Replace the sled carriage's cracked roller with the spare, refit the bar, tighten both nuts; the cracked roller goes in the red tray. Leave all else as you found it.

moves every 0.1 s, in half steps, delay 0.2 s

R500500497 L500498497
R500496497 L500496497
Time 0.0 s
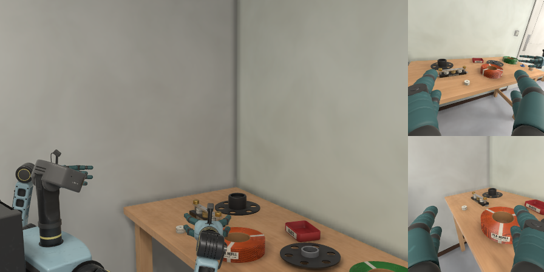C510 R501638624496507600600507503112t519434631i519566631m481566631r481434631e482706555 L389621705600507507508491401112t519566631i519434631m481434631r481566631e320691691

R500492497e500492500 L500490497e500492500
R498482499e500484500 L498482499e500484500
R498472499e497474500 L498472499e501474498
R498462499e499464502 L498462499e501464498
R500452497e500454500 L500452497e500454500
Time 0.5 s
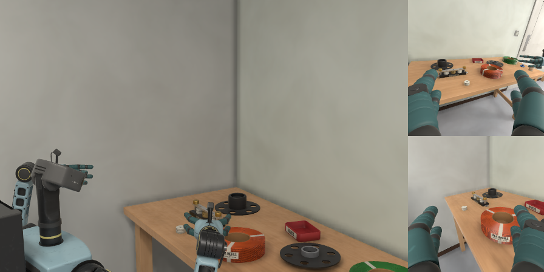C510 R501637624496507600600507503112t519434631i519566631m481566631r481434631e482705555 L389620705600507507508491401112t519566631i519434631m481434631r481566631e320690691

R500442497e503444500 L500442497e499444502
R500434497e506436502 L500434497e498434503
R500430497e506434502 L500430497e498432503
R500432497e504436501 L500432497e498434503
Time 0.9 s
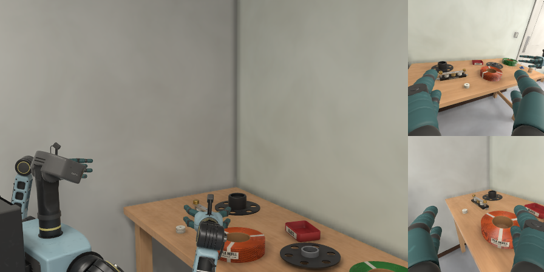C510 R501632624496507600600507503112t519434631i519566631m481566631r481434631e482698555 L389614705600507507508491401112t519566631i519434631m481434631r481566631e320683691

R500438497e502440501 L500436497e499438502
R498442499e500442500 L500440497e500442500
R498442499e500444500 L498442496e500444500
R498444499e498444499 L498444496e500446500
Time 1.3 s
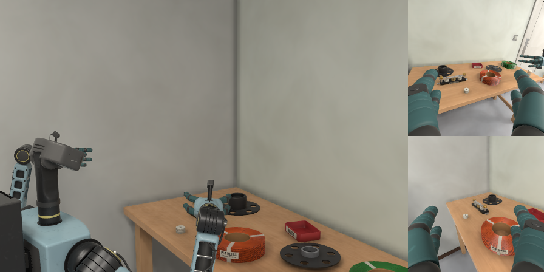C510 R501620624496507600600507503112t519434631i519566631m481566631r481434631e483688555 L389602705600507507508491401112t519566631i519434631m481434631r481566631e320672692

R500442497e500444500 L498442499e500444500
R500444497e498444499 L498444499e500444500
R500442497e500442500 L498442499e500442500
R500442497e500444500 L500442497e500444500
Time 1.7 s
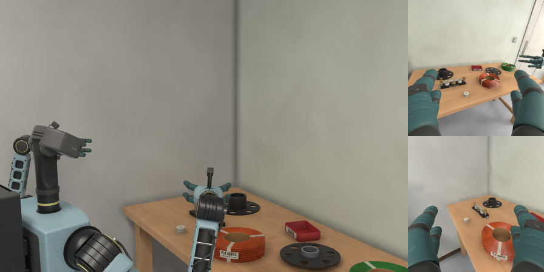C510 R501611624496507600600507503112t519434631i519566631m481566631r481434631e483679555 L389593705600507507508491401112t519566631i519434631m481434631r481566631e320663692

R500444497e499444502 L500444497e500444500
R500442497e502444501 L500442497e500442500
R500442497e500444500 L500442497e500444500
R500442497e500444500 L500442497e500444500
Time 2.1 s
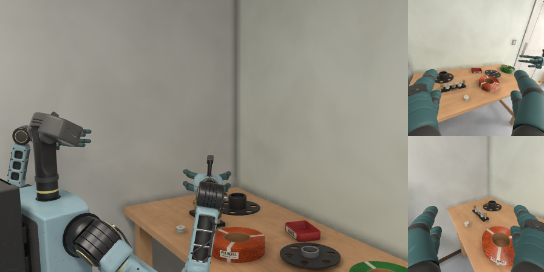C510 R501602624496507600600507503112t519434631i519566631m481566631r481434631e483670555 L389584705600507507508491401112t519566631i519434631m481434631r481566631e320654692

R498444496e497446500 L500444497e501446498
R498442496e497444500 L498442496e500444500
R497440498e500442500 L498440496e500442500
R498442499e500444500 L498442496e500444500
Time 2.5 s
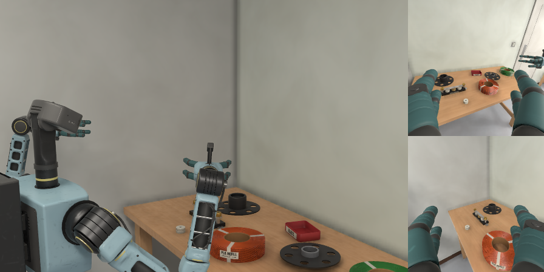C510 R502593624496507600600507503112t519434631i519566631m481566631r481434631e483661555 L389575705600507507508491401112t519566631i519434631m481434631r481566631e320645692

R498442499e500444500 L500442497e500444500
R500444497e500444500 L500442497e500444500
R500442497e500444500 L500442497e500444500
R500444497e498444499 L500444497e500444500
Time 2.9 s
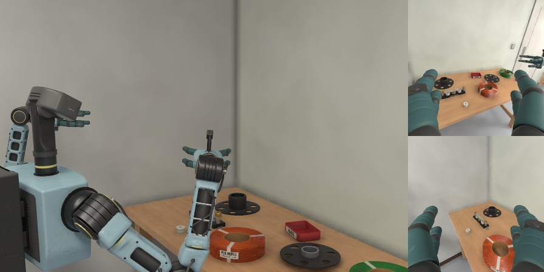C510 R501584624496507600600507503112t519434631i519566631m481566631r481434631e483652555 L389566705600507507508491401112t519566631i519434631m481434631r481566631e320637692

R500442497e500444500 L500442497e500444500
R500444497e500444500 L498442499e500444500
R500444497e499446502 L498444499e500444500
R500444497e497446500 L498444496e500446500
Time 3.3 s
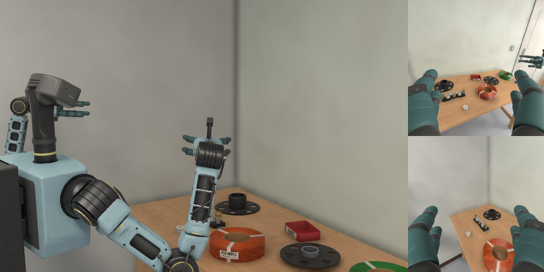C510 R501575624496507600600507503112t519434631i519566631m481566631r481434631e483643555 L389557705600507507508491401112t519566631i519434631m481434631r481566631e320628691

R500444497e497444500 L498444496e501444498
R498444496e496446499 L498444496e501446498
R498450496e494448498 L500450497e502450497
R498458496e491456499 L500458497e503460495
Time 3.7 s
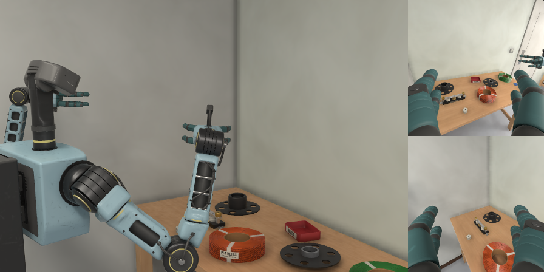C510 R502566624496507600600507503112t519434631i519566631m481566631r481434631e483634555 L389549705600507507508491401112t519566631i519434631m481434631r481566631e320619691

R500468497e494468498 L500468497e502470497
R500478497e497478500 L500478497
hold
hold
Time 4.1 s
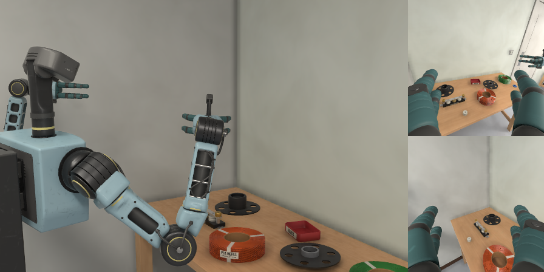C510 R501559624496507600600507503112t519434631i519566631m481566631r481434631e482627555 L389542705600507507508491401112t519566631i519434631m481434631r481566631e321612691

hold
hold
B502500501
B507499503
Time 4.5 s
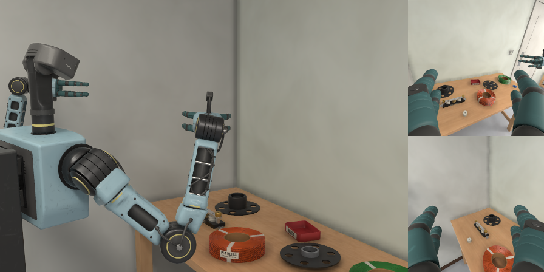C510 R501558624496507600600507503112t519434631i519566631m481566631r481434631e481626555 L389540705600507507508491401112t519566631i519434631m481434631r481566631e321611691

R500500500 B515498506
B524498509
B532497512
R507502505 B539496515
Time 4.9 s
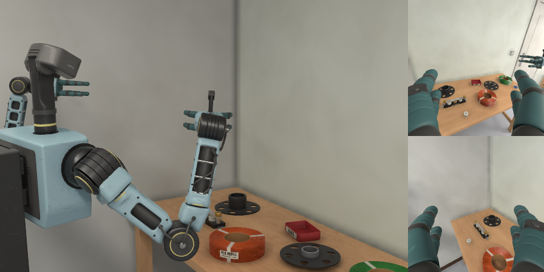C510 R503557627495507600600506504112t519434631i519566631m481566631r481434631e484626558 L390540707599507508509491401112t519566631i519434631m481434631r481566631e322611692

L503500502 B546495518
B551496520
B555495522
B558495523
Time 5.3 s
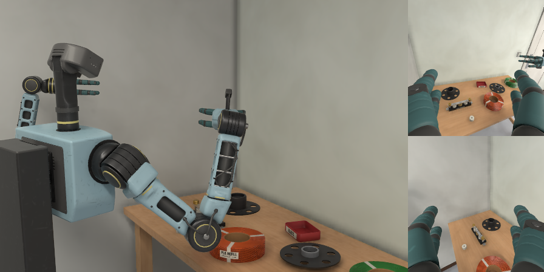C510 R516558644490507599599507509112t519434631i519566631m481566631r481434631e498626572 L399540718599507513513491401112t519566631i519434631m481434631r481566631e330610699

B560495523
B560495523
B559495523
B557495522
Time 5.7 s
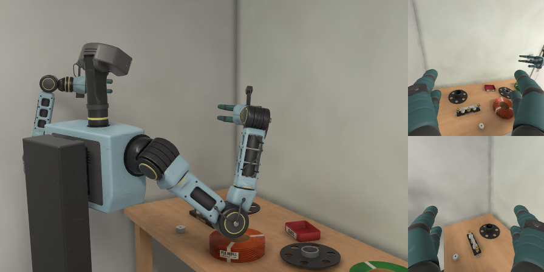C510 R531558669484507598599507516112t519434631i519566631m481566631r481434631e517626595 L410540735598507519520491402112t519566631i519434631m481434631r481566631e342610711

B553495521
B548495519
B543496517
B536497514
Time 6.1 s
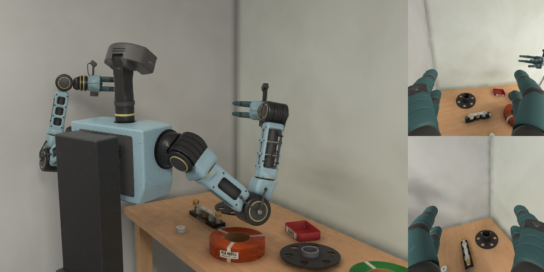C510 R544558693477507597597507522112t519434631i519566631m481566631r481434631e535626619 L418540751596507526526491404112t519566631i519434631m481434631r481566631e352610723

B529497511
B520498508
B512499505
hold
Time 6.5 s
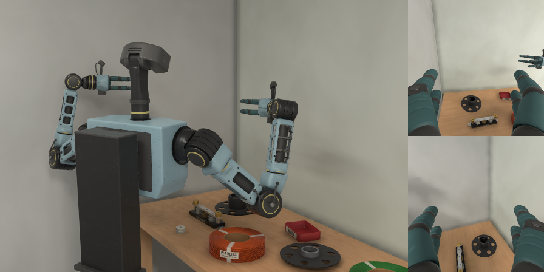C510 R551558709474507596596507526112t519434631i519566631m481566631r481434631e546626635 L423540762595507529530491405112t519566631i519434631m481434631r481566631e359611731

hold
hold
hold
hold
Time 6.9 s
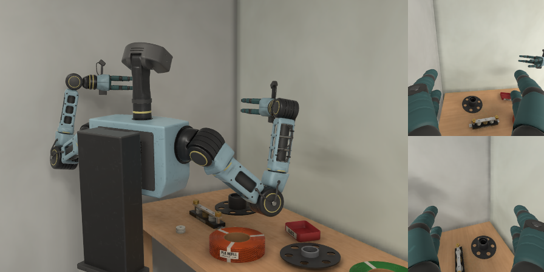C510 R551558710473507596596507526112t519434631i519566631m481566631r481434631e548626638 L423540762595507530530491405112t519566631i519434631m481434631r481566631e360611733

hold
hold
hold
R495506497497500500500t500503500i500497500m500497500r500503500 L502508497508500506500t500497500i500504500m500504500r500496500
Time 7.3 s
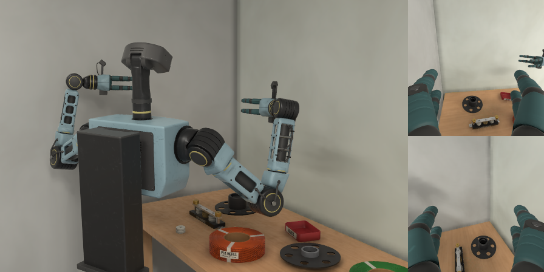C510 R552558710473507596596507526112t519434631i519566631m481566631r481434631e548626638 L424540763595507530531491405112t519566631i519434631m481434631r481566631e360610733

R493516500493500500500t500512500i500488500m500488500r500512500 L509520501517502514500t500488500i500512500m500512500r500488500
R485536504484500498500 L521542508534506529500t500488500i500512500m500512500r500488500
R477554508473500496500t500511500i500489500m500489500r500511500 L532562513551510542500t500489500i500511500m500511500r500489500
R470572511465500494500t500511499i500490499m500490499r500510499 L543582519568516556500t500489500i500511500m500511500r500489500
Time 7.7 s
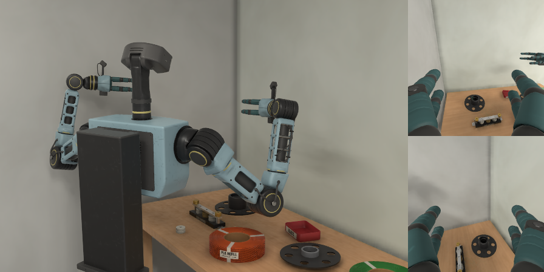C510 R551559710473509596596507526102t519441632i519559632m481559632r481441632e548626638 L424542763595509530530497405102t519559631i519441631m481441631r481559631e360611733

R465584512460502494500t500511500i500489500m500489500r500511500 L551596522580522567500t500489500i500511500m500511500r500489500
R461592514457502494500t500511500i500489500m500489500r500511500 L558602522587530571500t500489500i500511500m500511500r500489500
R460594515456502493500t500512500i500488500m500488500r500512500 L561604521587536574500t500489500i500511500m500511500r500489500
R460594515453502494500t500512500i500489500m500489500r500511500 L565604522587544574500t500489500i500511500m500511500r500489500
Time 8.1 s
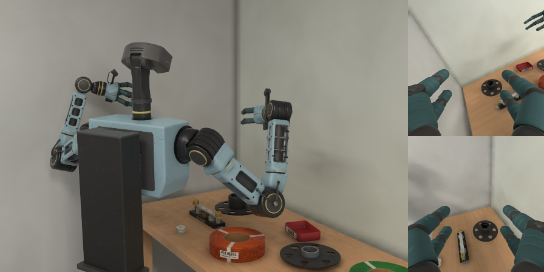C510 R546571713474527593597509524076t519455631i519547631m481547631r481453631e549626635 L431555766592527528517539409076t519545631i519453631m481453631r481547631e361612732

R460594515453502494500t500512500i500489500m500489500r500511500 L568602522584550575500t500489500i500511500m500511500r500489500
R460594515454504492500t500505500i500488500m500488500r500512500e509490501 L572600519581558572500t500490500i500512500m500512500r500488500
R460592515456504493500t500505500i500495500m500495500r500505500 L572598517575562571500t500495500i500505500m500505500r500495500
R462582515460504494500t500504500i500495500m500495500r500505500 L567590513565560564500t500496500i500505500m500505500r500495500e469390520
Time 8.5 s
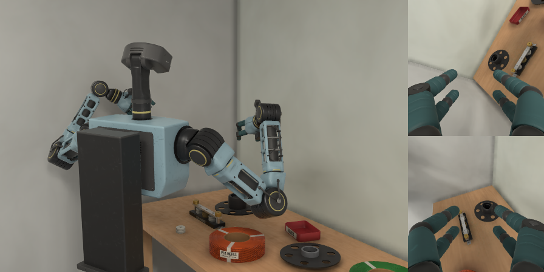C510 R540587716477550583597512520049t519469631i519534631m481534631r481466631e550625632 L442572770583550526474575438050t519532631i519465631m481465631r481535631e359608733

R466572513465502494500t500506499i500492498m500492498r500508498 L561582511555556554500t500495498i500507498m500507498r500493498e474384519
R470564511467502494500t500502500i500497500m500497500r500503500e514482512 L552576510547554548500t500498500i500504500m500504500r500496500e508426530
R469570512465502494500t500512497i500481495m500481495r500519495e519474508 L555580512547560548500i500502500m500502500r500498500e559494555
R466578517463504493500t500499500i500501500m500501500r500499500e517472517 L568590512549570555500
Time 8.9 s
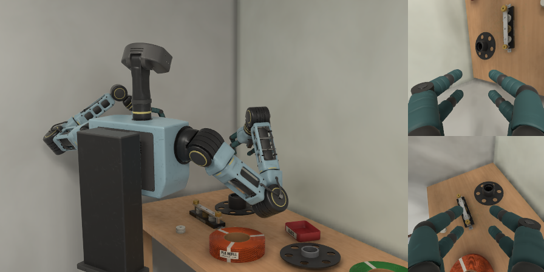C510 R534600718481568571598512516036t519474631i519527631m481527631r481473631e551624633 L453587772570568521435573481037t519526631i519473631m481473631r481527631e355593737

R462588519459504493500e517470527 L585602509551584559500
R461592521457506491500i500508502m500508502r500492502e512472538 L593608505549592562500e633540568
R459592520457506491500e511468547 L593610500545598561500e633526555
R459592520457506491500e503472554 L590612498540600561500
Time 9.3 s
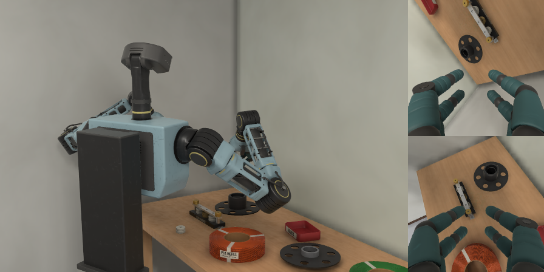C510 R529613721485582555599511511033t519475631i519524630m481524630r481476630e554620636 L463602775556581516418551527037t519526631i519474631m481473631r481526631e366595746

R456590520457506491500e499470560 L587616495534604556500
R456590520455506490500e494468567 L587620495528606554500
R458592521455506490500e488468572 L585624494520608551500
R457592523457506489500e481470575 L581624494514608549500
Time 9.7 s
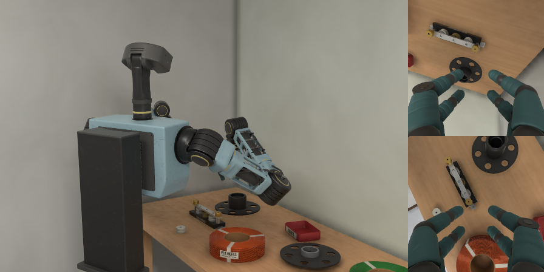C510 R522629724491593534600508505036t519474631i519526631m481526631r481474631e555616644 L477621775534593509437515576037t519526631i519473631m481473631r481527631e387599753

R461586524461506489500e475474573 L573616493508602545500
R464576519465506490500e467484567 L563604494502594538500
R472558515473504493500 L548580495501574530500
R479540509482502494500 L533558494499554519500
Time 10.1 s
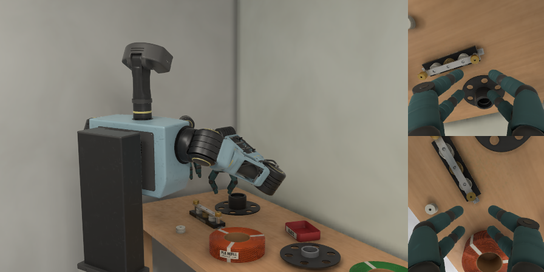C510 R516643728497599511600503501036t519474631i519526631m481526631r481474631e552611655 L489641774511599503488499599037t519526631i519473631m481473631r481527631e407601755

R488524504490502497500 L518532496500530510500
hold
hold
R497500498 L500500497500502500500
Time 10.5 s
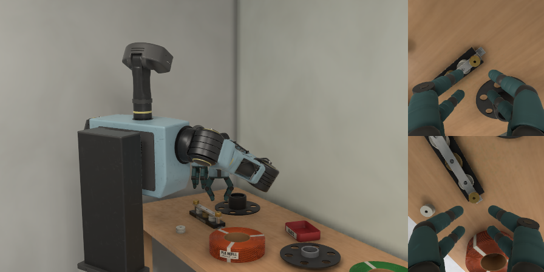C510 R513650729500600500600500499036t519474631i519526631m481526631r481474631e548610662 L494650774500600500517500598037t519526631i519473631m481473631r481527631e420601753

hold
hold
hold
hold
hold
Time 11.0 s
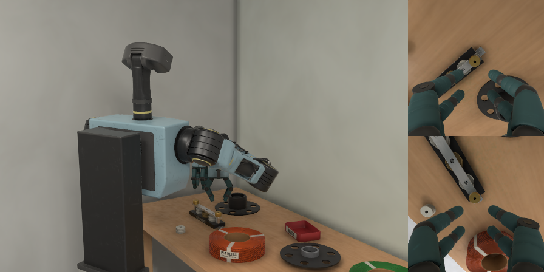C510 R513650729500600500600500499036t519474631i519526631m481526631r481474631e547611663 L494650774500600500519500598037t519526631i519473631m481473631r481527631e421601752

R500498497 L498498496
hold
L498498496
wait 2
R497506498500512500500t500501500i500496499m500496499r500504499 L499506494500512500500t500497499i500504499m500504499r500496499
R492518497500528500500t500508499i500487497m500487497r500513497 L497518490500528500500t500491498i500513497m500513497r500487497
R488538499500554500500t500503500i500494499m500494499r500506499 L495538487500554500500t500496499i500506499m500506499r500494499
R484556501500576500500t500510497i500485495m500485495r500515495 L493556483500578500500t500490497i500515495m500515495r500485495
R484564501500584500500t500498501i500505502m500505502r500495502 L491564481500584500500t500503501i500495501m500495501r500505501
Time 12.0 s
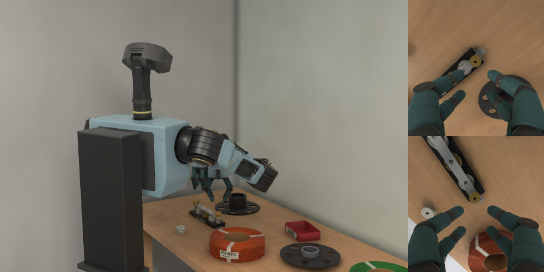C510 R512651729500600500600500493031t519475631i519523630m481523630r481477630e547611662 L494651773500600500524500597030t519523631i519477630m481477630r481523630e420601752

R484564501500578500500i500506502m500506502r500494502 L490564483500578500500i500494502m500494502r500506502
R488554499501556498500 L492554487500554500500
R493542500501532498500 L494542491500532500500
R496530499501516498500e495506497 L496528495501516498500
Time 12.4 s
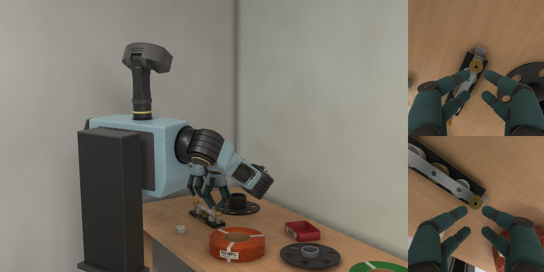C510 R510661730500600500589500454024t519479631i519519630m481519630r481481630e543617662 L493660771500600500561500579024t519521630i519481630m481481630r481519630e419604752

R498520499t500505500i500495500m500495500r500505500 L498520496501508498500t500494500i500505500m500505500r500495500
Lt500490500
Rt500505500i500495500m500495500r500505500 Lt500495500i500505500m500505500r500495500
Rt500501500i500499500m500495500r500505500 Lt500502500i500505500m500505500r500495500
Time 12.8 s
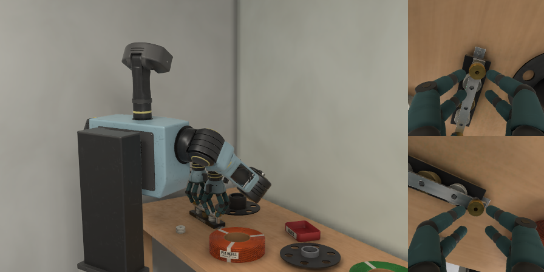C510 R509666730500600500581500442030t519477631i519523631m481523631r481477631e541620661 L493666770500600500572500570030t519523631i519477631m481477631r481523631e418606751

Rm500495500r500505500 Li500501500m500505500r500495500
R500500497500498500500t500508497i500489496m500491496r500509496 L498500499500498500500t500494498i500505498m500505498r500495498
R501500498500490500500t500515494i500478491m500482491r500518491 L500500500500490500500t500484495i500515494m500514494r500486494
R508500496500448500500t500521491i500470485m500475486r500525486 L505498506500448500500t500478491i500524488m500522488r500478488
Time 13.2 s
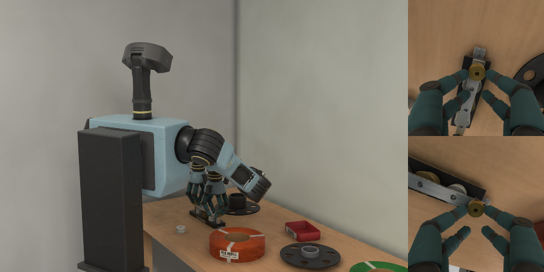C510 R509667730501600500581500441024t519480632i519520631m481516631r481484631e541620661 L493667770500600500573499569024t519522632i519482631m481484631r481516631e418606751

R515498493500400500500t500519492i500471486m500481490r500519490 L507498510500400500500t500478491i500527486m500522488r500478488
R520498492500364500500t500519492i500471486 L507498517500362500500i500528486m500516491r500484491
R525498496500344500500 L505498521500344500500m500515492r500485492
R526498501500338500500e531460505 L498498523500338500500
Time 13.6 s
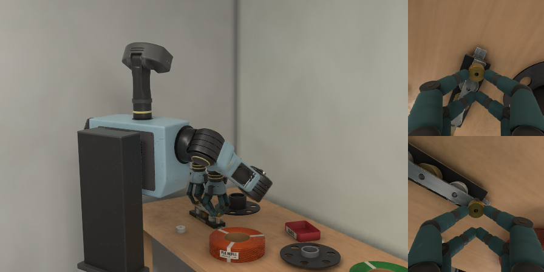C510 R510667730500600500592500460020t519482630i519518631m481505626r481495626e542618661 L493667771500600500556500583019t518518631i519483631m481495626r481505626e419607750

R524498507500336500500e525458510 L492498521500334500500e510508493
R521498512498336499500e518458516 L486498520500334500500e503508495
R517498517498334499500 L483498517500334500500
R512498521500334500500 L476498513500334500500
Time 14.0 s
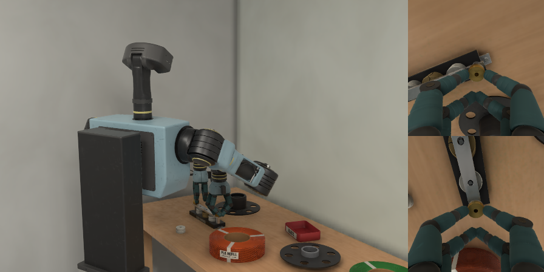C510 R514667730500600500591500542019t519482630i519518631m481505627r481495627e547613660 L494667775500600500475500597019t518518631i519483631m481495627r481505627e421609749

R508498523500334500500 L474498509500334500500
R501498523500336500500 L472498502500334500500
R495498524500336500500 L471498496500334500500
R489498522500336500500e488472531 L471498489500334500500
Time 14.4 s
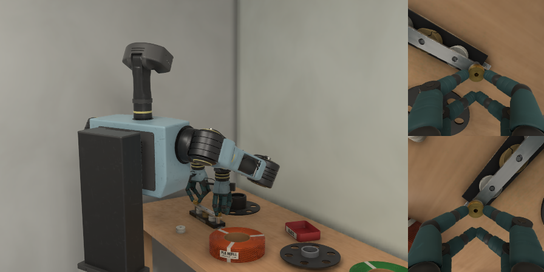C510 R517667733500600500523500597019t519482630i519518631m481505627r481495627e549608663 L491667778500600500409500541019t518518631i519483631m481495627r481505627e420611748

R484498518500336500500e488472531 L474498484500334500500
R480498515501336498500 L478498479500334500500
R477498511501336498500 L481498474500334500500
R474498506501336498500 L486498471500334500500e496532478
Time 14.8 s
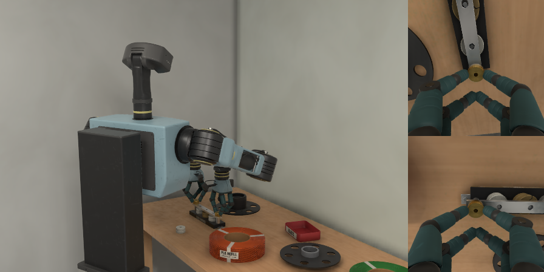C510 R516667737500600500438500579019t519482630i519518631m481505627r481495627e547604667 L487667778500600500411500454019t518517631i519482631m481495627r481505627e417615746

R473498500500336500500 L492498470500334500500
R473498493498336499500 L498498469500334500500
R474498489498336499500 L505498469500334500500
R477498484500336500500e502484504 L511498471500334500500
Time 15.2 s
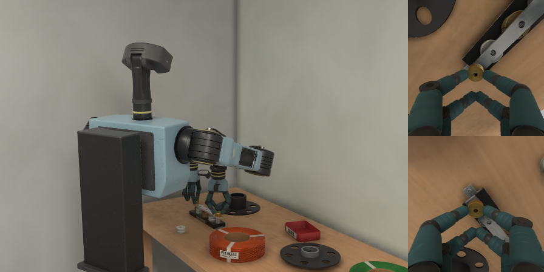C510 R512667739500600500400500501019t519482630i519518631m481505627r481495627e546601670 L485667775500600500480500402019t518517631i519482631m481495627r481505627e415621742

R481498479500336500500e506480502 L516498474500336500500
R486498475500336500500e510478500 L520498480500334500500
R491498474500344500500t500514495i500478490m500488494r500512494 L522498483500342500500t500486495i499523490m500511494r500489494
R495498479500386500500t500505498i500492497m500496498r500504498 L516498487500384500500t500495498i500508497m500504498r500496498
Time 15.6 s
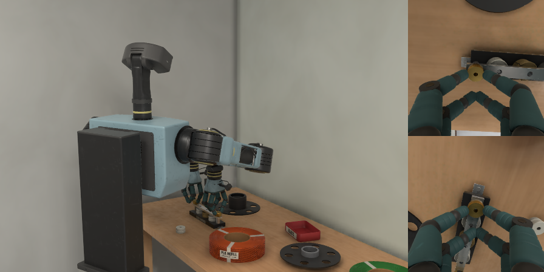C510 R508667737500600500436500423019t519482630i519518631m481505627r481495627e546598671 L486667771500600500564500423019t518517631i519482631m481495627r481505627e418626737

R498498489500442500500t500499500i500501500m500501500r500499500 L507498493500442500500t500501500i500499500m500499500r500501500
R500498503500522500500t500497500i500503500m500503500r500497500 L495496497501524498500t500503500i500497500m500497500r500503500
R504496512500590500500t500495500i500505500m500505500r500495500 L484496501501590498500t500505500i500495500m500495500r500505500
R506496519500634500500 L480496508500634500500t500506500i500495500m500489502r500511502e464476541
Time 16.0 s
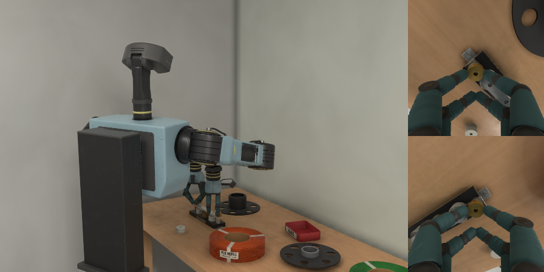C510 R507667734500600500500500400022t519481631i519519631m481506627r481494627e548596670 L489667769500600499598500482022t518518631i519481631m481494627r481506627e424629731

R510496520500654500500t500499500i500502500m500506501r500494501 L480498515500654500500t500503500i500497500m500488503r500512503
R514500518500662500500m500509502r500491502 L482498519500660500500i500499500m500489503r500511503
R520500514500664500500m500510503r500490503e493514500 L487500522500662500500i500501500m500492502r500508502
R523500506500664500500t500500501m500509503r500491503e498510496 L491498523500664500500
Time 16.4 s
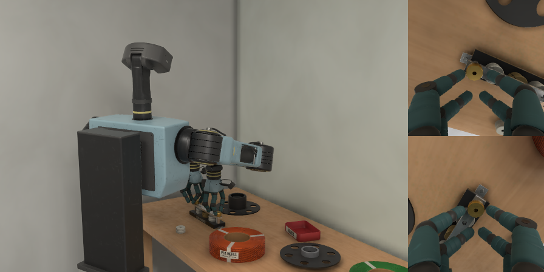C510 R508667736500600500446500416031t519477631i519523631m481511627r481489627e546598671 L486667770500600500573500431032t518524631i519476631m481485628r481515628e419627736

R526500501501664498500m500506502r500494502e502510494 L497498525500664500500m500497501r500503501
R525498496501664498500t500499500m500504501r500496501e505512489 L504498522500664500500
R525498493502664501500 L509498521500664500500
R522498486502664501500 L513498519500664500500
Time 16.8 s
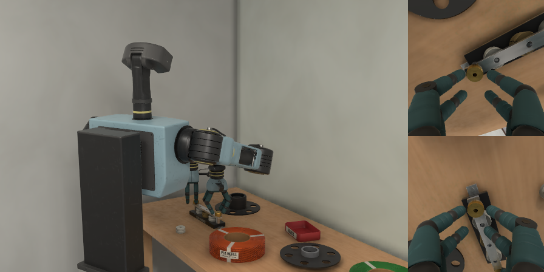C510 R512667738500600500401500490030t519477631i519523631m481521630r481479630e546600671 L485667774500600500492500400031t518524631i519476631m481478630r481522630e415621742

R520500482502664501500 L518498516500664500500
R515500476500664500500 L520498510500664500500
R511500474500664500500e509520477 L524498505500664500500
R505500472500664500500e508520479 L526498499500664500500
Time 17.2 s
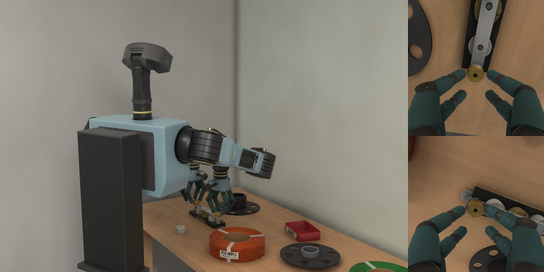C510 R515667737500600500430500571030t519477631i519523631m481523631r481477631e547603668 L487667777500600500417500444031t518524631i519476631m481477631r481523631e417616746

R500498473500664500500 L525496493500664500500
R493500473500664500500 L523496489500664500500
R487498476502664501500 L519498484500664500500
R483500478502664501500 L515498479500664500500
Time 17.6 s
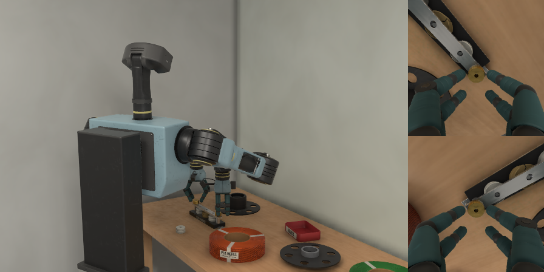C510 R517667734500600500500500600030t519477631i519523631m481523631r481477631e549607664 L490667778500600500402500518031t518524631i519476631m481477631r481523631e420611748

R480500480500664500500e486532488 L511498474500664500500
R476500485500664500500e481530496 L505500472500664500500
R474502491500664500500 L498502472500664500500
R473500500500666500500 L493500473500664500500
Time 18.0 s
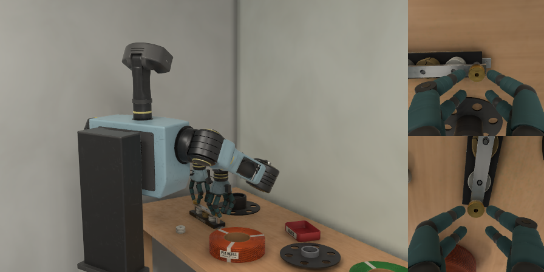C510 R514667730500600500585500553030t519477631i519523631m481523631r481477631e548612661 L494667775500600500463500593031t518524631i519476631m481477631r481523631e421609749

R473500503500656500500t500505500i500494500m500495500r500505500 L489500475500656500500t500495500i500506500m500506500r500494500
R480500503500614500500t500502500i500498500m500498500r500502500 L491500481500614500500t500497500i500503500m500502500r500498500e489486509
R490500500501566498500t500507498i500488497m500489497r500511497 L493500490t500493498i500512496m500512497r500488497
Rt500504500i500501500m500496500r500504500 Lt500487495i500521491m500520492r500480492
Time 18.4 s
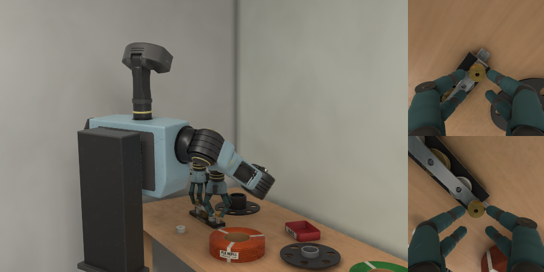C510 R511667730500600500595500468029t519477631i519522631m481522631r481478631e543618661 L493667771500600500549500587029t518523631i519477631m481477631r481523631e419607750

Rt500501501 Lt500482492i500526487m500526487r500474487
Rt500498501i500502501m500499502r500501502 Lt500483493m500519490r500481490
Rm500497501r500503501 Lt500481493i500526488m500514493r500486493
R500500497t500504499i500495499m500497499r500503499 Lm500513494r500487494
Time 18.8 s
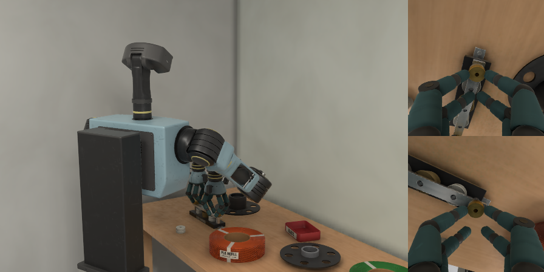C510 R509667730500600500582500442024t519480631i519520631m481516630r481484630e541620661 L493667770500600500571500570020t518519630i519483630m481494626r481506626e418606751

Rt500513496i500484494m500487494r500513494
Rt500519492i500474488m500478488r500522488 Lt500482493
R500498497500492500500t500520491i500472486m500477487r500523487 L500496497500492500500
R507498493500450500500m500483491r500517491 L503496502500452500500
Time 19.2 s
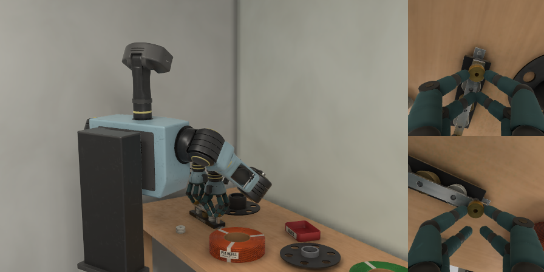C510 R509667730500600500582500442021t519481631i519519631m481512630r481488630e541620661 L493667770500600500571500570019t518519630i519483630m481495626r481505626e418606751

R514496490500402500500e527472500 L507496510500402500500
R521496491500364500500e534462500 L507496517500364500500
R525496496500346500500 L505498521502344501500
R526498501500338500500 L500496524502338501500
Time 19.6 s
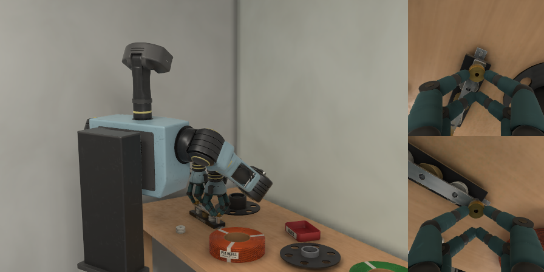C510 R510667730500600500588500453019t519483630i519518630m481505627r481495627e543618660 L493667771500600500562500578019t518519630i519483630m481495626r481505626e419606751

R525498506500336500500 L494498523502336501500
R522496511500336500500 L488498521500336500500
R518496516498336499500 L483496517501334498500
R513496519498336499500e505462523 L478496514500334500500
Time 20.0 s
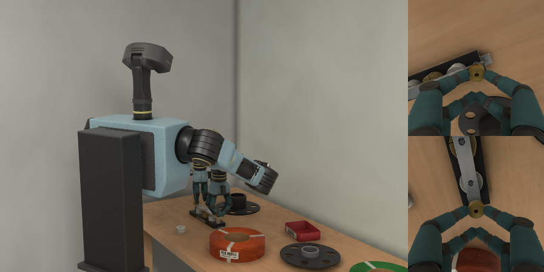C510 R514667730500600500590500543019t519483630i519518630m481505627r481495627e547613661 L494667775500600500474500597019t518519630i519483630m481495626r481505626e422608749

R508496523500336500500 L474496509502336501500
R503496524500336500500 L472498502500336500500
R497496525500336500500 L471498496502336501500e483520493
R491496523500336500500 L471498492500334500500
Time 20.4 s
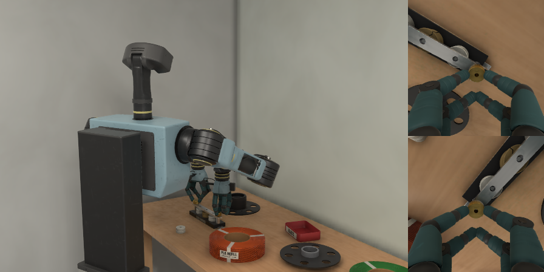C510 R516667732500600500533500594019t519483630i519518630m481505627r481495627e549607663 L492667778500600500413501550019t518519630i519483630m481495626r481505626e420611748

R486496520500336500500 L473498486500336500500i500527487
R481498516500336500500 L478498479500336500500
R476496513500336500500e487478525 L481498474500336500500
R474496506500336500500e489478522 L486498471500336500500
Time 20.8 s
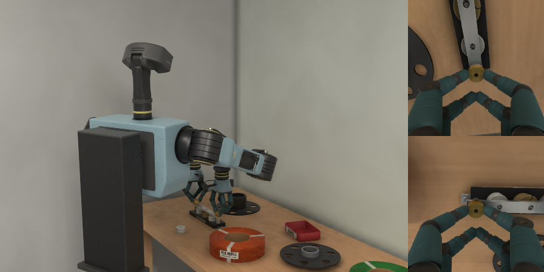C510 R516667737500600500438500579019t519483630i519518630m481505627r481495627e547603667 L487667778500600500412500453019t518518630i519483630m481495626r481505626e417615746

R473496500500336500500e492478519 L492498470500336500500
R473496493500336500500e494480515 L498498469500336500500
R474496489500336500500 L503498468500336500500
R477498484500336500500 L509498470500336500500
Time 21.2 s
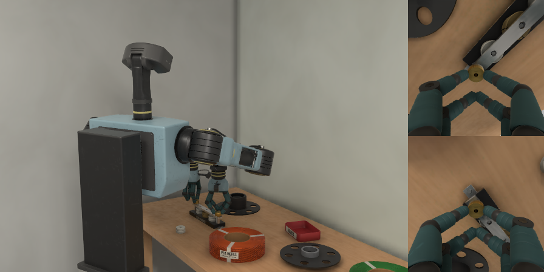C510 R512667739500600500400500501019t519483630i519518630m481505627r481495627e546600670 L485667775500600500481500402019t518518630i519482631m481495626r481505626e415621743

R481498479500336500500 L514496473500336500500
R486498475500336500500 L521496478501336498500e539522462
R490496473500344500500t500514495i500479491m500488494r500512494 L522498483501344498500t500488496i500522491m500510495r500490495e543518464
R495496479500386500500t500505499i500492498m500496498r500504498 L516498487501386498500t500496499i500508498m500503499r500497499e533510474
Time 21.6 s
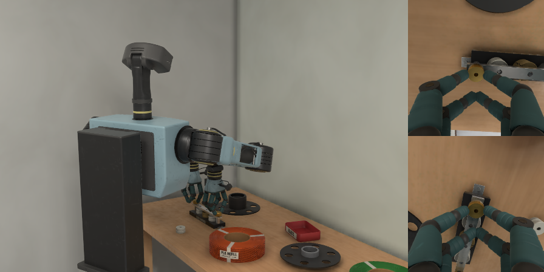C510 R509667737500600500437500423019t519483630i519518630m481505627r481495627e546598671 L486667771500600500564500424019t518518630i519482631m481495626r481505626e418626737

R496498488500442500500t500499500i500501500m500501500r500499500 L509498491500442500500t500501500i500499500m500499500r500501500
R499496502500522500500t500497500i500503500m500503500r500497500 L497496498500522500500t500503500i500497500m500497500r500503500
R502496511500590500500t500496500i500505500m500504500r500496500 L486496502500588500500t500503500i500496500m500496500r500504500
R506496519500636500500e487512508 L481496509500634500500t500503500
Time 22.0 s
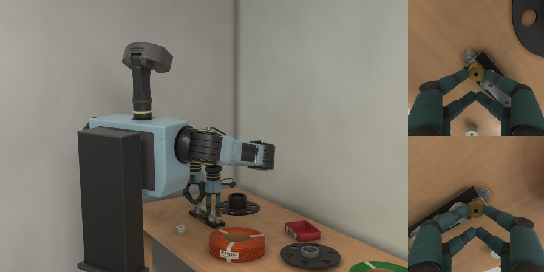C510 R507667734500600500500500400022t519481631i519519631m481506627r481494627e548596670 L488667769500600500598500481022t518519630i519481631m481494627r481506627e423628732

R510498520500656500500i500502500m500504501r500496501e488512506 L480498515500654500500t500499500m500498500r500502500
R516500519500662500500m500510502r500490502e490508507 L482498519500662500500t500499500
R521500515500662500500m500511503r500489503 L487498522500664500500t500499500m500494502r500506502
R524498507500664500500m500510502r500490502 L491498523499664502500t500501501m500492503r500508503
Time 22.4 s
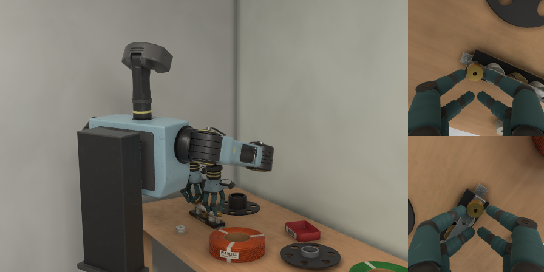C510 R508667736500600500445500416029t519478631i519523631m481510628r481490628e546598671 L486667770500600500573500431028t518522630i519478631m481490627r481510627e419626736

R525498503500664500500t500499500m500507502r500493502 L497498522499664502500t500502501i500499500m500490503r500510503
R525498496500664500500 L504498522497664500500m500492503r500508503
R526500491501664498500 L509498521498664499500m500494502r500506502
R523500485500664500500e510516483 L513498519498664499500t500501500m500496501r500504501
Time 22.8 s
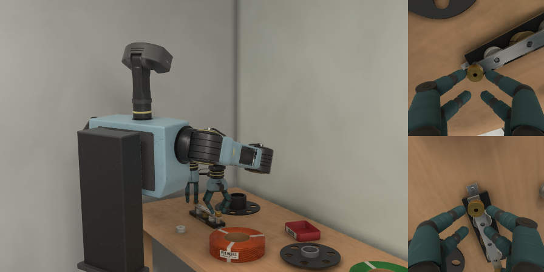C510 R512667739500600500401500490030t519477631i519523631m481521630r481479630e546600671 L485667774500600501492500400028t518522631i519477631m481483629r481517629e416621742

R518500481500664500500e510518480 L518498516500664500500
R513498478502664501500e511518478 L520498510500664500500
R511500474500664500500e510520475 L524498505500664500500r500501500
R505498472501664498500 L524498497500664500500
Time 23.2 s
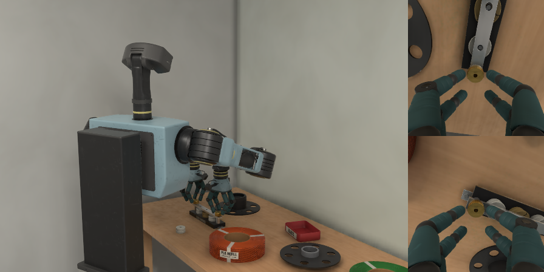C510 R515667737500600500430500571030t519476631i519523631m481523631r481477631e547603668 L487667777500600500417500444030t518523631i519477631m481478631r481522631e417616746

R501500471500664500500 L525498493500664500500
R493498473502664501500 L523496489500664500500
R487500476502664501500 L519498484500664500500
R483500478500664500500e492530487 L515498479500664500500
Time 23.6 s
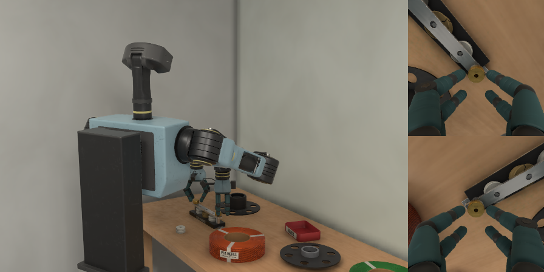C510 R517667733500600500512500599031t519476631i519523631m481523631r481477631e549606664 L491667778500600500404500530031t518523631i519477631m481477631r481523631e420611748

R478500482500664500500e486530492 L510498475500664500500e504480508
R475500487500664500500e481530496 L505500472500664500500e499482509
R473500493500664500500e475534497 L500500473500664500500e493484510
R472502497500664500500e469536502 L493502473500664500500e489488509
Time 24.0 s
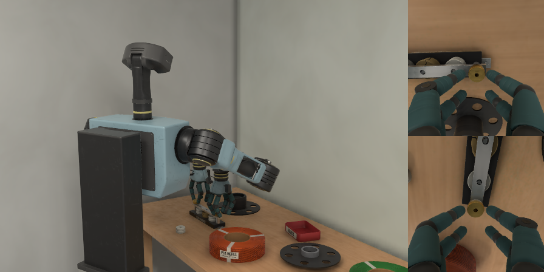C510 R515667730500600500585500553031t519476631i519523631m481523631r481477631e548611661 L494667775500600500463500593031t518523631i519477631m481477631r481523631e421608749

R474502501500656500500t500505500i500495500m500495500r500505500e468534504 L489500475499656502500t500494500i500506500m500505500r500495500e486488510
R483500503501614498500t500510500i500490500 L491500481500614500500t500498499i500503499m500503499r500497499
R492500501501566498500t500510500m500495500r500505500 L493498490t500492497i500513496m500512496r500488496
R496498499t500499500i500501500m500495500r500505500 Lt500487495i500521492m500520492r500480492
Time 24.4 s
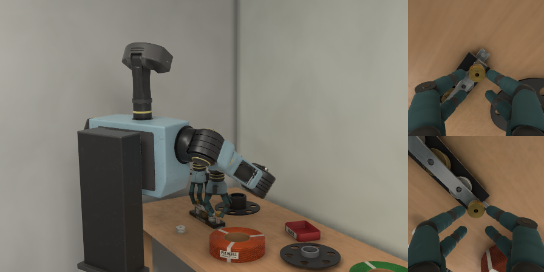C510 R511667730500600500595500468029t519477631i519522631m481522631r481478631e544617661 L493667771500600500549500587029t518522631i519477631m481478631r481523631e419606750

Rm500495500r500505500 Lt500482493i500526488m500525489r500474489
R500500497t500503499i500497499m500499500r500501500 Lr500481491
Rt500511497i500485496m500490496r500510496 Lt500481493i500526488m500513494r500487494
Rt500518494i500475490m500481491r500519491
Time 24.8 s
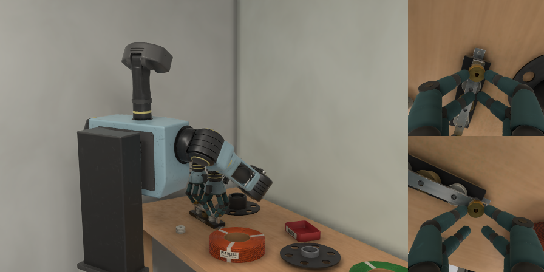C510 R509667730500600500582500443024t519480631i519520631m481516631r481484631e542618661 L493667770500600500571499570020t518519630i519483630m481494625r481506625e418605751

Rt500522491i500469485m500475486r500525486
R501498496500492500500m500482490r500518490 L500498497500492500500
R507498493500450500500 L505498503500450500500
R516498492500402500500 L507498510500402500500
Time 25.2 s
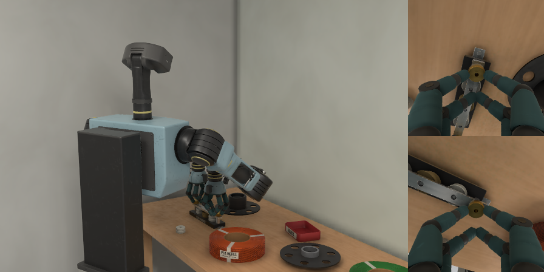C510 R509667730500600500582500442019t519482631i519518631m481506627r481494627e542619661 L493667770500600500571500570019t518519630i519483630m481495626r481506626e418605751

R523498492500364500500 L507496517500364500500
R525496496500346500500 L505496521500346500500
R526496501500340500500e528460505 L501496523500338500500
R524496507500338500500e523458509 L494496523500336500500
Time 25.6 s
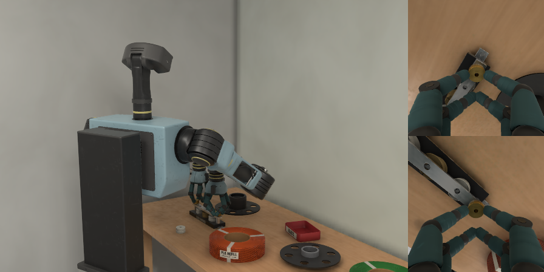C510 R511667729500600500598500479019t519483631i519518631m481505627r481495627e544616660 L494667772500600500539500592019t518519630i519483630m481495626r481506626e420606750

R522496511500336500500e517458514 L488496521500336500500
R518496516500336500500 L483496517500336500500
R513496519500336500500 L478496514500336500500
R508496523501336498500 L474496509502334501500
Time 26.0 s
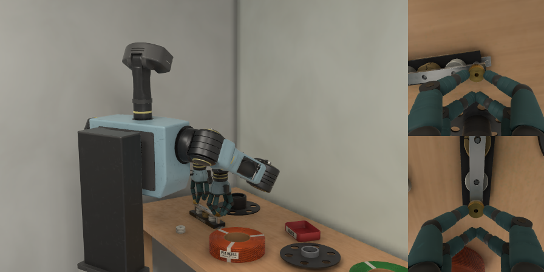C510 R515667730500600500579500562019t519483631i519518631m481505627r481495627e549610661 L494667776500600500453500588019t518518630i519483630m481495626r481506626e421609749

R503496524501336498500 L473496503502334501500e486518495
R495496524501336498500 L472496497500336500500
R491496523500336500500e488472531 L473496490500336500500
R486496520500336500500e487472532 L473496486500336500500
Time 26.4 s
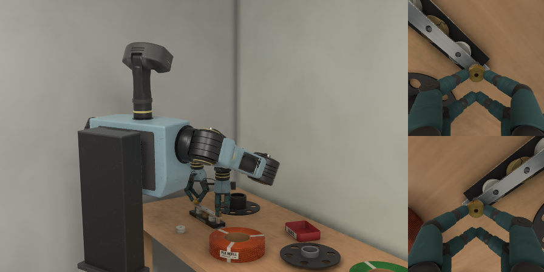C510 R517667734500600500501500600019t519483631i519518631m481505627r481495627e549606664 L490667778500600500402500519019t518518630i519483630m481495626r481506626e419611748

R481496516500336500500 L478496479500336500500
R477496511500336500500 L482496477500336500500t501483493i500528486
R474496506500336500500 L487496474500336500500
R473496500500336500500 L492496470500336500500
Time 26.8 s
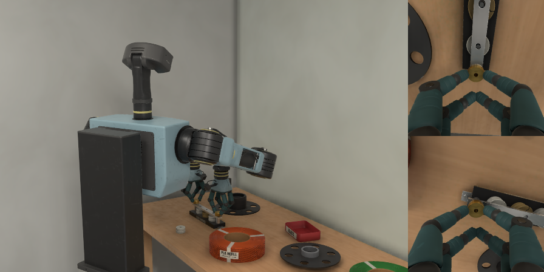C510 R515667738500600500423500563019t519483631i519518631m481505627r481495627e547602668 L486667777500600500424500435019t518518630i519482631m481495626r481506626e416616746

R472496495500336500500 L498496469500336500500
R474496489500336500500e497482510 L505496469500336500500
R477496484501336498500e503480507 L511496471500336500500
R481496479501336498500e505480503 L516494474501336498500
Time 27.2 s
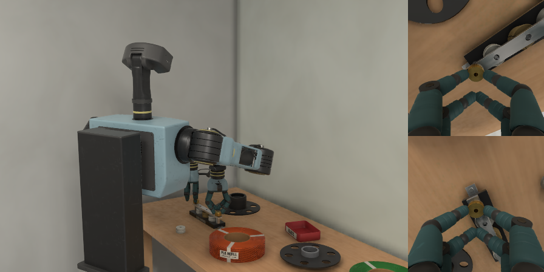C510 R511667739500600500402500479019t519483631i519518631m481505627r481495627e546600671 L485667774500600500503500400019t519518630i519482631m481495626r481506626e415622742

R486494475498336499500e508482499 L520494480501336498500
R491494474498344499500e510484497 L522494483501344498500
R495494479498384499500 L515494489500386500500
R498494486 L509494491502434501500
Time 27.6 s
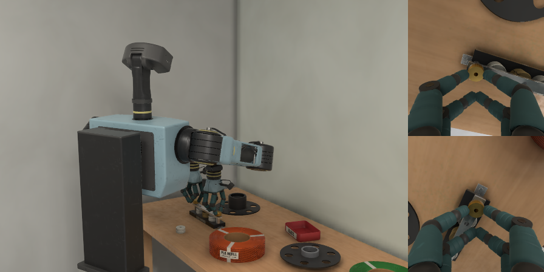C510 R508667736500600500455500411019t519483631i519518631m481505627r481495627e547597671 L486667770500600500580500440019t519518630i519482631m481495626r481506626e420627735

R499494492500472500500 L503494495
hold
hold
hold
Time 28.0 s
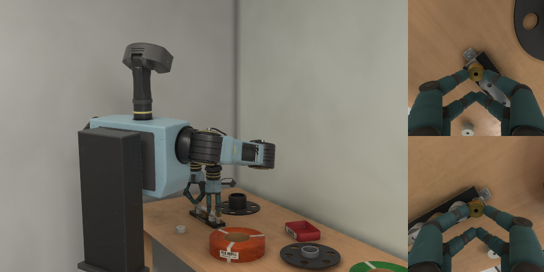C510 R507667734500600500503500400019t519483631i519518631m481505627r481495627e548596671 L489667769500600500599500485019t519518630i519482631m481495626r481506626e424629732

R498498496 L498498496500500500500
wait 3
R500498497
hold
hold
Rm500486491r500514491 Lm500512493r500488493
Rt500520492i500471486m500487492r500513492 Lt500484494i500527487m500511494r500489494
R498496496t500510497i500485495m500495497r500505497 Lt500492497i500514495m500504497r500496497
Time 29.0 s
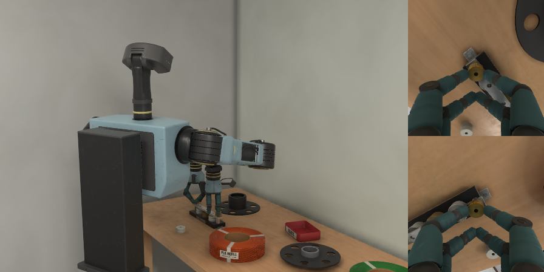C510 R507667734500600500504500400019t519483631i519518631m481505626r481495626e548596670 L489667769499600500599500486019t519518630i519482631m481495626r481506626e424629732

R500494497t500499500i500501500m500503500r500497500 L498494496t500501500i500499500m500498500r500502500
R499494502500532500500t500498500i500502500m500505500r500495500 L494494498501532498500t500502500i500498500m500495500r500505500
R500494510500580500500t500496500i500504500m500507501r500493501 L487492501501580498500t500504500i500496500m500494501r500506501
R504494515500624500500t500494499i500506499m500511502r500489502 L481494506501624498500
R509496519501650498500t500494499i500504499m500512503r500488503 L479498512500650500500t500502500
R513498519501660498500t500498500i500501500m500511503r500489503e489512505 L480500518499658502500t500499500m500496501r500504501
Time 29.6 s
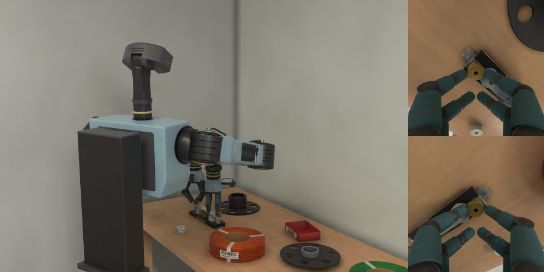C510 R508666735500600500482500402026t519479631i519521632m481511627r481489627e548596671 L488666769500600500593500464026t519521630i519479631m481490626r481510626e423628733

R518500516502662501500e493510503 L485500521499662502500t500500501i500499500m500492503r500508503
R522500511502664501500i500499500 L491500523500664500500m500491503r500509503
R525500506502664501500m500502501r500498501 L495498524498664499500t500501500i500499500m500492503r500508503
R526500499500664500500 L501498523498664499500t500501500m500494502r500506502
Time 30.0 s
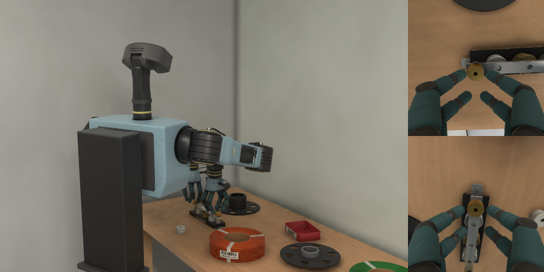C510 R510666738500600500414500450032t519476631i519524631m481522630r481478630e546598671 L485666772500600500534500406028t519522631i519478631m481484628r481516628e417625739

R526500494500664500500 L507498522500664500500
R524500487500664500500e509516484 L513498519500664500500
R522500483500664500500e511514481 L516498516500664500500
R516498477502664501500 L521498512500664500500
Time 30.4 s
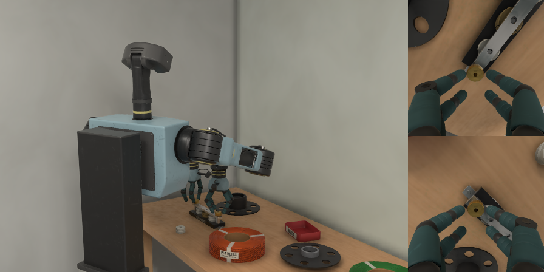C510 R514666738500600500407500536031t519476631i519523631m481524631r481476631e546601670 L485666776500600500448500415030t519523631i519477631m481477631r481523631e416619744

R513500475502664501500 L523498506500664500500
R507500473500664500500 L524498500500664500500
R503500472500664500500 L525498496500664500500
R495500472500664500500e502524480 L521500491500664500500
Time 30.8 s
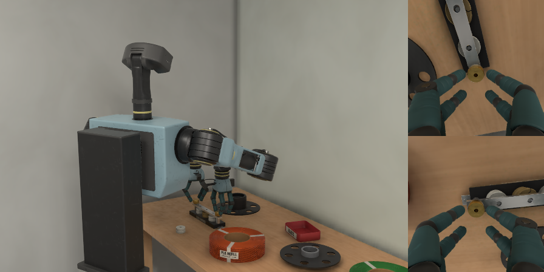C510 R517666735500600500470500595031t519476631i519523631m481524631r481476631e549604666 L489666778500600500401500487030t519523631i519477631m481477631r481523631e418614747

R490500473500664500500e500526483 L520500485500664500500
R485500477500664500500e496528485 L517498480500664500500e510476510
R480500480500664500500e488532489 L513498475500664500500
R477500484500664500500e483534493 L507498476500664500500
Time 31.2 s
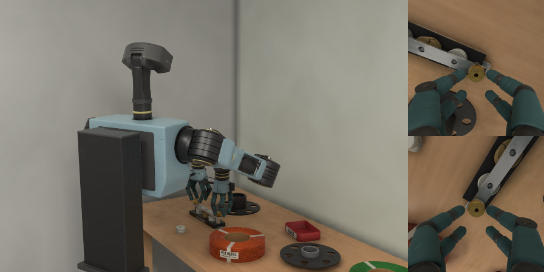C510 R516666731500600500555500583031t519476631i519523631m481524631r481476631e549608662 L492666777500600500428500569030t519523631i519477631m481477631r481523631e421610748

R475502490500664500500e476534495 L501502474500664500500
R473502496501664498500e471536499 L494502474500664500500
R474502501501664498500t500502500i500499500m500499500r500501500e466536503 L490502473500664500500t500499500i500501500r500499500
R478500504501634498500t500511500i500490500m500489500r500511500e470530504 L491500479500632500500t500492500i500508500m500508500r500492500
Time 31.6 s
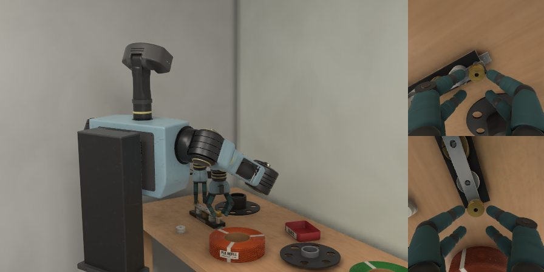C510 R513667729500600500600500509031t519476631i519523631m481524631r481476631e547613661 L494667773500600500509500600030t519523631i519477631m481477631r481523631e421607750

R486500502500586500500t500506498i500492498m500492498r500508498e480518503 L492500487500584500500t500495499i500508498m500508498r500492498
Rt500501500i500495500m500496500r500504500 Lt500499500i500505500m500504500r500496500
Ri500501500m500496501r500504501 L498498496500512500500t500502500i500499500m500504501r500496501
R500498497500502500500 Li500499500m500502501
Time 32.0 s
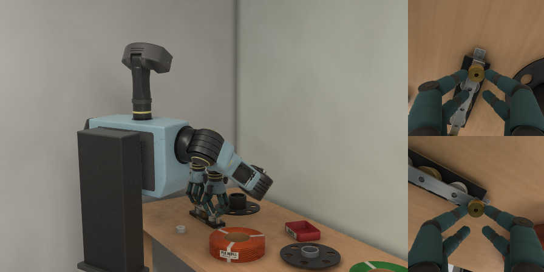C510 R509667730500600500585500447022t519481632i519519631m481517631r481483631e543618661 L493667771500600500567499574023t519520631i519481631m481482631r481518631e419605751

Rt500501499i500498499m500498500r500502500 L500498497500498500500m500504501r500496501
R505500496500466500500t500509497i500487496m500490496r500510496 L502498501500466500500t500493498i500510497m500507497r500493497
R512500494500418500500t500516494i500476490m500481490r500519490 L506500509500420500500t500485495i500521492m500518492r500483491
R520498492500376500500t500519492i500471486m500476486r500524486 L508498516500376500500t500479492i500530486m500525486r500475486
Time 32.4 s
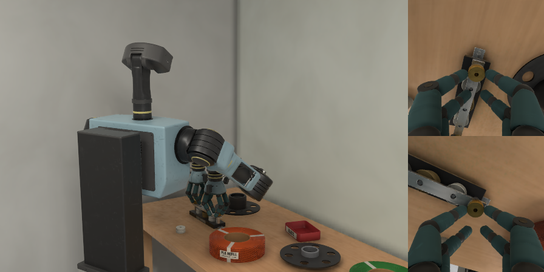C510 R509667730500600500582500443024t519480631i519519631m481514631r481486631e542618661 L493667770500600500571500571025t519521631i519480631m481486631r481514631e418605751

R523496495500350500500m500483489r500517489e531464498 L508498520500350500500
R524496500500340500500t500519493i500471486m500484491r500516491e530460502 L501496523500340500500m500517490
R524496505500338500500e525460506 L495496524500338500500i500529486
R522496511500336500500e517464510 L489496522500336500500
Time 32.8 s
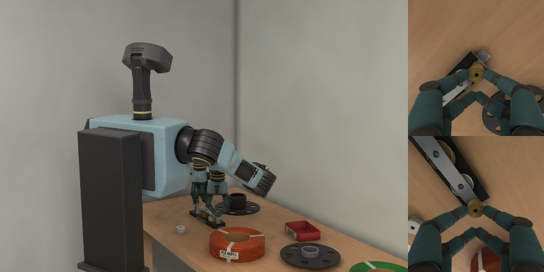C510 R512667729500600500600500503019t519482630i519517631m481505627r481495627e545615661 L494667773500600500515500599019t519518631i519483630m481495627r481505627e420607750

R518496516500336500500e512464514 L486496520500336500500
R513496519500336500500 L480496515500336500500
R508496520500336500500 L476496513502336501500
R502496521500336500500 L474496506502336501500
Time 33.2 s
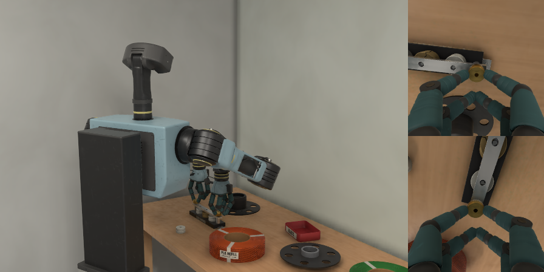C510 R516667731500600500560500580019t519482631i519517631m481505627r481495627e549609662 L493667777500600499432500574019t519518631i519483631m481495627r481505627e421609749

R497496522500336500500 L473496500502336501500
R492496521500336500500 L472496495500336500500
R486496520500336500500e487474528 L472496487501336498500
R481496516500336500500e487474528 L476496483500336500500
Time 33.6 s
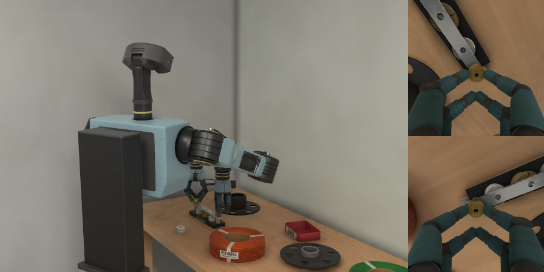C510 R517667735500600500476500597019t519482631i519518631m481505627r481495627e549605665 L489667779500600500400500493019t519518631i519483631m481495627r481505627e419612748

R477496511500336500500e487476525 L479496478500338500500e487528484
R474496506500336500500e487480522 L484496474500338500500e494528481
R473496500501336498500 L488496472500336500500
R473496493501336498500 L495496469500336500500
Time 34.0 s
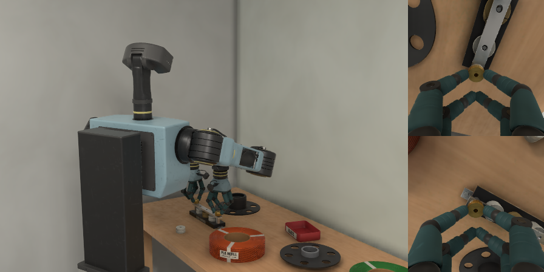C510 R515667738500600500414500552019t519482631i519517631m481505627r481495627e547601669 L486667777500600500434500425019t519518630i519483631m481495627r481505627e416617745

R474496489500336500500 L500496468500336500500
R477496484498336499500 L506496470500336500500
R481496479498336499500e504480505 L513496472500336500500
R486494475498336499500 L516496477500336500500
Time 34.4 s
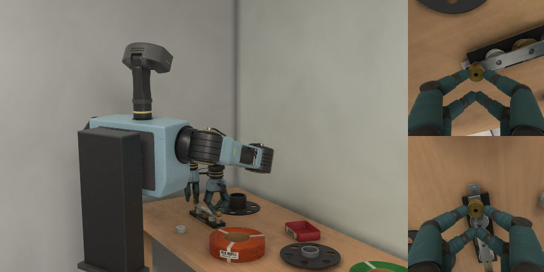C510 R510667738500600500410500456019t519482631i519517631m481505627r481495627e546599671 L485667773500600500528500404019t519518630i519482631m481495627r481505627e416623741

R490494473500336500500 L521494481500336500500e543518464
R495494477500368500500 L519494487500368500500
R497494483500416500500 L511494491502416501500
R500494490501460498500 L505494493503460500500
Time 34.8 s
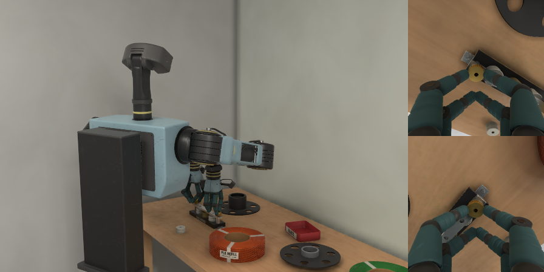C510 R507667735500600500478500402019t519482631i519517631m481505627r481495627e547596671 L487666770500600499592500461019t519518631i519483631m481495627r481505627e421628735

hold
hold
hold
R498498496500500500500 L498498496500500500500
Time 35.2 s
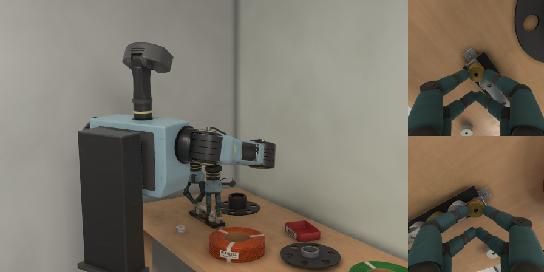C510 R507667734500600500504500400019t519482631i519517631m481505627r481495627e548595670 L489666769500600500599500486019t519518631i519483631m481495627r481505627e423628732

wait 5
R500498497
hold
Rm500485491r500515491 Lm500516490r500484490
Rt500512495i500480491m500491494r500509494 Lt500488495i500520491m500510494r500490494
R500496497t500503499i500495499m500499499r500501499 L500496497t500497499i500505498m500501499r500499499
R500494500501516498500t500498500i500502500m500504500r500496500 L497494498500516500500t500501500i500498500m500496500r500504500
R503492507501560498500t500497500i500504500m500506501r500494501 L490494500500562500500t500503500i500496500m500494500r500506500
R505494513500608500500t500495500i500505500m500510501r500490501 L483494503500608500500t500505500i500495500m500490501r500510501
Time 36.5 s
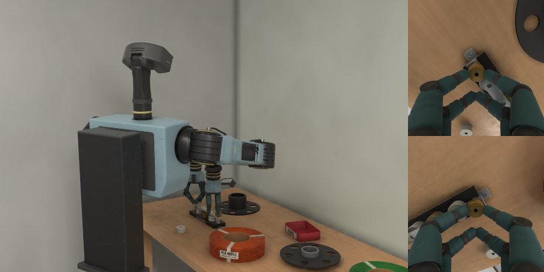C510 R507667734500600500504500400020t519481631i519518631m481506627r481494627e548595670 L488666769500600500599500487020t519519631i519483631m481494627r481506627e423628732

R507496517500642500500t500495500i500505500m500513503r500487503 L479496509500642500500t500506500i500495500m500487503r500513503
R510498520500656500500t499497500i500503500m500512503r500488503e488512506 L480498515500656500500t500502500i500497500m500488503r500512503
R516500519500662500500t499500500i500501500e490512503 L483498520500662500500i500499500r500509503
R521500512502662501500m500505501e497512498 L487500522498664499500m500495502
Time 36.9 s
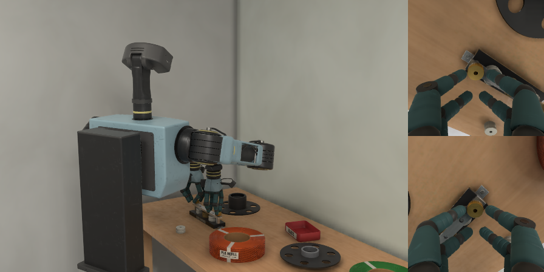C510 R508666735500600500460500408030t519476631i519523631m481515628r481485628e547597671 L487666770500600500583500445030t519524631i519477631m481485628r481515628e420627735

R523500506502664501500t500501500m500503501r500497501e499514494 L493498524498664499500m500497501
R526498501501664498500e501516491 L498500523499664502500
R525500496500664500500e505514489 L505498523500664500500
R524500490500664500500r500500501 L509500521500664500500m500501500
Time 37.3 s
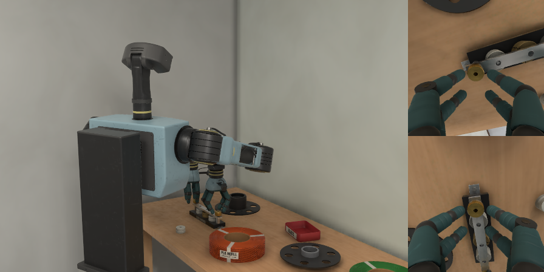C510 R511666738500600500404500472032t518476631i519524631m481523630r481477630e546599671 L485666773500600500510500400032t519524631i519476631m481477631r481523631e416622741

R522500483502664501500 L514498518500664500500m500501500
R518498481502664501500m500499500 L520498514500664500500
R515500476500664500500 L521498508500664500500
R509500474500664500500r500500499e508520479 L525498503500664500500
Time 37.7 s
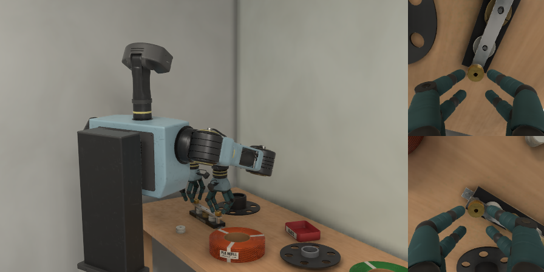C510 R515666737500600500418500558032t519476631i519524631m481524631r481476631e548601669 L486666777500600500429500430032t519524631i519476631m481477631r481523631e416616746

R505500472500664500500e507522476 L524498497500664500500
R498500472500664500500e505522479 L525498493500664500500m500499500
R493500473500664500500e501526481 L522498486500664500500
R486500475500664500500 L517498483500664500500
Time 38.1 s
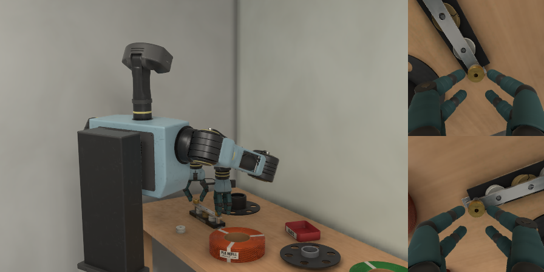C510 R517666734500600500483500598032t519476631i519524631m481523631r481477631e549605665 L489666778500600500400500501032t519524631i519476631m481477631r481523631e419612748

R482500480500664500500 L513498478500664500500
R479500485502664501500 L510500475500664500500
R475502487500664500500 L504502473500664500500
R473502493501664498500e475534497 L498502472500664500500e494482508
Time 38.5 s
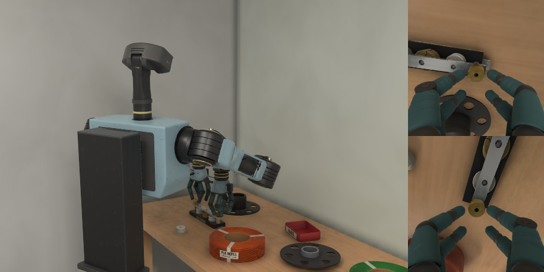C510 R515666730500600500574500567031t519476631i519524631m481523631r481476631e549609662 L493666776500600500447500585032t519524631i519476631m481476631r481523631e421609749

R474502499501664498500e470532504 L493502473500664500500
R476502503501650498500t500508500i500491499m500492500r500507500e472528505 L490500476500648500500t499492500i500509500m500508500r500492500
R483500503502606501500t500502499i500495498m500496499r500503499 L490500483500604500500t499498500i500505499m500504499r500496499
Rt500501500i500498499m500499500r500500501 Li500502500m500501500r500499500
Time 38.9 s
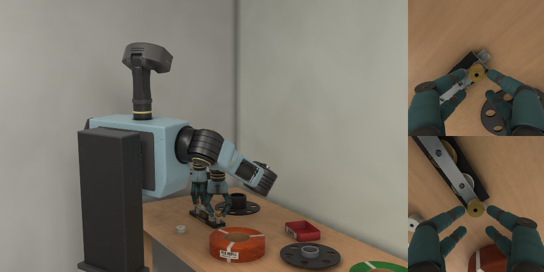C510 R511667729500600500599500485031t519476631i519524631m481523631r481476631e546615661 L494667772500600500533500594032t519524631i519476631m481476631r481523631e420606750

R496498499500522500500i500500501m500496500r500504500 Lt500501500i500501500m500505500r500495500
Ri500501501r500503501 L500498497500504500500i500501500m500504500r500496500
R500500497500500500500t500499500r500505500 Li500501500r500496500
R502500497500482500500i500501500m500496500r500505500 L500498500500482500500m500504500r500496500
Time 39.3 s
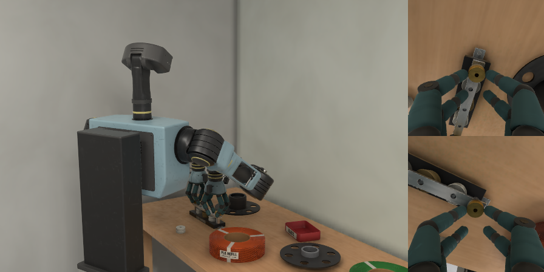C510 R509667730500600500582500443025t519479631i519520631m481519631r481479631e543618661 L493667770500600500571500570026t518522631i519480631m481480631r481519631e418605751

R509500494500438500500t500503500i500495499m500497499r500504499 L505498506500440500500t500493498i500512496m500510497r500491497
R517498493500392500500t500511497i500483494m500486494r500514494 L508498513500392500500t500486495i500522491m500519491r500481491
R522498493500358500500t500504500i500495500m500499500r500502500 L509498519500358500500t500481492i500529485m500525486r500475486
R526496499500344500500t500502499i500495498m500498499r500503499e529460501 L504496522500344500500i500528486m500519489r500481489
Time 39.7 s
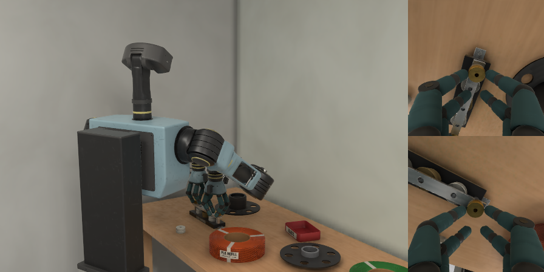C510 R510667730500600500587500450026t519478631i519520631m481514631r481485631e544617661 L493667771500600500564500577023t518521631i519481631m481486630r481513630e419606751

R525496503500338500500t500509497i500484494m500492497r500509497 L498496523500340500500t500482493i500529486r500483491
R523496506500338500500t500517493i500473487m500480489r500520489 L494494523500338500500
R518496513500336500500t500518492i500472486m500479488r500521488 L488494521500336500500
R516496516500336500500t500519493i500471486m500481489r500519489 L482494519502336501500
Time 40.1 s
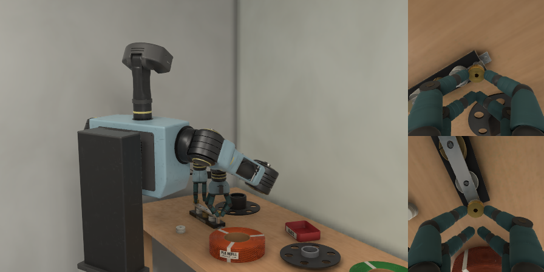C510 R514667729500600500596500527021t519481631i519518631m481508629r481492629e548612661 L494667774500600500490500600019t518518630i519483631m481495627r481505627e421608749

R510494520500336500500t500518493e502466521 L478496514502336501500e492512497
R505496521500336500500e499466526 L474496509502336501500
R498496523501336498500i500471485 L473496503502336501500
R494496523500336500500 L472496497500336500500
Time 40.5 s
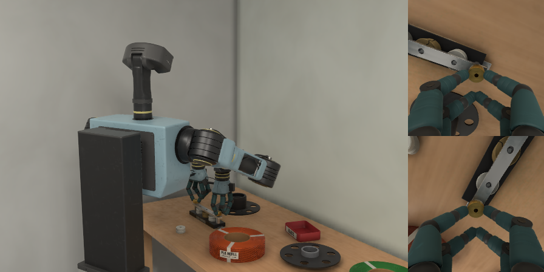C510 R517667732500600500539500592019t519482630i519518631m481505627r481495627e549607663 L492667778500600500416500555019t518518630i519483631m481494627r481505627e421610748

R488494521500336500500 L471496492500336500500
R483496517500336500500 L473496486500336500500
R479496512500334500500 L477496481500336500500
R475496507501334498500e488478523 L480496476500336500500
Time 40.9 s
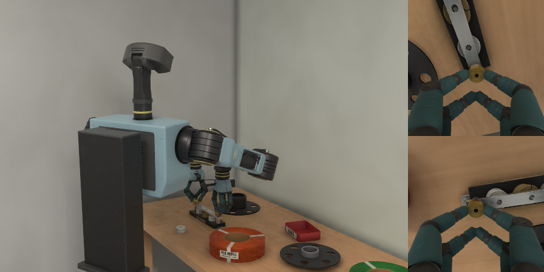C510 R516667736500600500453500588019t518482630i519518631m481505627r481495628e548603667 L488667778500600500405500469019t518518630i519483631m481494627r481505627e417613747

R474496501501336498500 L485496472500336500500
R473496496500336497500 L492496470500336500500
R473496490498336499500 L498496469500336500500
R476496485498336499500 L504496471500336500500e519528470
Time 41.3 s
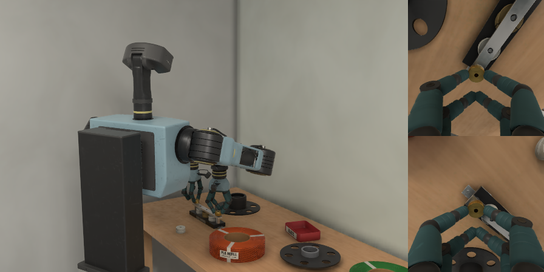C510 R513667739500600501402500519019t518482630i519518631m481505627r481495628e547600670 L485667776500600500464500407019t518518630i519483631m481494627r481505627e415619744

R478494479498336499500 L510494473500336500500e526526470
R483494476498336499500 L515494476500336500500e533524467
R488494472500336500500 L520494480500336500500e541522463
R493494473500350500500 L520494482500352500500e542516466
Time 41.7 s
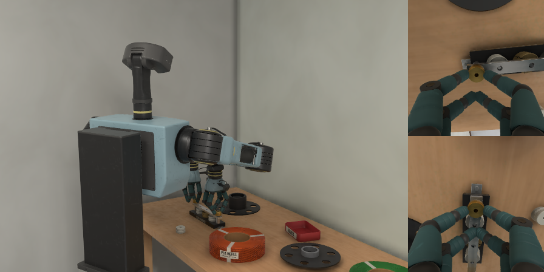C510 R509667738500600500424500435019t518482630i519518631m481505627r481495628e546598671 L485666772500600500550500414019t518518630i519483631m481494627r481505627e417624739

R498494479500396500500 L514494488500396500500
R499494487501442498500
L502494494503478500500
hold
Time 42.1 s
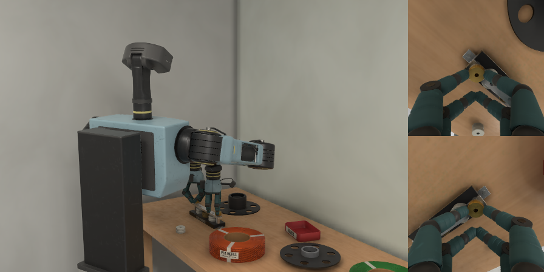C510 R507666734500600500495500400019t518482630i519518631m481505627r481495628e548596670 L488666770500600499597500477019t518518630i519483631m481494627r481505627e422628733

hold
hold
R498498496500500500500 L498498496500500500500
hold
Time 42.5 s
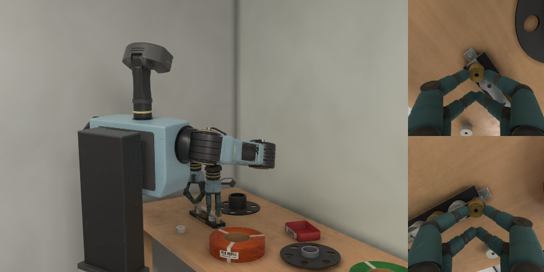C510 R507667734500600500505500400019t518482630i519518631m481505627r481495628e548595670 L488666769500600500599500487019t518519630i519483631m481494627r481505627e423628733

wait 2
L498498496500500500500
hold
Rm500482489r500518489 Lr500484491
Rm500483489r500517489 Lm500515491r500485491
Rt500515494i500474488m500486491r500514491 Lt500485494i500525487m500513492r500487492
R500496497t500506498i500489496m500495497r500505497 L498496496t500494498i500511496m500504497r500496497
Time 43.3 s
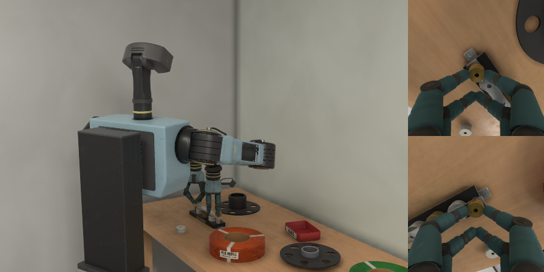C510 R507667734500600500505500400019t519482630i519517631m481505627r481495627e548595670 L489666769500600499599500488019t518519630i519483631m481494627r481505627e423628733

R500494497501504498500t500499500i500501500m500503500r500497500 L498494496501508498500t500501500i500499500m500497500r500503500
R502492504501542498500t500497500i500503500m500506500r500494500 L494492498501546498500t500502500i500497500m500495500r500506500
R504492512500590500500t500496500i500505500m500507501r500493501 L487492501501594498500t500504500i500495500m500493501r500507501
R507494517500632500500t500495500i500505500m500513502r500487502 L481494506500632500500
R510498520500652500500i500503500m500513503r500487503 L479498512500652500500t500502500m500497501r500503501
R514500518500660500500t500500501m500511503e489512505 L482500519500660500500t500498500i500498500m500498501r500502501
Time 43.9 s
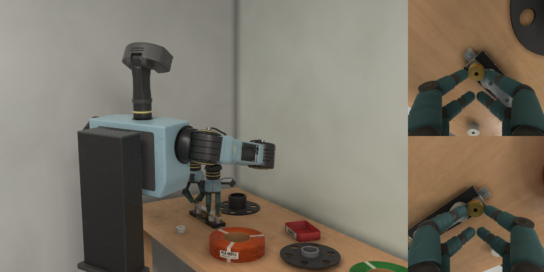C510 R507666734500600500487500401026t519479630i519520631m481510627r481490628e548596671 L488666769500600500595500469026t518522630i519480631m481490627r481510627e422628734

R518500516500664500500r500494502e492508504 L485500521500662500500t500499500m500493502r500508502
R523500509502664501500r500497501 L491498523500664500500m500491503r500509503
R525498503502664501500 L495498524500664500500r500509503
R527500497502664501500 L503498524500664500500t500501501m500494502
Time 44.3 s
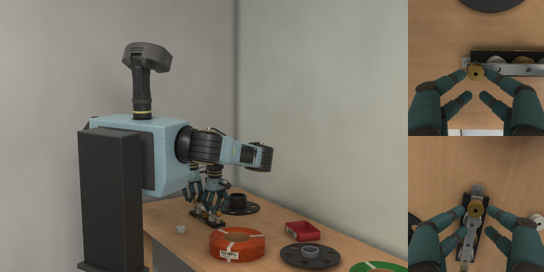C510 R510666738500600500417500444031t519476631i519523631m481522631r481478630e546598671 L485666772500600500540500408029t518522630i519477631m481486628r481514628e417624739

R526500491500664500500 L508500523500664500500m500497501
R522500486500664500500 L513500519500664500500r500502500
R520500482500664500500e510514483 L518498516500664500500
R515498479500664500500 L520498510500664500500
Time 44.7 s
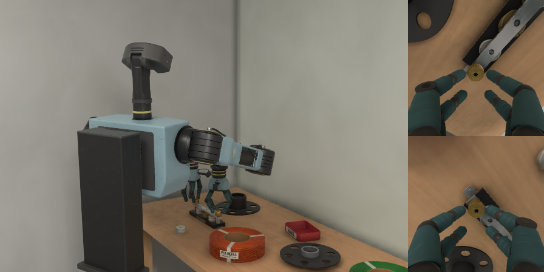C510 R514666738500600500404500530030t519477631i519523631m481523631r481477631e547601669 L485666776500600500454500411030t518523631i519477631m481478631r481522631e415618744

R511500474500664500500 L523498506500664500500
R507500473500664500500 L524498500500664500500e525466513
R501500471500664500500 L525498496500664500500e523468512
R494500474500664500500 L523498489500664500500
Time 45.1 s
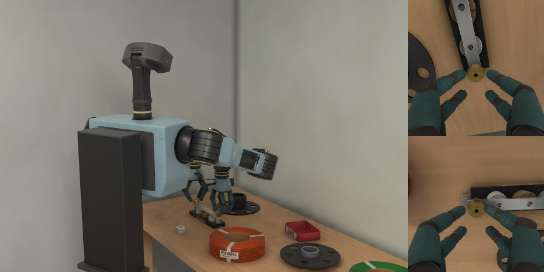C510 R516666735500600500463500593030t519477631i519523631m481523631r481477631e549603666 L488666778500600500402500481031t518524631i519477631m481477631r481523631e418613747

R489500475500664500500 L519498484500664500500
R483500478501664498500 L515498479500664500500
R481500482501664498500e488530489 L512500477500664500500
R476500485503664500500e483530493 L506500475500664500500
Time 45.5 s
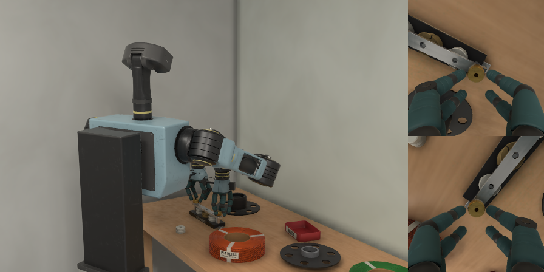C510 R516666731500600500549500587030t519477631i519523631m481524631r481477631e549608662 L492666777500600500423500564031t518524631i519477631m481477631r481523631e421609749

R475502490502664501500e478532497 L500502473500664500500
R472502497502664501500e473534500 L495502472500664500500
R474502501500662500500t500505500i500496500m500497500r500503500 L490500473500660500500t500496500i500504500m500503500r500497500
R480500503500624500500t500506500i500490500m500490500r500510500 L490500480500624500500t500494500i500505500m500505500r500490500
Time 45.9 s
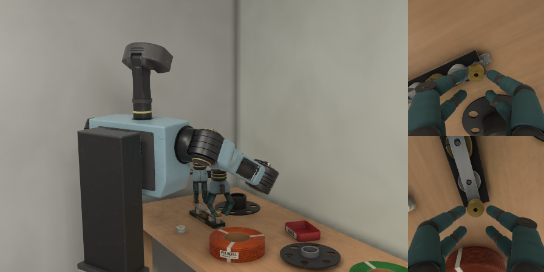C510 R513666729500600500599500516030t519477631i519523631m481524631r481477631e547613660 L494666774500600500502500600031t518524631i519477631m481477631r481523631e421607750

R487500501500576500500t500506500i500495500m500490500r500510500 L491500489500574500500t500494500i500505500r500490500
Rt500501499i500495500m500495500r500505500 L497500493t500499500i500505500m500505500r500495500
Rt500504499i500496499 Li500501500m500505500r500496500
R501500498500500500500t500511496i500484494m500489495r500511495 Lm500505500
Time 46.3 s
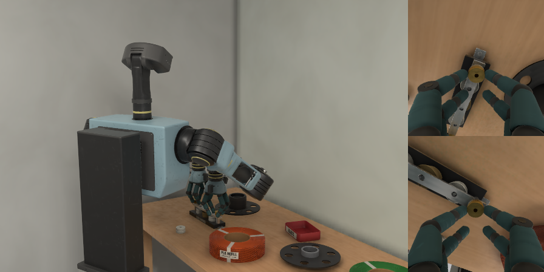C510 R509667730500600500584500446022t518480632i519519632m481517631r481483631e543618661 L493666771500600500568500573023t518520632i519480631m481481631r481517631e418605751

R501498498500494500500t500518493i500475489m500479490r500521490 L500498497500494500500t500492497i500509497m500507497r500492497
R506498495500458500500t500522490i500470484m500475486r500525486 L502498504500458500500t500485495i500521492m500516493r500482492
R513498492500410500500t500521491i500471485m500483490r500517490 L507498510500410500500t500479491i500530485m500524486r500474485
R520498492501370498500i500470485m500484491r500516491e528468498 L508496516500370500500m500520489r500479488
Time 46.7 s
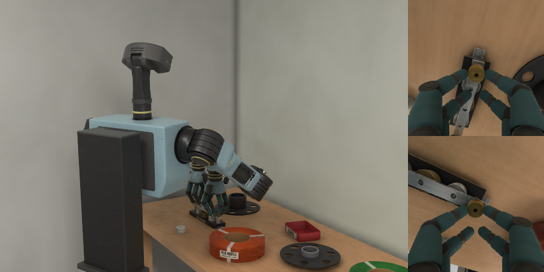C510 R509667730500600500582500443020t518481631i519518631m481507628r481493628e542618661 L493667771500600500571500570023t518520631i519481631m481486631r481513631e418605751

R525496496500348500500e532460500 L505496521500348500500t500480491i500530485
R526496501500340500500e529458504 L501496523500340500500
R525496506500336500500 L495494524500336500500t500480492
R522494511500336500500 L489494522502336501500
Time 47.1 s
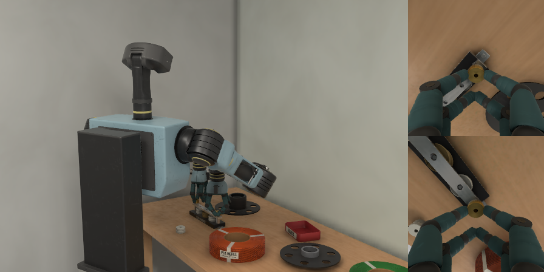C510 R512667729500600500600500497019t518482631i519517631m481505627r481495627e546615660 L494667773500600500521500598019t518518631i519482631m481493627r481504627e421607750

R518494516500336500500 L484494518502336501500e498506496
R512496518500336500500 L480496515502336501500
R507496522500336500500 L476496510502336501500
R501496523500336500500 L474496506500336500500
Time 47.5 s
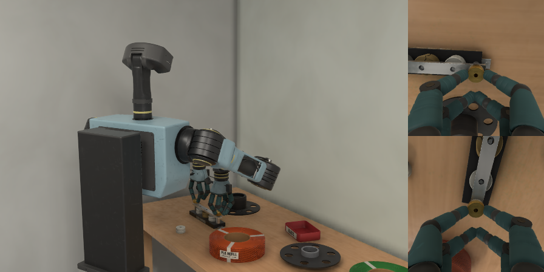C510 R516667731500600500566500576019t518482631i519518631m481505627r481495627e549609662 L493667777500600499438500578019t518518631i519482631m481493627r481504627e421609749

R497496522500336500500e492470529 L473496500500336500500
R490496520500336500500e492468529 L473496493500336500500
R484496518500336500500 L474496489500336500500
R480496515500336500500 L477496484502336501500
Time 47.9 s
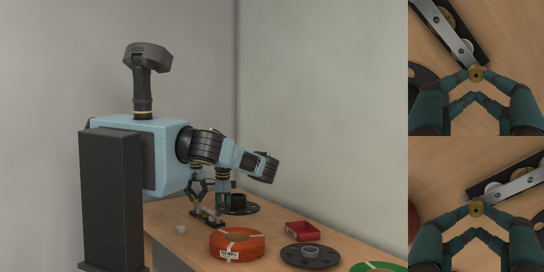C510 R517667735500600500482500598019t518483631i519518631m481505627r481495627e549605665 L489666779500600500400500500019t518518631i519482631m481493627r481504627e418612748

R476496510500336500500 L481496479500336500500
R473496503498336499500 L486496475500336500500
R472496497498336499500 L490496473500336500500
R473496493498336499500 L495496472500336500500e509530474
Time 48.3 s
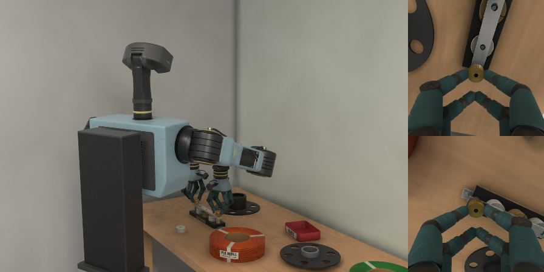C510 R515667738500600500418500558019t518483631i519518631m481505627r481495627e547601669 L486666777500600500429500430019t518518631i519482631m481493627r481504627e415617745

R473496486500336500500 L501496471500336500500
R477494481500336500500i500469484e503480507 L507494473500336500500
R480496476500336500500e506480502 L513494475500336500500
R486496475498336499500e508480499 L518496478500336500500
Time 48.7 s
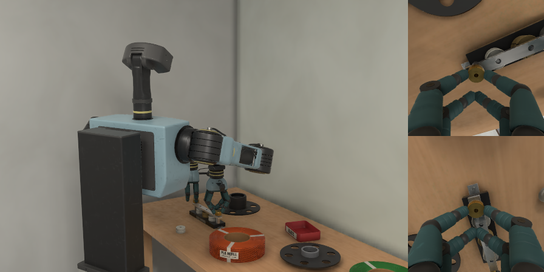C510 R510666738500600500407500462019t518483631i519518631m481505627r481495627e546599671 L485666773500600500521500402019t518518631i519482631m481493627r481504627e416622741

R491496474498338499500e511482495 L520496482502338501500
R493498478500376500500 L516498487502376501500
R498498486500424500500 L510498493502424501500
hold
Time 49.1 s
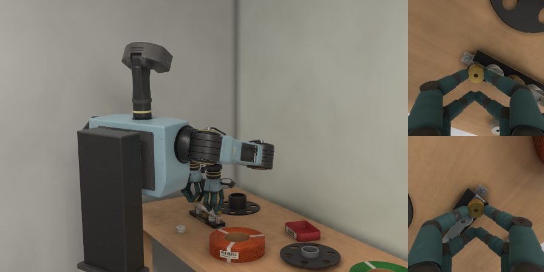C510 R508666735500600500472500404019t518483631i519518631m481505627r481495627e547596671 L487666770500600500589500455019t518518631i519482631m481493627r481504627e420626735

hold
hold
hold
R500494497 L500496497
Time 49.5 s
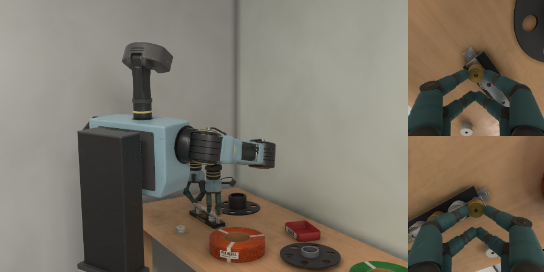C510 R508666733500600500504500400019t518483631i519518631m481505627r481495627e548595670 L489666769500600500599500487019t518518631i519482631m481493627r481504627e423628733

R498492496 L498492496
R489486492 L492486494
R478484487 L482484487
R460490477 L465486477
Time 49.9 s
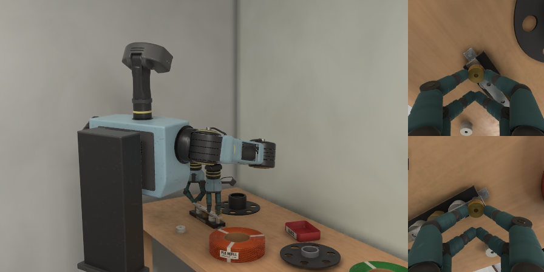C510 R507665733500600500504500400019t518483631i519518631m481505627r481495627e548595670 L489665769500600500599500487019t518518631i519482631m481493627r481504627e423628733

R447502467 L450492470
R442524464t500519492 L441504465
R446546466 L440520464
R457560474 L444538468
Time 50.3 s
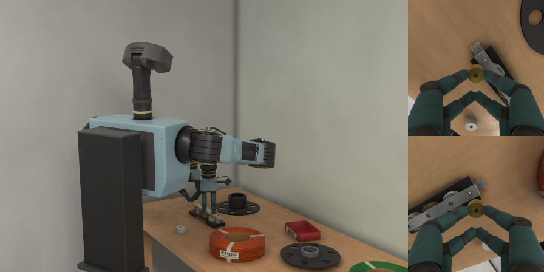C510 R502664730500600500504500400019t518483631i519518631m481505627r481495627e548595671 L483663766500600501599500486019t518518631i519482631m481493627r481504627e419630732

R471566482 L454552472
R484560488 L466560478
R492548494 L479560485e469512485
R498532496 L487552491
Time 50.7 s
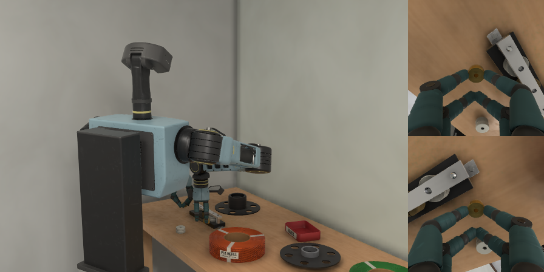C510 R495674726500600500504500400019t518483631i519518631m481505627r481495627e545599671 L475670761500600501599500487019t518518631i519482631m481493627r481504627e410635728

R500518497 L493540495i499530484
L497526498
L500514497
R500500497
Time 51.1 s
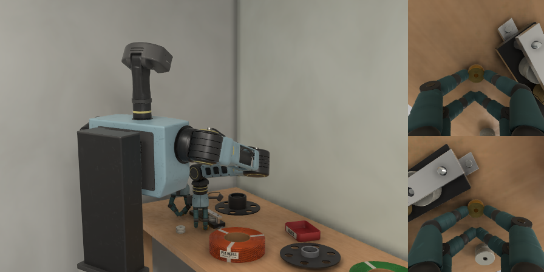C510 R494679726500600500504500400019t518483631i519518631m481505627r481495627e544602671 L473678760500600500599500487019t518518631i519482631m481493627r481504627e406637726

L500502497
Rt500519493i499469483
hold
hold
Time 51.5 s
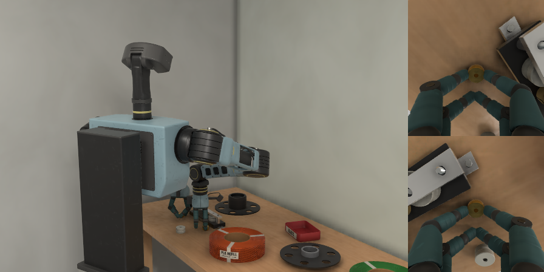C510 R494679726500600500504500400019t518483631i519518631m481505627r481495627e544603671 L473679760500600500599500487019t518518631i519482631m481493627r481504627e406637725

Rt500510497i500483494m500492496r500508496 Lt500490497i499516494m500509496r500491496
Rt500501499i500501500m500501500r500501500 L500496497500502500500t500501500i500501500m500501500r500501500
R500490500t500498499i500503500m500502500r500498500 L500488497t500502500i500498500m500498500r500502500
R501482498500502500500t500496500i500504500m500504500r500496500 L501476498500504500500t500504500i500496500m500496500r500504500
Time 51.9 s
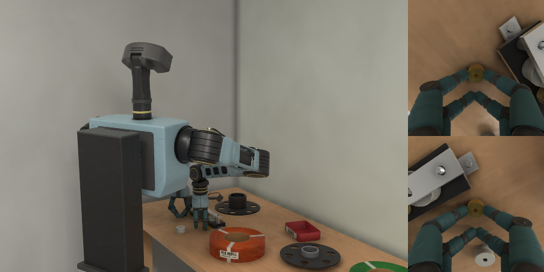C510 R494679726500600500504500400020t518482631i519518631m481506627r481494627e544603671 L473679760500600500599500487020t518518631i519482631m481493628r481504627e406637725

R501468498503504500500t500494500i500505499m500509501r500490501 L506452495500510500500t500505499i500494499m500490501r500511501
R503456495503506500500i500504500m500512503r500488503 L513430489500524500500t500505499m500489502r500513502
R506452492508514499500t500499500i500502500m500511503r500488503 L523420485500546500500t500502500i500498500m500489503r500513503
R511454491513522499500m500508502r500491502 L528426481500572500500r500509502e515464548
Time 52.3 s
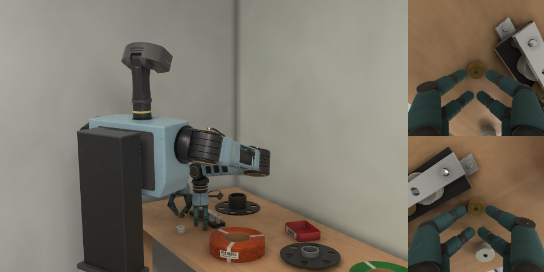C510 R495676726500600501503501400030t518477631i519523631m481512628r481488628e544602671 L473675760500600500599500483030t518523631i519477631m481487628r481511628e406636726

R516462487518532498500m500505501r500494501 L534446483500598500500m500495501e501442574
R519470487522538501500m500504501e534486470 L534470483500618500500t500499500m500497501r500503501e494428584
R522476483524542500500r500498501 L534488487499630502500r500502501e501432572
R523480485525542503500 L535498488497636500500e513446551
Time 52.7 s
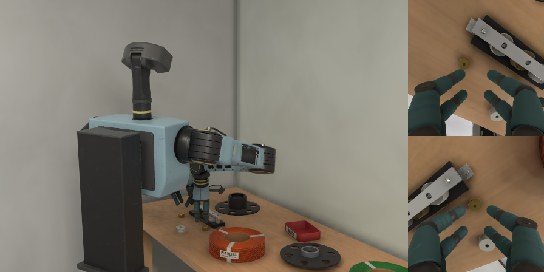C510 R497669725501600508491508401031t518477631i519524631m481521630r481478630e548599669 L478664757500600501584500446032t518524631i519476631m481478631r481522630e408632732

R524480483527542504500 L540502492497640500500r500501500e526456536
R526480481527542504500 L546502494498642499500
R526478481527544507500 L552502493498642499500
R526478481526544509500 L556500493500642500500
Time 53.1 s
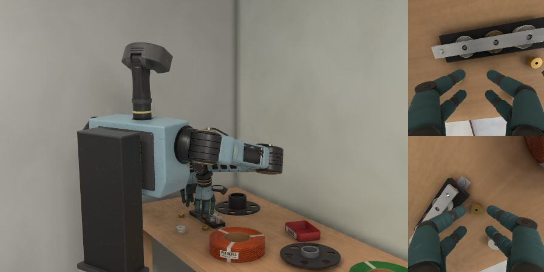C510 R500666723503598521468521408031t518477631i519524631m481523631r481477631e554598662 L484664756500600500525500403031t518524631i519476631m481477631r481523631e409622742

R524478483527542510500 L559500493500640500500
R526480481526542511500 L562502492500636500500
R526478481528540513500 L555508492500618500500
R527478480530540514500 L545516492500594500500
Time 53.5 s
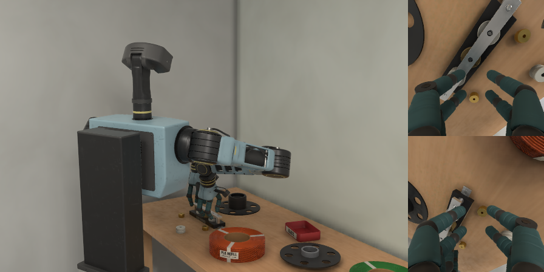C510 R504663721506594534447532422031t518477631i519524631m481523631r481477631e559599654 L493664755499600500451500413031t518524631i519476631m481477631r481523631e417617745

R527478480528540515500 L529524494500562497500
R526478481530538516500 L513530495500534497500
R524480483527534517500 L504528498
R522482483524530515500 L498524499500506500500t500495500i500506500m500505500r500494500
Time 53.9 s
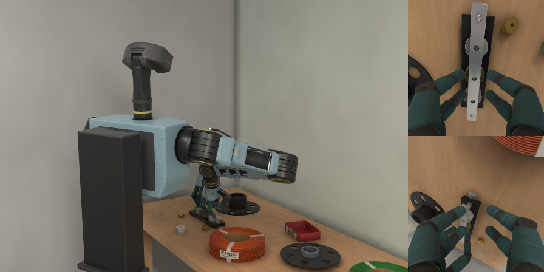C510 R509659718508588547428538441031t518477631i519524631m481523631r481477631e562600645 L500667754499600500415500447031t518524631i519476631m481477631r481523631e424614745

R516486487519524511500 Lt500489500i500511500r500490500
R510490490513518509500 Li500506500m500506500r500493500
R506494495 L498502499t500495500i500506500m500506500r500495500
L498500499501498498500t500501500i500501499m500506500r500501500
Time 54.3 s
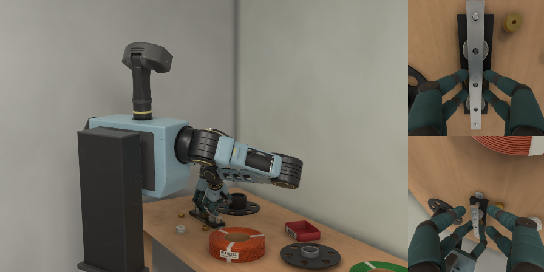C510 R513656716509582556417538459031t518477631i519524631m481523631r481477631e564601636 L501671754500600500413500451019t518517631i519482631m481480631r481518631e425615744

Lt500496498i500509497m500506498r500494498
R498498499 Lt500488495i500519492m500516493r500483493
Lt500480491i500527486m500525487r500472486
Lt500480491i500529485m500527486r500471485
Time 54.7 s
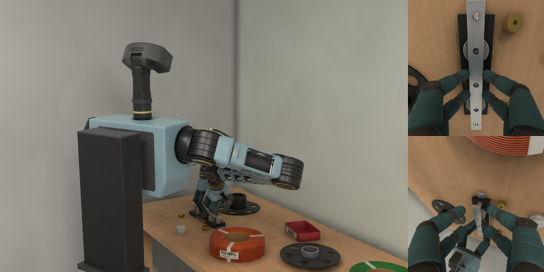C510 R513656716509581558415537462031t518477631i519524631m481523631r481477631e565601634 L501671754500600500413500450016t518516631i519484631m481484631r481516631e425615744

Lm500526486
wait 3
L498494499
L498490499
L498486499
L498480499
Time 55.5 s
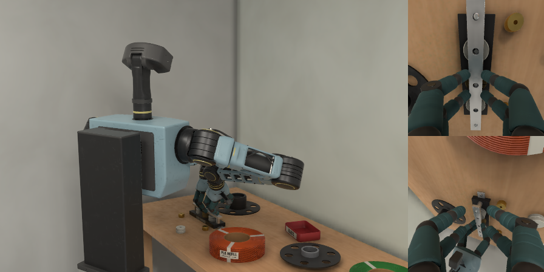C510 R513656716509581558415537462031t518477631i519524631m481523631r481477631e565601634 L501671754500600500413500450015t518515630i519484631m481484631r481515631e425615744

R497500500 L497472500
R494502508496500499500 L492458511502498497500
R490504520490500500500t500498500i500501500m500501500r500499500 L487448528503496492500
R485506546479500502500 L477436553506494485500e459476527
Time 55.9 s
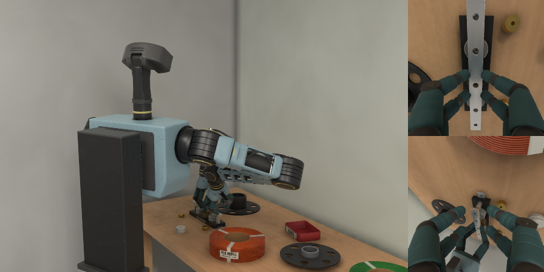C510 R513656716509581558415537462031t518477631i519524631m481523631r481477631e565601634 L501668754500600500413500450015t518515630i519484631m481484631r481515631e424614744

R477512570469500505500 L471430575509492477500e441474531
R471514590461500507500m500501500r500499500 L463432597514488466500
R464516599455500508500 L456438611516486460500
R461514603453500508500 L451450620519486452500
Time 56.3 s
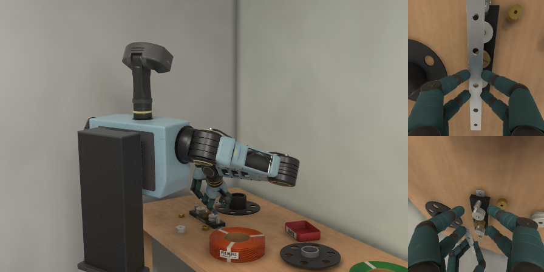C510 R511658723508587548415531458033t518475631i519525631m481524631r481476631e563602642 L498658762509600504416510447015t518515630i519484631m481484631r481515631e419611748

R461514603451500510500 L450460622521486446500
R462514601453500508500 L453470614521488446500
R465518598454500509500 L459476603519488450500
R471522582463500508500 L468484580515492459500
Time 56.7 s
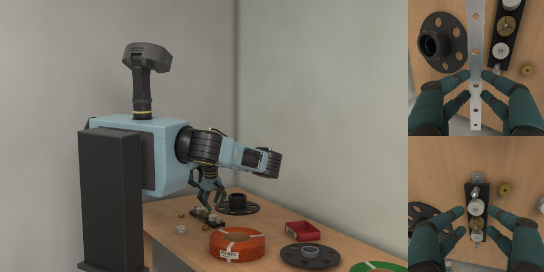C510 R506661739504597523414515452034t518475631i519525631m481525631r481475631e552601663 L492650782534593515426536443015t518515630i519484631m481484631r481515631e403610751

R478528563471500506500 L478488555511494471500
R486536537483500503500 L488492531507496483500
R494542515
R500546503
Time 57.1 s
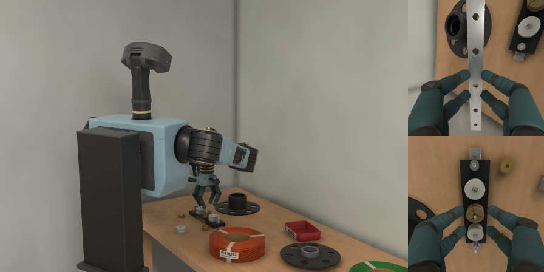C510 R501665752500600502414501450034t518475631i519525631m481525631r481475631e534600680 L487648795552582523438555444015t518515630i519484631m481484631r481515631e390611749

R502544497
R502536497501502498500
R502526497t500506500i500493500m500494500r500506500
R501514498t500512500i500487500m500488500r500512500
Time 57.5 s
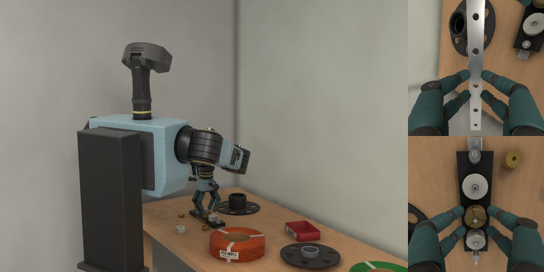C510 R501672754500600500413500450034t518475631i519525631m481525631r481475631e527602683 L487647796553581525440557444015t518515630i519484631m481484631r481515631e389611749

R502506497t500512500r500512500
Rt500504499i500492498m500493498r500508498 L501498496
R501500496t500509496i500484493m500484493r500516493
Rt500515492i500475486m500474487r500526486
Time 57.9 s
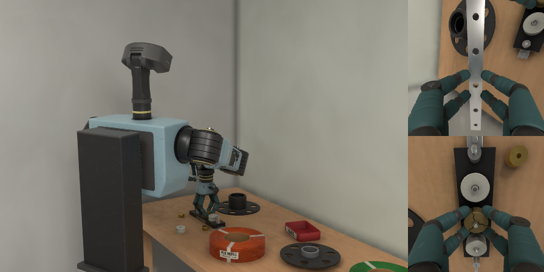C510 R501675754500600500413500450016t518484632i519516632m481517632r481483632e525604683 L487647796553581525440557444015t518515630i519484631m481484631r481515631e389611749

Rt500517492i500474486m500473486r500527486
hold
Rm500475487
hold
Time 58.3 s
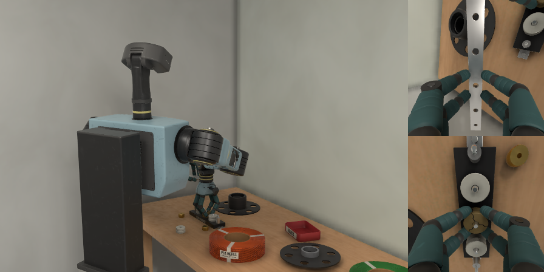C510 R501675754500600500413500450011t519486629i519514630m481515630r481485630e525604683 L487648796553581525440557444015t518515630i519484631m481484631r481515631e389611749

Rr500526486
hold
hold
R502498494
R502496494 L502496494
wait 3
R502498494 L501498496
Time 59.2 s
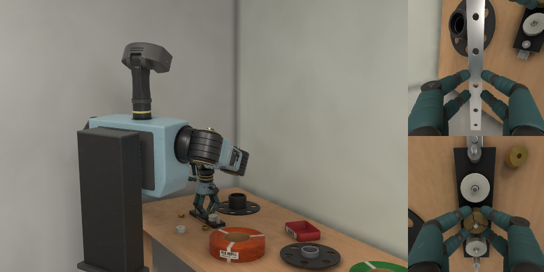C510 R501675754500600500413500450011t519486629i519514630m481515630r481485630e526604682 L487647796553581525440557444015t518515630i519484631m481484631r481515631e389611749

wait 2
R502494494
R502490494
R502482494
R502474494
R502464494
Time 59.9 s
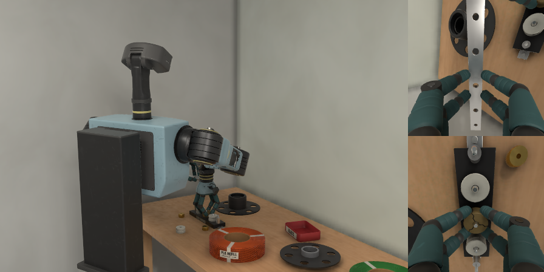C510 R501674754500600500413500450011t519486629i519514630m481515630r481485630e526604682 L487648796553581525440557444015t518515630i519484631m481484631r481515631e389611749

R506456492t499514494
R519448487507508497500
R539442479513520495500e565478470
R569438465526538494500e598478449
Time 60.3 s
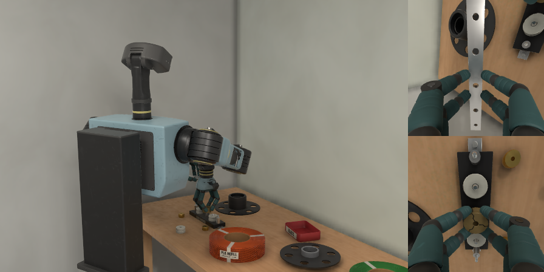C510 R501670754500600500413500450011t519486629i519513630m481515630r481485630e528602682 L487648796553581525440557444015t518515630i519484631m481484631r481515631e389611749

R594440454536552494500 Lt500482492i500528486m500527485
R615444442546564494500
R627446436552572496500
R633446430558574502500
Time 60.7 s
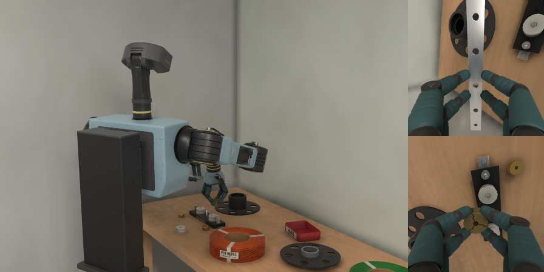C510 R512660749506599514405510470011t519486629i519514630m481515630r481485630e541599675 L487648796553581525440557444015t518515630i519484631m481484631r481515631e389611749

R635448427559574507500
R637454425552574513500
R639466425542572520500
R640482428521572529500
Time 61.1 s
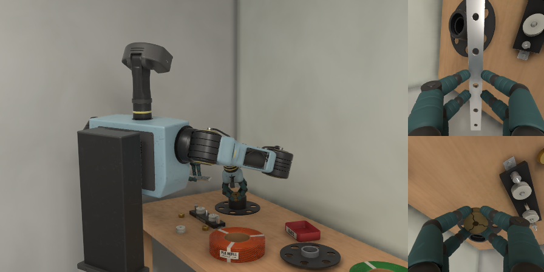C510 R533652739516591539401511513011t519486629i519514630m481515630r481485630e559598653 L487647796553581525440557444015t518515630i519484631m481484631r481515631e389611749

R642496432503570537500
R642510434484572543500
R641520436471574544500e507482476
R640524435464576543500
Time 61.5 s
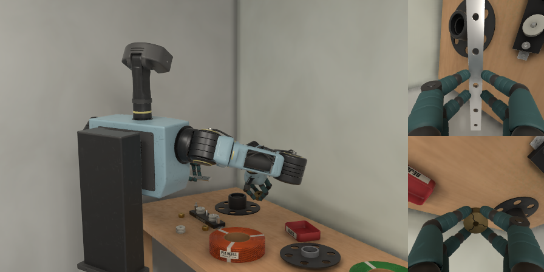C510 R555649728518588543414493550011t519486629i519514630m481515630r481485630e566597632 L487647796553581525440557444015t518515630i519484631m481484631r481515631e389611749

R635524434459576540500 L498498499
R624524436460572535500
R608520442463564528500
R581516455470550518500i501476487m501475486r501526486
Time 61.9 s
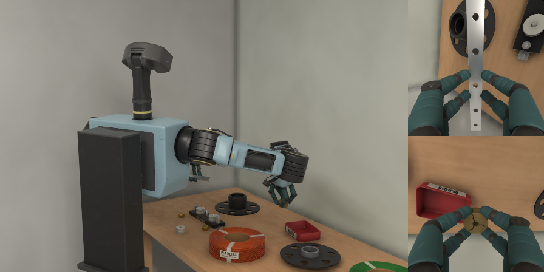C510 R578653718509598519444489582011t519486629i519514630m481515630r481485630e567595630 L487647796553581525440557444015t518515630i519484631m481484631r481515631e389611749

R555510468477536511500
R529504479
R513500489
hold
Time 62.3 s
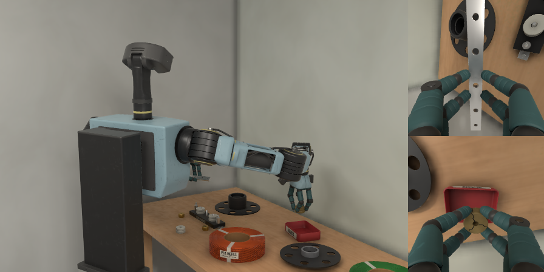C510 R591656711500600502469498595011t519486629i519513630m481514630r481485630e566595636 L487647796553581525440557444015t518515630i519484631m481484631r481515631e389611749

hold
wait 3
R496500499
hold
R496500499
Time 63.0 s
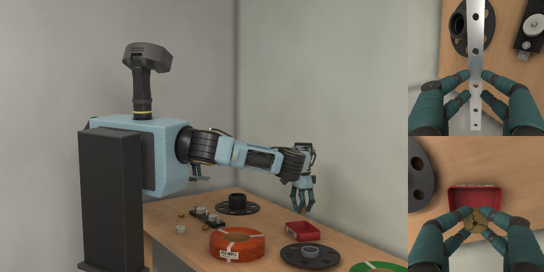C510 R592656710500600500471500596011t519486629i519513630m481514630r481485630e566595637 L487647796553581525440557444015t518515630i519484631m481484631r481515631e389611749

Ri501476487m501475486r501526485
Ri501476487m501475486r501526485
R498498499t499513494i501476487m501475486r501526485
Ri501476487m501475486r501526486
Ri501476487m501475486r501526486
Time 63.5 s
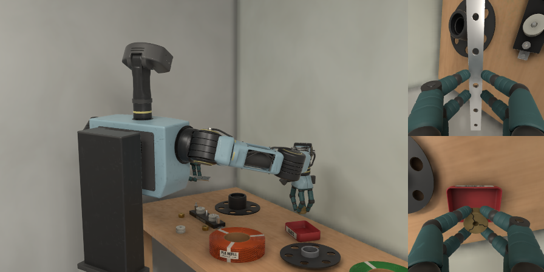C510 R591656710500600500471500596011t519486629i519513630m481514630r481485630e566595637 L487647796553581525440557444015t518515630i519484631m481484631r481515631e389611749

R498504499i501476487m501475486r501526486
R500514497i501476487m501475486r501526486
R500536497i501476487m501475486r501526486
R501560496i501476488m501475487r501526486
R503578495500502500500i501476488m501475487r501526486
R503588495i501476488m501475487r501526486
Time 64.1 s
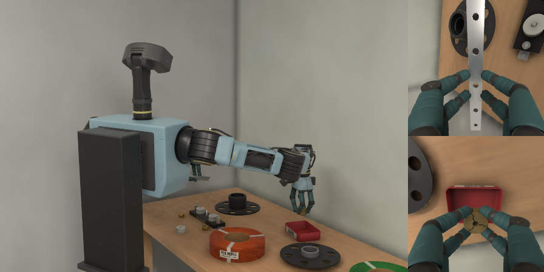C510 R592658710500600500471500596011t519486629i519513630m481514630r481485630e566596638 L487647796553581525440557444015t518515630i519484631m481484631r481515631e389611749

R503582495i501476488m501475487r501526486
R501568496500500500500i501476487m501475486r501526486
R498548496i501476487m501475486r501526486
R498528496i502476487m501475486r501526486
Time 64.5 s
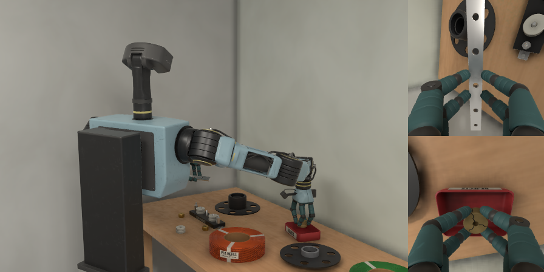C510 R592671710500600500472500596011t519486629i519513630m481514630r481485630e564601640 L487647796553581525440557444015t518515630i519484631m481484631r481515631e389611749

R498514496t499513495i502476488m501475487r501526486
R500506497i502476488m502475487r501526486
Ri502476487m502475486r502526486
Ri502476487m502475486r502526486
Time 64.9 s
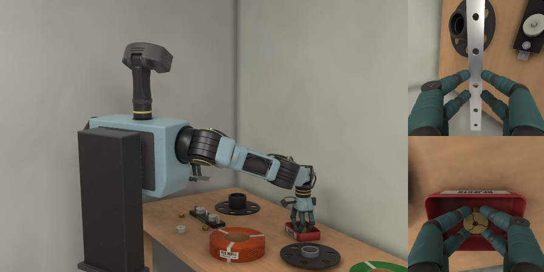C510 R592678710500600500472500596011t519486629i519513630m481514630r481485630e562603642 L487647796553581525440557444015t518515630i519484631m481484631r481515631e389611749

Ri502476487m502475486r502526486
Ri502476488m502475487r502526486
Ri502476488m502475487r502526486
Rt500507497i501487494m501487494r501514494
Rt500501500i500500499m500500499r500501500
R497494498500502500500t500498500i500502500m500502500r500498500
R497488498t500496500i500504500m500504500r500496500e503488502
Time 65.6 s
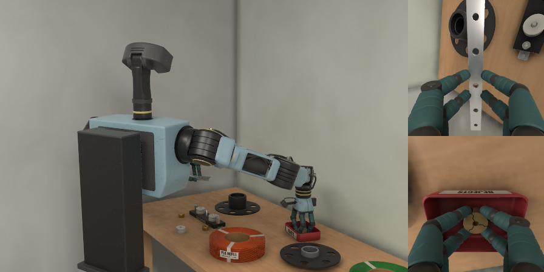C510 R593678710500600500472500596012t519485630i519514630m481515630r481485630e562603642 L487647796553581525440557444015t518515630i519484631m481484631r481515631e389611749

R497474498t500492500i500508500m500506500r500493500 Lt500482493r500472485
R494456498t500491500i500509500m500508500r500492500
R484436498t500494501m500506501
R470416498501498498500i500503501r500497501
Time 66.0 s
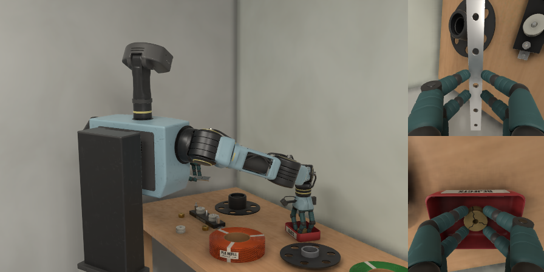C510 R593676710500600500473500596024t519479630i519520630m481520630r481479630e563602641 L487647796553581525440557444015t518515630i519484631m481484631r481515631e389611749

R451406497507496497500
R428406498515492493500
R406418497525486486500
R387434496535478478500
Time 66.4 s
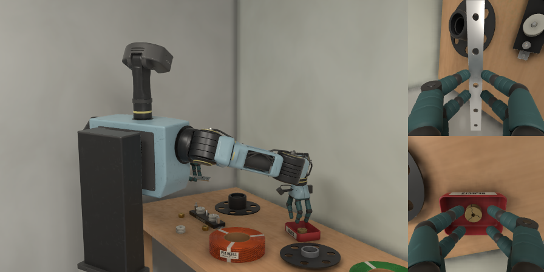C510 R588664710501600502472499596034t519475631i519525631m481525631r481475631e565598637 L487648796553581525440557444015t518515631i519484631m481484631r481515631e389611749

R373448496544474473500
R366456495548470468500
R359464495549468466500
R355468497546466469500
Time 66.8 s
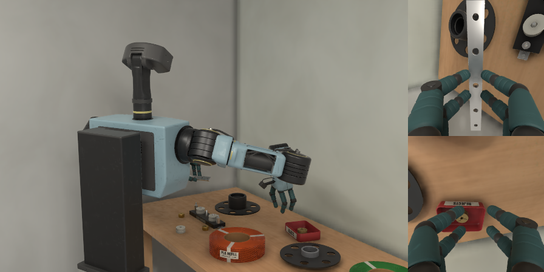C510 R571653710513597521460486591033t519475631i519525631m481525631r481475631e567595624 L487647796553581525440557444015t518515631i519484631m481484631r481515631e389611749

R349476498539466476500
R345484500530466485500e495518507
R340494501518466496500
R336504503509464504500
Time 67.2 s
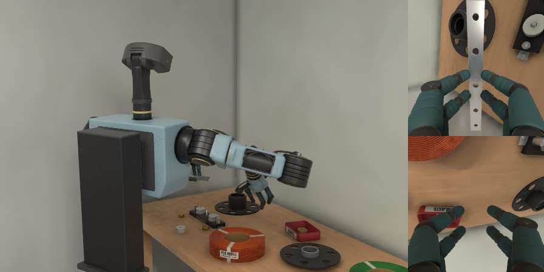C510 R549649710523586546442474577033t519475631i519525631m481525631r481475631e567595615 L487647796553581525440557444015t518515631i519484631m481484631r481515631e389611749

R333510504503462510500
R330512504501460513500
R331512503501460513500
R330512501502460514500
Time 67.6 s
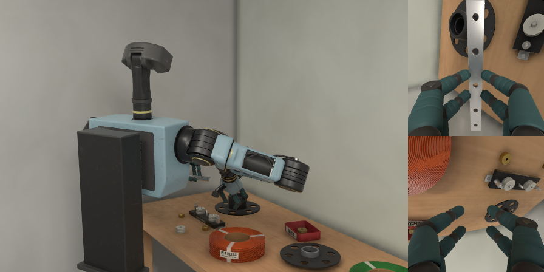C510 R523649712512583554428469563033t519475631i519525631m481525631r481475631e566600621 L487647796553581525440557444015t518515631i519484631m481484631r481515631e389611749

R336512499504464512500e464552582
R349510498505466511500e460546577
R375508497506472509500e463538562
R407506495504478508500
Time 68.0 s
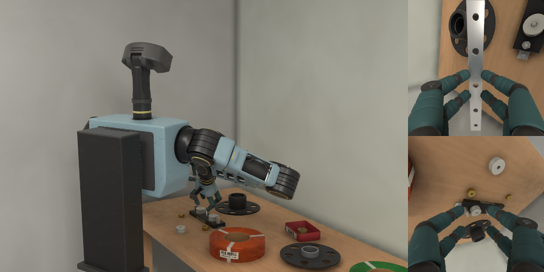C510 R497651712495583556419464547033t519475631i519525631m481525631r481475631e561609634 L487647796553581525440557444015t518515631i519484631m481484631r481515631e389611749

R443504494504486505500
R470502494
hold
hold
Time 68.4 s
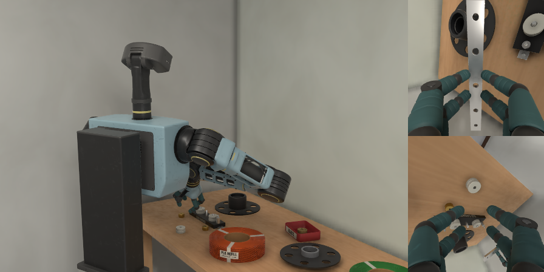C510 R482652712486581557416460536033t519475631i519525631m481525631r481475631e556614642 L487648796553581525440557444015t518515631i519484631m481484631r481515631e389611749

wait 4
Li500527487r500471484
R502500497
hold
hold
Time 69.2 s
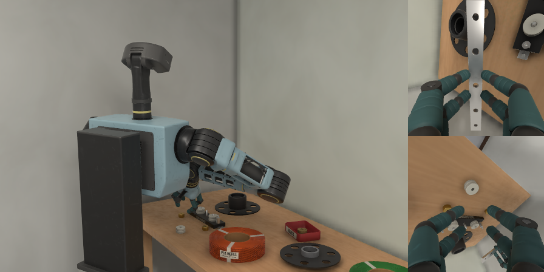C510 R481652712485581557416459535033t519475631i519525631m481525631r481475631e555615643 L487647796553581525440557444015t518515631i519484631m481484631r481515631e389611749

hold
R496506502494500498500
R493514507485500497500
R487528518470500494500
R484542526457500489500
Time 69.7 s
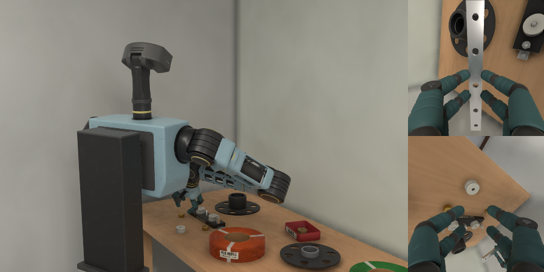C510 R481653712485581556416460536033t519475631i519525631m481525631r481475631e555615643 L487647796553581525440557444015t518515631i519484631m481484631r481515631e389611749

R478554531446500486500
R474558533440500484500
R474560533440500484500
R475560529443500484500
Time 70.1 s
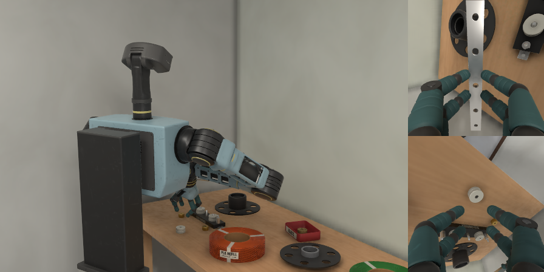C510 R479659715489591539414472542033t519475631i519525631m481525631r481475631e550616654 L487647796553581525440557444015t518515631i519484631m481484631r481515631e389611749

R479558522453500486500
R485556514467500491500
R493554507481500496500
R497550500491500499500
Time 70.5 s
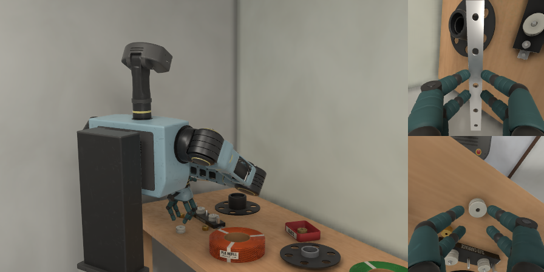C510 R476669720498600509412494548033t519475631i519525631m481525631r481475631e537616668 L487648796553581525440557444015t518515631i519484631m481484631r481515631e389611749

R501540498
R502528497500502500500t500505500i500493500m500494500r500507500
R500516497t500511500i500488500m500488500r500513500
Rt500511500m500488500
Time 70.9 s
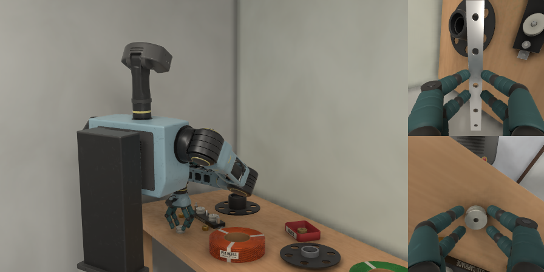C510 R475677721500600499412500548033t519475631i519525631m481525631r481475631e532618670 L487647796553581525440557444015t518515631i519484631m481484631r481515631e389611749

Rt500502499i500495498m500495498r500505498
R501500498500498500500t500506497i500487494m500488495r500513494
Rt500513494i500477488m500478489r500523488
Rt500517492i500473486m500474487r500528485
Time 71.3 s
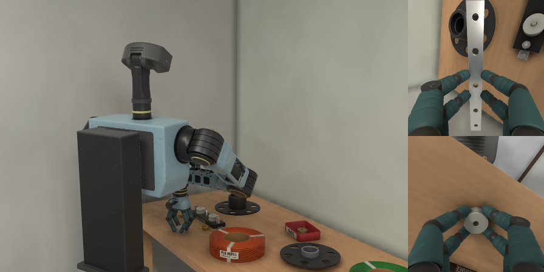C510 R474679721500600500413500549017t519484631i519516632m481517632r481484632e532619670 L487647796553581525440557444015t518515631i519484631m481484631r481515631e389611749

Rt500516493i500475487m500476488r500527486
Rt499515494
Rt499514494i500475487
R501498496
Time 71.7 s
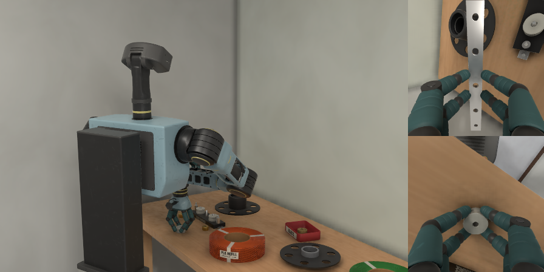C510 R475679721500600499412500548012t519486629i519514630m481514630r481486630e531619670 L487648796553581525440557444015t518515631i519484631m481484631r481515631e389611749

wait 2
R500492497
R501482498
R503462500
R507442505
R515418513503500500500
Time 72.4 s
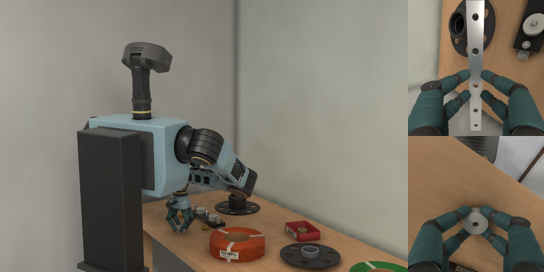C510 R475678721500600499412500548012t519486629i519514630m481514630r481486630e532618670 L487648796553581525440557444015t518515631i519484631m481484631r481515631e389611749

R524404522506496499500
R531402529514490500500
R535410537523482502500
R535428537536470501500
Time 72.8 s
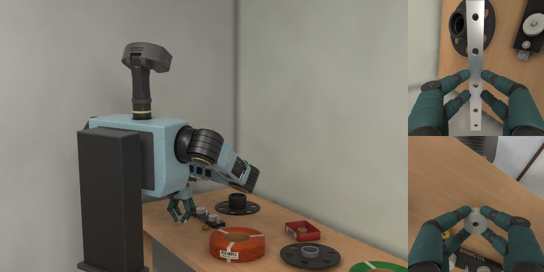C510 R476670722500600500412500548012t519486629i519514630m481514630r481486630e534615671 L487648796553581525440557444015t518515631i519484631m481484631r481515631e389611749

R533442536547462499500e557468475
R530454531555456495500
R529462528559454493500
R529468528555452488500
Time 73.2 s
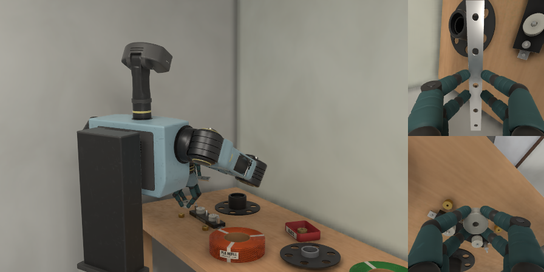C510 R482655729498599517407492535012t519486629i519514630m481514630r481486630e541609670 L487648796553581525440557444015t518515631i519484631m481484631r481515631e389611749

R530476531548454485500
R532492538526454481500
R536510546503456478500
R539528552477454477500
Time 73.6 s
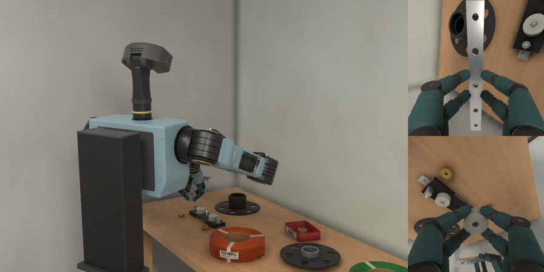C510 R486650735495589545401491507012t519486629i519514630m481514630r481486630e549606664 L487647796553581525440557444015t518515631i519484631m481484631r481515631e389611749

R541540559461454475500
R543546560447452477500
R543550557443452479500
R537548548447456484500
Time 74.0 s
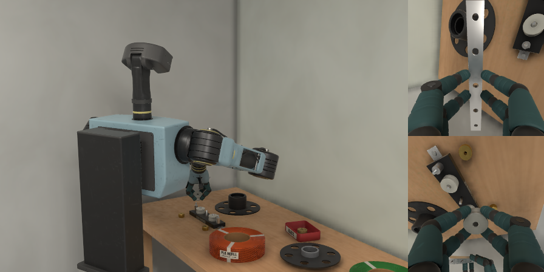C510 R492653743495592539402502482012t519486629i519514630m481514630r481486630e548602667 L487647796553581525440557444015t518515631i519484631m481484631r481515631e389611749

R531546539457462489500
R523542526467472494500
R516536516481482496500
R508528506490490497500
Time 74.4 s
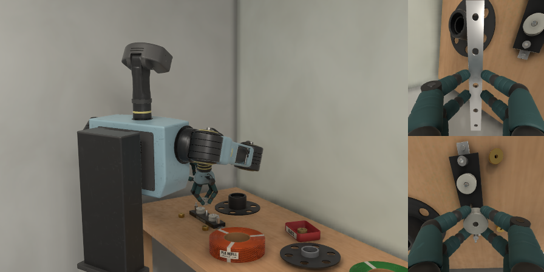C510 R499662752499600509409503458012t519486629i519514630m481514630r481486630e536598679 L487648796553581525440557444015t518515631i519484631m481484631r481515631e389611749

R504518501
R502510497
hold
hold
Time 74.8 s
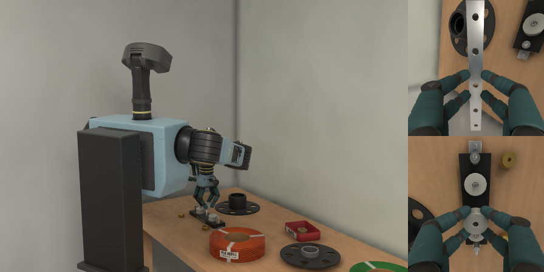C510 R501667754500600500413499450012t519486629i519514630m481514630r481486630e528599683 L487648796553581525440557444015t518515631i519484631m481484631r481515631e389611749

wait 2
R500500497
R500504497
R500508497
R500512497
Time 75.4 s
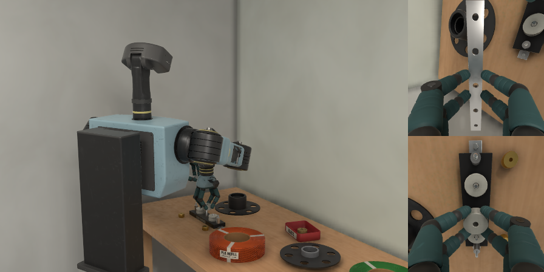C510 R501668754500600500413500450012t519486629i519514630m481514630r481486630e528599683 L487648796553581525440557444015t518515631i519484631m481484631r481515631e389611749

R500512497
R501512496
R502514497i501475487m501476487r501526486
R502514497
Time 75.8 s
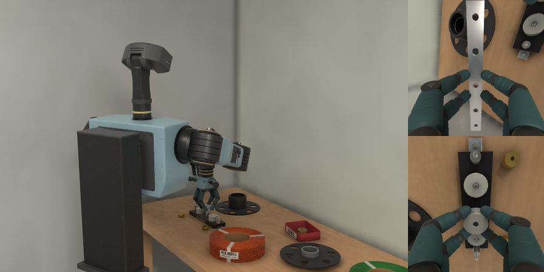C510 R501669754500600500413500450012t519486629i519514630m481514630r481486630e527600683 L487648796553581525440557444015t518515631i519484631m481484631r481515631e389611749

R502514497
R502514497
R502514497
R502512497
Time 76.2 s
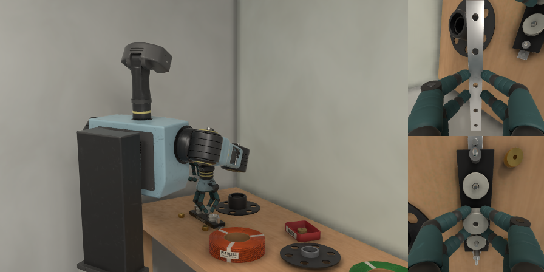C510 R501672754500600500413500450012t519486629i519514630m481514630r481486630e526601683 L487647796553581525440557444015t518515631i519484631m481484631r481515631e389611749

R502512497
R502512497
R502510497
hold
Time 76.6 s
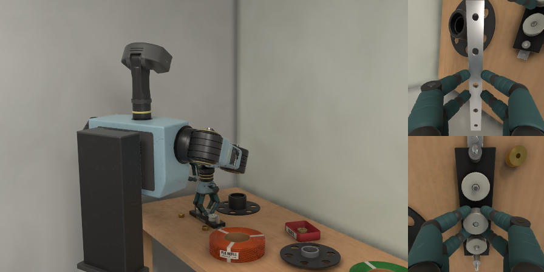C510 R501674754500600500413500450012t519486629i519514630m481514630r481486630e526602683 L487647796553581525440557444015t518515631i519484631m481484631r481515631e389611749

hold
hold
R502500497
hold
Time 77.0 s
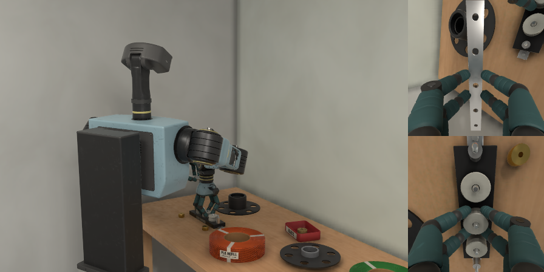C510 R501675754500600500413500450012t519486629i519514630m481514630r481486630e525603683 L487647796553581525440557444015t518515631i519484631m481484631r481515631e389611749

hold
Rt499507498i501487495m501487495r501514495
R502498497500502500500t500501500i500499500m500501500r500499500
R502490497t500498500i500502500m500502500r500498500
R501478496t500496500i500504500m500504500r500496500
R500458493503498500500t500492500i500507500m500507500r500492500
R498442489506492499500t499491501i500508500m500508500r500491500
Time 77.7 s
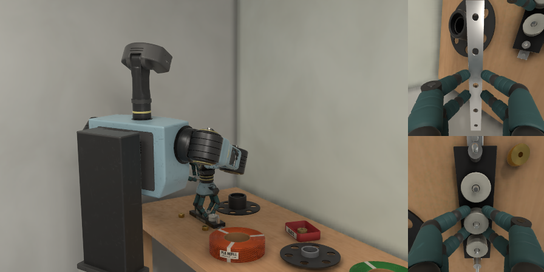C510 R501675754500600500413500451016t519484630i519516631m481516630r481484631e525603683 L487647796553581525440557444015t518515631i519484631m481484631r481515631e389611749

R495440472516474499500t499495501i500507500r500494500 L503498490500500503500
R490446451524454497500i500503500e586478458 L506502482498502506500
R487458429535432493500e604482437 L512508462497504515500
R485468411544416487500 L521514443494506523500
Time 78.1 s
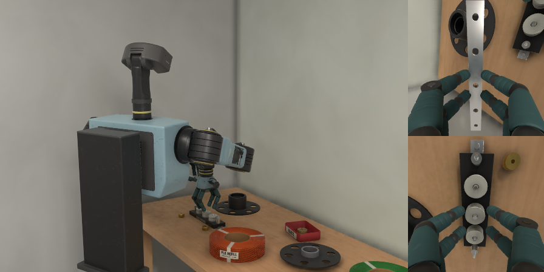C510 R500667752500600504417503445033t518476630i519524631m481524630r481476631e530600682 L487648796553581525440556444015t518515631i519484631m481484631r481515631e389611749

R481478398548408480500t500499500 L528522419491508533500
R482482394550406474500 L535530400487510540500
R482486394548408468500 L539534390486512544500
R483490400546414464500 L540536386484512547500
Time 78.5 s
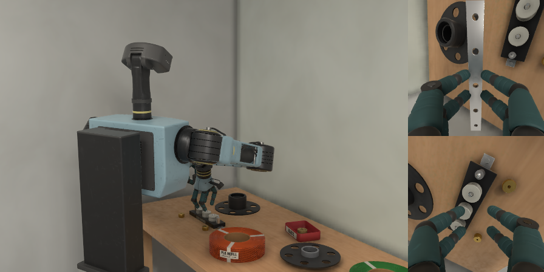C510 R499662742502597525443521421033t518476631i519525631m481525630r481475631e547598670 L490650789545587521433548444015t518515631i519484631m481484631r481515631e394611749

R486492419538432468500 L542536385484512547500
R489494440527450475500 L541536387482514546500
R494496464516472484500 L536538398484512540500
L530538413486512534500
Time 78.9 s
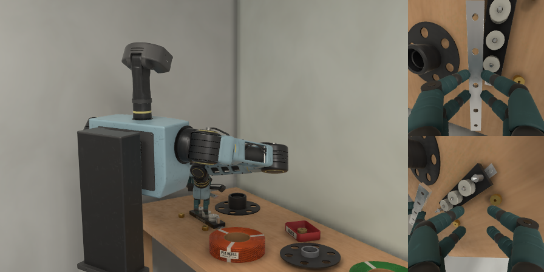C510 R496660726501586552494552415034t518475631i519525631m481525630r481475631e558596658 L496657769520597510419522446015t518514631i519484631m481484631r481515631e408612749

L521536436490508525500e564498482
L513530458493506517500
L505524476
L501516488
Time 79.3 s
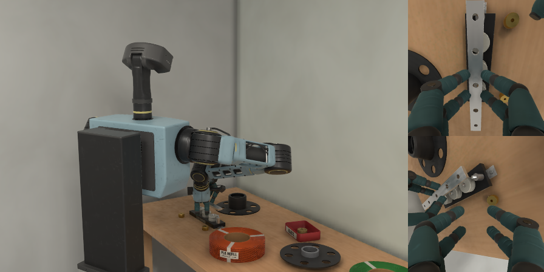C510 R496660723500583556504556417034t518475631i519525631m481525630r481475631e559595655 L500663756504600502414504450015t518514631i519484631m481484631r481515631e422613746

L499508494
hold
hold
hold
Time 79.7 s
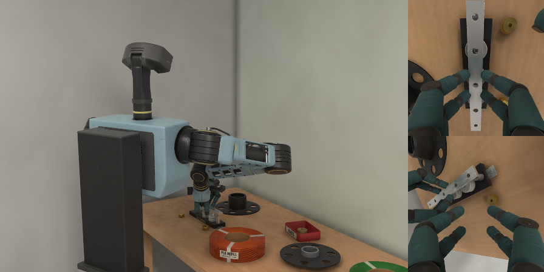C510 R496660723500583556504556417034t518475631i519525631m481525630r481475631e559595655 L501666754500600500413500451015t518514631i519484631m481484631r481515631e425613745

hold
hold
hold
L497500500
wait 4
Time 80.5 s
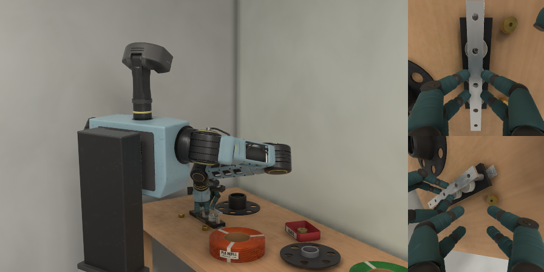C510 R496660723500583556504556417034t518475631i519525631m481525630r481475631e559595655 L501667754500600500413500451015t518514631i519484631m481484631r481515631e425613745

hold
L497500498
L496504499
L496506499
L497508498
L498510499
L498512499
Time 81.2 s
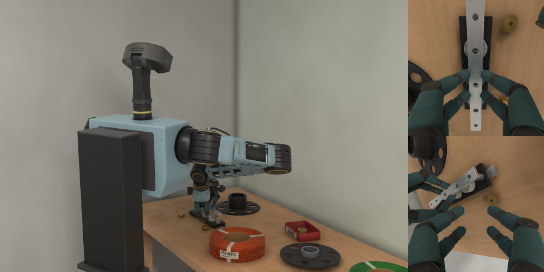C510 R496660723500583556504556417034t518475631i519525631m481525630r481475631e559595655 L501667754500600500413500451015t518514631i519484631m481484631r481515631e424614745

L498512499
L500510497
L500510497
L500508497
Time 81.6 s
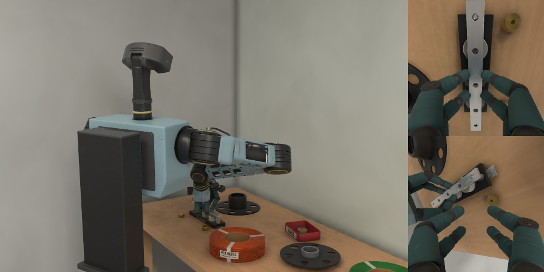C510 R496660723500583556504556417034t518475631i519525631m481525630r481475631e559595655 L501670754500600500413500451015t518514631i519484631m481484631r481515631e424614744

hold
hold
hold
R498500499 L498500499500502500500t500486494i500521492m500522489r500478489
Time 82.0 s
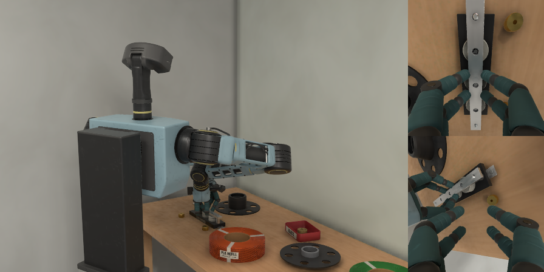C510 R496660723500583556504556417034t518475631i519525631m481525630r481475631e559595655 L501671754500600500413500451015t518514631i519484631m481484631r481515631e425615744

R498502499496498499500t500499500i500501500r500499500 L498498499t500495498i500507498m500508497r500492497
R497502500490498500500 L498492499t500501500i500499500m500499500r500501500
R499502502486500500500 L496482499500498500500t500503500i500497500m500497500r500503500
R496502502480500500500 L492468501500490500500t500505500i500495500m500495500r500505500
R496504502476500500500 L484458501500476500500t500502500i500499500m500499500r500502500
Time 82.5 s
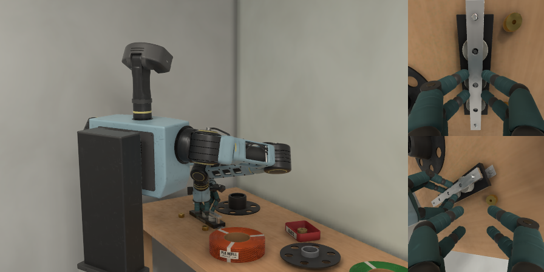C510 R496660723500585553504553415035t518474631i519525631m481525630r481475631e559595656 L501671754500600500413500451018t518516631i519482632m481482631r481516631e425615744

R495504504474500499500 L470462504500446500500t500508500i500494499m500493500r500508500
R495504504473500500500 L453474508500414500500
R497504505473500500500 L438488508500386500500
R497504505473500500500 L431496507500370500500
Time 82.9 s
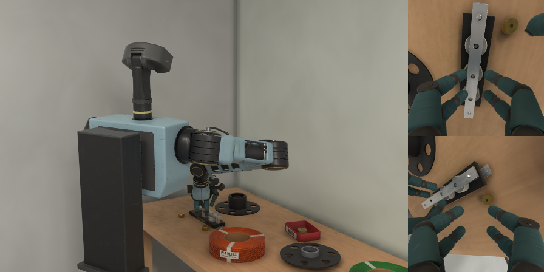C510 R496661724500590544504544410035t518474631i519526631m481525630r481474631e558593659 L499665754500600500419500442025t518520631i519479632m481479631r481520631e423614745

R497506505473500500500 L432498506500360500500i500499500e443530491
R497504505473500500500 L435500505500358500500
R498506503474500499500 L439500506500356500500
R498506503474500499500 L444500507499356502500
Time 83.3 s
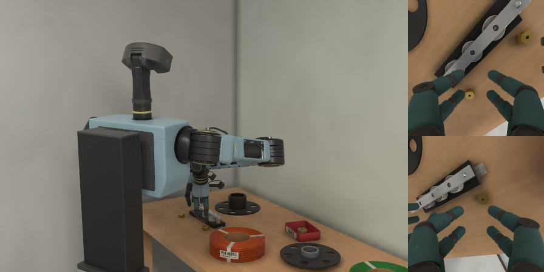C510 R495662725500596528504528404035t518474631i519526631m481525630r481474631e555592664 L488664756501600500481500402035t518525631i519475631m481474631r481526631e414619744

R498506503474500499500 L448500507499356502500
R495504504474500501500 L451500510499356502500
R498504503476500500500 L457502511502358501500e477528474
R498504503477500501500 L461502514502366501500
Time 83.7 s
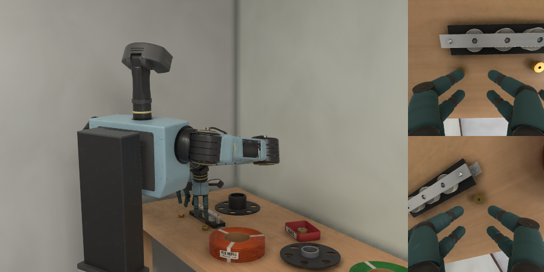C510 R495663725500599514504514401035t518474631i519526631m481525630r481474631e551591668 L479664757501600500556499417035t518525631i519475631m481474631r481526631e406624741

R499504502483500500500 L470500511502392501500
R498502499488500499500 L479500509499420502500
L489498505500452500500
L494498501
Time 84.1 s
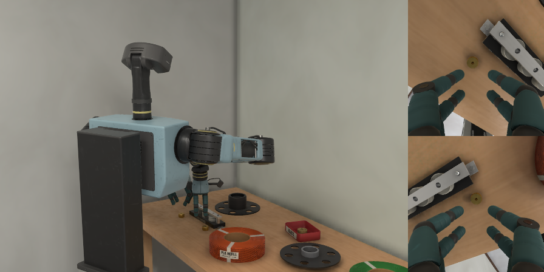C510 R495664726500600502504502400035t518474631i519526631m481525630r481474631e548592672 L473664760501600500596499472035t518525631i519475631m481474631r481526631e403628737

hold
hold
hold
hold
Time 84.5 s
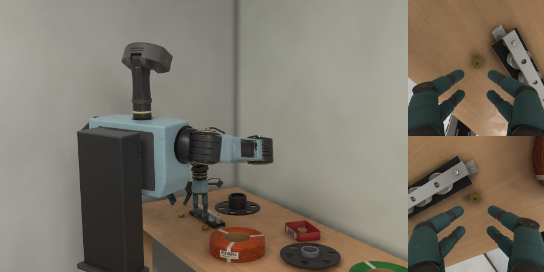C510 R494664726500600500504500400035t518474631i519526631m481525630r481474631e547592673 L472664760501600500599499487035t518525631i519475631m481474631r481526631e402629736

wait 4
R501508498t500501500i500497500m500498500r500503500 L502508497t500498499i500504499m500504499r500496499
R501520498t500508498i500487497m500488497r500512497 L502520497t500492498i500513497m500514497r500487497
R500540497t500503499i500495499m500496499r500505499 L503540495t500496500i500506499m500506499r500494499
R498554499t500510498i500485496m500486496r500515496 L503554495t500490498i500515496m500515496r500485496
R498558499t500497502i500506502m500505502r500494502 L502558497t500504502i500494502m500494502r500506502
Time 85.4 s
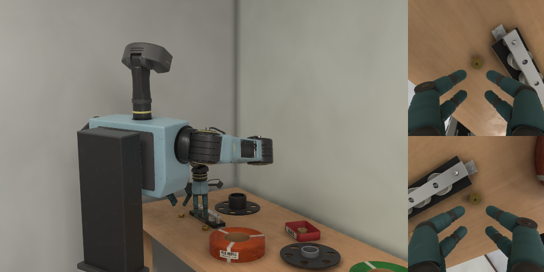C510 R495666726500600500504500400026t518478630i519520630m481520629r481480630e547593673 L473666760501600500599499487024t518521630i519481629m481481630r481520630e402630735

R498554499i500507502r500493502 L501554496t500505501i500492502
R501546498 L499546494
R501538496m500505501 L500536497
R500526497502502501500 L500526497502502501500
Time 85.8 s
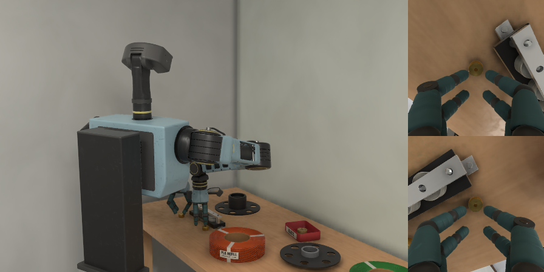C510 R494675726500600500504500400028t518477631i519521631m481521630r481479631e545597673 L473675760500600500599500487027t518523631i519479630m481479631r481521631e402631733

R498518499t500507500i500494500m500494500r500506500 L500518497500504500500t500494500i500505500m500506500r500494500
Rt500503499i500497499m500497499r500503499 Lt500489500i500511500m500506500r500490500
Rt500509497i500487496m500487496r500513496 L500504497500500500500m500506500r500495500
R500500497500500500500t500506500i500495500m500496500r500505500 Lt501500500i500499500m500506500r500495500
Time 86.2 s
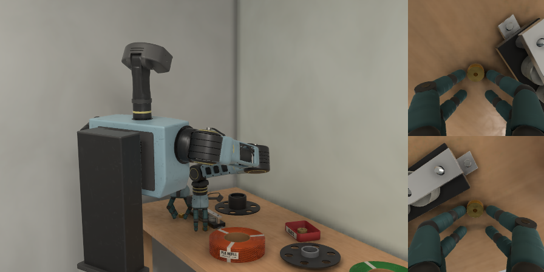C510 R494680726500600500504500400026t518479631i519521631m481522631r481478631e544599673 L473679760500600500599500485027t518521631i519478631m481479631r481521631e402632732

R500500497t500499501i500501501r500503501 Lt500496498i500506498m500506498r500495498
R500500497500498500500m500500502r500500502 Lt500489496i500518493m500515494r500484494
Rm500498501r500502501 L500500500500498500500t500482492i500528487m500523488r500476488
Rt500506498i500492497m500495498r500505498 Lt500480491i500530485m500523487r500477487
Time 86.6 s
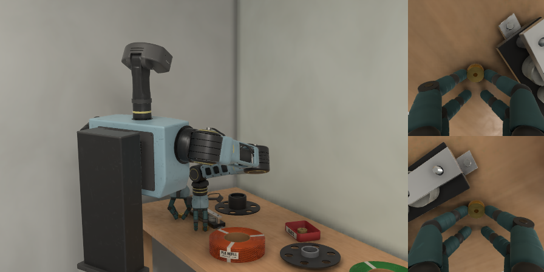C510 R494680726500600500504500400024t518481632i519520631m481516630r481484630e544600673 L473680760500600500599500486022t519518631i519480631m481486631r481514630e402633732

Rt500514495i500481493m500485493r500515493 Li500530485m500517490r500483490
Rt500520492i500472487m500477488r500524487 Lt500481492i500531485
Rt500520491i500471486m500479488r500522488 Li500530485r500484491
Rt500519492i500471486m500484491r500516491
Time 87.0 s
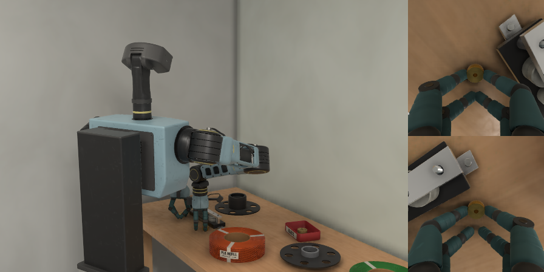C510 R494680726500600500504500400020t518483631i519519631m481508627r481493628e544600673 L473680760500600500599500486019t518516630i519481631m481494627r481505627e402633732

hold
R501496498 L500498497
R501490498 L500490497
R501478498 L500476497e500492510
R501458498e508474503 L501454498e504486515
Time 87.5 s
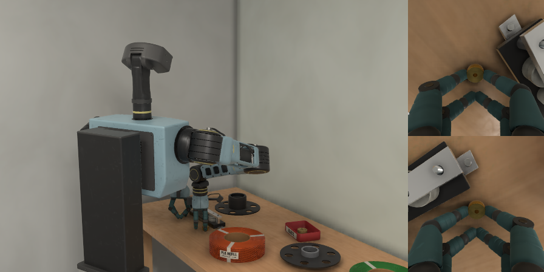C510 R494680726500600500504500400019t518483630i519519631m481506627r481495627e544600673 L473680760500600500599500487019t518516630i519481631m481494627r481505627e402633732

R503438500 L506434502
R514426505 L520424510
R525426513 L536424518
R544440524 L555442529
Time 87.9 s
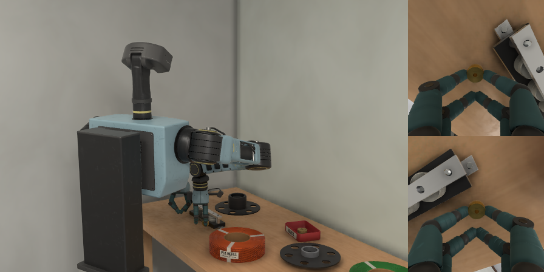C510 R495673726500600501504501400019t518483630i519519631m481506627r481495627e545597673 L474673760500600500599500487019t518516630i519481631m481494627r481505627e402631734

R556460532 L568462539
R560482533 L568484539
R552498530 L560498533
R536506518 L541506522
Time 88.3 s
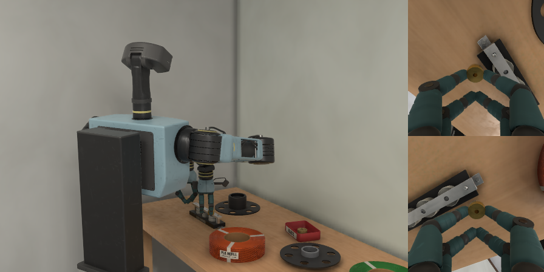C510 R501664730500600500504500400019t518483630i519519631m481506627r481495627e548592672 L482664765500600499599500487019t518516630i519481631m481494627r481505627e411627737

R520508510 L522508511
L509506504
hold
hold
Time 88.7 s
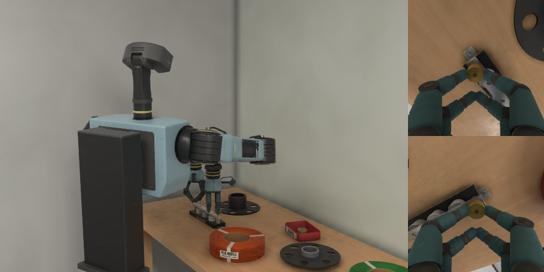C510 R507665733500600500504500400019t518483630i519519631m481506627r481495627e549592671 L489665769500600499599500487019t518516630i519481631m481494627r481505627e419624738

R500500497
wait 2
R498502499 L500500497
R497504500 L500504497
R497506500
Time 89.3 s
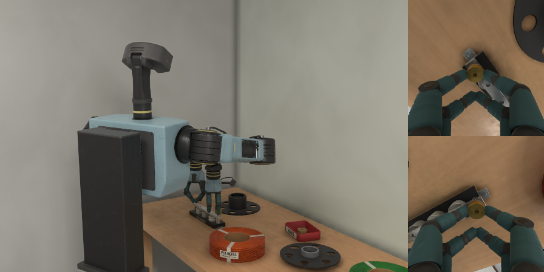C510 R508666733500600500504500400019t518483630i519519631m481506627r481495627e549592671 L489666769500600500599500487019t518516630i519481631m481494627r481505627e420624738

R499506502 L500506497
R500504500 L500504497
R498504499 L500504497
R500504497 L500504497t500482493i501531485
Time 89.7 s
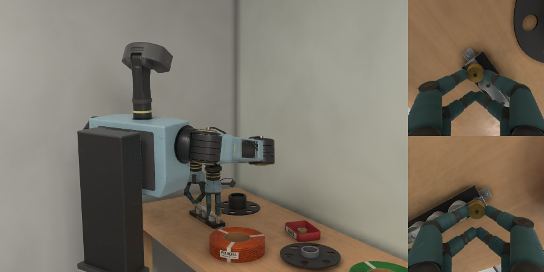C510 R507667734500600500504500400019t518483630i519519631m481506627r481495627e548592671 L489667769500600500599500487019t518516630i519481631m481494627r481505627e420624738

R498504499500508500500 L500504497500508500500
R501502506500550500500 L493504500500550500500
R505502513500598500500e490506507 L485504504500598500500e478484524
R510502517500636500500e490508507 L480504508500636500500e470476532
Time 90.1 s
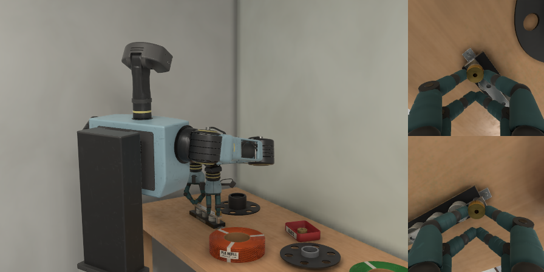C510 R507667734500600500502500400019t518483630i519519631m481506627r481495627e548593672 L489667769500600500599500484019t518516630i519481631m481494627r481505627e420624738

R514502518500654500500e491510506 L479504512500656500500
R518502516502662501500e496514499 L483502517499664502500
R523502512502664501500e498516496 L488502521499666502500
R527502504502664501500e503514492 L493502524499666502500
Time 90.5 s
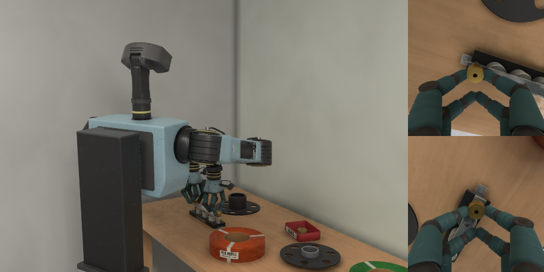C510 R508667737500600500446500416019t518483630i519519631m481506627r481495627e546594673 L486667770500600501574500432019t518516630i519481631m481494627r481505627e416621742

R527502500500664500500e505512489 L498504523499666502500i501531484
R527502493500666500500e509512487 L505504523499666502500
R526502487500666500500e512512484 L509502521499666502500
R524502480502666501500e516516477 L516502519499666502500
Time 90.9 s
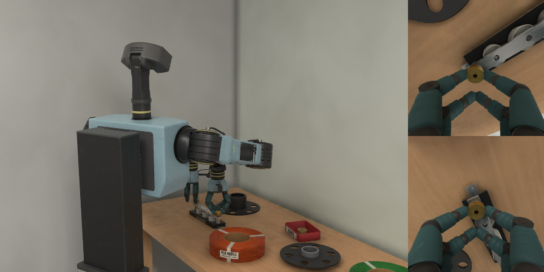C510 R512667739500600500401500489019t518483630i519518631m481506627r481495627e546596672 L485667774500600501493501400019t518516630i519481631m481494627r481505627e413616746

R519502477502664501500e516514477 L520502514500666500500
R515502472502664501500e516514477 L523502509500666500500
R509502470500664500500 L527502504500666500500
R503502468500664500500 L526502499502666501500
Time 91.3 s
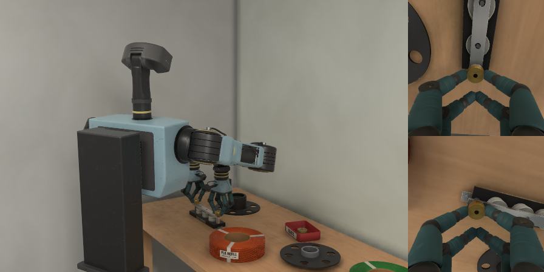C510 R516668737500600500438500578019t518483630i519519631m481506627r481495627e549598669 L487667778500600500412500453019t518517631i519481631m481494627r481505627e415611749

R496502468500664500500 L527502493502666501500
R490500469500664500500 L525502486502666501500
R485500472499664502500e502522484 L523502482500664500500
R480498476499666502500t501517493i500470485e498522489 L516500477500664500500
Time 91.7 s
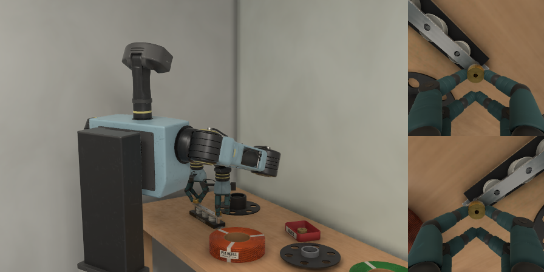C510 R517668733500600500522500598019t518484630i519519631m481506627r481495627e551600665 L491667779500600500408500539019t518517631i519482631m481494627r481505627e419607750

R477498481500666500500e494524491 L513500475500666500500
R472498487500664500500e487528498 L506498470500666500500
R472496495500664500500e482528502 L502498470500666500500
R473496500500664500500e478528507 L495496472500666500500
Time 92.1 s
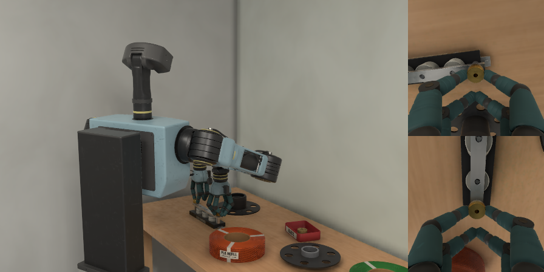C510 R514667729500600500590500543019t519484630i519519631m481506627r481495627e551604663 L494667775500600500473500596019t518517631i519482631m481494627r481505627e421605750

R474496506500656500500e477526508 L490496473500656500500
R482496504502614501500 L491496481500614500500
R489496502502566501500 L494496488500566500500
Li501531484
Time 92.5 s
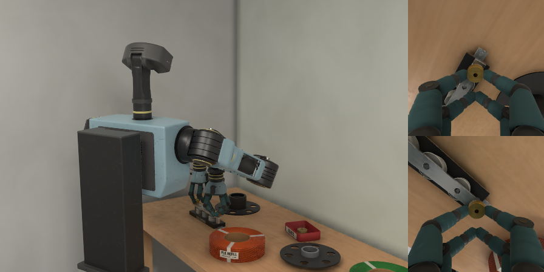C510 R510667730500600499591500459019t519484630i519519631m481506627r481495627e548609663 L494667771500600500557500582019t519517631i519482631m481494627r481505627e420603752

Li501531484
Li501531484
Li501531484
Rt500513495i500476490m500488494r500512494 Lt500486495i501524490m500513494r500488494
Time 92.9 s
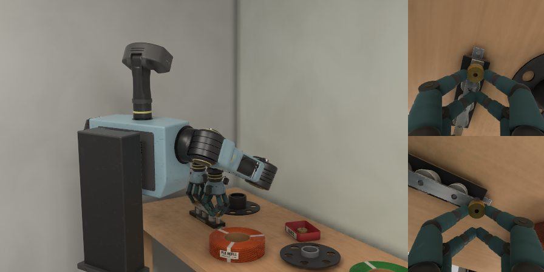C510 R509667730500600500582500442019t519484630i519519631m481506627r481495627e547610663 L493667771500600500572500570019t519517631i519481631m481494627r481505627e419603752

Rt500505498i500492497m500496498r500504498 Lt500495498i500508497m500504498r500496498
R500496497501492498500t500499500i500501500m500501500r500499500 L500498500500490500500t500501500i500499500m500499500r500501500
R506496495501450498500t500497500i500503500m500503500r500497500 L504496505500450500500t500503500i500497500m500497500r500503500
R515496493500402500500t500495500i500505500m500505500r500495500 L506496512500402500500t500505500i500496500m500495500r500505500
R522496493500364500500t500494500i500505500m500511502r500489502 L507496517500364500500t500507500i500495500m500489502r500512502
R525498496500346500500t500496500m500512503r500487503e520468500 L505498521500344500500t500504500m500488503r500513503e520506492
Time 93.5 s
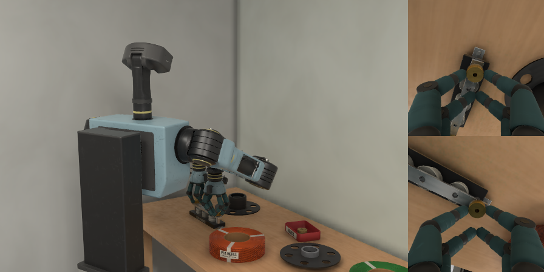C510 R509667730500600500588500453025t519481631i519522631m481508627r481493627e547610663 L493667771500600500562500578025t519519631i519478631m481492628r481507627e419603752

R526500501500338500500i500499500m500511503r500489503e518466503 L501500523502338501500i500500499m500489503r500511503e516506492
R524500505500336500500i500498500r500492502 L495500521500336500500i500502500m500493502r500507502e509506494
R522498511500336500500m500504502 L488500521500336500500i500502500m500496501r500505501
R518498516500336500500m500503501r500497501 L484498518501336498500
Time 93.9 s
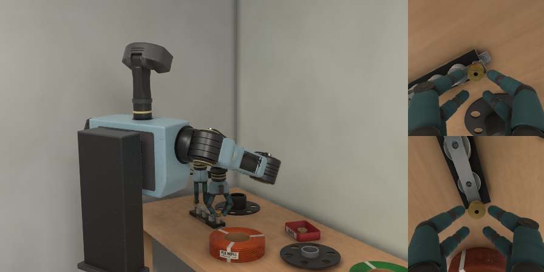C510 R513667730500600500594500533033t519476631i519525631m481520630r481480630e550605663 L494667775500600500485500599033t519524631i519475631m481480630r481520630e421604751

R513498519500336500500 L480498515502336501500m500498500
R508498523501336498500 L476500510502336501500
R501500523501336498500e490478525 L474500506500336500500
R498498523501336498500 L473500500501336498500
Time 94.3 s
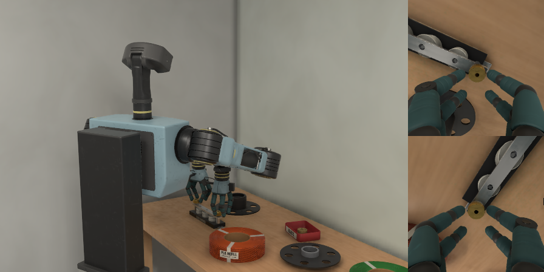C510 R516667732500600500534500594031t519476631i519524631m481523631r481477631e551601664 L492667778500600500413500550031t519524631i519476631m481477631r481523631e421606750

R490500520500336500500 L472498495501336498500e476520495
R486498520500336500500 L474498489500336500500e477520494
R481498516500336500500 L478498482500336500500e481522492
R479498512501336498500 L482500477500336500500e484526488
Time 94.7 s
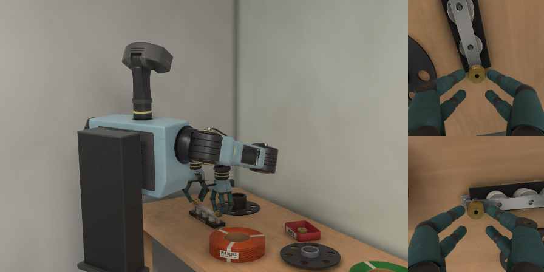C510 R516667736500600500448500585031t519476631i519524631m481523631r481477631e550598668 L488667778500600500407500464031t519524631i519476631m481476631r481523631e417610749

R477498505501336498500 L486500475500336500500
R476498500500334500500 L491500474500336500500
R475500494500334500500 L498500472500336500500
R475500490500336500500e495490507 L503500472500336500500
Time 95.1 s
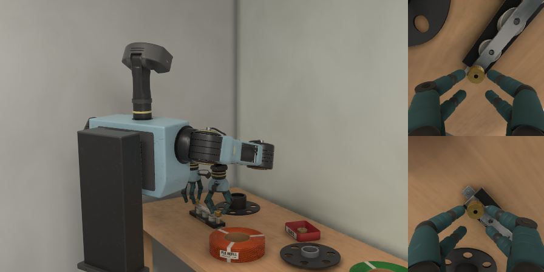C510 R513667738500600500401500513031t519476631i519524631m481523631r481477631e547596671 L485667775500600500470500405031t519524631i519476631m481476631r481523631e414614748

R477500484500336500500e499486504 L509500474502336501500
R481502479501336498500e503484502 L513500475502336501500
R487500476501336498500 L517500480502336501500
R491500474500344500500t500505500i500494500m500494500r500506500 L520500482501344498500t500494500i500506500m500505500r500495500
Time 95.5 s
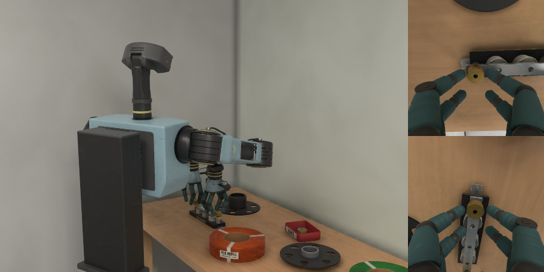C510 R509667737500600500428500430031t519476631i519524631m481523631r481477631e546595672 L486667771500600500556500417031t519524631i519476631m481476631r481523631e414619744

R495500479500386500500t500503500i500497499m500498499r500503499 L515500489501386498500t500497500i500503500m500502500r500498500
Rt500507499i500488497m500488497r500512497 Lt500493498i500512496m500512497r500488497
Rt500499500i500495500m500496500r500505500 Lt500495500i500500499m500504500r500496500
Ri500502501r500503501 L500498497500492500500i500499500m500504501r500497501
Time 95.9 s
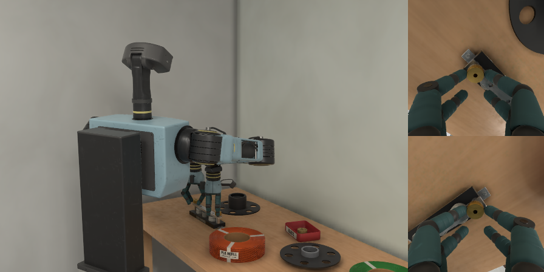C510 R508667734500600500492500400025t519479631i519520631m481521631r481480631e548593672 L488667769500600500597500474025t519520631i519479631m481479631r481521631e419624739

R500498497500498500500m500499502r500501502 L500498497t500502501m500502502r500499502
Rm500497501r500502501 Lm500503501r500497501
Rt499507498i500488496m500491496r500510496 Lt500492497i500511496m500509496r500490496
Rt499515495i500476490m500481490r500520490 Lt500483494i500523491m500519490r500480490
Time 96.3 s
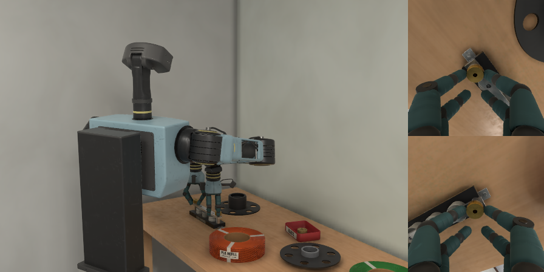C510 R507667733500600500504500400026t519478631i519520631m481516631r481485631e548593671 L489667769500600500599500486025t519519631i519478631m481484631r481516631e419624738

Rt500519493i500470486m500475486r500525486 Lt500479491i500529487m500525486r500475486
R498498499500508500500m500481490r500519489 L498498499502508501500m500519489r500482489
R500498507500550500500t500518493 L490498500502550501500t500481492i500528487r500484491e490486515
R502498514500598500500 L482498504500598500500m500516491e477480525
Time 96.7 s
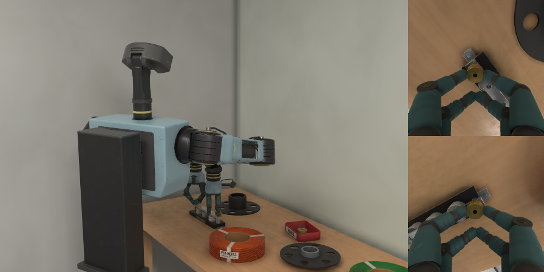C510 R507667733500600500504500400020t519481630i519517630m481506627r481495627e548593671 L489667769500600500599500485020t519516630i519481630m481494627r481505627e419624738

R506498519500636500500 L479498509500636500500e472472532
R510498520500654500500 L480498515500654500500e474470533
R517498517500660500500 L482498519500662500500
R522498513500664500500e496508502 L487498522500664500500
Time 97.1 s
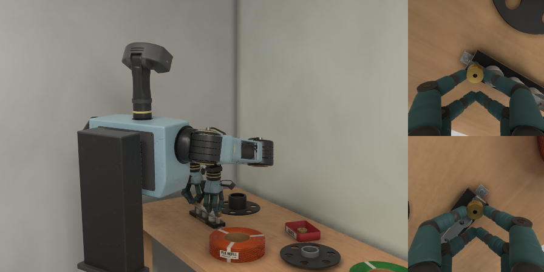C510 R508667736500600500455500411019t518481630i519517630m481506627r481495627e547594672 L487667770500600500580500440019t519516630i519481630m481495627r481505627e416622741

R524498507500664500500e501508496 L493498524500664500500
R526498501500664500500e503506495 L499498526500664500500
R528498495500664500500e507510490 L507498525500664500500
R527498490500664500500e509510487 L511498523500666500500
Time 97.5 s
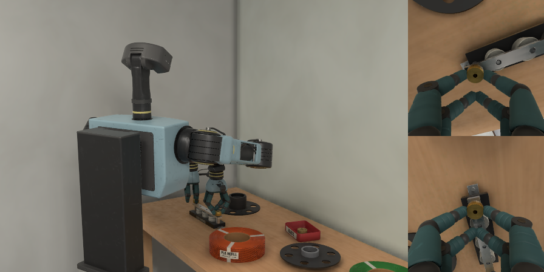C510 R511667738499600500402500479019t518481630i519517631m481506627r481495627e546595672 L485667773500600500504500400019t518516630i519481630m481495627r481505627e413617746

R523498485500664500500e512512484 L518498520500666500500
R520498480500664500500e513512482 L521498515500664500500
R516498474500664500500 L526498509500664500500
R511498471500664500500 L528498503500664500500
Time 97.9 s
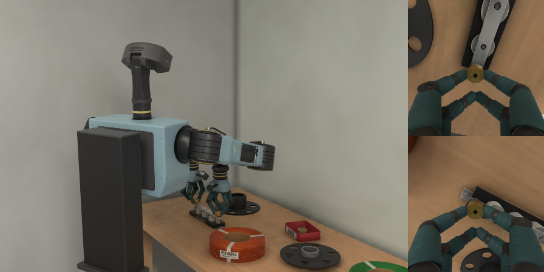C510 R514667738500600500416500554019t518481630i519517631m481506627r481495627e548597670 L486667777500600500432500427019t519517630i519481630m481495627r481505627e414612749

R505498469500664500500 L528498495500664500500
R500498468499664502500i499471486e511518478 L527498490500664500500
R492498470500664503500e508516481 L526498484500664500500
R486498471502664501500i499471485 L522498479500666500500
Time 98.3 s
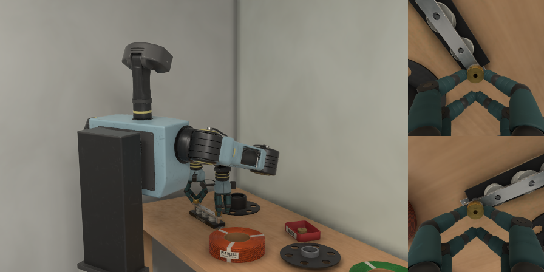C510 R517667734500600500500500600019t518481630i519517631m481506627r481495627e550600666 L490668779500600500402500518019t519517630i519481630m481495627r481505627e418608750

R481498474500664500500i499471485 L519498474500666500500
R478498479500664500500i499471485 L513498472500666500500
R474498484500664500500i499471485 L505498469500664500500
R473498490500664500500i499471485e484528498 L500498468500664500500e495486507
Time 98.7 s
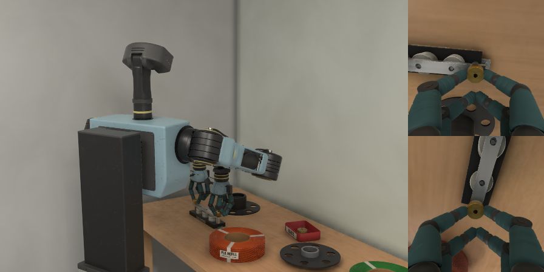C510 R515668730500600500578500562019t518482630i519517631m481506627r481495627e551603663 L494668776499600500453500588019t519517630i519481630m481495627r481505627e421605750

R472498497502664501500i498471485e480528503 L493498468500664500500e490484510
R474498501502656501500t500513495i499478490m500487493r500513493e478526507 L488498472500656500500t500485494i500521491m500512493r500488493
R482498502502614501500t500505499i500492498m500496498r500504498 L488498479499614502500t500495498i500507498m500504498r500496498
R490498500500558500500t500499500i500501500m500501500r500499500 L494498488499556502500t500501500i500499500m500499500r500501500
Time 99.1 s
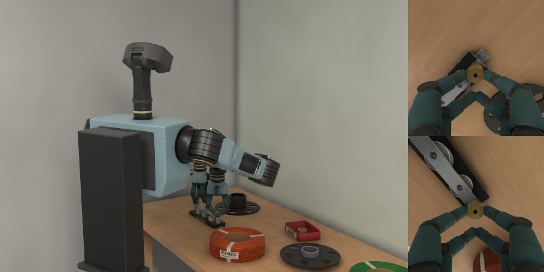C510 R511668729500600500598500478019t518481630i519517631m481506627r481495627e549607662 L494668772500600501540499592019t519517630i519481630m481495627r481505627e420604751

R501498496500478500500t500497500i500503500m500503500r500497500 L500496500498476499500t500503500i500497500m500497500r500503500
R513496492500410500500t500496500i500505500m500504500r500496500 L506496509500410500500t500504500i500495500m500495500r500505500
R520496492500366500500e518474498 L507496517500366500500t500505500i500493500m500489502r500511502
R525498496500346500500t500499500e520468500 L507498522500346500500t500505500i500496500m500488503r500513503
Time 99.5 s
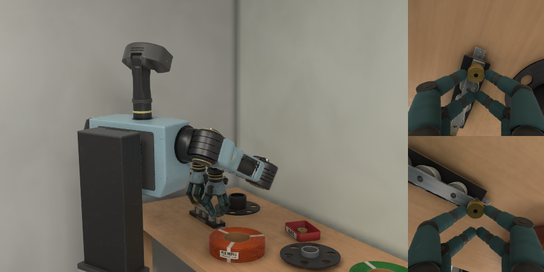C510 R510667730500600500588500453025t518479630i519520631m481508627r481493628e547610663 L493667771500600500562500579025t519520631i519479630m481492627r481508627e419602752

R525498503500340500500t500501500m500509502r500491502e517466504 L501498523501338498500t500502500i500500501m500489503r500511503
R524498507500336500500i500501500m500510503r500489503e511468508 L495498524501336498500m500493502r500508502
R521498512500336500500t500500501m500510503r500489503 L488498521501336498500t500499500m500495501
R518498516500336500500m500507502r500492502 L483498517500336500500m500497501r500503501
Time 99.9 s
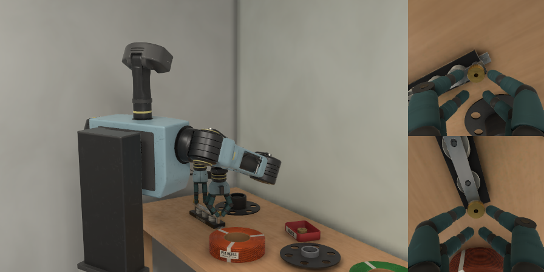C510 R514667729500600500595500533029t518477630i519523631m481513628r481487628e550605662 L494667775500600500485500599034t519525631i519475631m481480630r481520630e421604751

R512498518500336500500m500505501 L480498515500336500500
R507498522500336500500 L476500510500336500500
R501498523500336500500e489478526 L474500506500336500500e482514497
R497498525501336498500e486478527 L473500500500336500500e480516498
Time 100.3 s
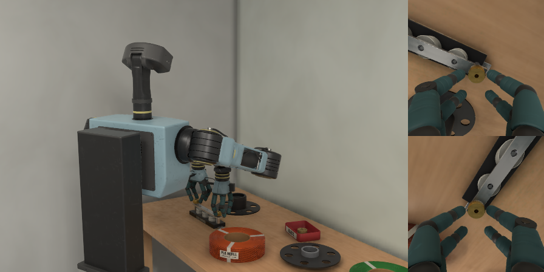C510 R516667732500600500534500594030t518477631i519523631m481522631r481478631e551601664 L492667778500600500413500550031t519524631i519476631m481477631r481523631e420606750

R489498522501336498500r500499500e485478528 L473498496501336498500e478516497
R486498520501334498500e482482529 L477498488500336500500
R481498516500334500500 L478498482500336500500
R479498512500336500500 L481498479500336500500
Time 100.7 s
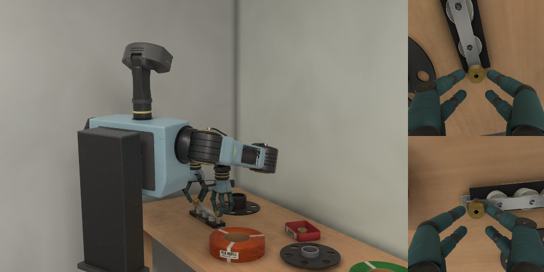C510 R516667736500600500448500585030t518477631i519523631m481523631r481477631e550598668 L488667778500600500407500464031t519524631i519476631m481477631r481523631e417609750

R477498505500336500500 L486498475500336500500
R474498501500336500500 L493498473500336500500
R475500494501336498500e493488510 L498500472500336500500
R475500490500336500500e495482511 L503500472502336501500
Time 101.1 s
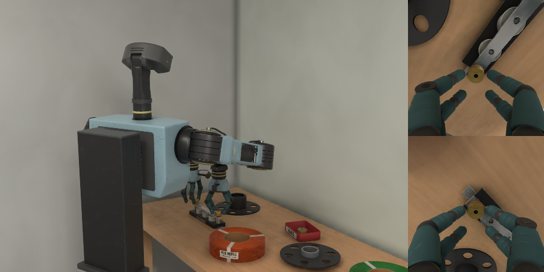C510 R513667738500600500401500512030t518477631i519523631m481523631r481477631e547596671 L485667775500600500470500405031t519524631i519476631m481477631r481523631e413614748

R477500484500336500500 L509500474502336501500
R481500479500336500500 L513502475500336500500e523528475
R486500475500336500500 L518500481500336500500e529524474
R491500474500344500500t500506500i500495500m500495500r500505500 L520500485500344500500t500495500i500507500m500506500r500494500e531520473
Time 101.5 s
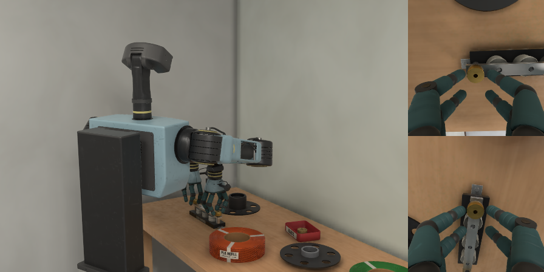C510 R509667737500600500428500430030t518477631i519523631m481523631r481477631e546594673 L486667771500600500556500417031t519524631i519476631m481477631r481523631e414619744

R495500479500386500500m500490500r500510500 L515500489502386501500t500497500i500503499m500503499r500497499
Rt500506500i500495500 L507500493502434501500t500493498i500513496m500512496r500488496
Rt500500499i500495500m500496500r500505500 Lt500496500i500501500m500505500r500495500
R498498496500492500500t500505498i500495498m500497499r500503499 L501498496t500499501m500503501r500497501
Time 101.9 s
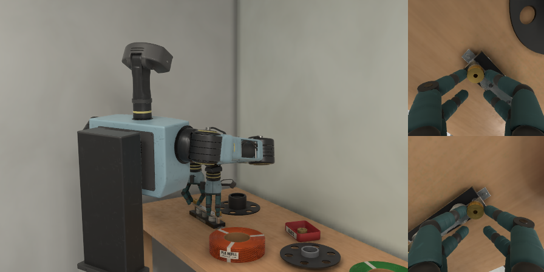C510 R508667734500600500497500400023t518480632i519520631m481517631r481482631e548592672 L489667769500600500598500479025t519520631i519479631m481480631r481520631e418623740

Rt500513496i500484494m500488495r500513495 Lt500502501m500501502r500500502
Rt500520492i500475488m500478489r500522488 L500498497t500498499i500504499m500501500r500499500
Rt500521491i500472486m500477487r500523487 Lt500491496i500515494m500512495r500488495
Rt500521491i500471485m500483490r500517490 Lt500483493i500525489m500521489r500478489
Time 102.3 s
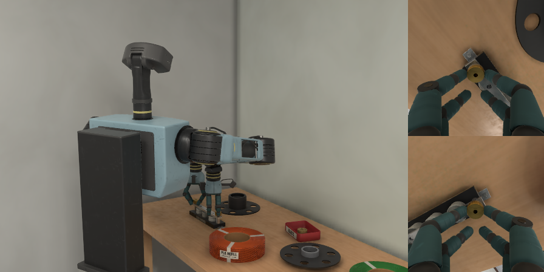C510 R507667734500600500504500400020t518481631i519518631m481509629r481491629e548592672 L489667769500600500599500486025t519520631i519479631m481485631r481515631e419623739

R500498497500508500500 L498498499500508500500t500481492i500529486m500524487r500476487
R499498504500550500500m500484491 L493498500500550500500t500483493m500516491r500484491
R502498511500598500500 L485496504500598500500t500482493i500529486m500516491r500484491
R506498516500636500500 L480496508500636500500
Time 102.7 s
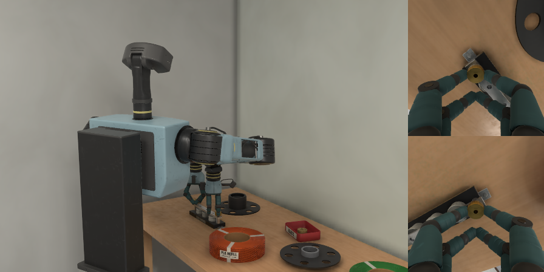C510 R507667734500600500502500400019t518482631i519518631m481505627r481495627e548592672 L489668769500600500599500484020t519517630i519481631m481495627r481505627e419623739

R512498518500656500500e489510509 L478496514500656500500t500483493
R516498516500662500500 L483498517500662500500
R521498512500666500500 L488498521500664500500
R523498506500666500500 L493496524500666500500e492460529
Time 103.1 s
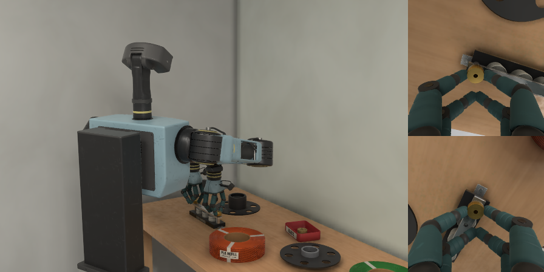C510 R509668737499600500437499422019t518482631i519518631m481505627r481495627e547594672 L486668771499600500565501424019t519517630i519481631m481495627r481505627e415621742

R526498501500666500500 L500496524498666499500e499460526
R525498496500666500500 L505498523498666499500e508460523
R524498490500666500500 L511498523500664500500
R523498485500664500500 L516496519500664500500
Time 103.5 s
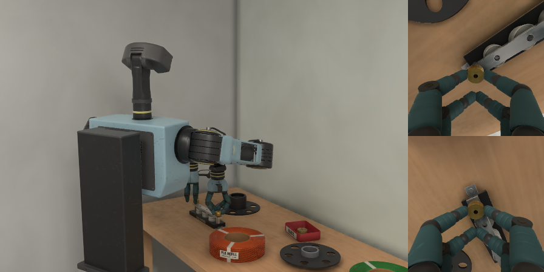C510 R512668738499600500400499500019t518482631i519518631m481505627r481495627e547596672 L485668775500600500481500402019t519517630i519482631m481495627r481505627e413616747

R520498480500664500500e513512482 L520496514500664500500
R515498476500664500500e514512480 L524496507500666500500
R510498473500664500500e514512480 L525496503500666500500
R504498471500664500500e512516479 L527496497500666500500
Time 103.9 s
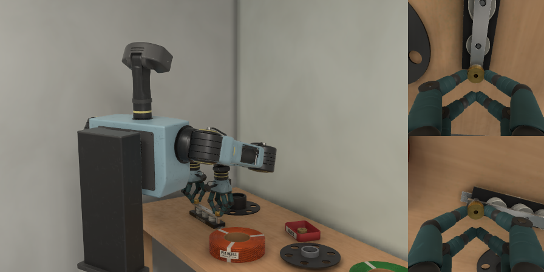C510 R516668737500600500438500578019t518482631i519518631m481505627r481495627e548598669 L487668778500600500412500453019t519517630i519482631m481495627r481505627e415611749

R499498470500666500500e508518481 L526496491500666500500
R494498471500666500500 L523496485500664500500
R488498472500664500500 L521498481500664500500
R483498476502664501500 L517498476500664500500
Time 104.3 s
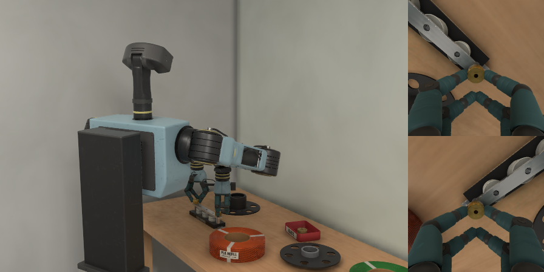C510 R517668733500600500522500597019t518483631i519518631m481505627r481495627e551600665 L491668778500600500408500540019t519517630i519482631m481495627r481505627e419607750

R480498480502664501500e494526491 L511498474500664500500
R476498485500664500500e490524497 L505496472500664500500
R474498491500664500500e484526501 L499496470500664500500
R473498496500664500500e479528505 L494498471500664500500
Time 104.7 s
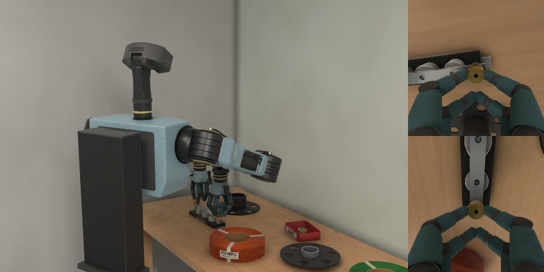C510 R514668730500600500590500543019t518483631i519518631m481505627r481495627e551604663 L494668775500600500473500596019t519517630i519482630m481495627r481505627e421605750

R474498501502656501500t500515495i500477490m500488494r500512494e478528507 L490498473500656500500t500486495i500522491m500512494r500488494
R482498502502616501500t500505498i500492497m500496498r500504498 L490498480502614501500t500495499i500508498m500504498r500496498
R491498499500558500500t500499500i500501500m500501500r500499500 L493496490502558501500t500501500i500499500m500499500r500501500
R503498495500478500500t500497500i500503500m500503500r500497500 L500496500500478500500t500503500i500497500m500497500r500503500
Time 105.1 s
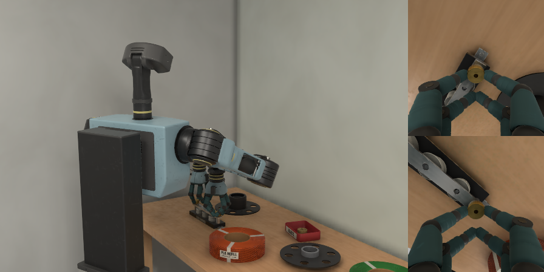C510 R510668730500600500591500459020t518482631i519518631m481506627r481495627e548608663 L493668771500600500557500582020t519518630i519482631m481494627r481505627e419603752

R513496492500410500500t500496500i500505500m500505500r500495500 L506496509500410500500t500504500i500496500m500496500r500504500e518500496
R522496493500366500500t500495500i500506500m500511502r500489502 L507496517500366500500
R525498496500346500500i500504500m500512503r500488503 L507496522500346500500
R526498501500340500500t500499500i500501500m500511503r500489503e515468503 L501498523500338500500m500493502r500507502
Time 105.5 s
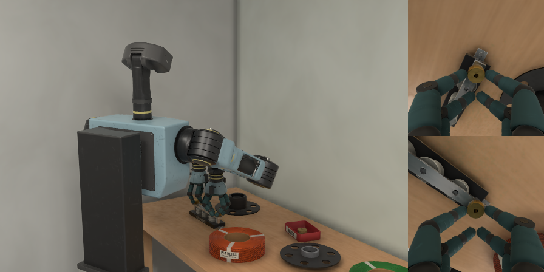C510 R511667729500600500595500469027t518478631i519522631m481509627r481491627e548609663 L493667772500600500548500588027t519522631i519478631m481491627r481509627e419603752

R523498506500336500500m500508502r500492502e513468506 L495498524500336500500m500490503r500510503
R521498512500336500500e506468512 L488500521501336498500m500489503r500511503
R517498517500336500500e501474516 L484500518501336498500t500501500m500492502r500508502
R513498519500336500500e496476519 L480498515501336498500m500495501r500505501
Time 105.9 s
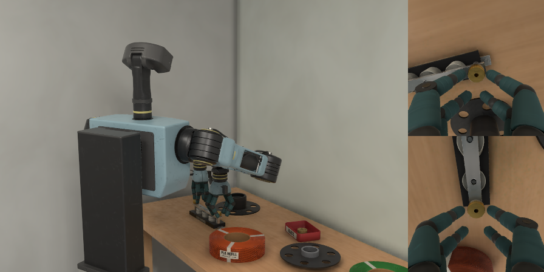C510 R515667730500600500585500553032t518476631i519524631m481521630r481479630e551604663 L494667776500600500463500593029t519523631i519477631m481484629r481516629e421604751

R507498522500336500500e492480521 L476498510500336500500m500497501r500503501
R503498524500336500500e488480523 L474498506500336500500r500502501
R495498524500336500500e484482526 L473498500500336500500
R491498523501336498500e483486524 L472500495500336500500
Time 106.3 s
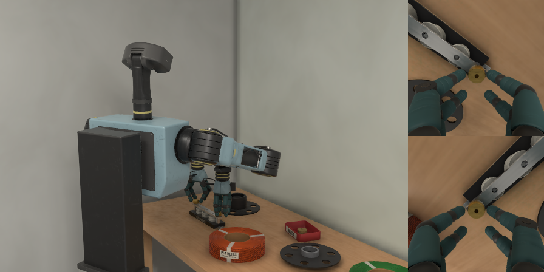C510 R517667733500600500512500599032t518476631i519524631m481523631r481477631e551600665 L491667778500600500404500530030t519523631i519477631m481478631r481522631e420607750

R484498518501336498500e483486524 L474498489501336498500m500499500
R481498516501336498500e484486523 L477500484500336500500
R477498511500334500500e484486523 L481498479500336500500
R477498505500334500500e486488520 L489498475500336500500
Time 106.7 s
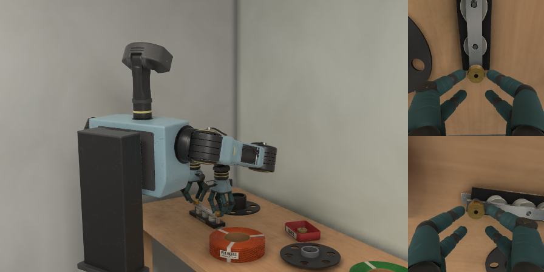C510 R515667737500600500430500572032t518476631i519524631m481523631r481477631e549598669 L487667778500600500417500444030t519523631i519477631m481477631r481523631e416610749

R474498501500336500500e487492515 L493498473500336500500
R475498494500336500500e492490511 L498500472500336500500
R474500489500336500500e494490508 L504500471500336500500
R477500484500336500500e499490504 L510500473500336500500
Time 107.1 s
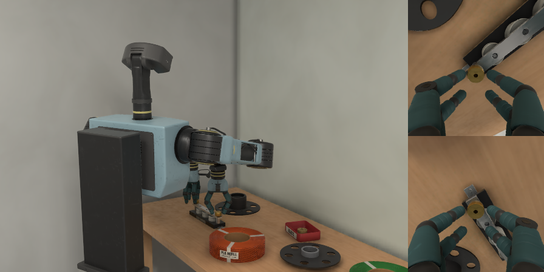C510 R512667738500600500401500490032t518476631i519524631m481523631r481477631e547595672 L485667774500600500492500400030t519523631i519477631m481476631r481523631e413615747

R482500480500336500500e502492501 L515500476502336501500
R487500476500336500500e507490497 L518500481502336501500
R491500474500344500500t501506500i500494500m500495500r500505500e509488494 L519500484502344501500t500495500i500506500m500506500r500495500
R495500479500386500500t501503500i500497500m500498500r500502500 L515500489501386498500t500490500i500510500m500511500
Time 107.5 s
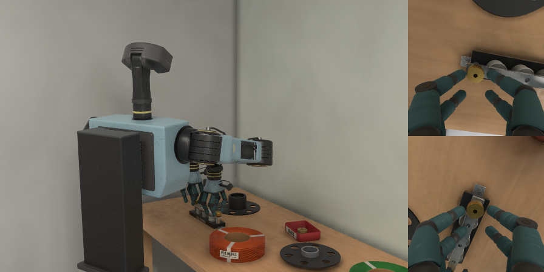C510 R508667736500600500446500416032t518476631i519524631m481523631r481477631e547594672 L486667770500600500573500431030t519523631i519477631m481476631r481523631e415620743

Rt500508498i500488497m500489497r500511497 L507500493501434498500i500505500m500510500r500495500
Rt500500499i500495500m500496500r500504500 Lt500499500i500500499m500505500r500495500
Rt500499500i500496500m500497501r500503501 Lt500502500i500500499m500503500r500495500
Ri500502501m500499502r500501502 Lt500498500i500504499r500499500
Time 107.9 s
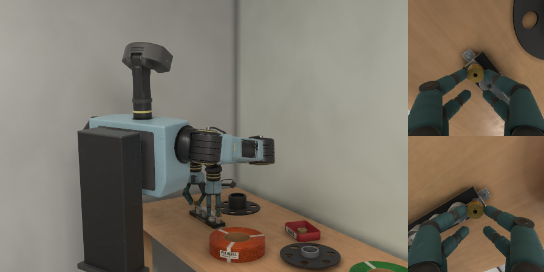C510 R508668734500600500502500400022t519480631i519518630m481517630r481483630e548592672 L489667769500600500599500484022t519518631i519480632m481485631r481519631e418623740

Rm500497501r500503501 Lt500490497i500515496m500511496r500490496
Rt500507498i500490497m500492497r500508497 Lt500482493i500525490m500521489r500480490
Rt500515495i500477491m500481491r500519491 Lt500479490i500530486m500526485r500474486
R500498500500508500500t500520492i500469485m500474486r500526486 L498498499500508500500m500518489r500481490
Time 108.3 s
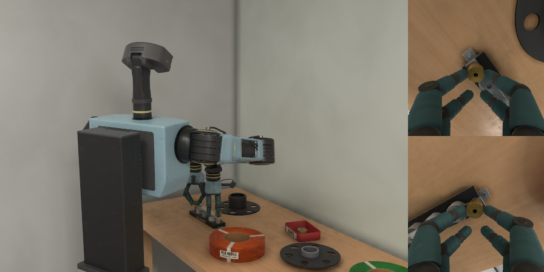C510 R507667733500600500504500400025t519478631i519519631m481515631r481486631e548592672 L489667769500600500599500486021t519518631i519481631m481491630r481512630e418623739

R501498506500548500500m500480488r500520488 L492498501500550500500t500480491i500530485m500517490
R502498514500596500500t500519492m500483490r500517490 L484498506500598500500
R506498519501636498500 L479498509500636500500
R512498521501656498500e489508509 L480498515500654500500
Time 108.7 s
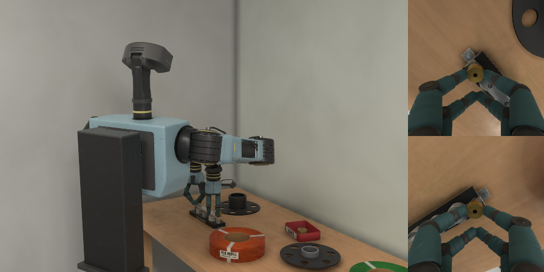C510 R507668734500600499491499400019t519481630i519516631m481505627r481495627e548592672 L488668769500600500596500473019t519517630i519481631m481496627r481507627e418623740

R517498517501662498500 L483498520500662500500
R521498512500664500500 L487498522500664500500e485462531
R524498507502664501500 L494498525500666500500e494460530
R526498501500664500500 L500498524500666500500
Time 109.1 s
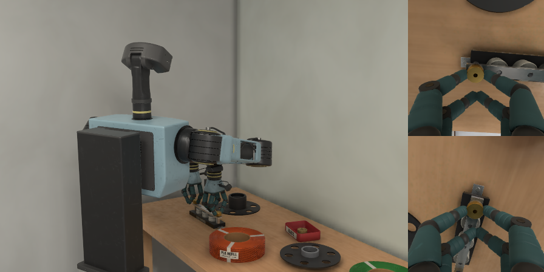C510 R509668737500600500421500439019t519481630i519516631m481505627r481495627e546594673 L485668772500600500547500412019t519517630i519481631m481496627r481507628e414620743

R528498495500664500500 L505498523500664500500
R527498490500664500500 L512498521500664500500
R524498483500664500500e514512480 L517498517500664500500
R521498478500664500500e516506482 L522496513500664500500
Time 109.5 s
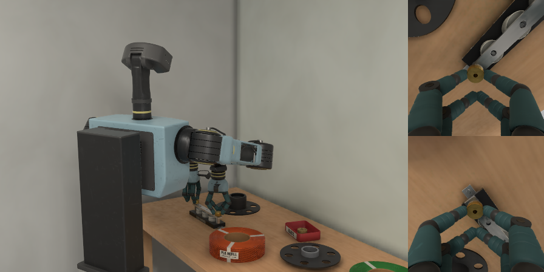C510 R513668739500600500403500523019t519481630i519516631m481505627r481495627e547596671 L485668776500600500460500408019t519517631i519481631m481496627r481507628e413614748

R516498474500664500500 L526496509500666500500
R511498471500664500500 L528498503500666500500
R505498469500664500500 L528498495500666500500
R499498467500664500500 L527498490500664500500
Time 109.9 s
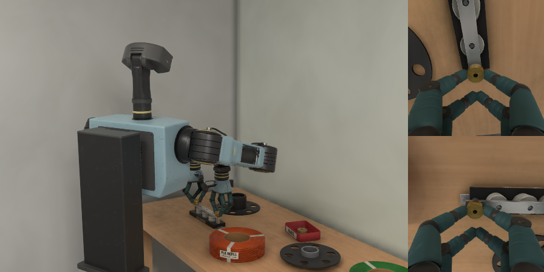C510 R516668736500600500457500590019t519481630i519516631m481505627r481495627e549598668 L488668779500600500403500474019t519517631i519481631m481496627r481507628e416609750

R493498468500664500500e507520480 L524496483500664500500e525478503
R486498471499664502500e503520485 L522498479500664500500e520478502
R481498474500664503500e500518490 L516498474500666500500
R478498479502664501500 L511498471500666500500
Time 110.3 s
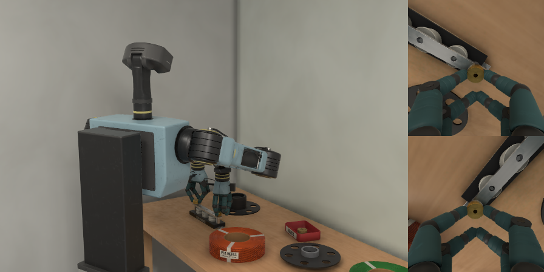C510 R516668732500600500544500590019t519481630i519517631m481505627r481495627e551601664 L492668778500600500419500559019t519517631i519481631m481496627r481507628e420606750

R474498484500664500500 L505498469500664500500
R473498490500664500500 L500498468500664500500
R471498496500664500500 L492498470500664500500
R474498501502656501500t500514495i500477489m500487493r500513493e478528507 L488498472499658502500t500485494i500523490m500513493r500487493
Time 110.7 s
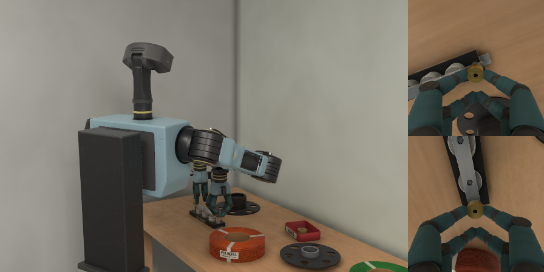C510 R513668729500600500598500522019t519481630i519517631m481505627r481495627e551605663 L494668774500600500495500600019t519517631i519482631m481496627r481507628e421604751

R480498503502614501500t500505499i500492497m500496498r500504498 L488498479499616502500t500495499i500508498m500504498r500495498
R490498500500556500500t500499500i500501500m500501500r500499500 L492498487500558500500t500501500i500499500m500499500r500501500
R501498496500478500500t500497500i500503500m500503500r500497500 L500496500500478500500t500503500i500497500m500497500r500503500
R512496494500410500500t500496500i500504500m500504500r500496500 L505496511500410500500t500504499i500495500m500495500r500505500
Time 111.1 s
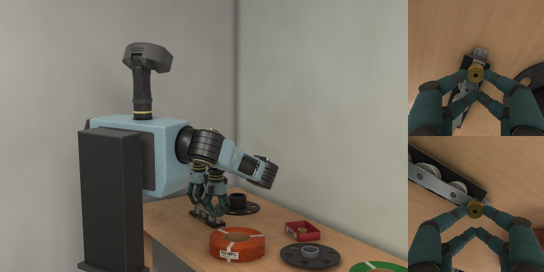C510 R510668730500600500585500448021t519480630i519517631m481506627r481494627e548609663 L493668771500600500567500575021t519518631i519481631m481495627r481507628e419603752

R520496492500366500500 L507496517500366500500t500506500i500493500m500487502r500511502e519500494
R525498496500346500500t500499500i500502500 L505498521500346500500t500506500i500497500m500486503r500512503
R526498501500338500500t500502500i500502500m500503501r500497501e517468500 L501498523501338498500t500501501m500488503
R523498506500336500500t500501500m500509502r500491502e513468506 L495498524501336498500t500499500i500501500m500492502r500506502
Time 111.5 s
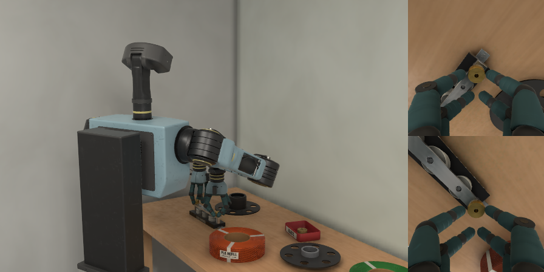C510 R512667729500600500599500489029t519477630i519521631m481510627r481490628e549608663 L494667772500600500529500596032t519524631i519476631m481488628r481514629e420603751

R521498512500336500500m500511503r500489503e506468512 L489498522500336500500r500504501
R517498517500336500500t500499501m500510503r500490503e501472516 L484498518500336500500i500501500
R512498521500336500500m500507502r500493502e496476519 L480498515500336500500
R508498523500336500500e492480521 L476498510500336500500m500499500
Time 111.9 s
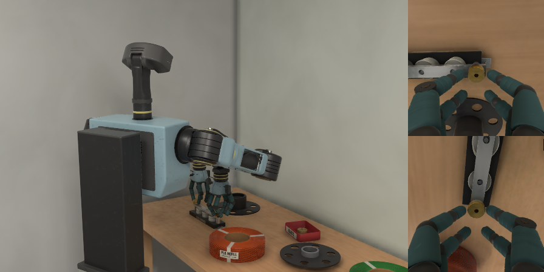C510 R515667730500600500571500570029t519478630i519523631m481518630r481482630e551603663 L493667776500600500444500583032t519524631i519476631m481478631r481522631e421604751

R503498524500336500500e488482523 L474498506500336500500
R497498522500336500500e484484526 L473500500500336500500
R490498520501336498500m500501500r500499500e483482527 L473500493500336500500
R484498518501336498500 L475500487500336500500
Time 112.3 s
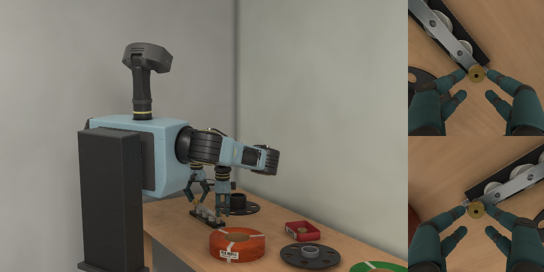C510 R517667734499600500490500599030t519477631i519523631m481523631r481478631e551599666 L490667778500600500400500508031t519524631i519476631m481477631r481523631e419607750

R481498516501336498500 L477498484502336501500
R477498511500336500500 L482498480500336500500
R475498507500336500500 L487498476500336500500
R474498501500336500500e487486518 L493500473500336500500
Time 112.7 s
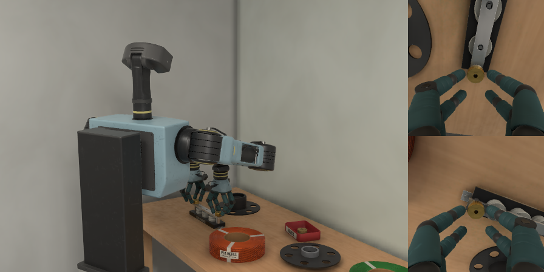C510 R514667738500600500416500554030t519477631i519523631m481523631r481477631e548597670 L486667777500600500432500427031t519524631i519476631m481477631r481523631e415610749

R475498494500334500500 L498498472500336500500
R475498490500336500500 L504498471502336501500
R478502482500336500500 L509500474502336501500
R482502480500336500500e502488501 L515500476502336501500e521528473
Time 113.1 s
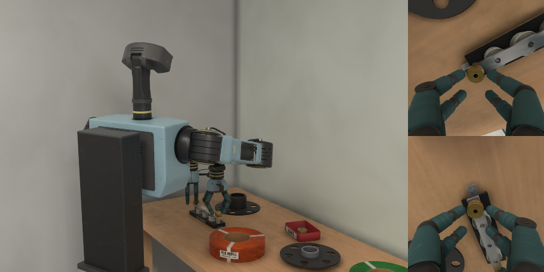C510 R511667738500600500405500468030t519477631i519523631m481523631r481477631e546595672 L485667773500600500514500401031t519524631i519476631m481477631r481523631e413616747

R487502476500336500500e507486497 L518500481501336498500e527526473
R490500476500344500500t500506500i500494500m500494500r500505500e508486496 L519500484501344498500t500494500i500507500m500506500r500495500e530522475
R495498479500386500500m500490500 L515500489500386500500t500489500i500511500m500510500
R496498488t500506500i500494500m500495500r500505500 L507500493500434500500t500493500i500506500m500505500r500495500
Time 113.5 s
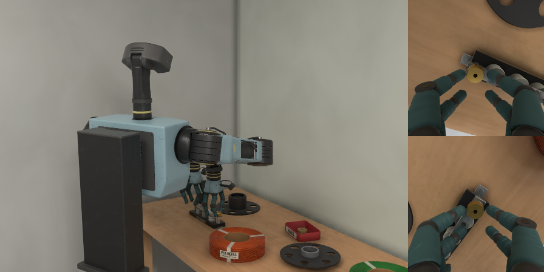C510 R508668735500600500465500406030t519477631i519523631m481523631r481477631e547593672 L487667770500600500586500449031t519524631i519476631m481477631r481523631e416621742

Rt500500499i500494500m500495500r500505500 Lt500501500i500500499m500505500r500495500
Ri500499499m500496500r500505500 Lm500503500r500495500
Rt500503499i500497499m500499500r500501500 Lt500494498i500509497m500505498r500495498
Rt500512497i500487495m500490496r500510496 Lt500486496i500520493m500515494r500485494
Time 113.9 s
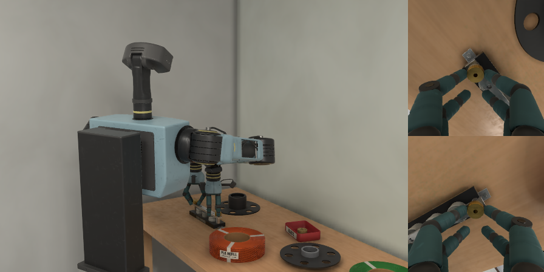C510 R507668734500600500503500400023t519480632i519519632m481516631r481483631e548592672 L489667769500600500599500485024t519519632i519479632m481484631r481517631e418623740

Rt500518494i500477490m500480490r500519491 Lt500479492i500529487m500523488r500477488
Rt500522491i500470485m500474486r500526486 L500498497t500479491i500531485m500523488r500478488
R500498497500508500500t500520491m500482490r500518490 L497498498500508500500i500530486m500515491r500485491
R499498504500548500500t500519492i500472486m500487492r500514492 L492498501500550500500t500482492i500528487m500513492r500487492
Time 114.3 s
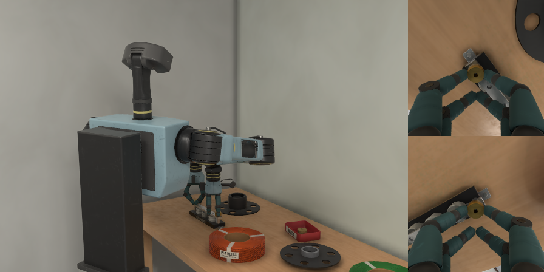C510 R507668734500600500504500400020t519482631i519518631m481505627r481493627e548592672 L489668769500600500599500486020t519517631i519482631m481495627r481506627e418623740

R504498512500596500500t500518493i500474487m500488493r500513493 L485498504500598500500t500482493m500512493r500488493
R507498517500636500500i500474488r500512494 L480498508502636501500t500483493i500527488m500512494r500488494
R512498518500656500500t500517493i500475488m500489494e490510507 L481498513500654500500i500526488m500511494r500489494
R516498516500664500500r500511494e492508504 L483498517500660500500
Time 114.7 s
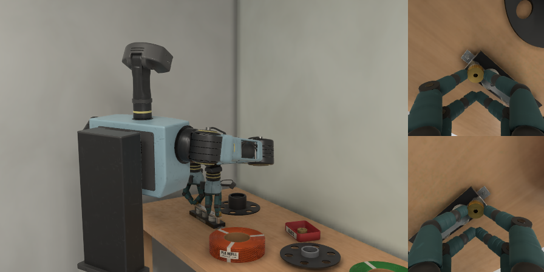C510 R508668735500600500475500403019t519482631i519518631m481505627r481494627e547593672 L487668770500600500590500457019t519517631i519481631m481495627r481506627e417622741

R521498512501666498500e495506504 L488498521500664500500
R524498507500666500500i500476489 L493498524500664500500t500484494i500526489
R526498501500666500500t500517494 L500498524500664500500r500489495
R525498496500666500500m500490495 L505498523500664500500m500510495e509462521
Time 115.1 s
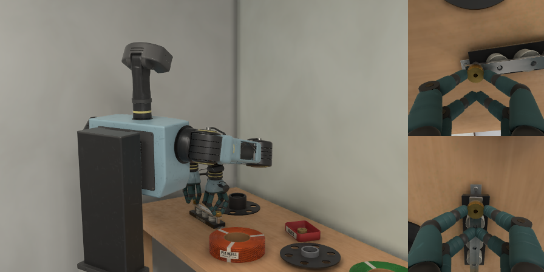C510 R510668738500600500410500457019t519482631i519517631m481505627r481494627e546595673 L485668773500600500526500403019t519517631i519481631m481495627r481506627e413618745

R525498489500666500500t500516494 L512498521500664500500i500525489
R523498485500666500500 L516498519500664500500
R520498480500664500500e515512479 L520498514500664500500
R516498474500664500500e515512479 L524498507500664500500
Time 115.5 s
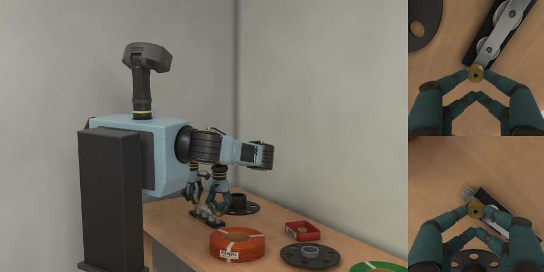C510 R514668738500600500410500544020t519482631i519518631m481505627r481494627e547597671 L485668777500600500441500419019t518517631i519482631m481495627r481506627e413612748

R510498473500664500500e515512479 L527498504500664500500
R504498471500666500500e513514478 L527498497500664500500
R499498470500666500500e511518478 L526498491500664500500
R494498471500664500500e507520480 L523498485500666500500
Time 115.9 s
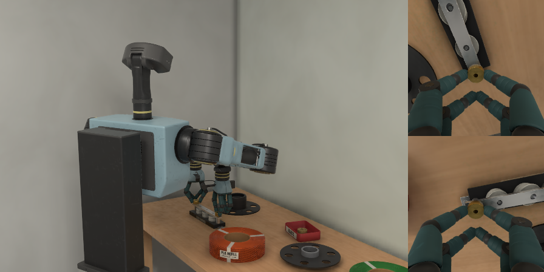C510 R517668735500600500478500598020t519482631i519518631m481505627r481494627e550599667 L489668779500600500400500496019t519517631i519482631m481495627r481506627e417608750

R488498472500664500500e503522482 L521498481500666500500
R483498476502664501500e499524487 L517498476500664500500
R478498479502664501500e494526491 L513498472500664500500
R476498485500664500500e489528495 L505498469500664500500
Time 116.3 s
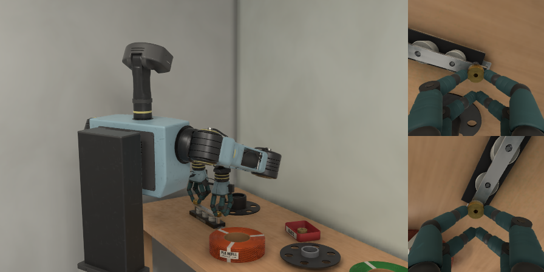C510 R516668731500600500562500578020t519482631i519518631m481505627r481494627e551602664 L493668777500600500435500576020t519517631i519482631m481495627r481506627e421605751

R474498491500664500500e484528501 L499498470500664500500
R472498497500664500500e479530505 L492498470500664500500
R474498501502656501500t500512496i500481493m500492496r500508496e478528507 L490498473500656500500t500487496i500519493m500508496r500492496
R480498503502616501500t500504499i500494498m500497499r500503499 L490498480500614500500t500496499i500507498m500503499r500497499
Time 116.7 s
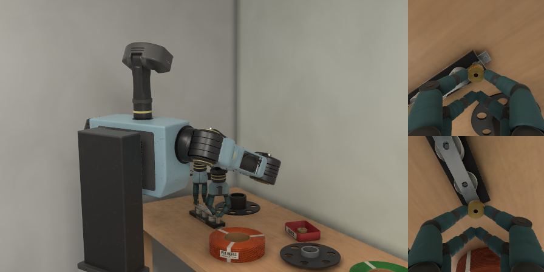C510 R512668729500600500600500500019t519482631i519518631m481505627r481494627e550606663 L494668773500600500518500598019t519517631i519482631m481495627r481506627e421603751

R490498500500558500500t500499500i500501500m500501500r500499500 L493498490500556500500t500501500i500499500m500499500r500501500
R503498495500478500500t500497500i500503500m500503500r500497500 L500498500500476500500t500503500i500497500m500497500r500503500
R513498492500410500500t500495500i500505500m500505500r500495500 L506496509500410500500t500505500i500495500m500495500r500505500
R522498493500366500500t500494500i500505500m500512502r500489502 L507498517500366500500t500506500i500493500m500488502r500511502
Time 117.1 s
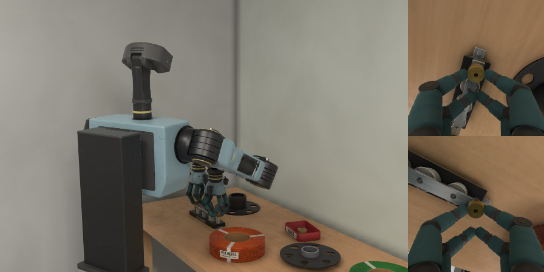C510 R509668730500600500584500446022t519481631i519519632m481506628r481493628e548609663 L493668771500600500568500573022t519519632i519481631m481494628r481507628e419602752

R525498496500346500500t500496500i500503500m500513503r500488503e520468500 L507498522500346500500i500497500m500487503r500512503
R526498501500340500500t500500499m500512503r500490503e517466504 L501498523500340500500t500501500m500488503r500511503
R523498506500336500500t500501500m500508502r500493502e513468506 L495498524500336500500i500501500
R521498512500336500500e505472511 L488498521500336500500t500498500e502506497
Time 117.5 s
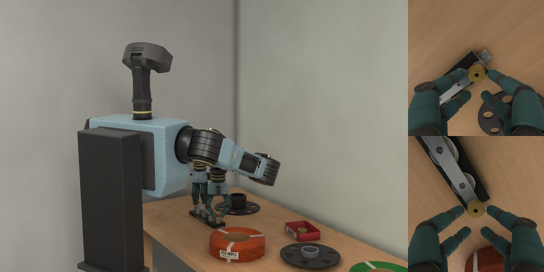C510 R513668729500600500599500511033t519475631i519524632m481517630r481482630e550607663 L494667774500600500507500600034t519525632i519475631m481483630r481518630e421604751

R518498516500336500500t500501500e500474514 L484498518501336498500m500498500r500502500e496506499
R513498519500336500500e496474519 L480498515503336500500m500498500
R507498522500336500500m500501500r500499500 L476498510500336500500r500501500
R501498523500336500500 L474500506500336500500
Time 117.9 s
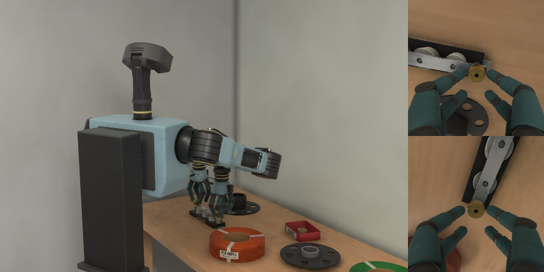C510 R516668731500600500554500584032t519476631i519524632m481522631r481477631e551602664 L493667777500600500427500568032t519524632i519476631m481478631r481522631e421605751

R495498524500336500500 L473500500500336500500
R491498523501336498500 L473500493500336500500
R486498520500336500500e483484524 L474498489500336500500
R481498516500336500500e483484524 L477498484500336500500
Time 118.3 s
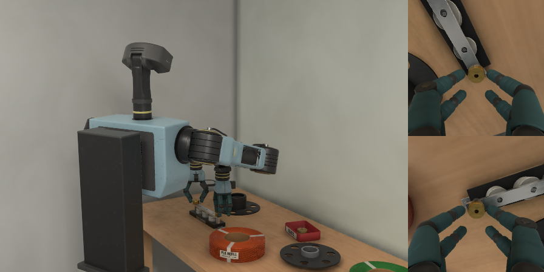C510 R516668735500600499468500595031t519477631i519524632m481523631r481477631e550599667 L489667778500600500401500485031t519523632i519476631m481477631r481523631e418608750

R477498511500336500500e484484523 L481498479500336500500
R474498506500334500500e486490517 L487498476501336498500
R474498501500334500500e488490514 L491498474502336501500
R475498494500336500500e492488511 L498498472502336501500
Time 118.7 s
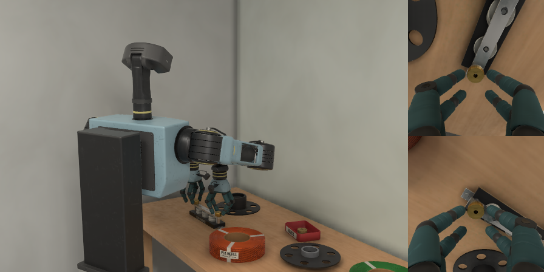C510 R514668738500600499406500534031t519477631i519524632m481523631r481477631e548596671 L485667776500600500449500414031t519523632i519476631m481476631r481523631e414612749

R477500488500336500500e496486509 L504500471500336500500
R477500484500336500500 L510500473501336498500
R481500482500336500500 L515502476501334498500e522526476
R485500477500336500500 L518500481500336500500
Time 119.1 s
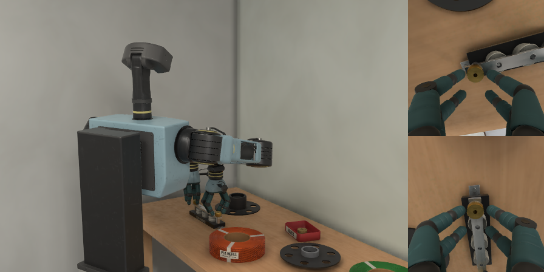C510 R510668738500600500415500448031t519477631i519524632m481523631r481477631e546594673 L485667772500600500536500407031t519523632i519476631m481476631r481523631e413617746

R491500474500344500500t500505500i500494499m500494500r500506500 L520500485500344500500t500494499i500507499m500505500r500494500
R495500479500386500500t500510500m500490500r500510500 L515500489500386500500i500511499m500510500r500490500
Rt500507500i500494499m500495500r500505500 L509500491t500494500i500506500m500510500r500495500
Rt500499500i500495500m500495500r500505500 Lt500500501i500499500m500505500r500495500
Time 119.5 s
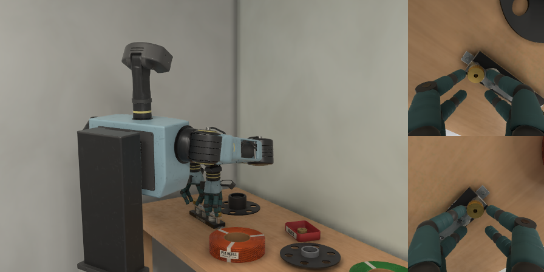C510 R507668734500600500485500401027t519479631i519522631m481521631r481479631e547593672 L488668770500600500594500467026t519521631i519479631m481478631r481521631e417621742

Rt500504499i500496499m500497499r500504499 Lt500499500i500503499m500501500r500499500
Rt500510496i500487495m500488495r500512495 Lt500494497i500512496m500507497r500490497
Rt500517493i500480491m500481491r500519491 Lt500488495i500521492m500515493r500483493
Rt500518493i500478491m500481491r500519491 Lt500485493i500525489m500520490r500479489
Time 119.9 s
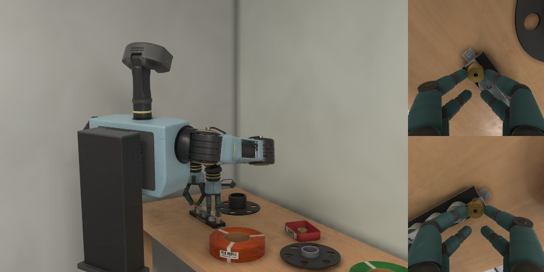C510 R507668734500600500504500400022t519480632i519519631m481515631r481486631e548592672 L489668769500600500599500486023t519519632i519480631m481485631r481515631e418623740

Rt499516494m500488494r500512494 Lt500486494m500514493r500485492
R500498497500508500500i500480491m500491495r500509495 L498498499500508500500t500486495i500523491m500511495r500489495
R500498503500546500500t500514495i500482492m500492496r500508496 L493498500500546500500t500487496i500522492m500509496r500491496
R502498511502590501500t500513495i500483493m500494497r500506497e493504507 L485496504500590500500t500488496i500520492m500508496r500493496
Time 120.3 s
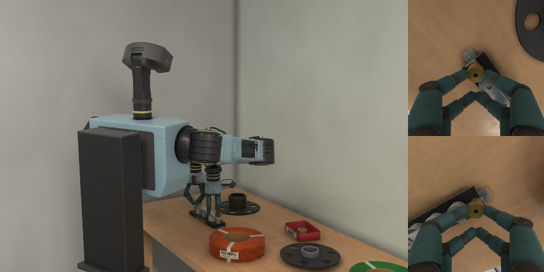C510 R507668734500600500504500400020t519482631i519518631m481506627r481494627e548593672 L489668769500600500599500485020t519517630i519481631m481494627r481505627e418623740

R506498516502626501500t500512496i500484494m500494498 L480498508500626500500t500489497i500519493m500507497r500493497
R510498517500644500500i500485494m500495498r500505498 L480498510500642500500m500506497r500494497e476470530
R514498515500652500500t500511496 L484498516500650500500t500489496i500518493
R518498513500652500500i500486495m500495498r500504498 L487498518500652500500r500494497
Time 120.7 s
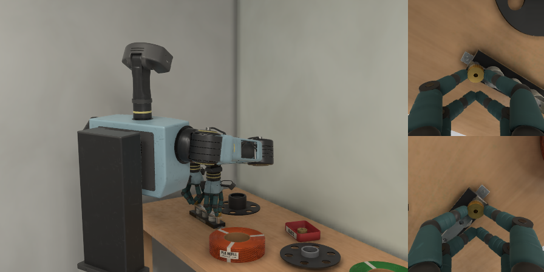C510 R508668736500600500459500409020t518482631i519518631m481506627r481494627e547593672 L487668770500600500582500442020t519518631i519481631m481494627r481505628e416621742

R521498508500652500500m500496498 L492498521500652500500m500505498
R524498505500652500500e501510496 L497498522500652500500t500490497i500517494r500495498
R523498499500654500500r500504498e503506495 L502498521500652500500
R523498495500654500500 L508498520500652500500
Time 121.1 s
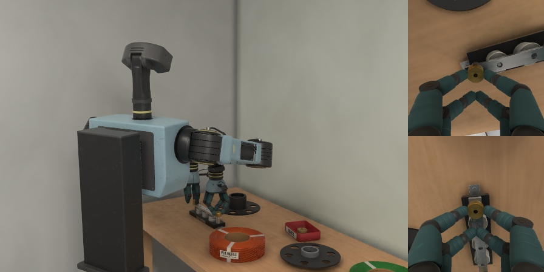C510 R511668738500600500405500469020t518482631i519518631m481506627r481494627e546595672 L485668773500600500513500401020t519517631i519481631m481493628r481506628e413616746

R523498489500654500500 L512498518500652500500
R522498483500652500500 L516498516500652500500
R517498480500652500500 L519498511500652500500
R515498476500652500500e514512480 L523498506500652500500
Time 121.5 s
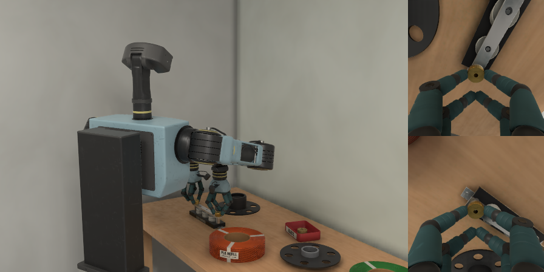C510 R514668738500600500413500549020t518482631i519518631m481506627r481494627e547596671 L486668777500600500436500423020t519518631i519482631m481493628r481506628e414612749

R509498474500654500500e513510482 L523498502500654500500
R504498473500654500500e511510481 L524498497500654500500
R500498473500652500500e508516481 L523498492500652500500
R494498474500652500500e506518482 L522498486500652500500
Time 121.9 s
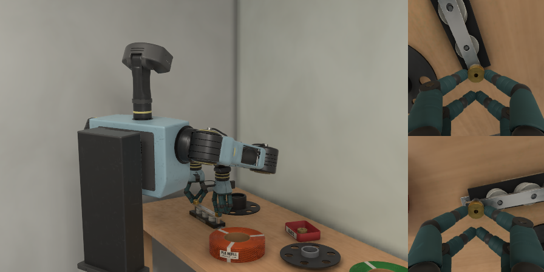C510 R517668735500600500478500598020t518482631i519518631m481506627r481494627e550599667 L489668779500600500400500496020t519518631i519482631m481493628r481506628e417609750

R489498475500652500500e504520483 L520498482500652500500
R485498477500652500500e502522484 L515498479500652500500
R482498480502652501500e497522490 L510498475502652501500
R479498485500652500500 L507498473500652500500
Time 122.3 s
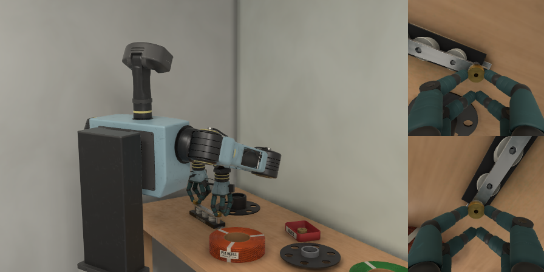C510 R516668731500600500557500582020t518482631i519519631m481506627r481494627e551601664 L493668777500600500429500571020t519518631i519482631m481493628r481506628e421606750

R475498490500654500500 L503498472500654500500
R477498494500646500500 L497498473500646500500
R483498496502608501500t500510497i499485494 L495498479500606500500
Ri499485494 L496498488500562500500
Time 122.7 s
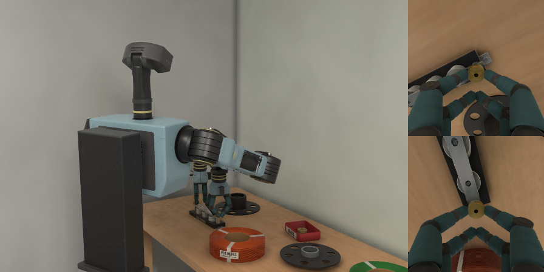C510 R513668729500600500599500514020t518482631i519519631m481506627r481494627e550605663 L494668774500600500505500600020t519518631i519482631m481493628r481506628e421604751

R495498497i499485494 L497498493
R498498496500508500500i499486495
Ri498486495
Ri498486495
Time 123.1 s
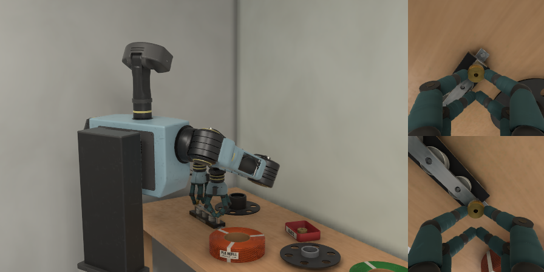C510 R511668729500600500597500478020t518482631i519518631m481506627r481494627e549608662 L494668772500600500540500592020t519518631i519482631m481493628r481506628e420603751

Rt501512496i498483493m500493497r500507497 Lt500487495i500519493m500508497r500492496
R500498497500502500500t501518493i498474488m500485492r500515492 Lt500481492i500528487m500516491r500484491
R500498497500504500500t501519492i498472487m500484491r500516491 L498498496500502500500t500480491i500529486m500517490r500482490
R500498497500506500500t500520492i498472486m500483491r500517491 L498498496500504500500t499479491i500530485m500518490r500482489
R497498498500508500500i498472486 L498498496500508500500
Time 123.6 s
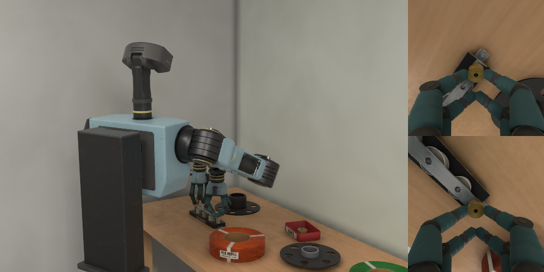C510 R511668729500600500597500477020t518482631i519518631m481506627r481494627e549608662 L494668772500600500541500591020t519518631i519482631m481494628r481505628e420603751

R497498498500516500500i498472486 L496498495500516500500
R497498498500524500500i498472486e499498504 L497498493500524500500
R494498498501532498500i498472486m500484490 L496498492500530500500e502490504
R494498498501534498500i498472486r500517490 L496498492500532500500e502490504
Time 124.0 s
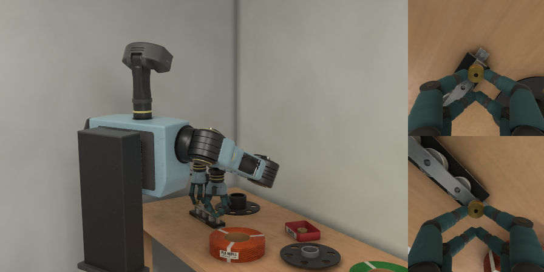C510 R511668729500600500596500473019t518482631i519518631m481505627r481495627e549608663 L494668772500600500544500590019t519517631i519482631m481494627r481505628e420603751

R496498499500526500500i498472486 L496498492500526500500
Ri498472486 L496498495
Ri498472486
Ri498472486
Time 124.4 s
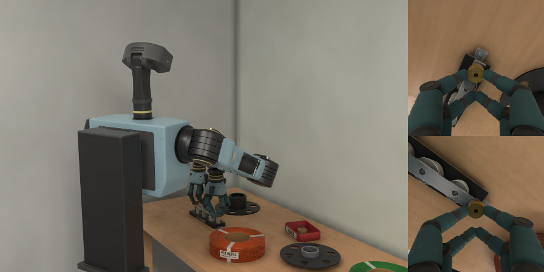C510 R510668730500600500591500458019t518482631i519518631m481505627r481495627e548608663 L493668771500600500557500582019t519517631i519482631m481494627r481505628e419602752

Ri498472486
Ri497472486
R500498497501504498500i497472486 L498498496502502501500
R497498498501514498500i497472486 L496498495502514501500
R496498499500528500500t501520492i497472486 L496498492500528500500
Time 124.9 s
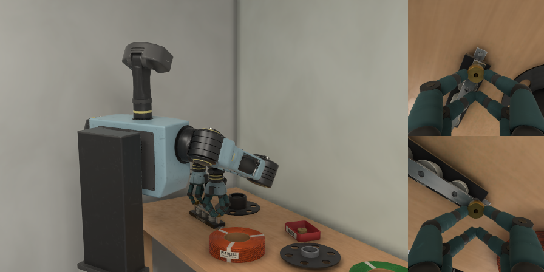C510 R510668730500600499590500456019t518482631i519518631m481505627r481495627e548608663 L493668771500600500560500580019t519518631i519482631m481494627r481505628e419602752

R496498499502538501500i497472486 L493498493500538500500
R494498501502542501500i497472486 L493496493500542500500
R496498499500532500500i497472486 L495498494500532500500
Ri497472486
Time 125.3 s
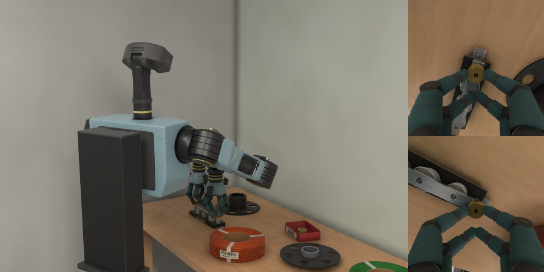C510 R509668730500600500583500444019t518482631i519518631m481505627r481495627e548609663 L493668771500600500570500571019t519518631i519482631m481494627r481505628e419602752

Ri497472486
Ri496472485
Ri496471485
Ri496472485
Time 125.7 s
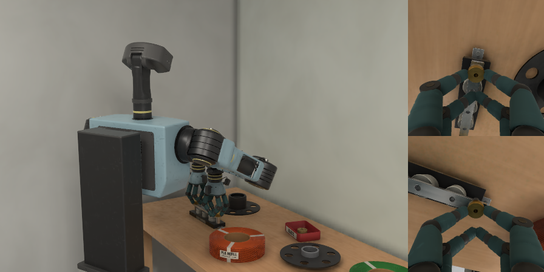C510 R509668730500600499577500436019t518482631i519518631m481505627r481495627e547610663 L492668770500600500577500564019t519518631i519482631m481494627r481505628e418602753

Rt501515494i497478490m500488493r500513493 Lt500484494i500523490m500513493r500486493
Rt500505499i499492498m500496498r500504498 Lt500495499i500508498m500505498r500495498
R500496497t500499500i500501500m500501500r500499500 L500496497t500501500i500499500m500499500r500501500
R500492497t500497500i500503500m500503500r500497500 L500492497t499503500i500497500m500497500r500503500
R500486497503500500500t500495499i500505499m500505500r500495500 L500486497501500498500t499505500i500495500m500495500r500505500
R502474494506494499500t501483499i500517499m500522502r500478502 L499474492503496495500t499517499i500483499m500479502r500522502
R505464486511486498500t501480500i500519500m500527503r500473503 L498462486506490492500t500520500i500482500m500473503r500528503
R509456474519470494500t501487501i500514501m500524503r500476503 L496452475512478484500t500513499i500486499m500476502r500525502
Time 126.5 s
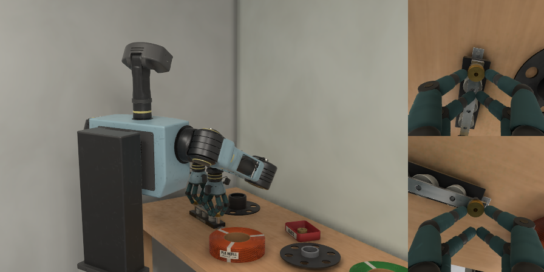C510 R509667730500600500576500436026t518479631i519521631m481508628r481492628e547610663 L493667770500600500577500563026t519521631i519479632m481491628r481508628e418601753

R515452462529456491500t500495500m500515501r500485501 L494444467517468473500t500505500m500485501
R522452452536442484500i500502500 L494442454521458463500m500492500
R525454447542432479500m500504500r500496500e564468410 L492442445522452455500r500504500
R528454444545428471500 L493442441520448448500
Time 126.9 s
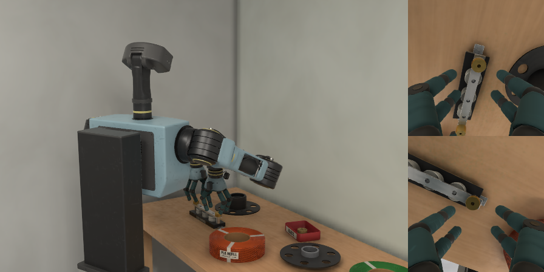C510 R510661728502600509584503446060t518461631i519538631m481534631r481466631e552608659 L492661768507600506571491570060t519538631i519463631m481466631r481534631e412600754

R528456444545428468500 L491442440518448444500
R524458449542432466500 L491444444512452445500
R522464455536440467500 L492450450510458448500
R517470466528456471500 L491462461506468460500
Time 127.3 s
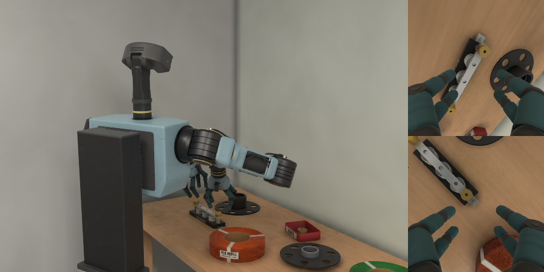C510 R515654720507594535598500481060t518462631i519538631m481537631r481463631e562603643 L492651760529593523544466583061t519539631i519462631m481463631r481538631e399601755

R512480477520470480500 L494474471504478471500
R505488486511484488500 L496484485
hold
L500496497500498497500
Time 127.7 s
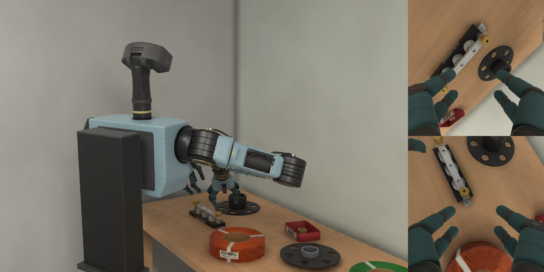C510 R518648714509584553598484508060t518462631i519538631m481538631r481463631e566599630 L491644753545583535517454587061t519538631i519462631m481462631r481538631e392603753

hold
hold
hold
hold
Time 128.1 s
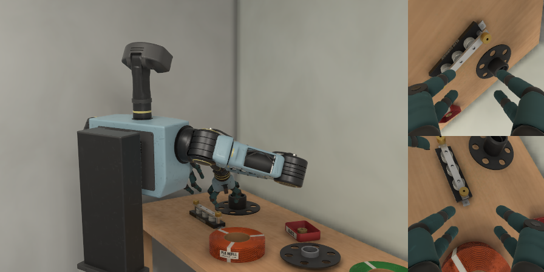C510 R519648714509583555598482511060t518462631i519538631m481538631r481463631e566598628 L491643753547581536513454588061t519538631i519462631m481462631r481538631e391603753

hold
hold
hold
hold
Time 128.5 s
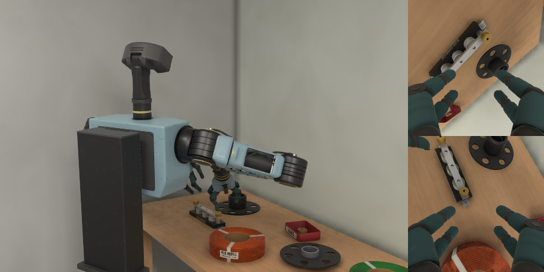C510 R519648714510583555598482511060t518462631i519538631m481538631r481463631e566598628 L491643752547581536513454588061t519538631i519462631m481462631r481538631e391603753

hold
hold
hold
hold
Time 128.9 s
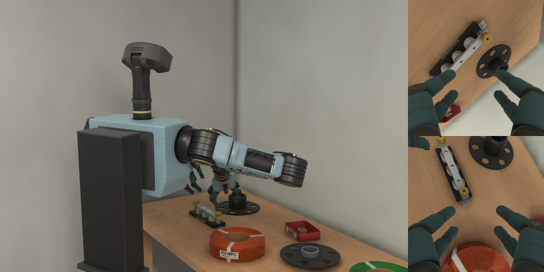C510 R519648714510583555598482511060t518462631i519538631m481538631r481463631e566598628 L491643753547581535513454588061t519538631i519462631m481462631r481538631e391603753

done
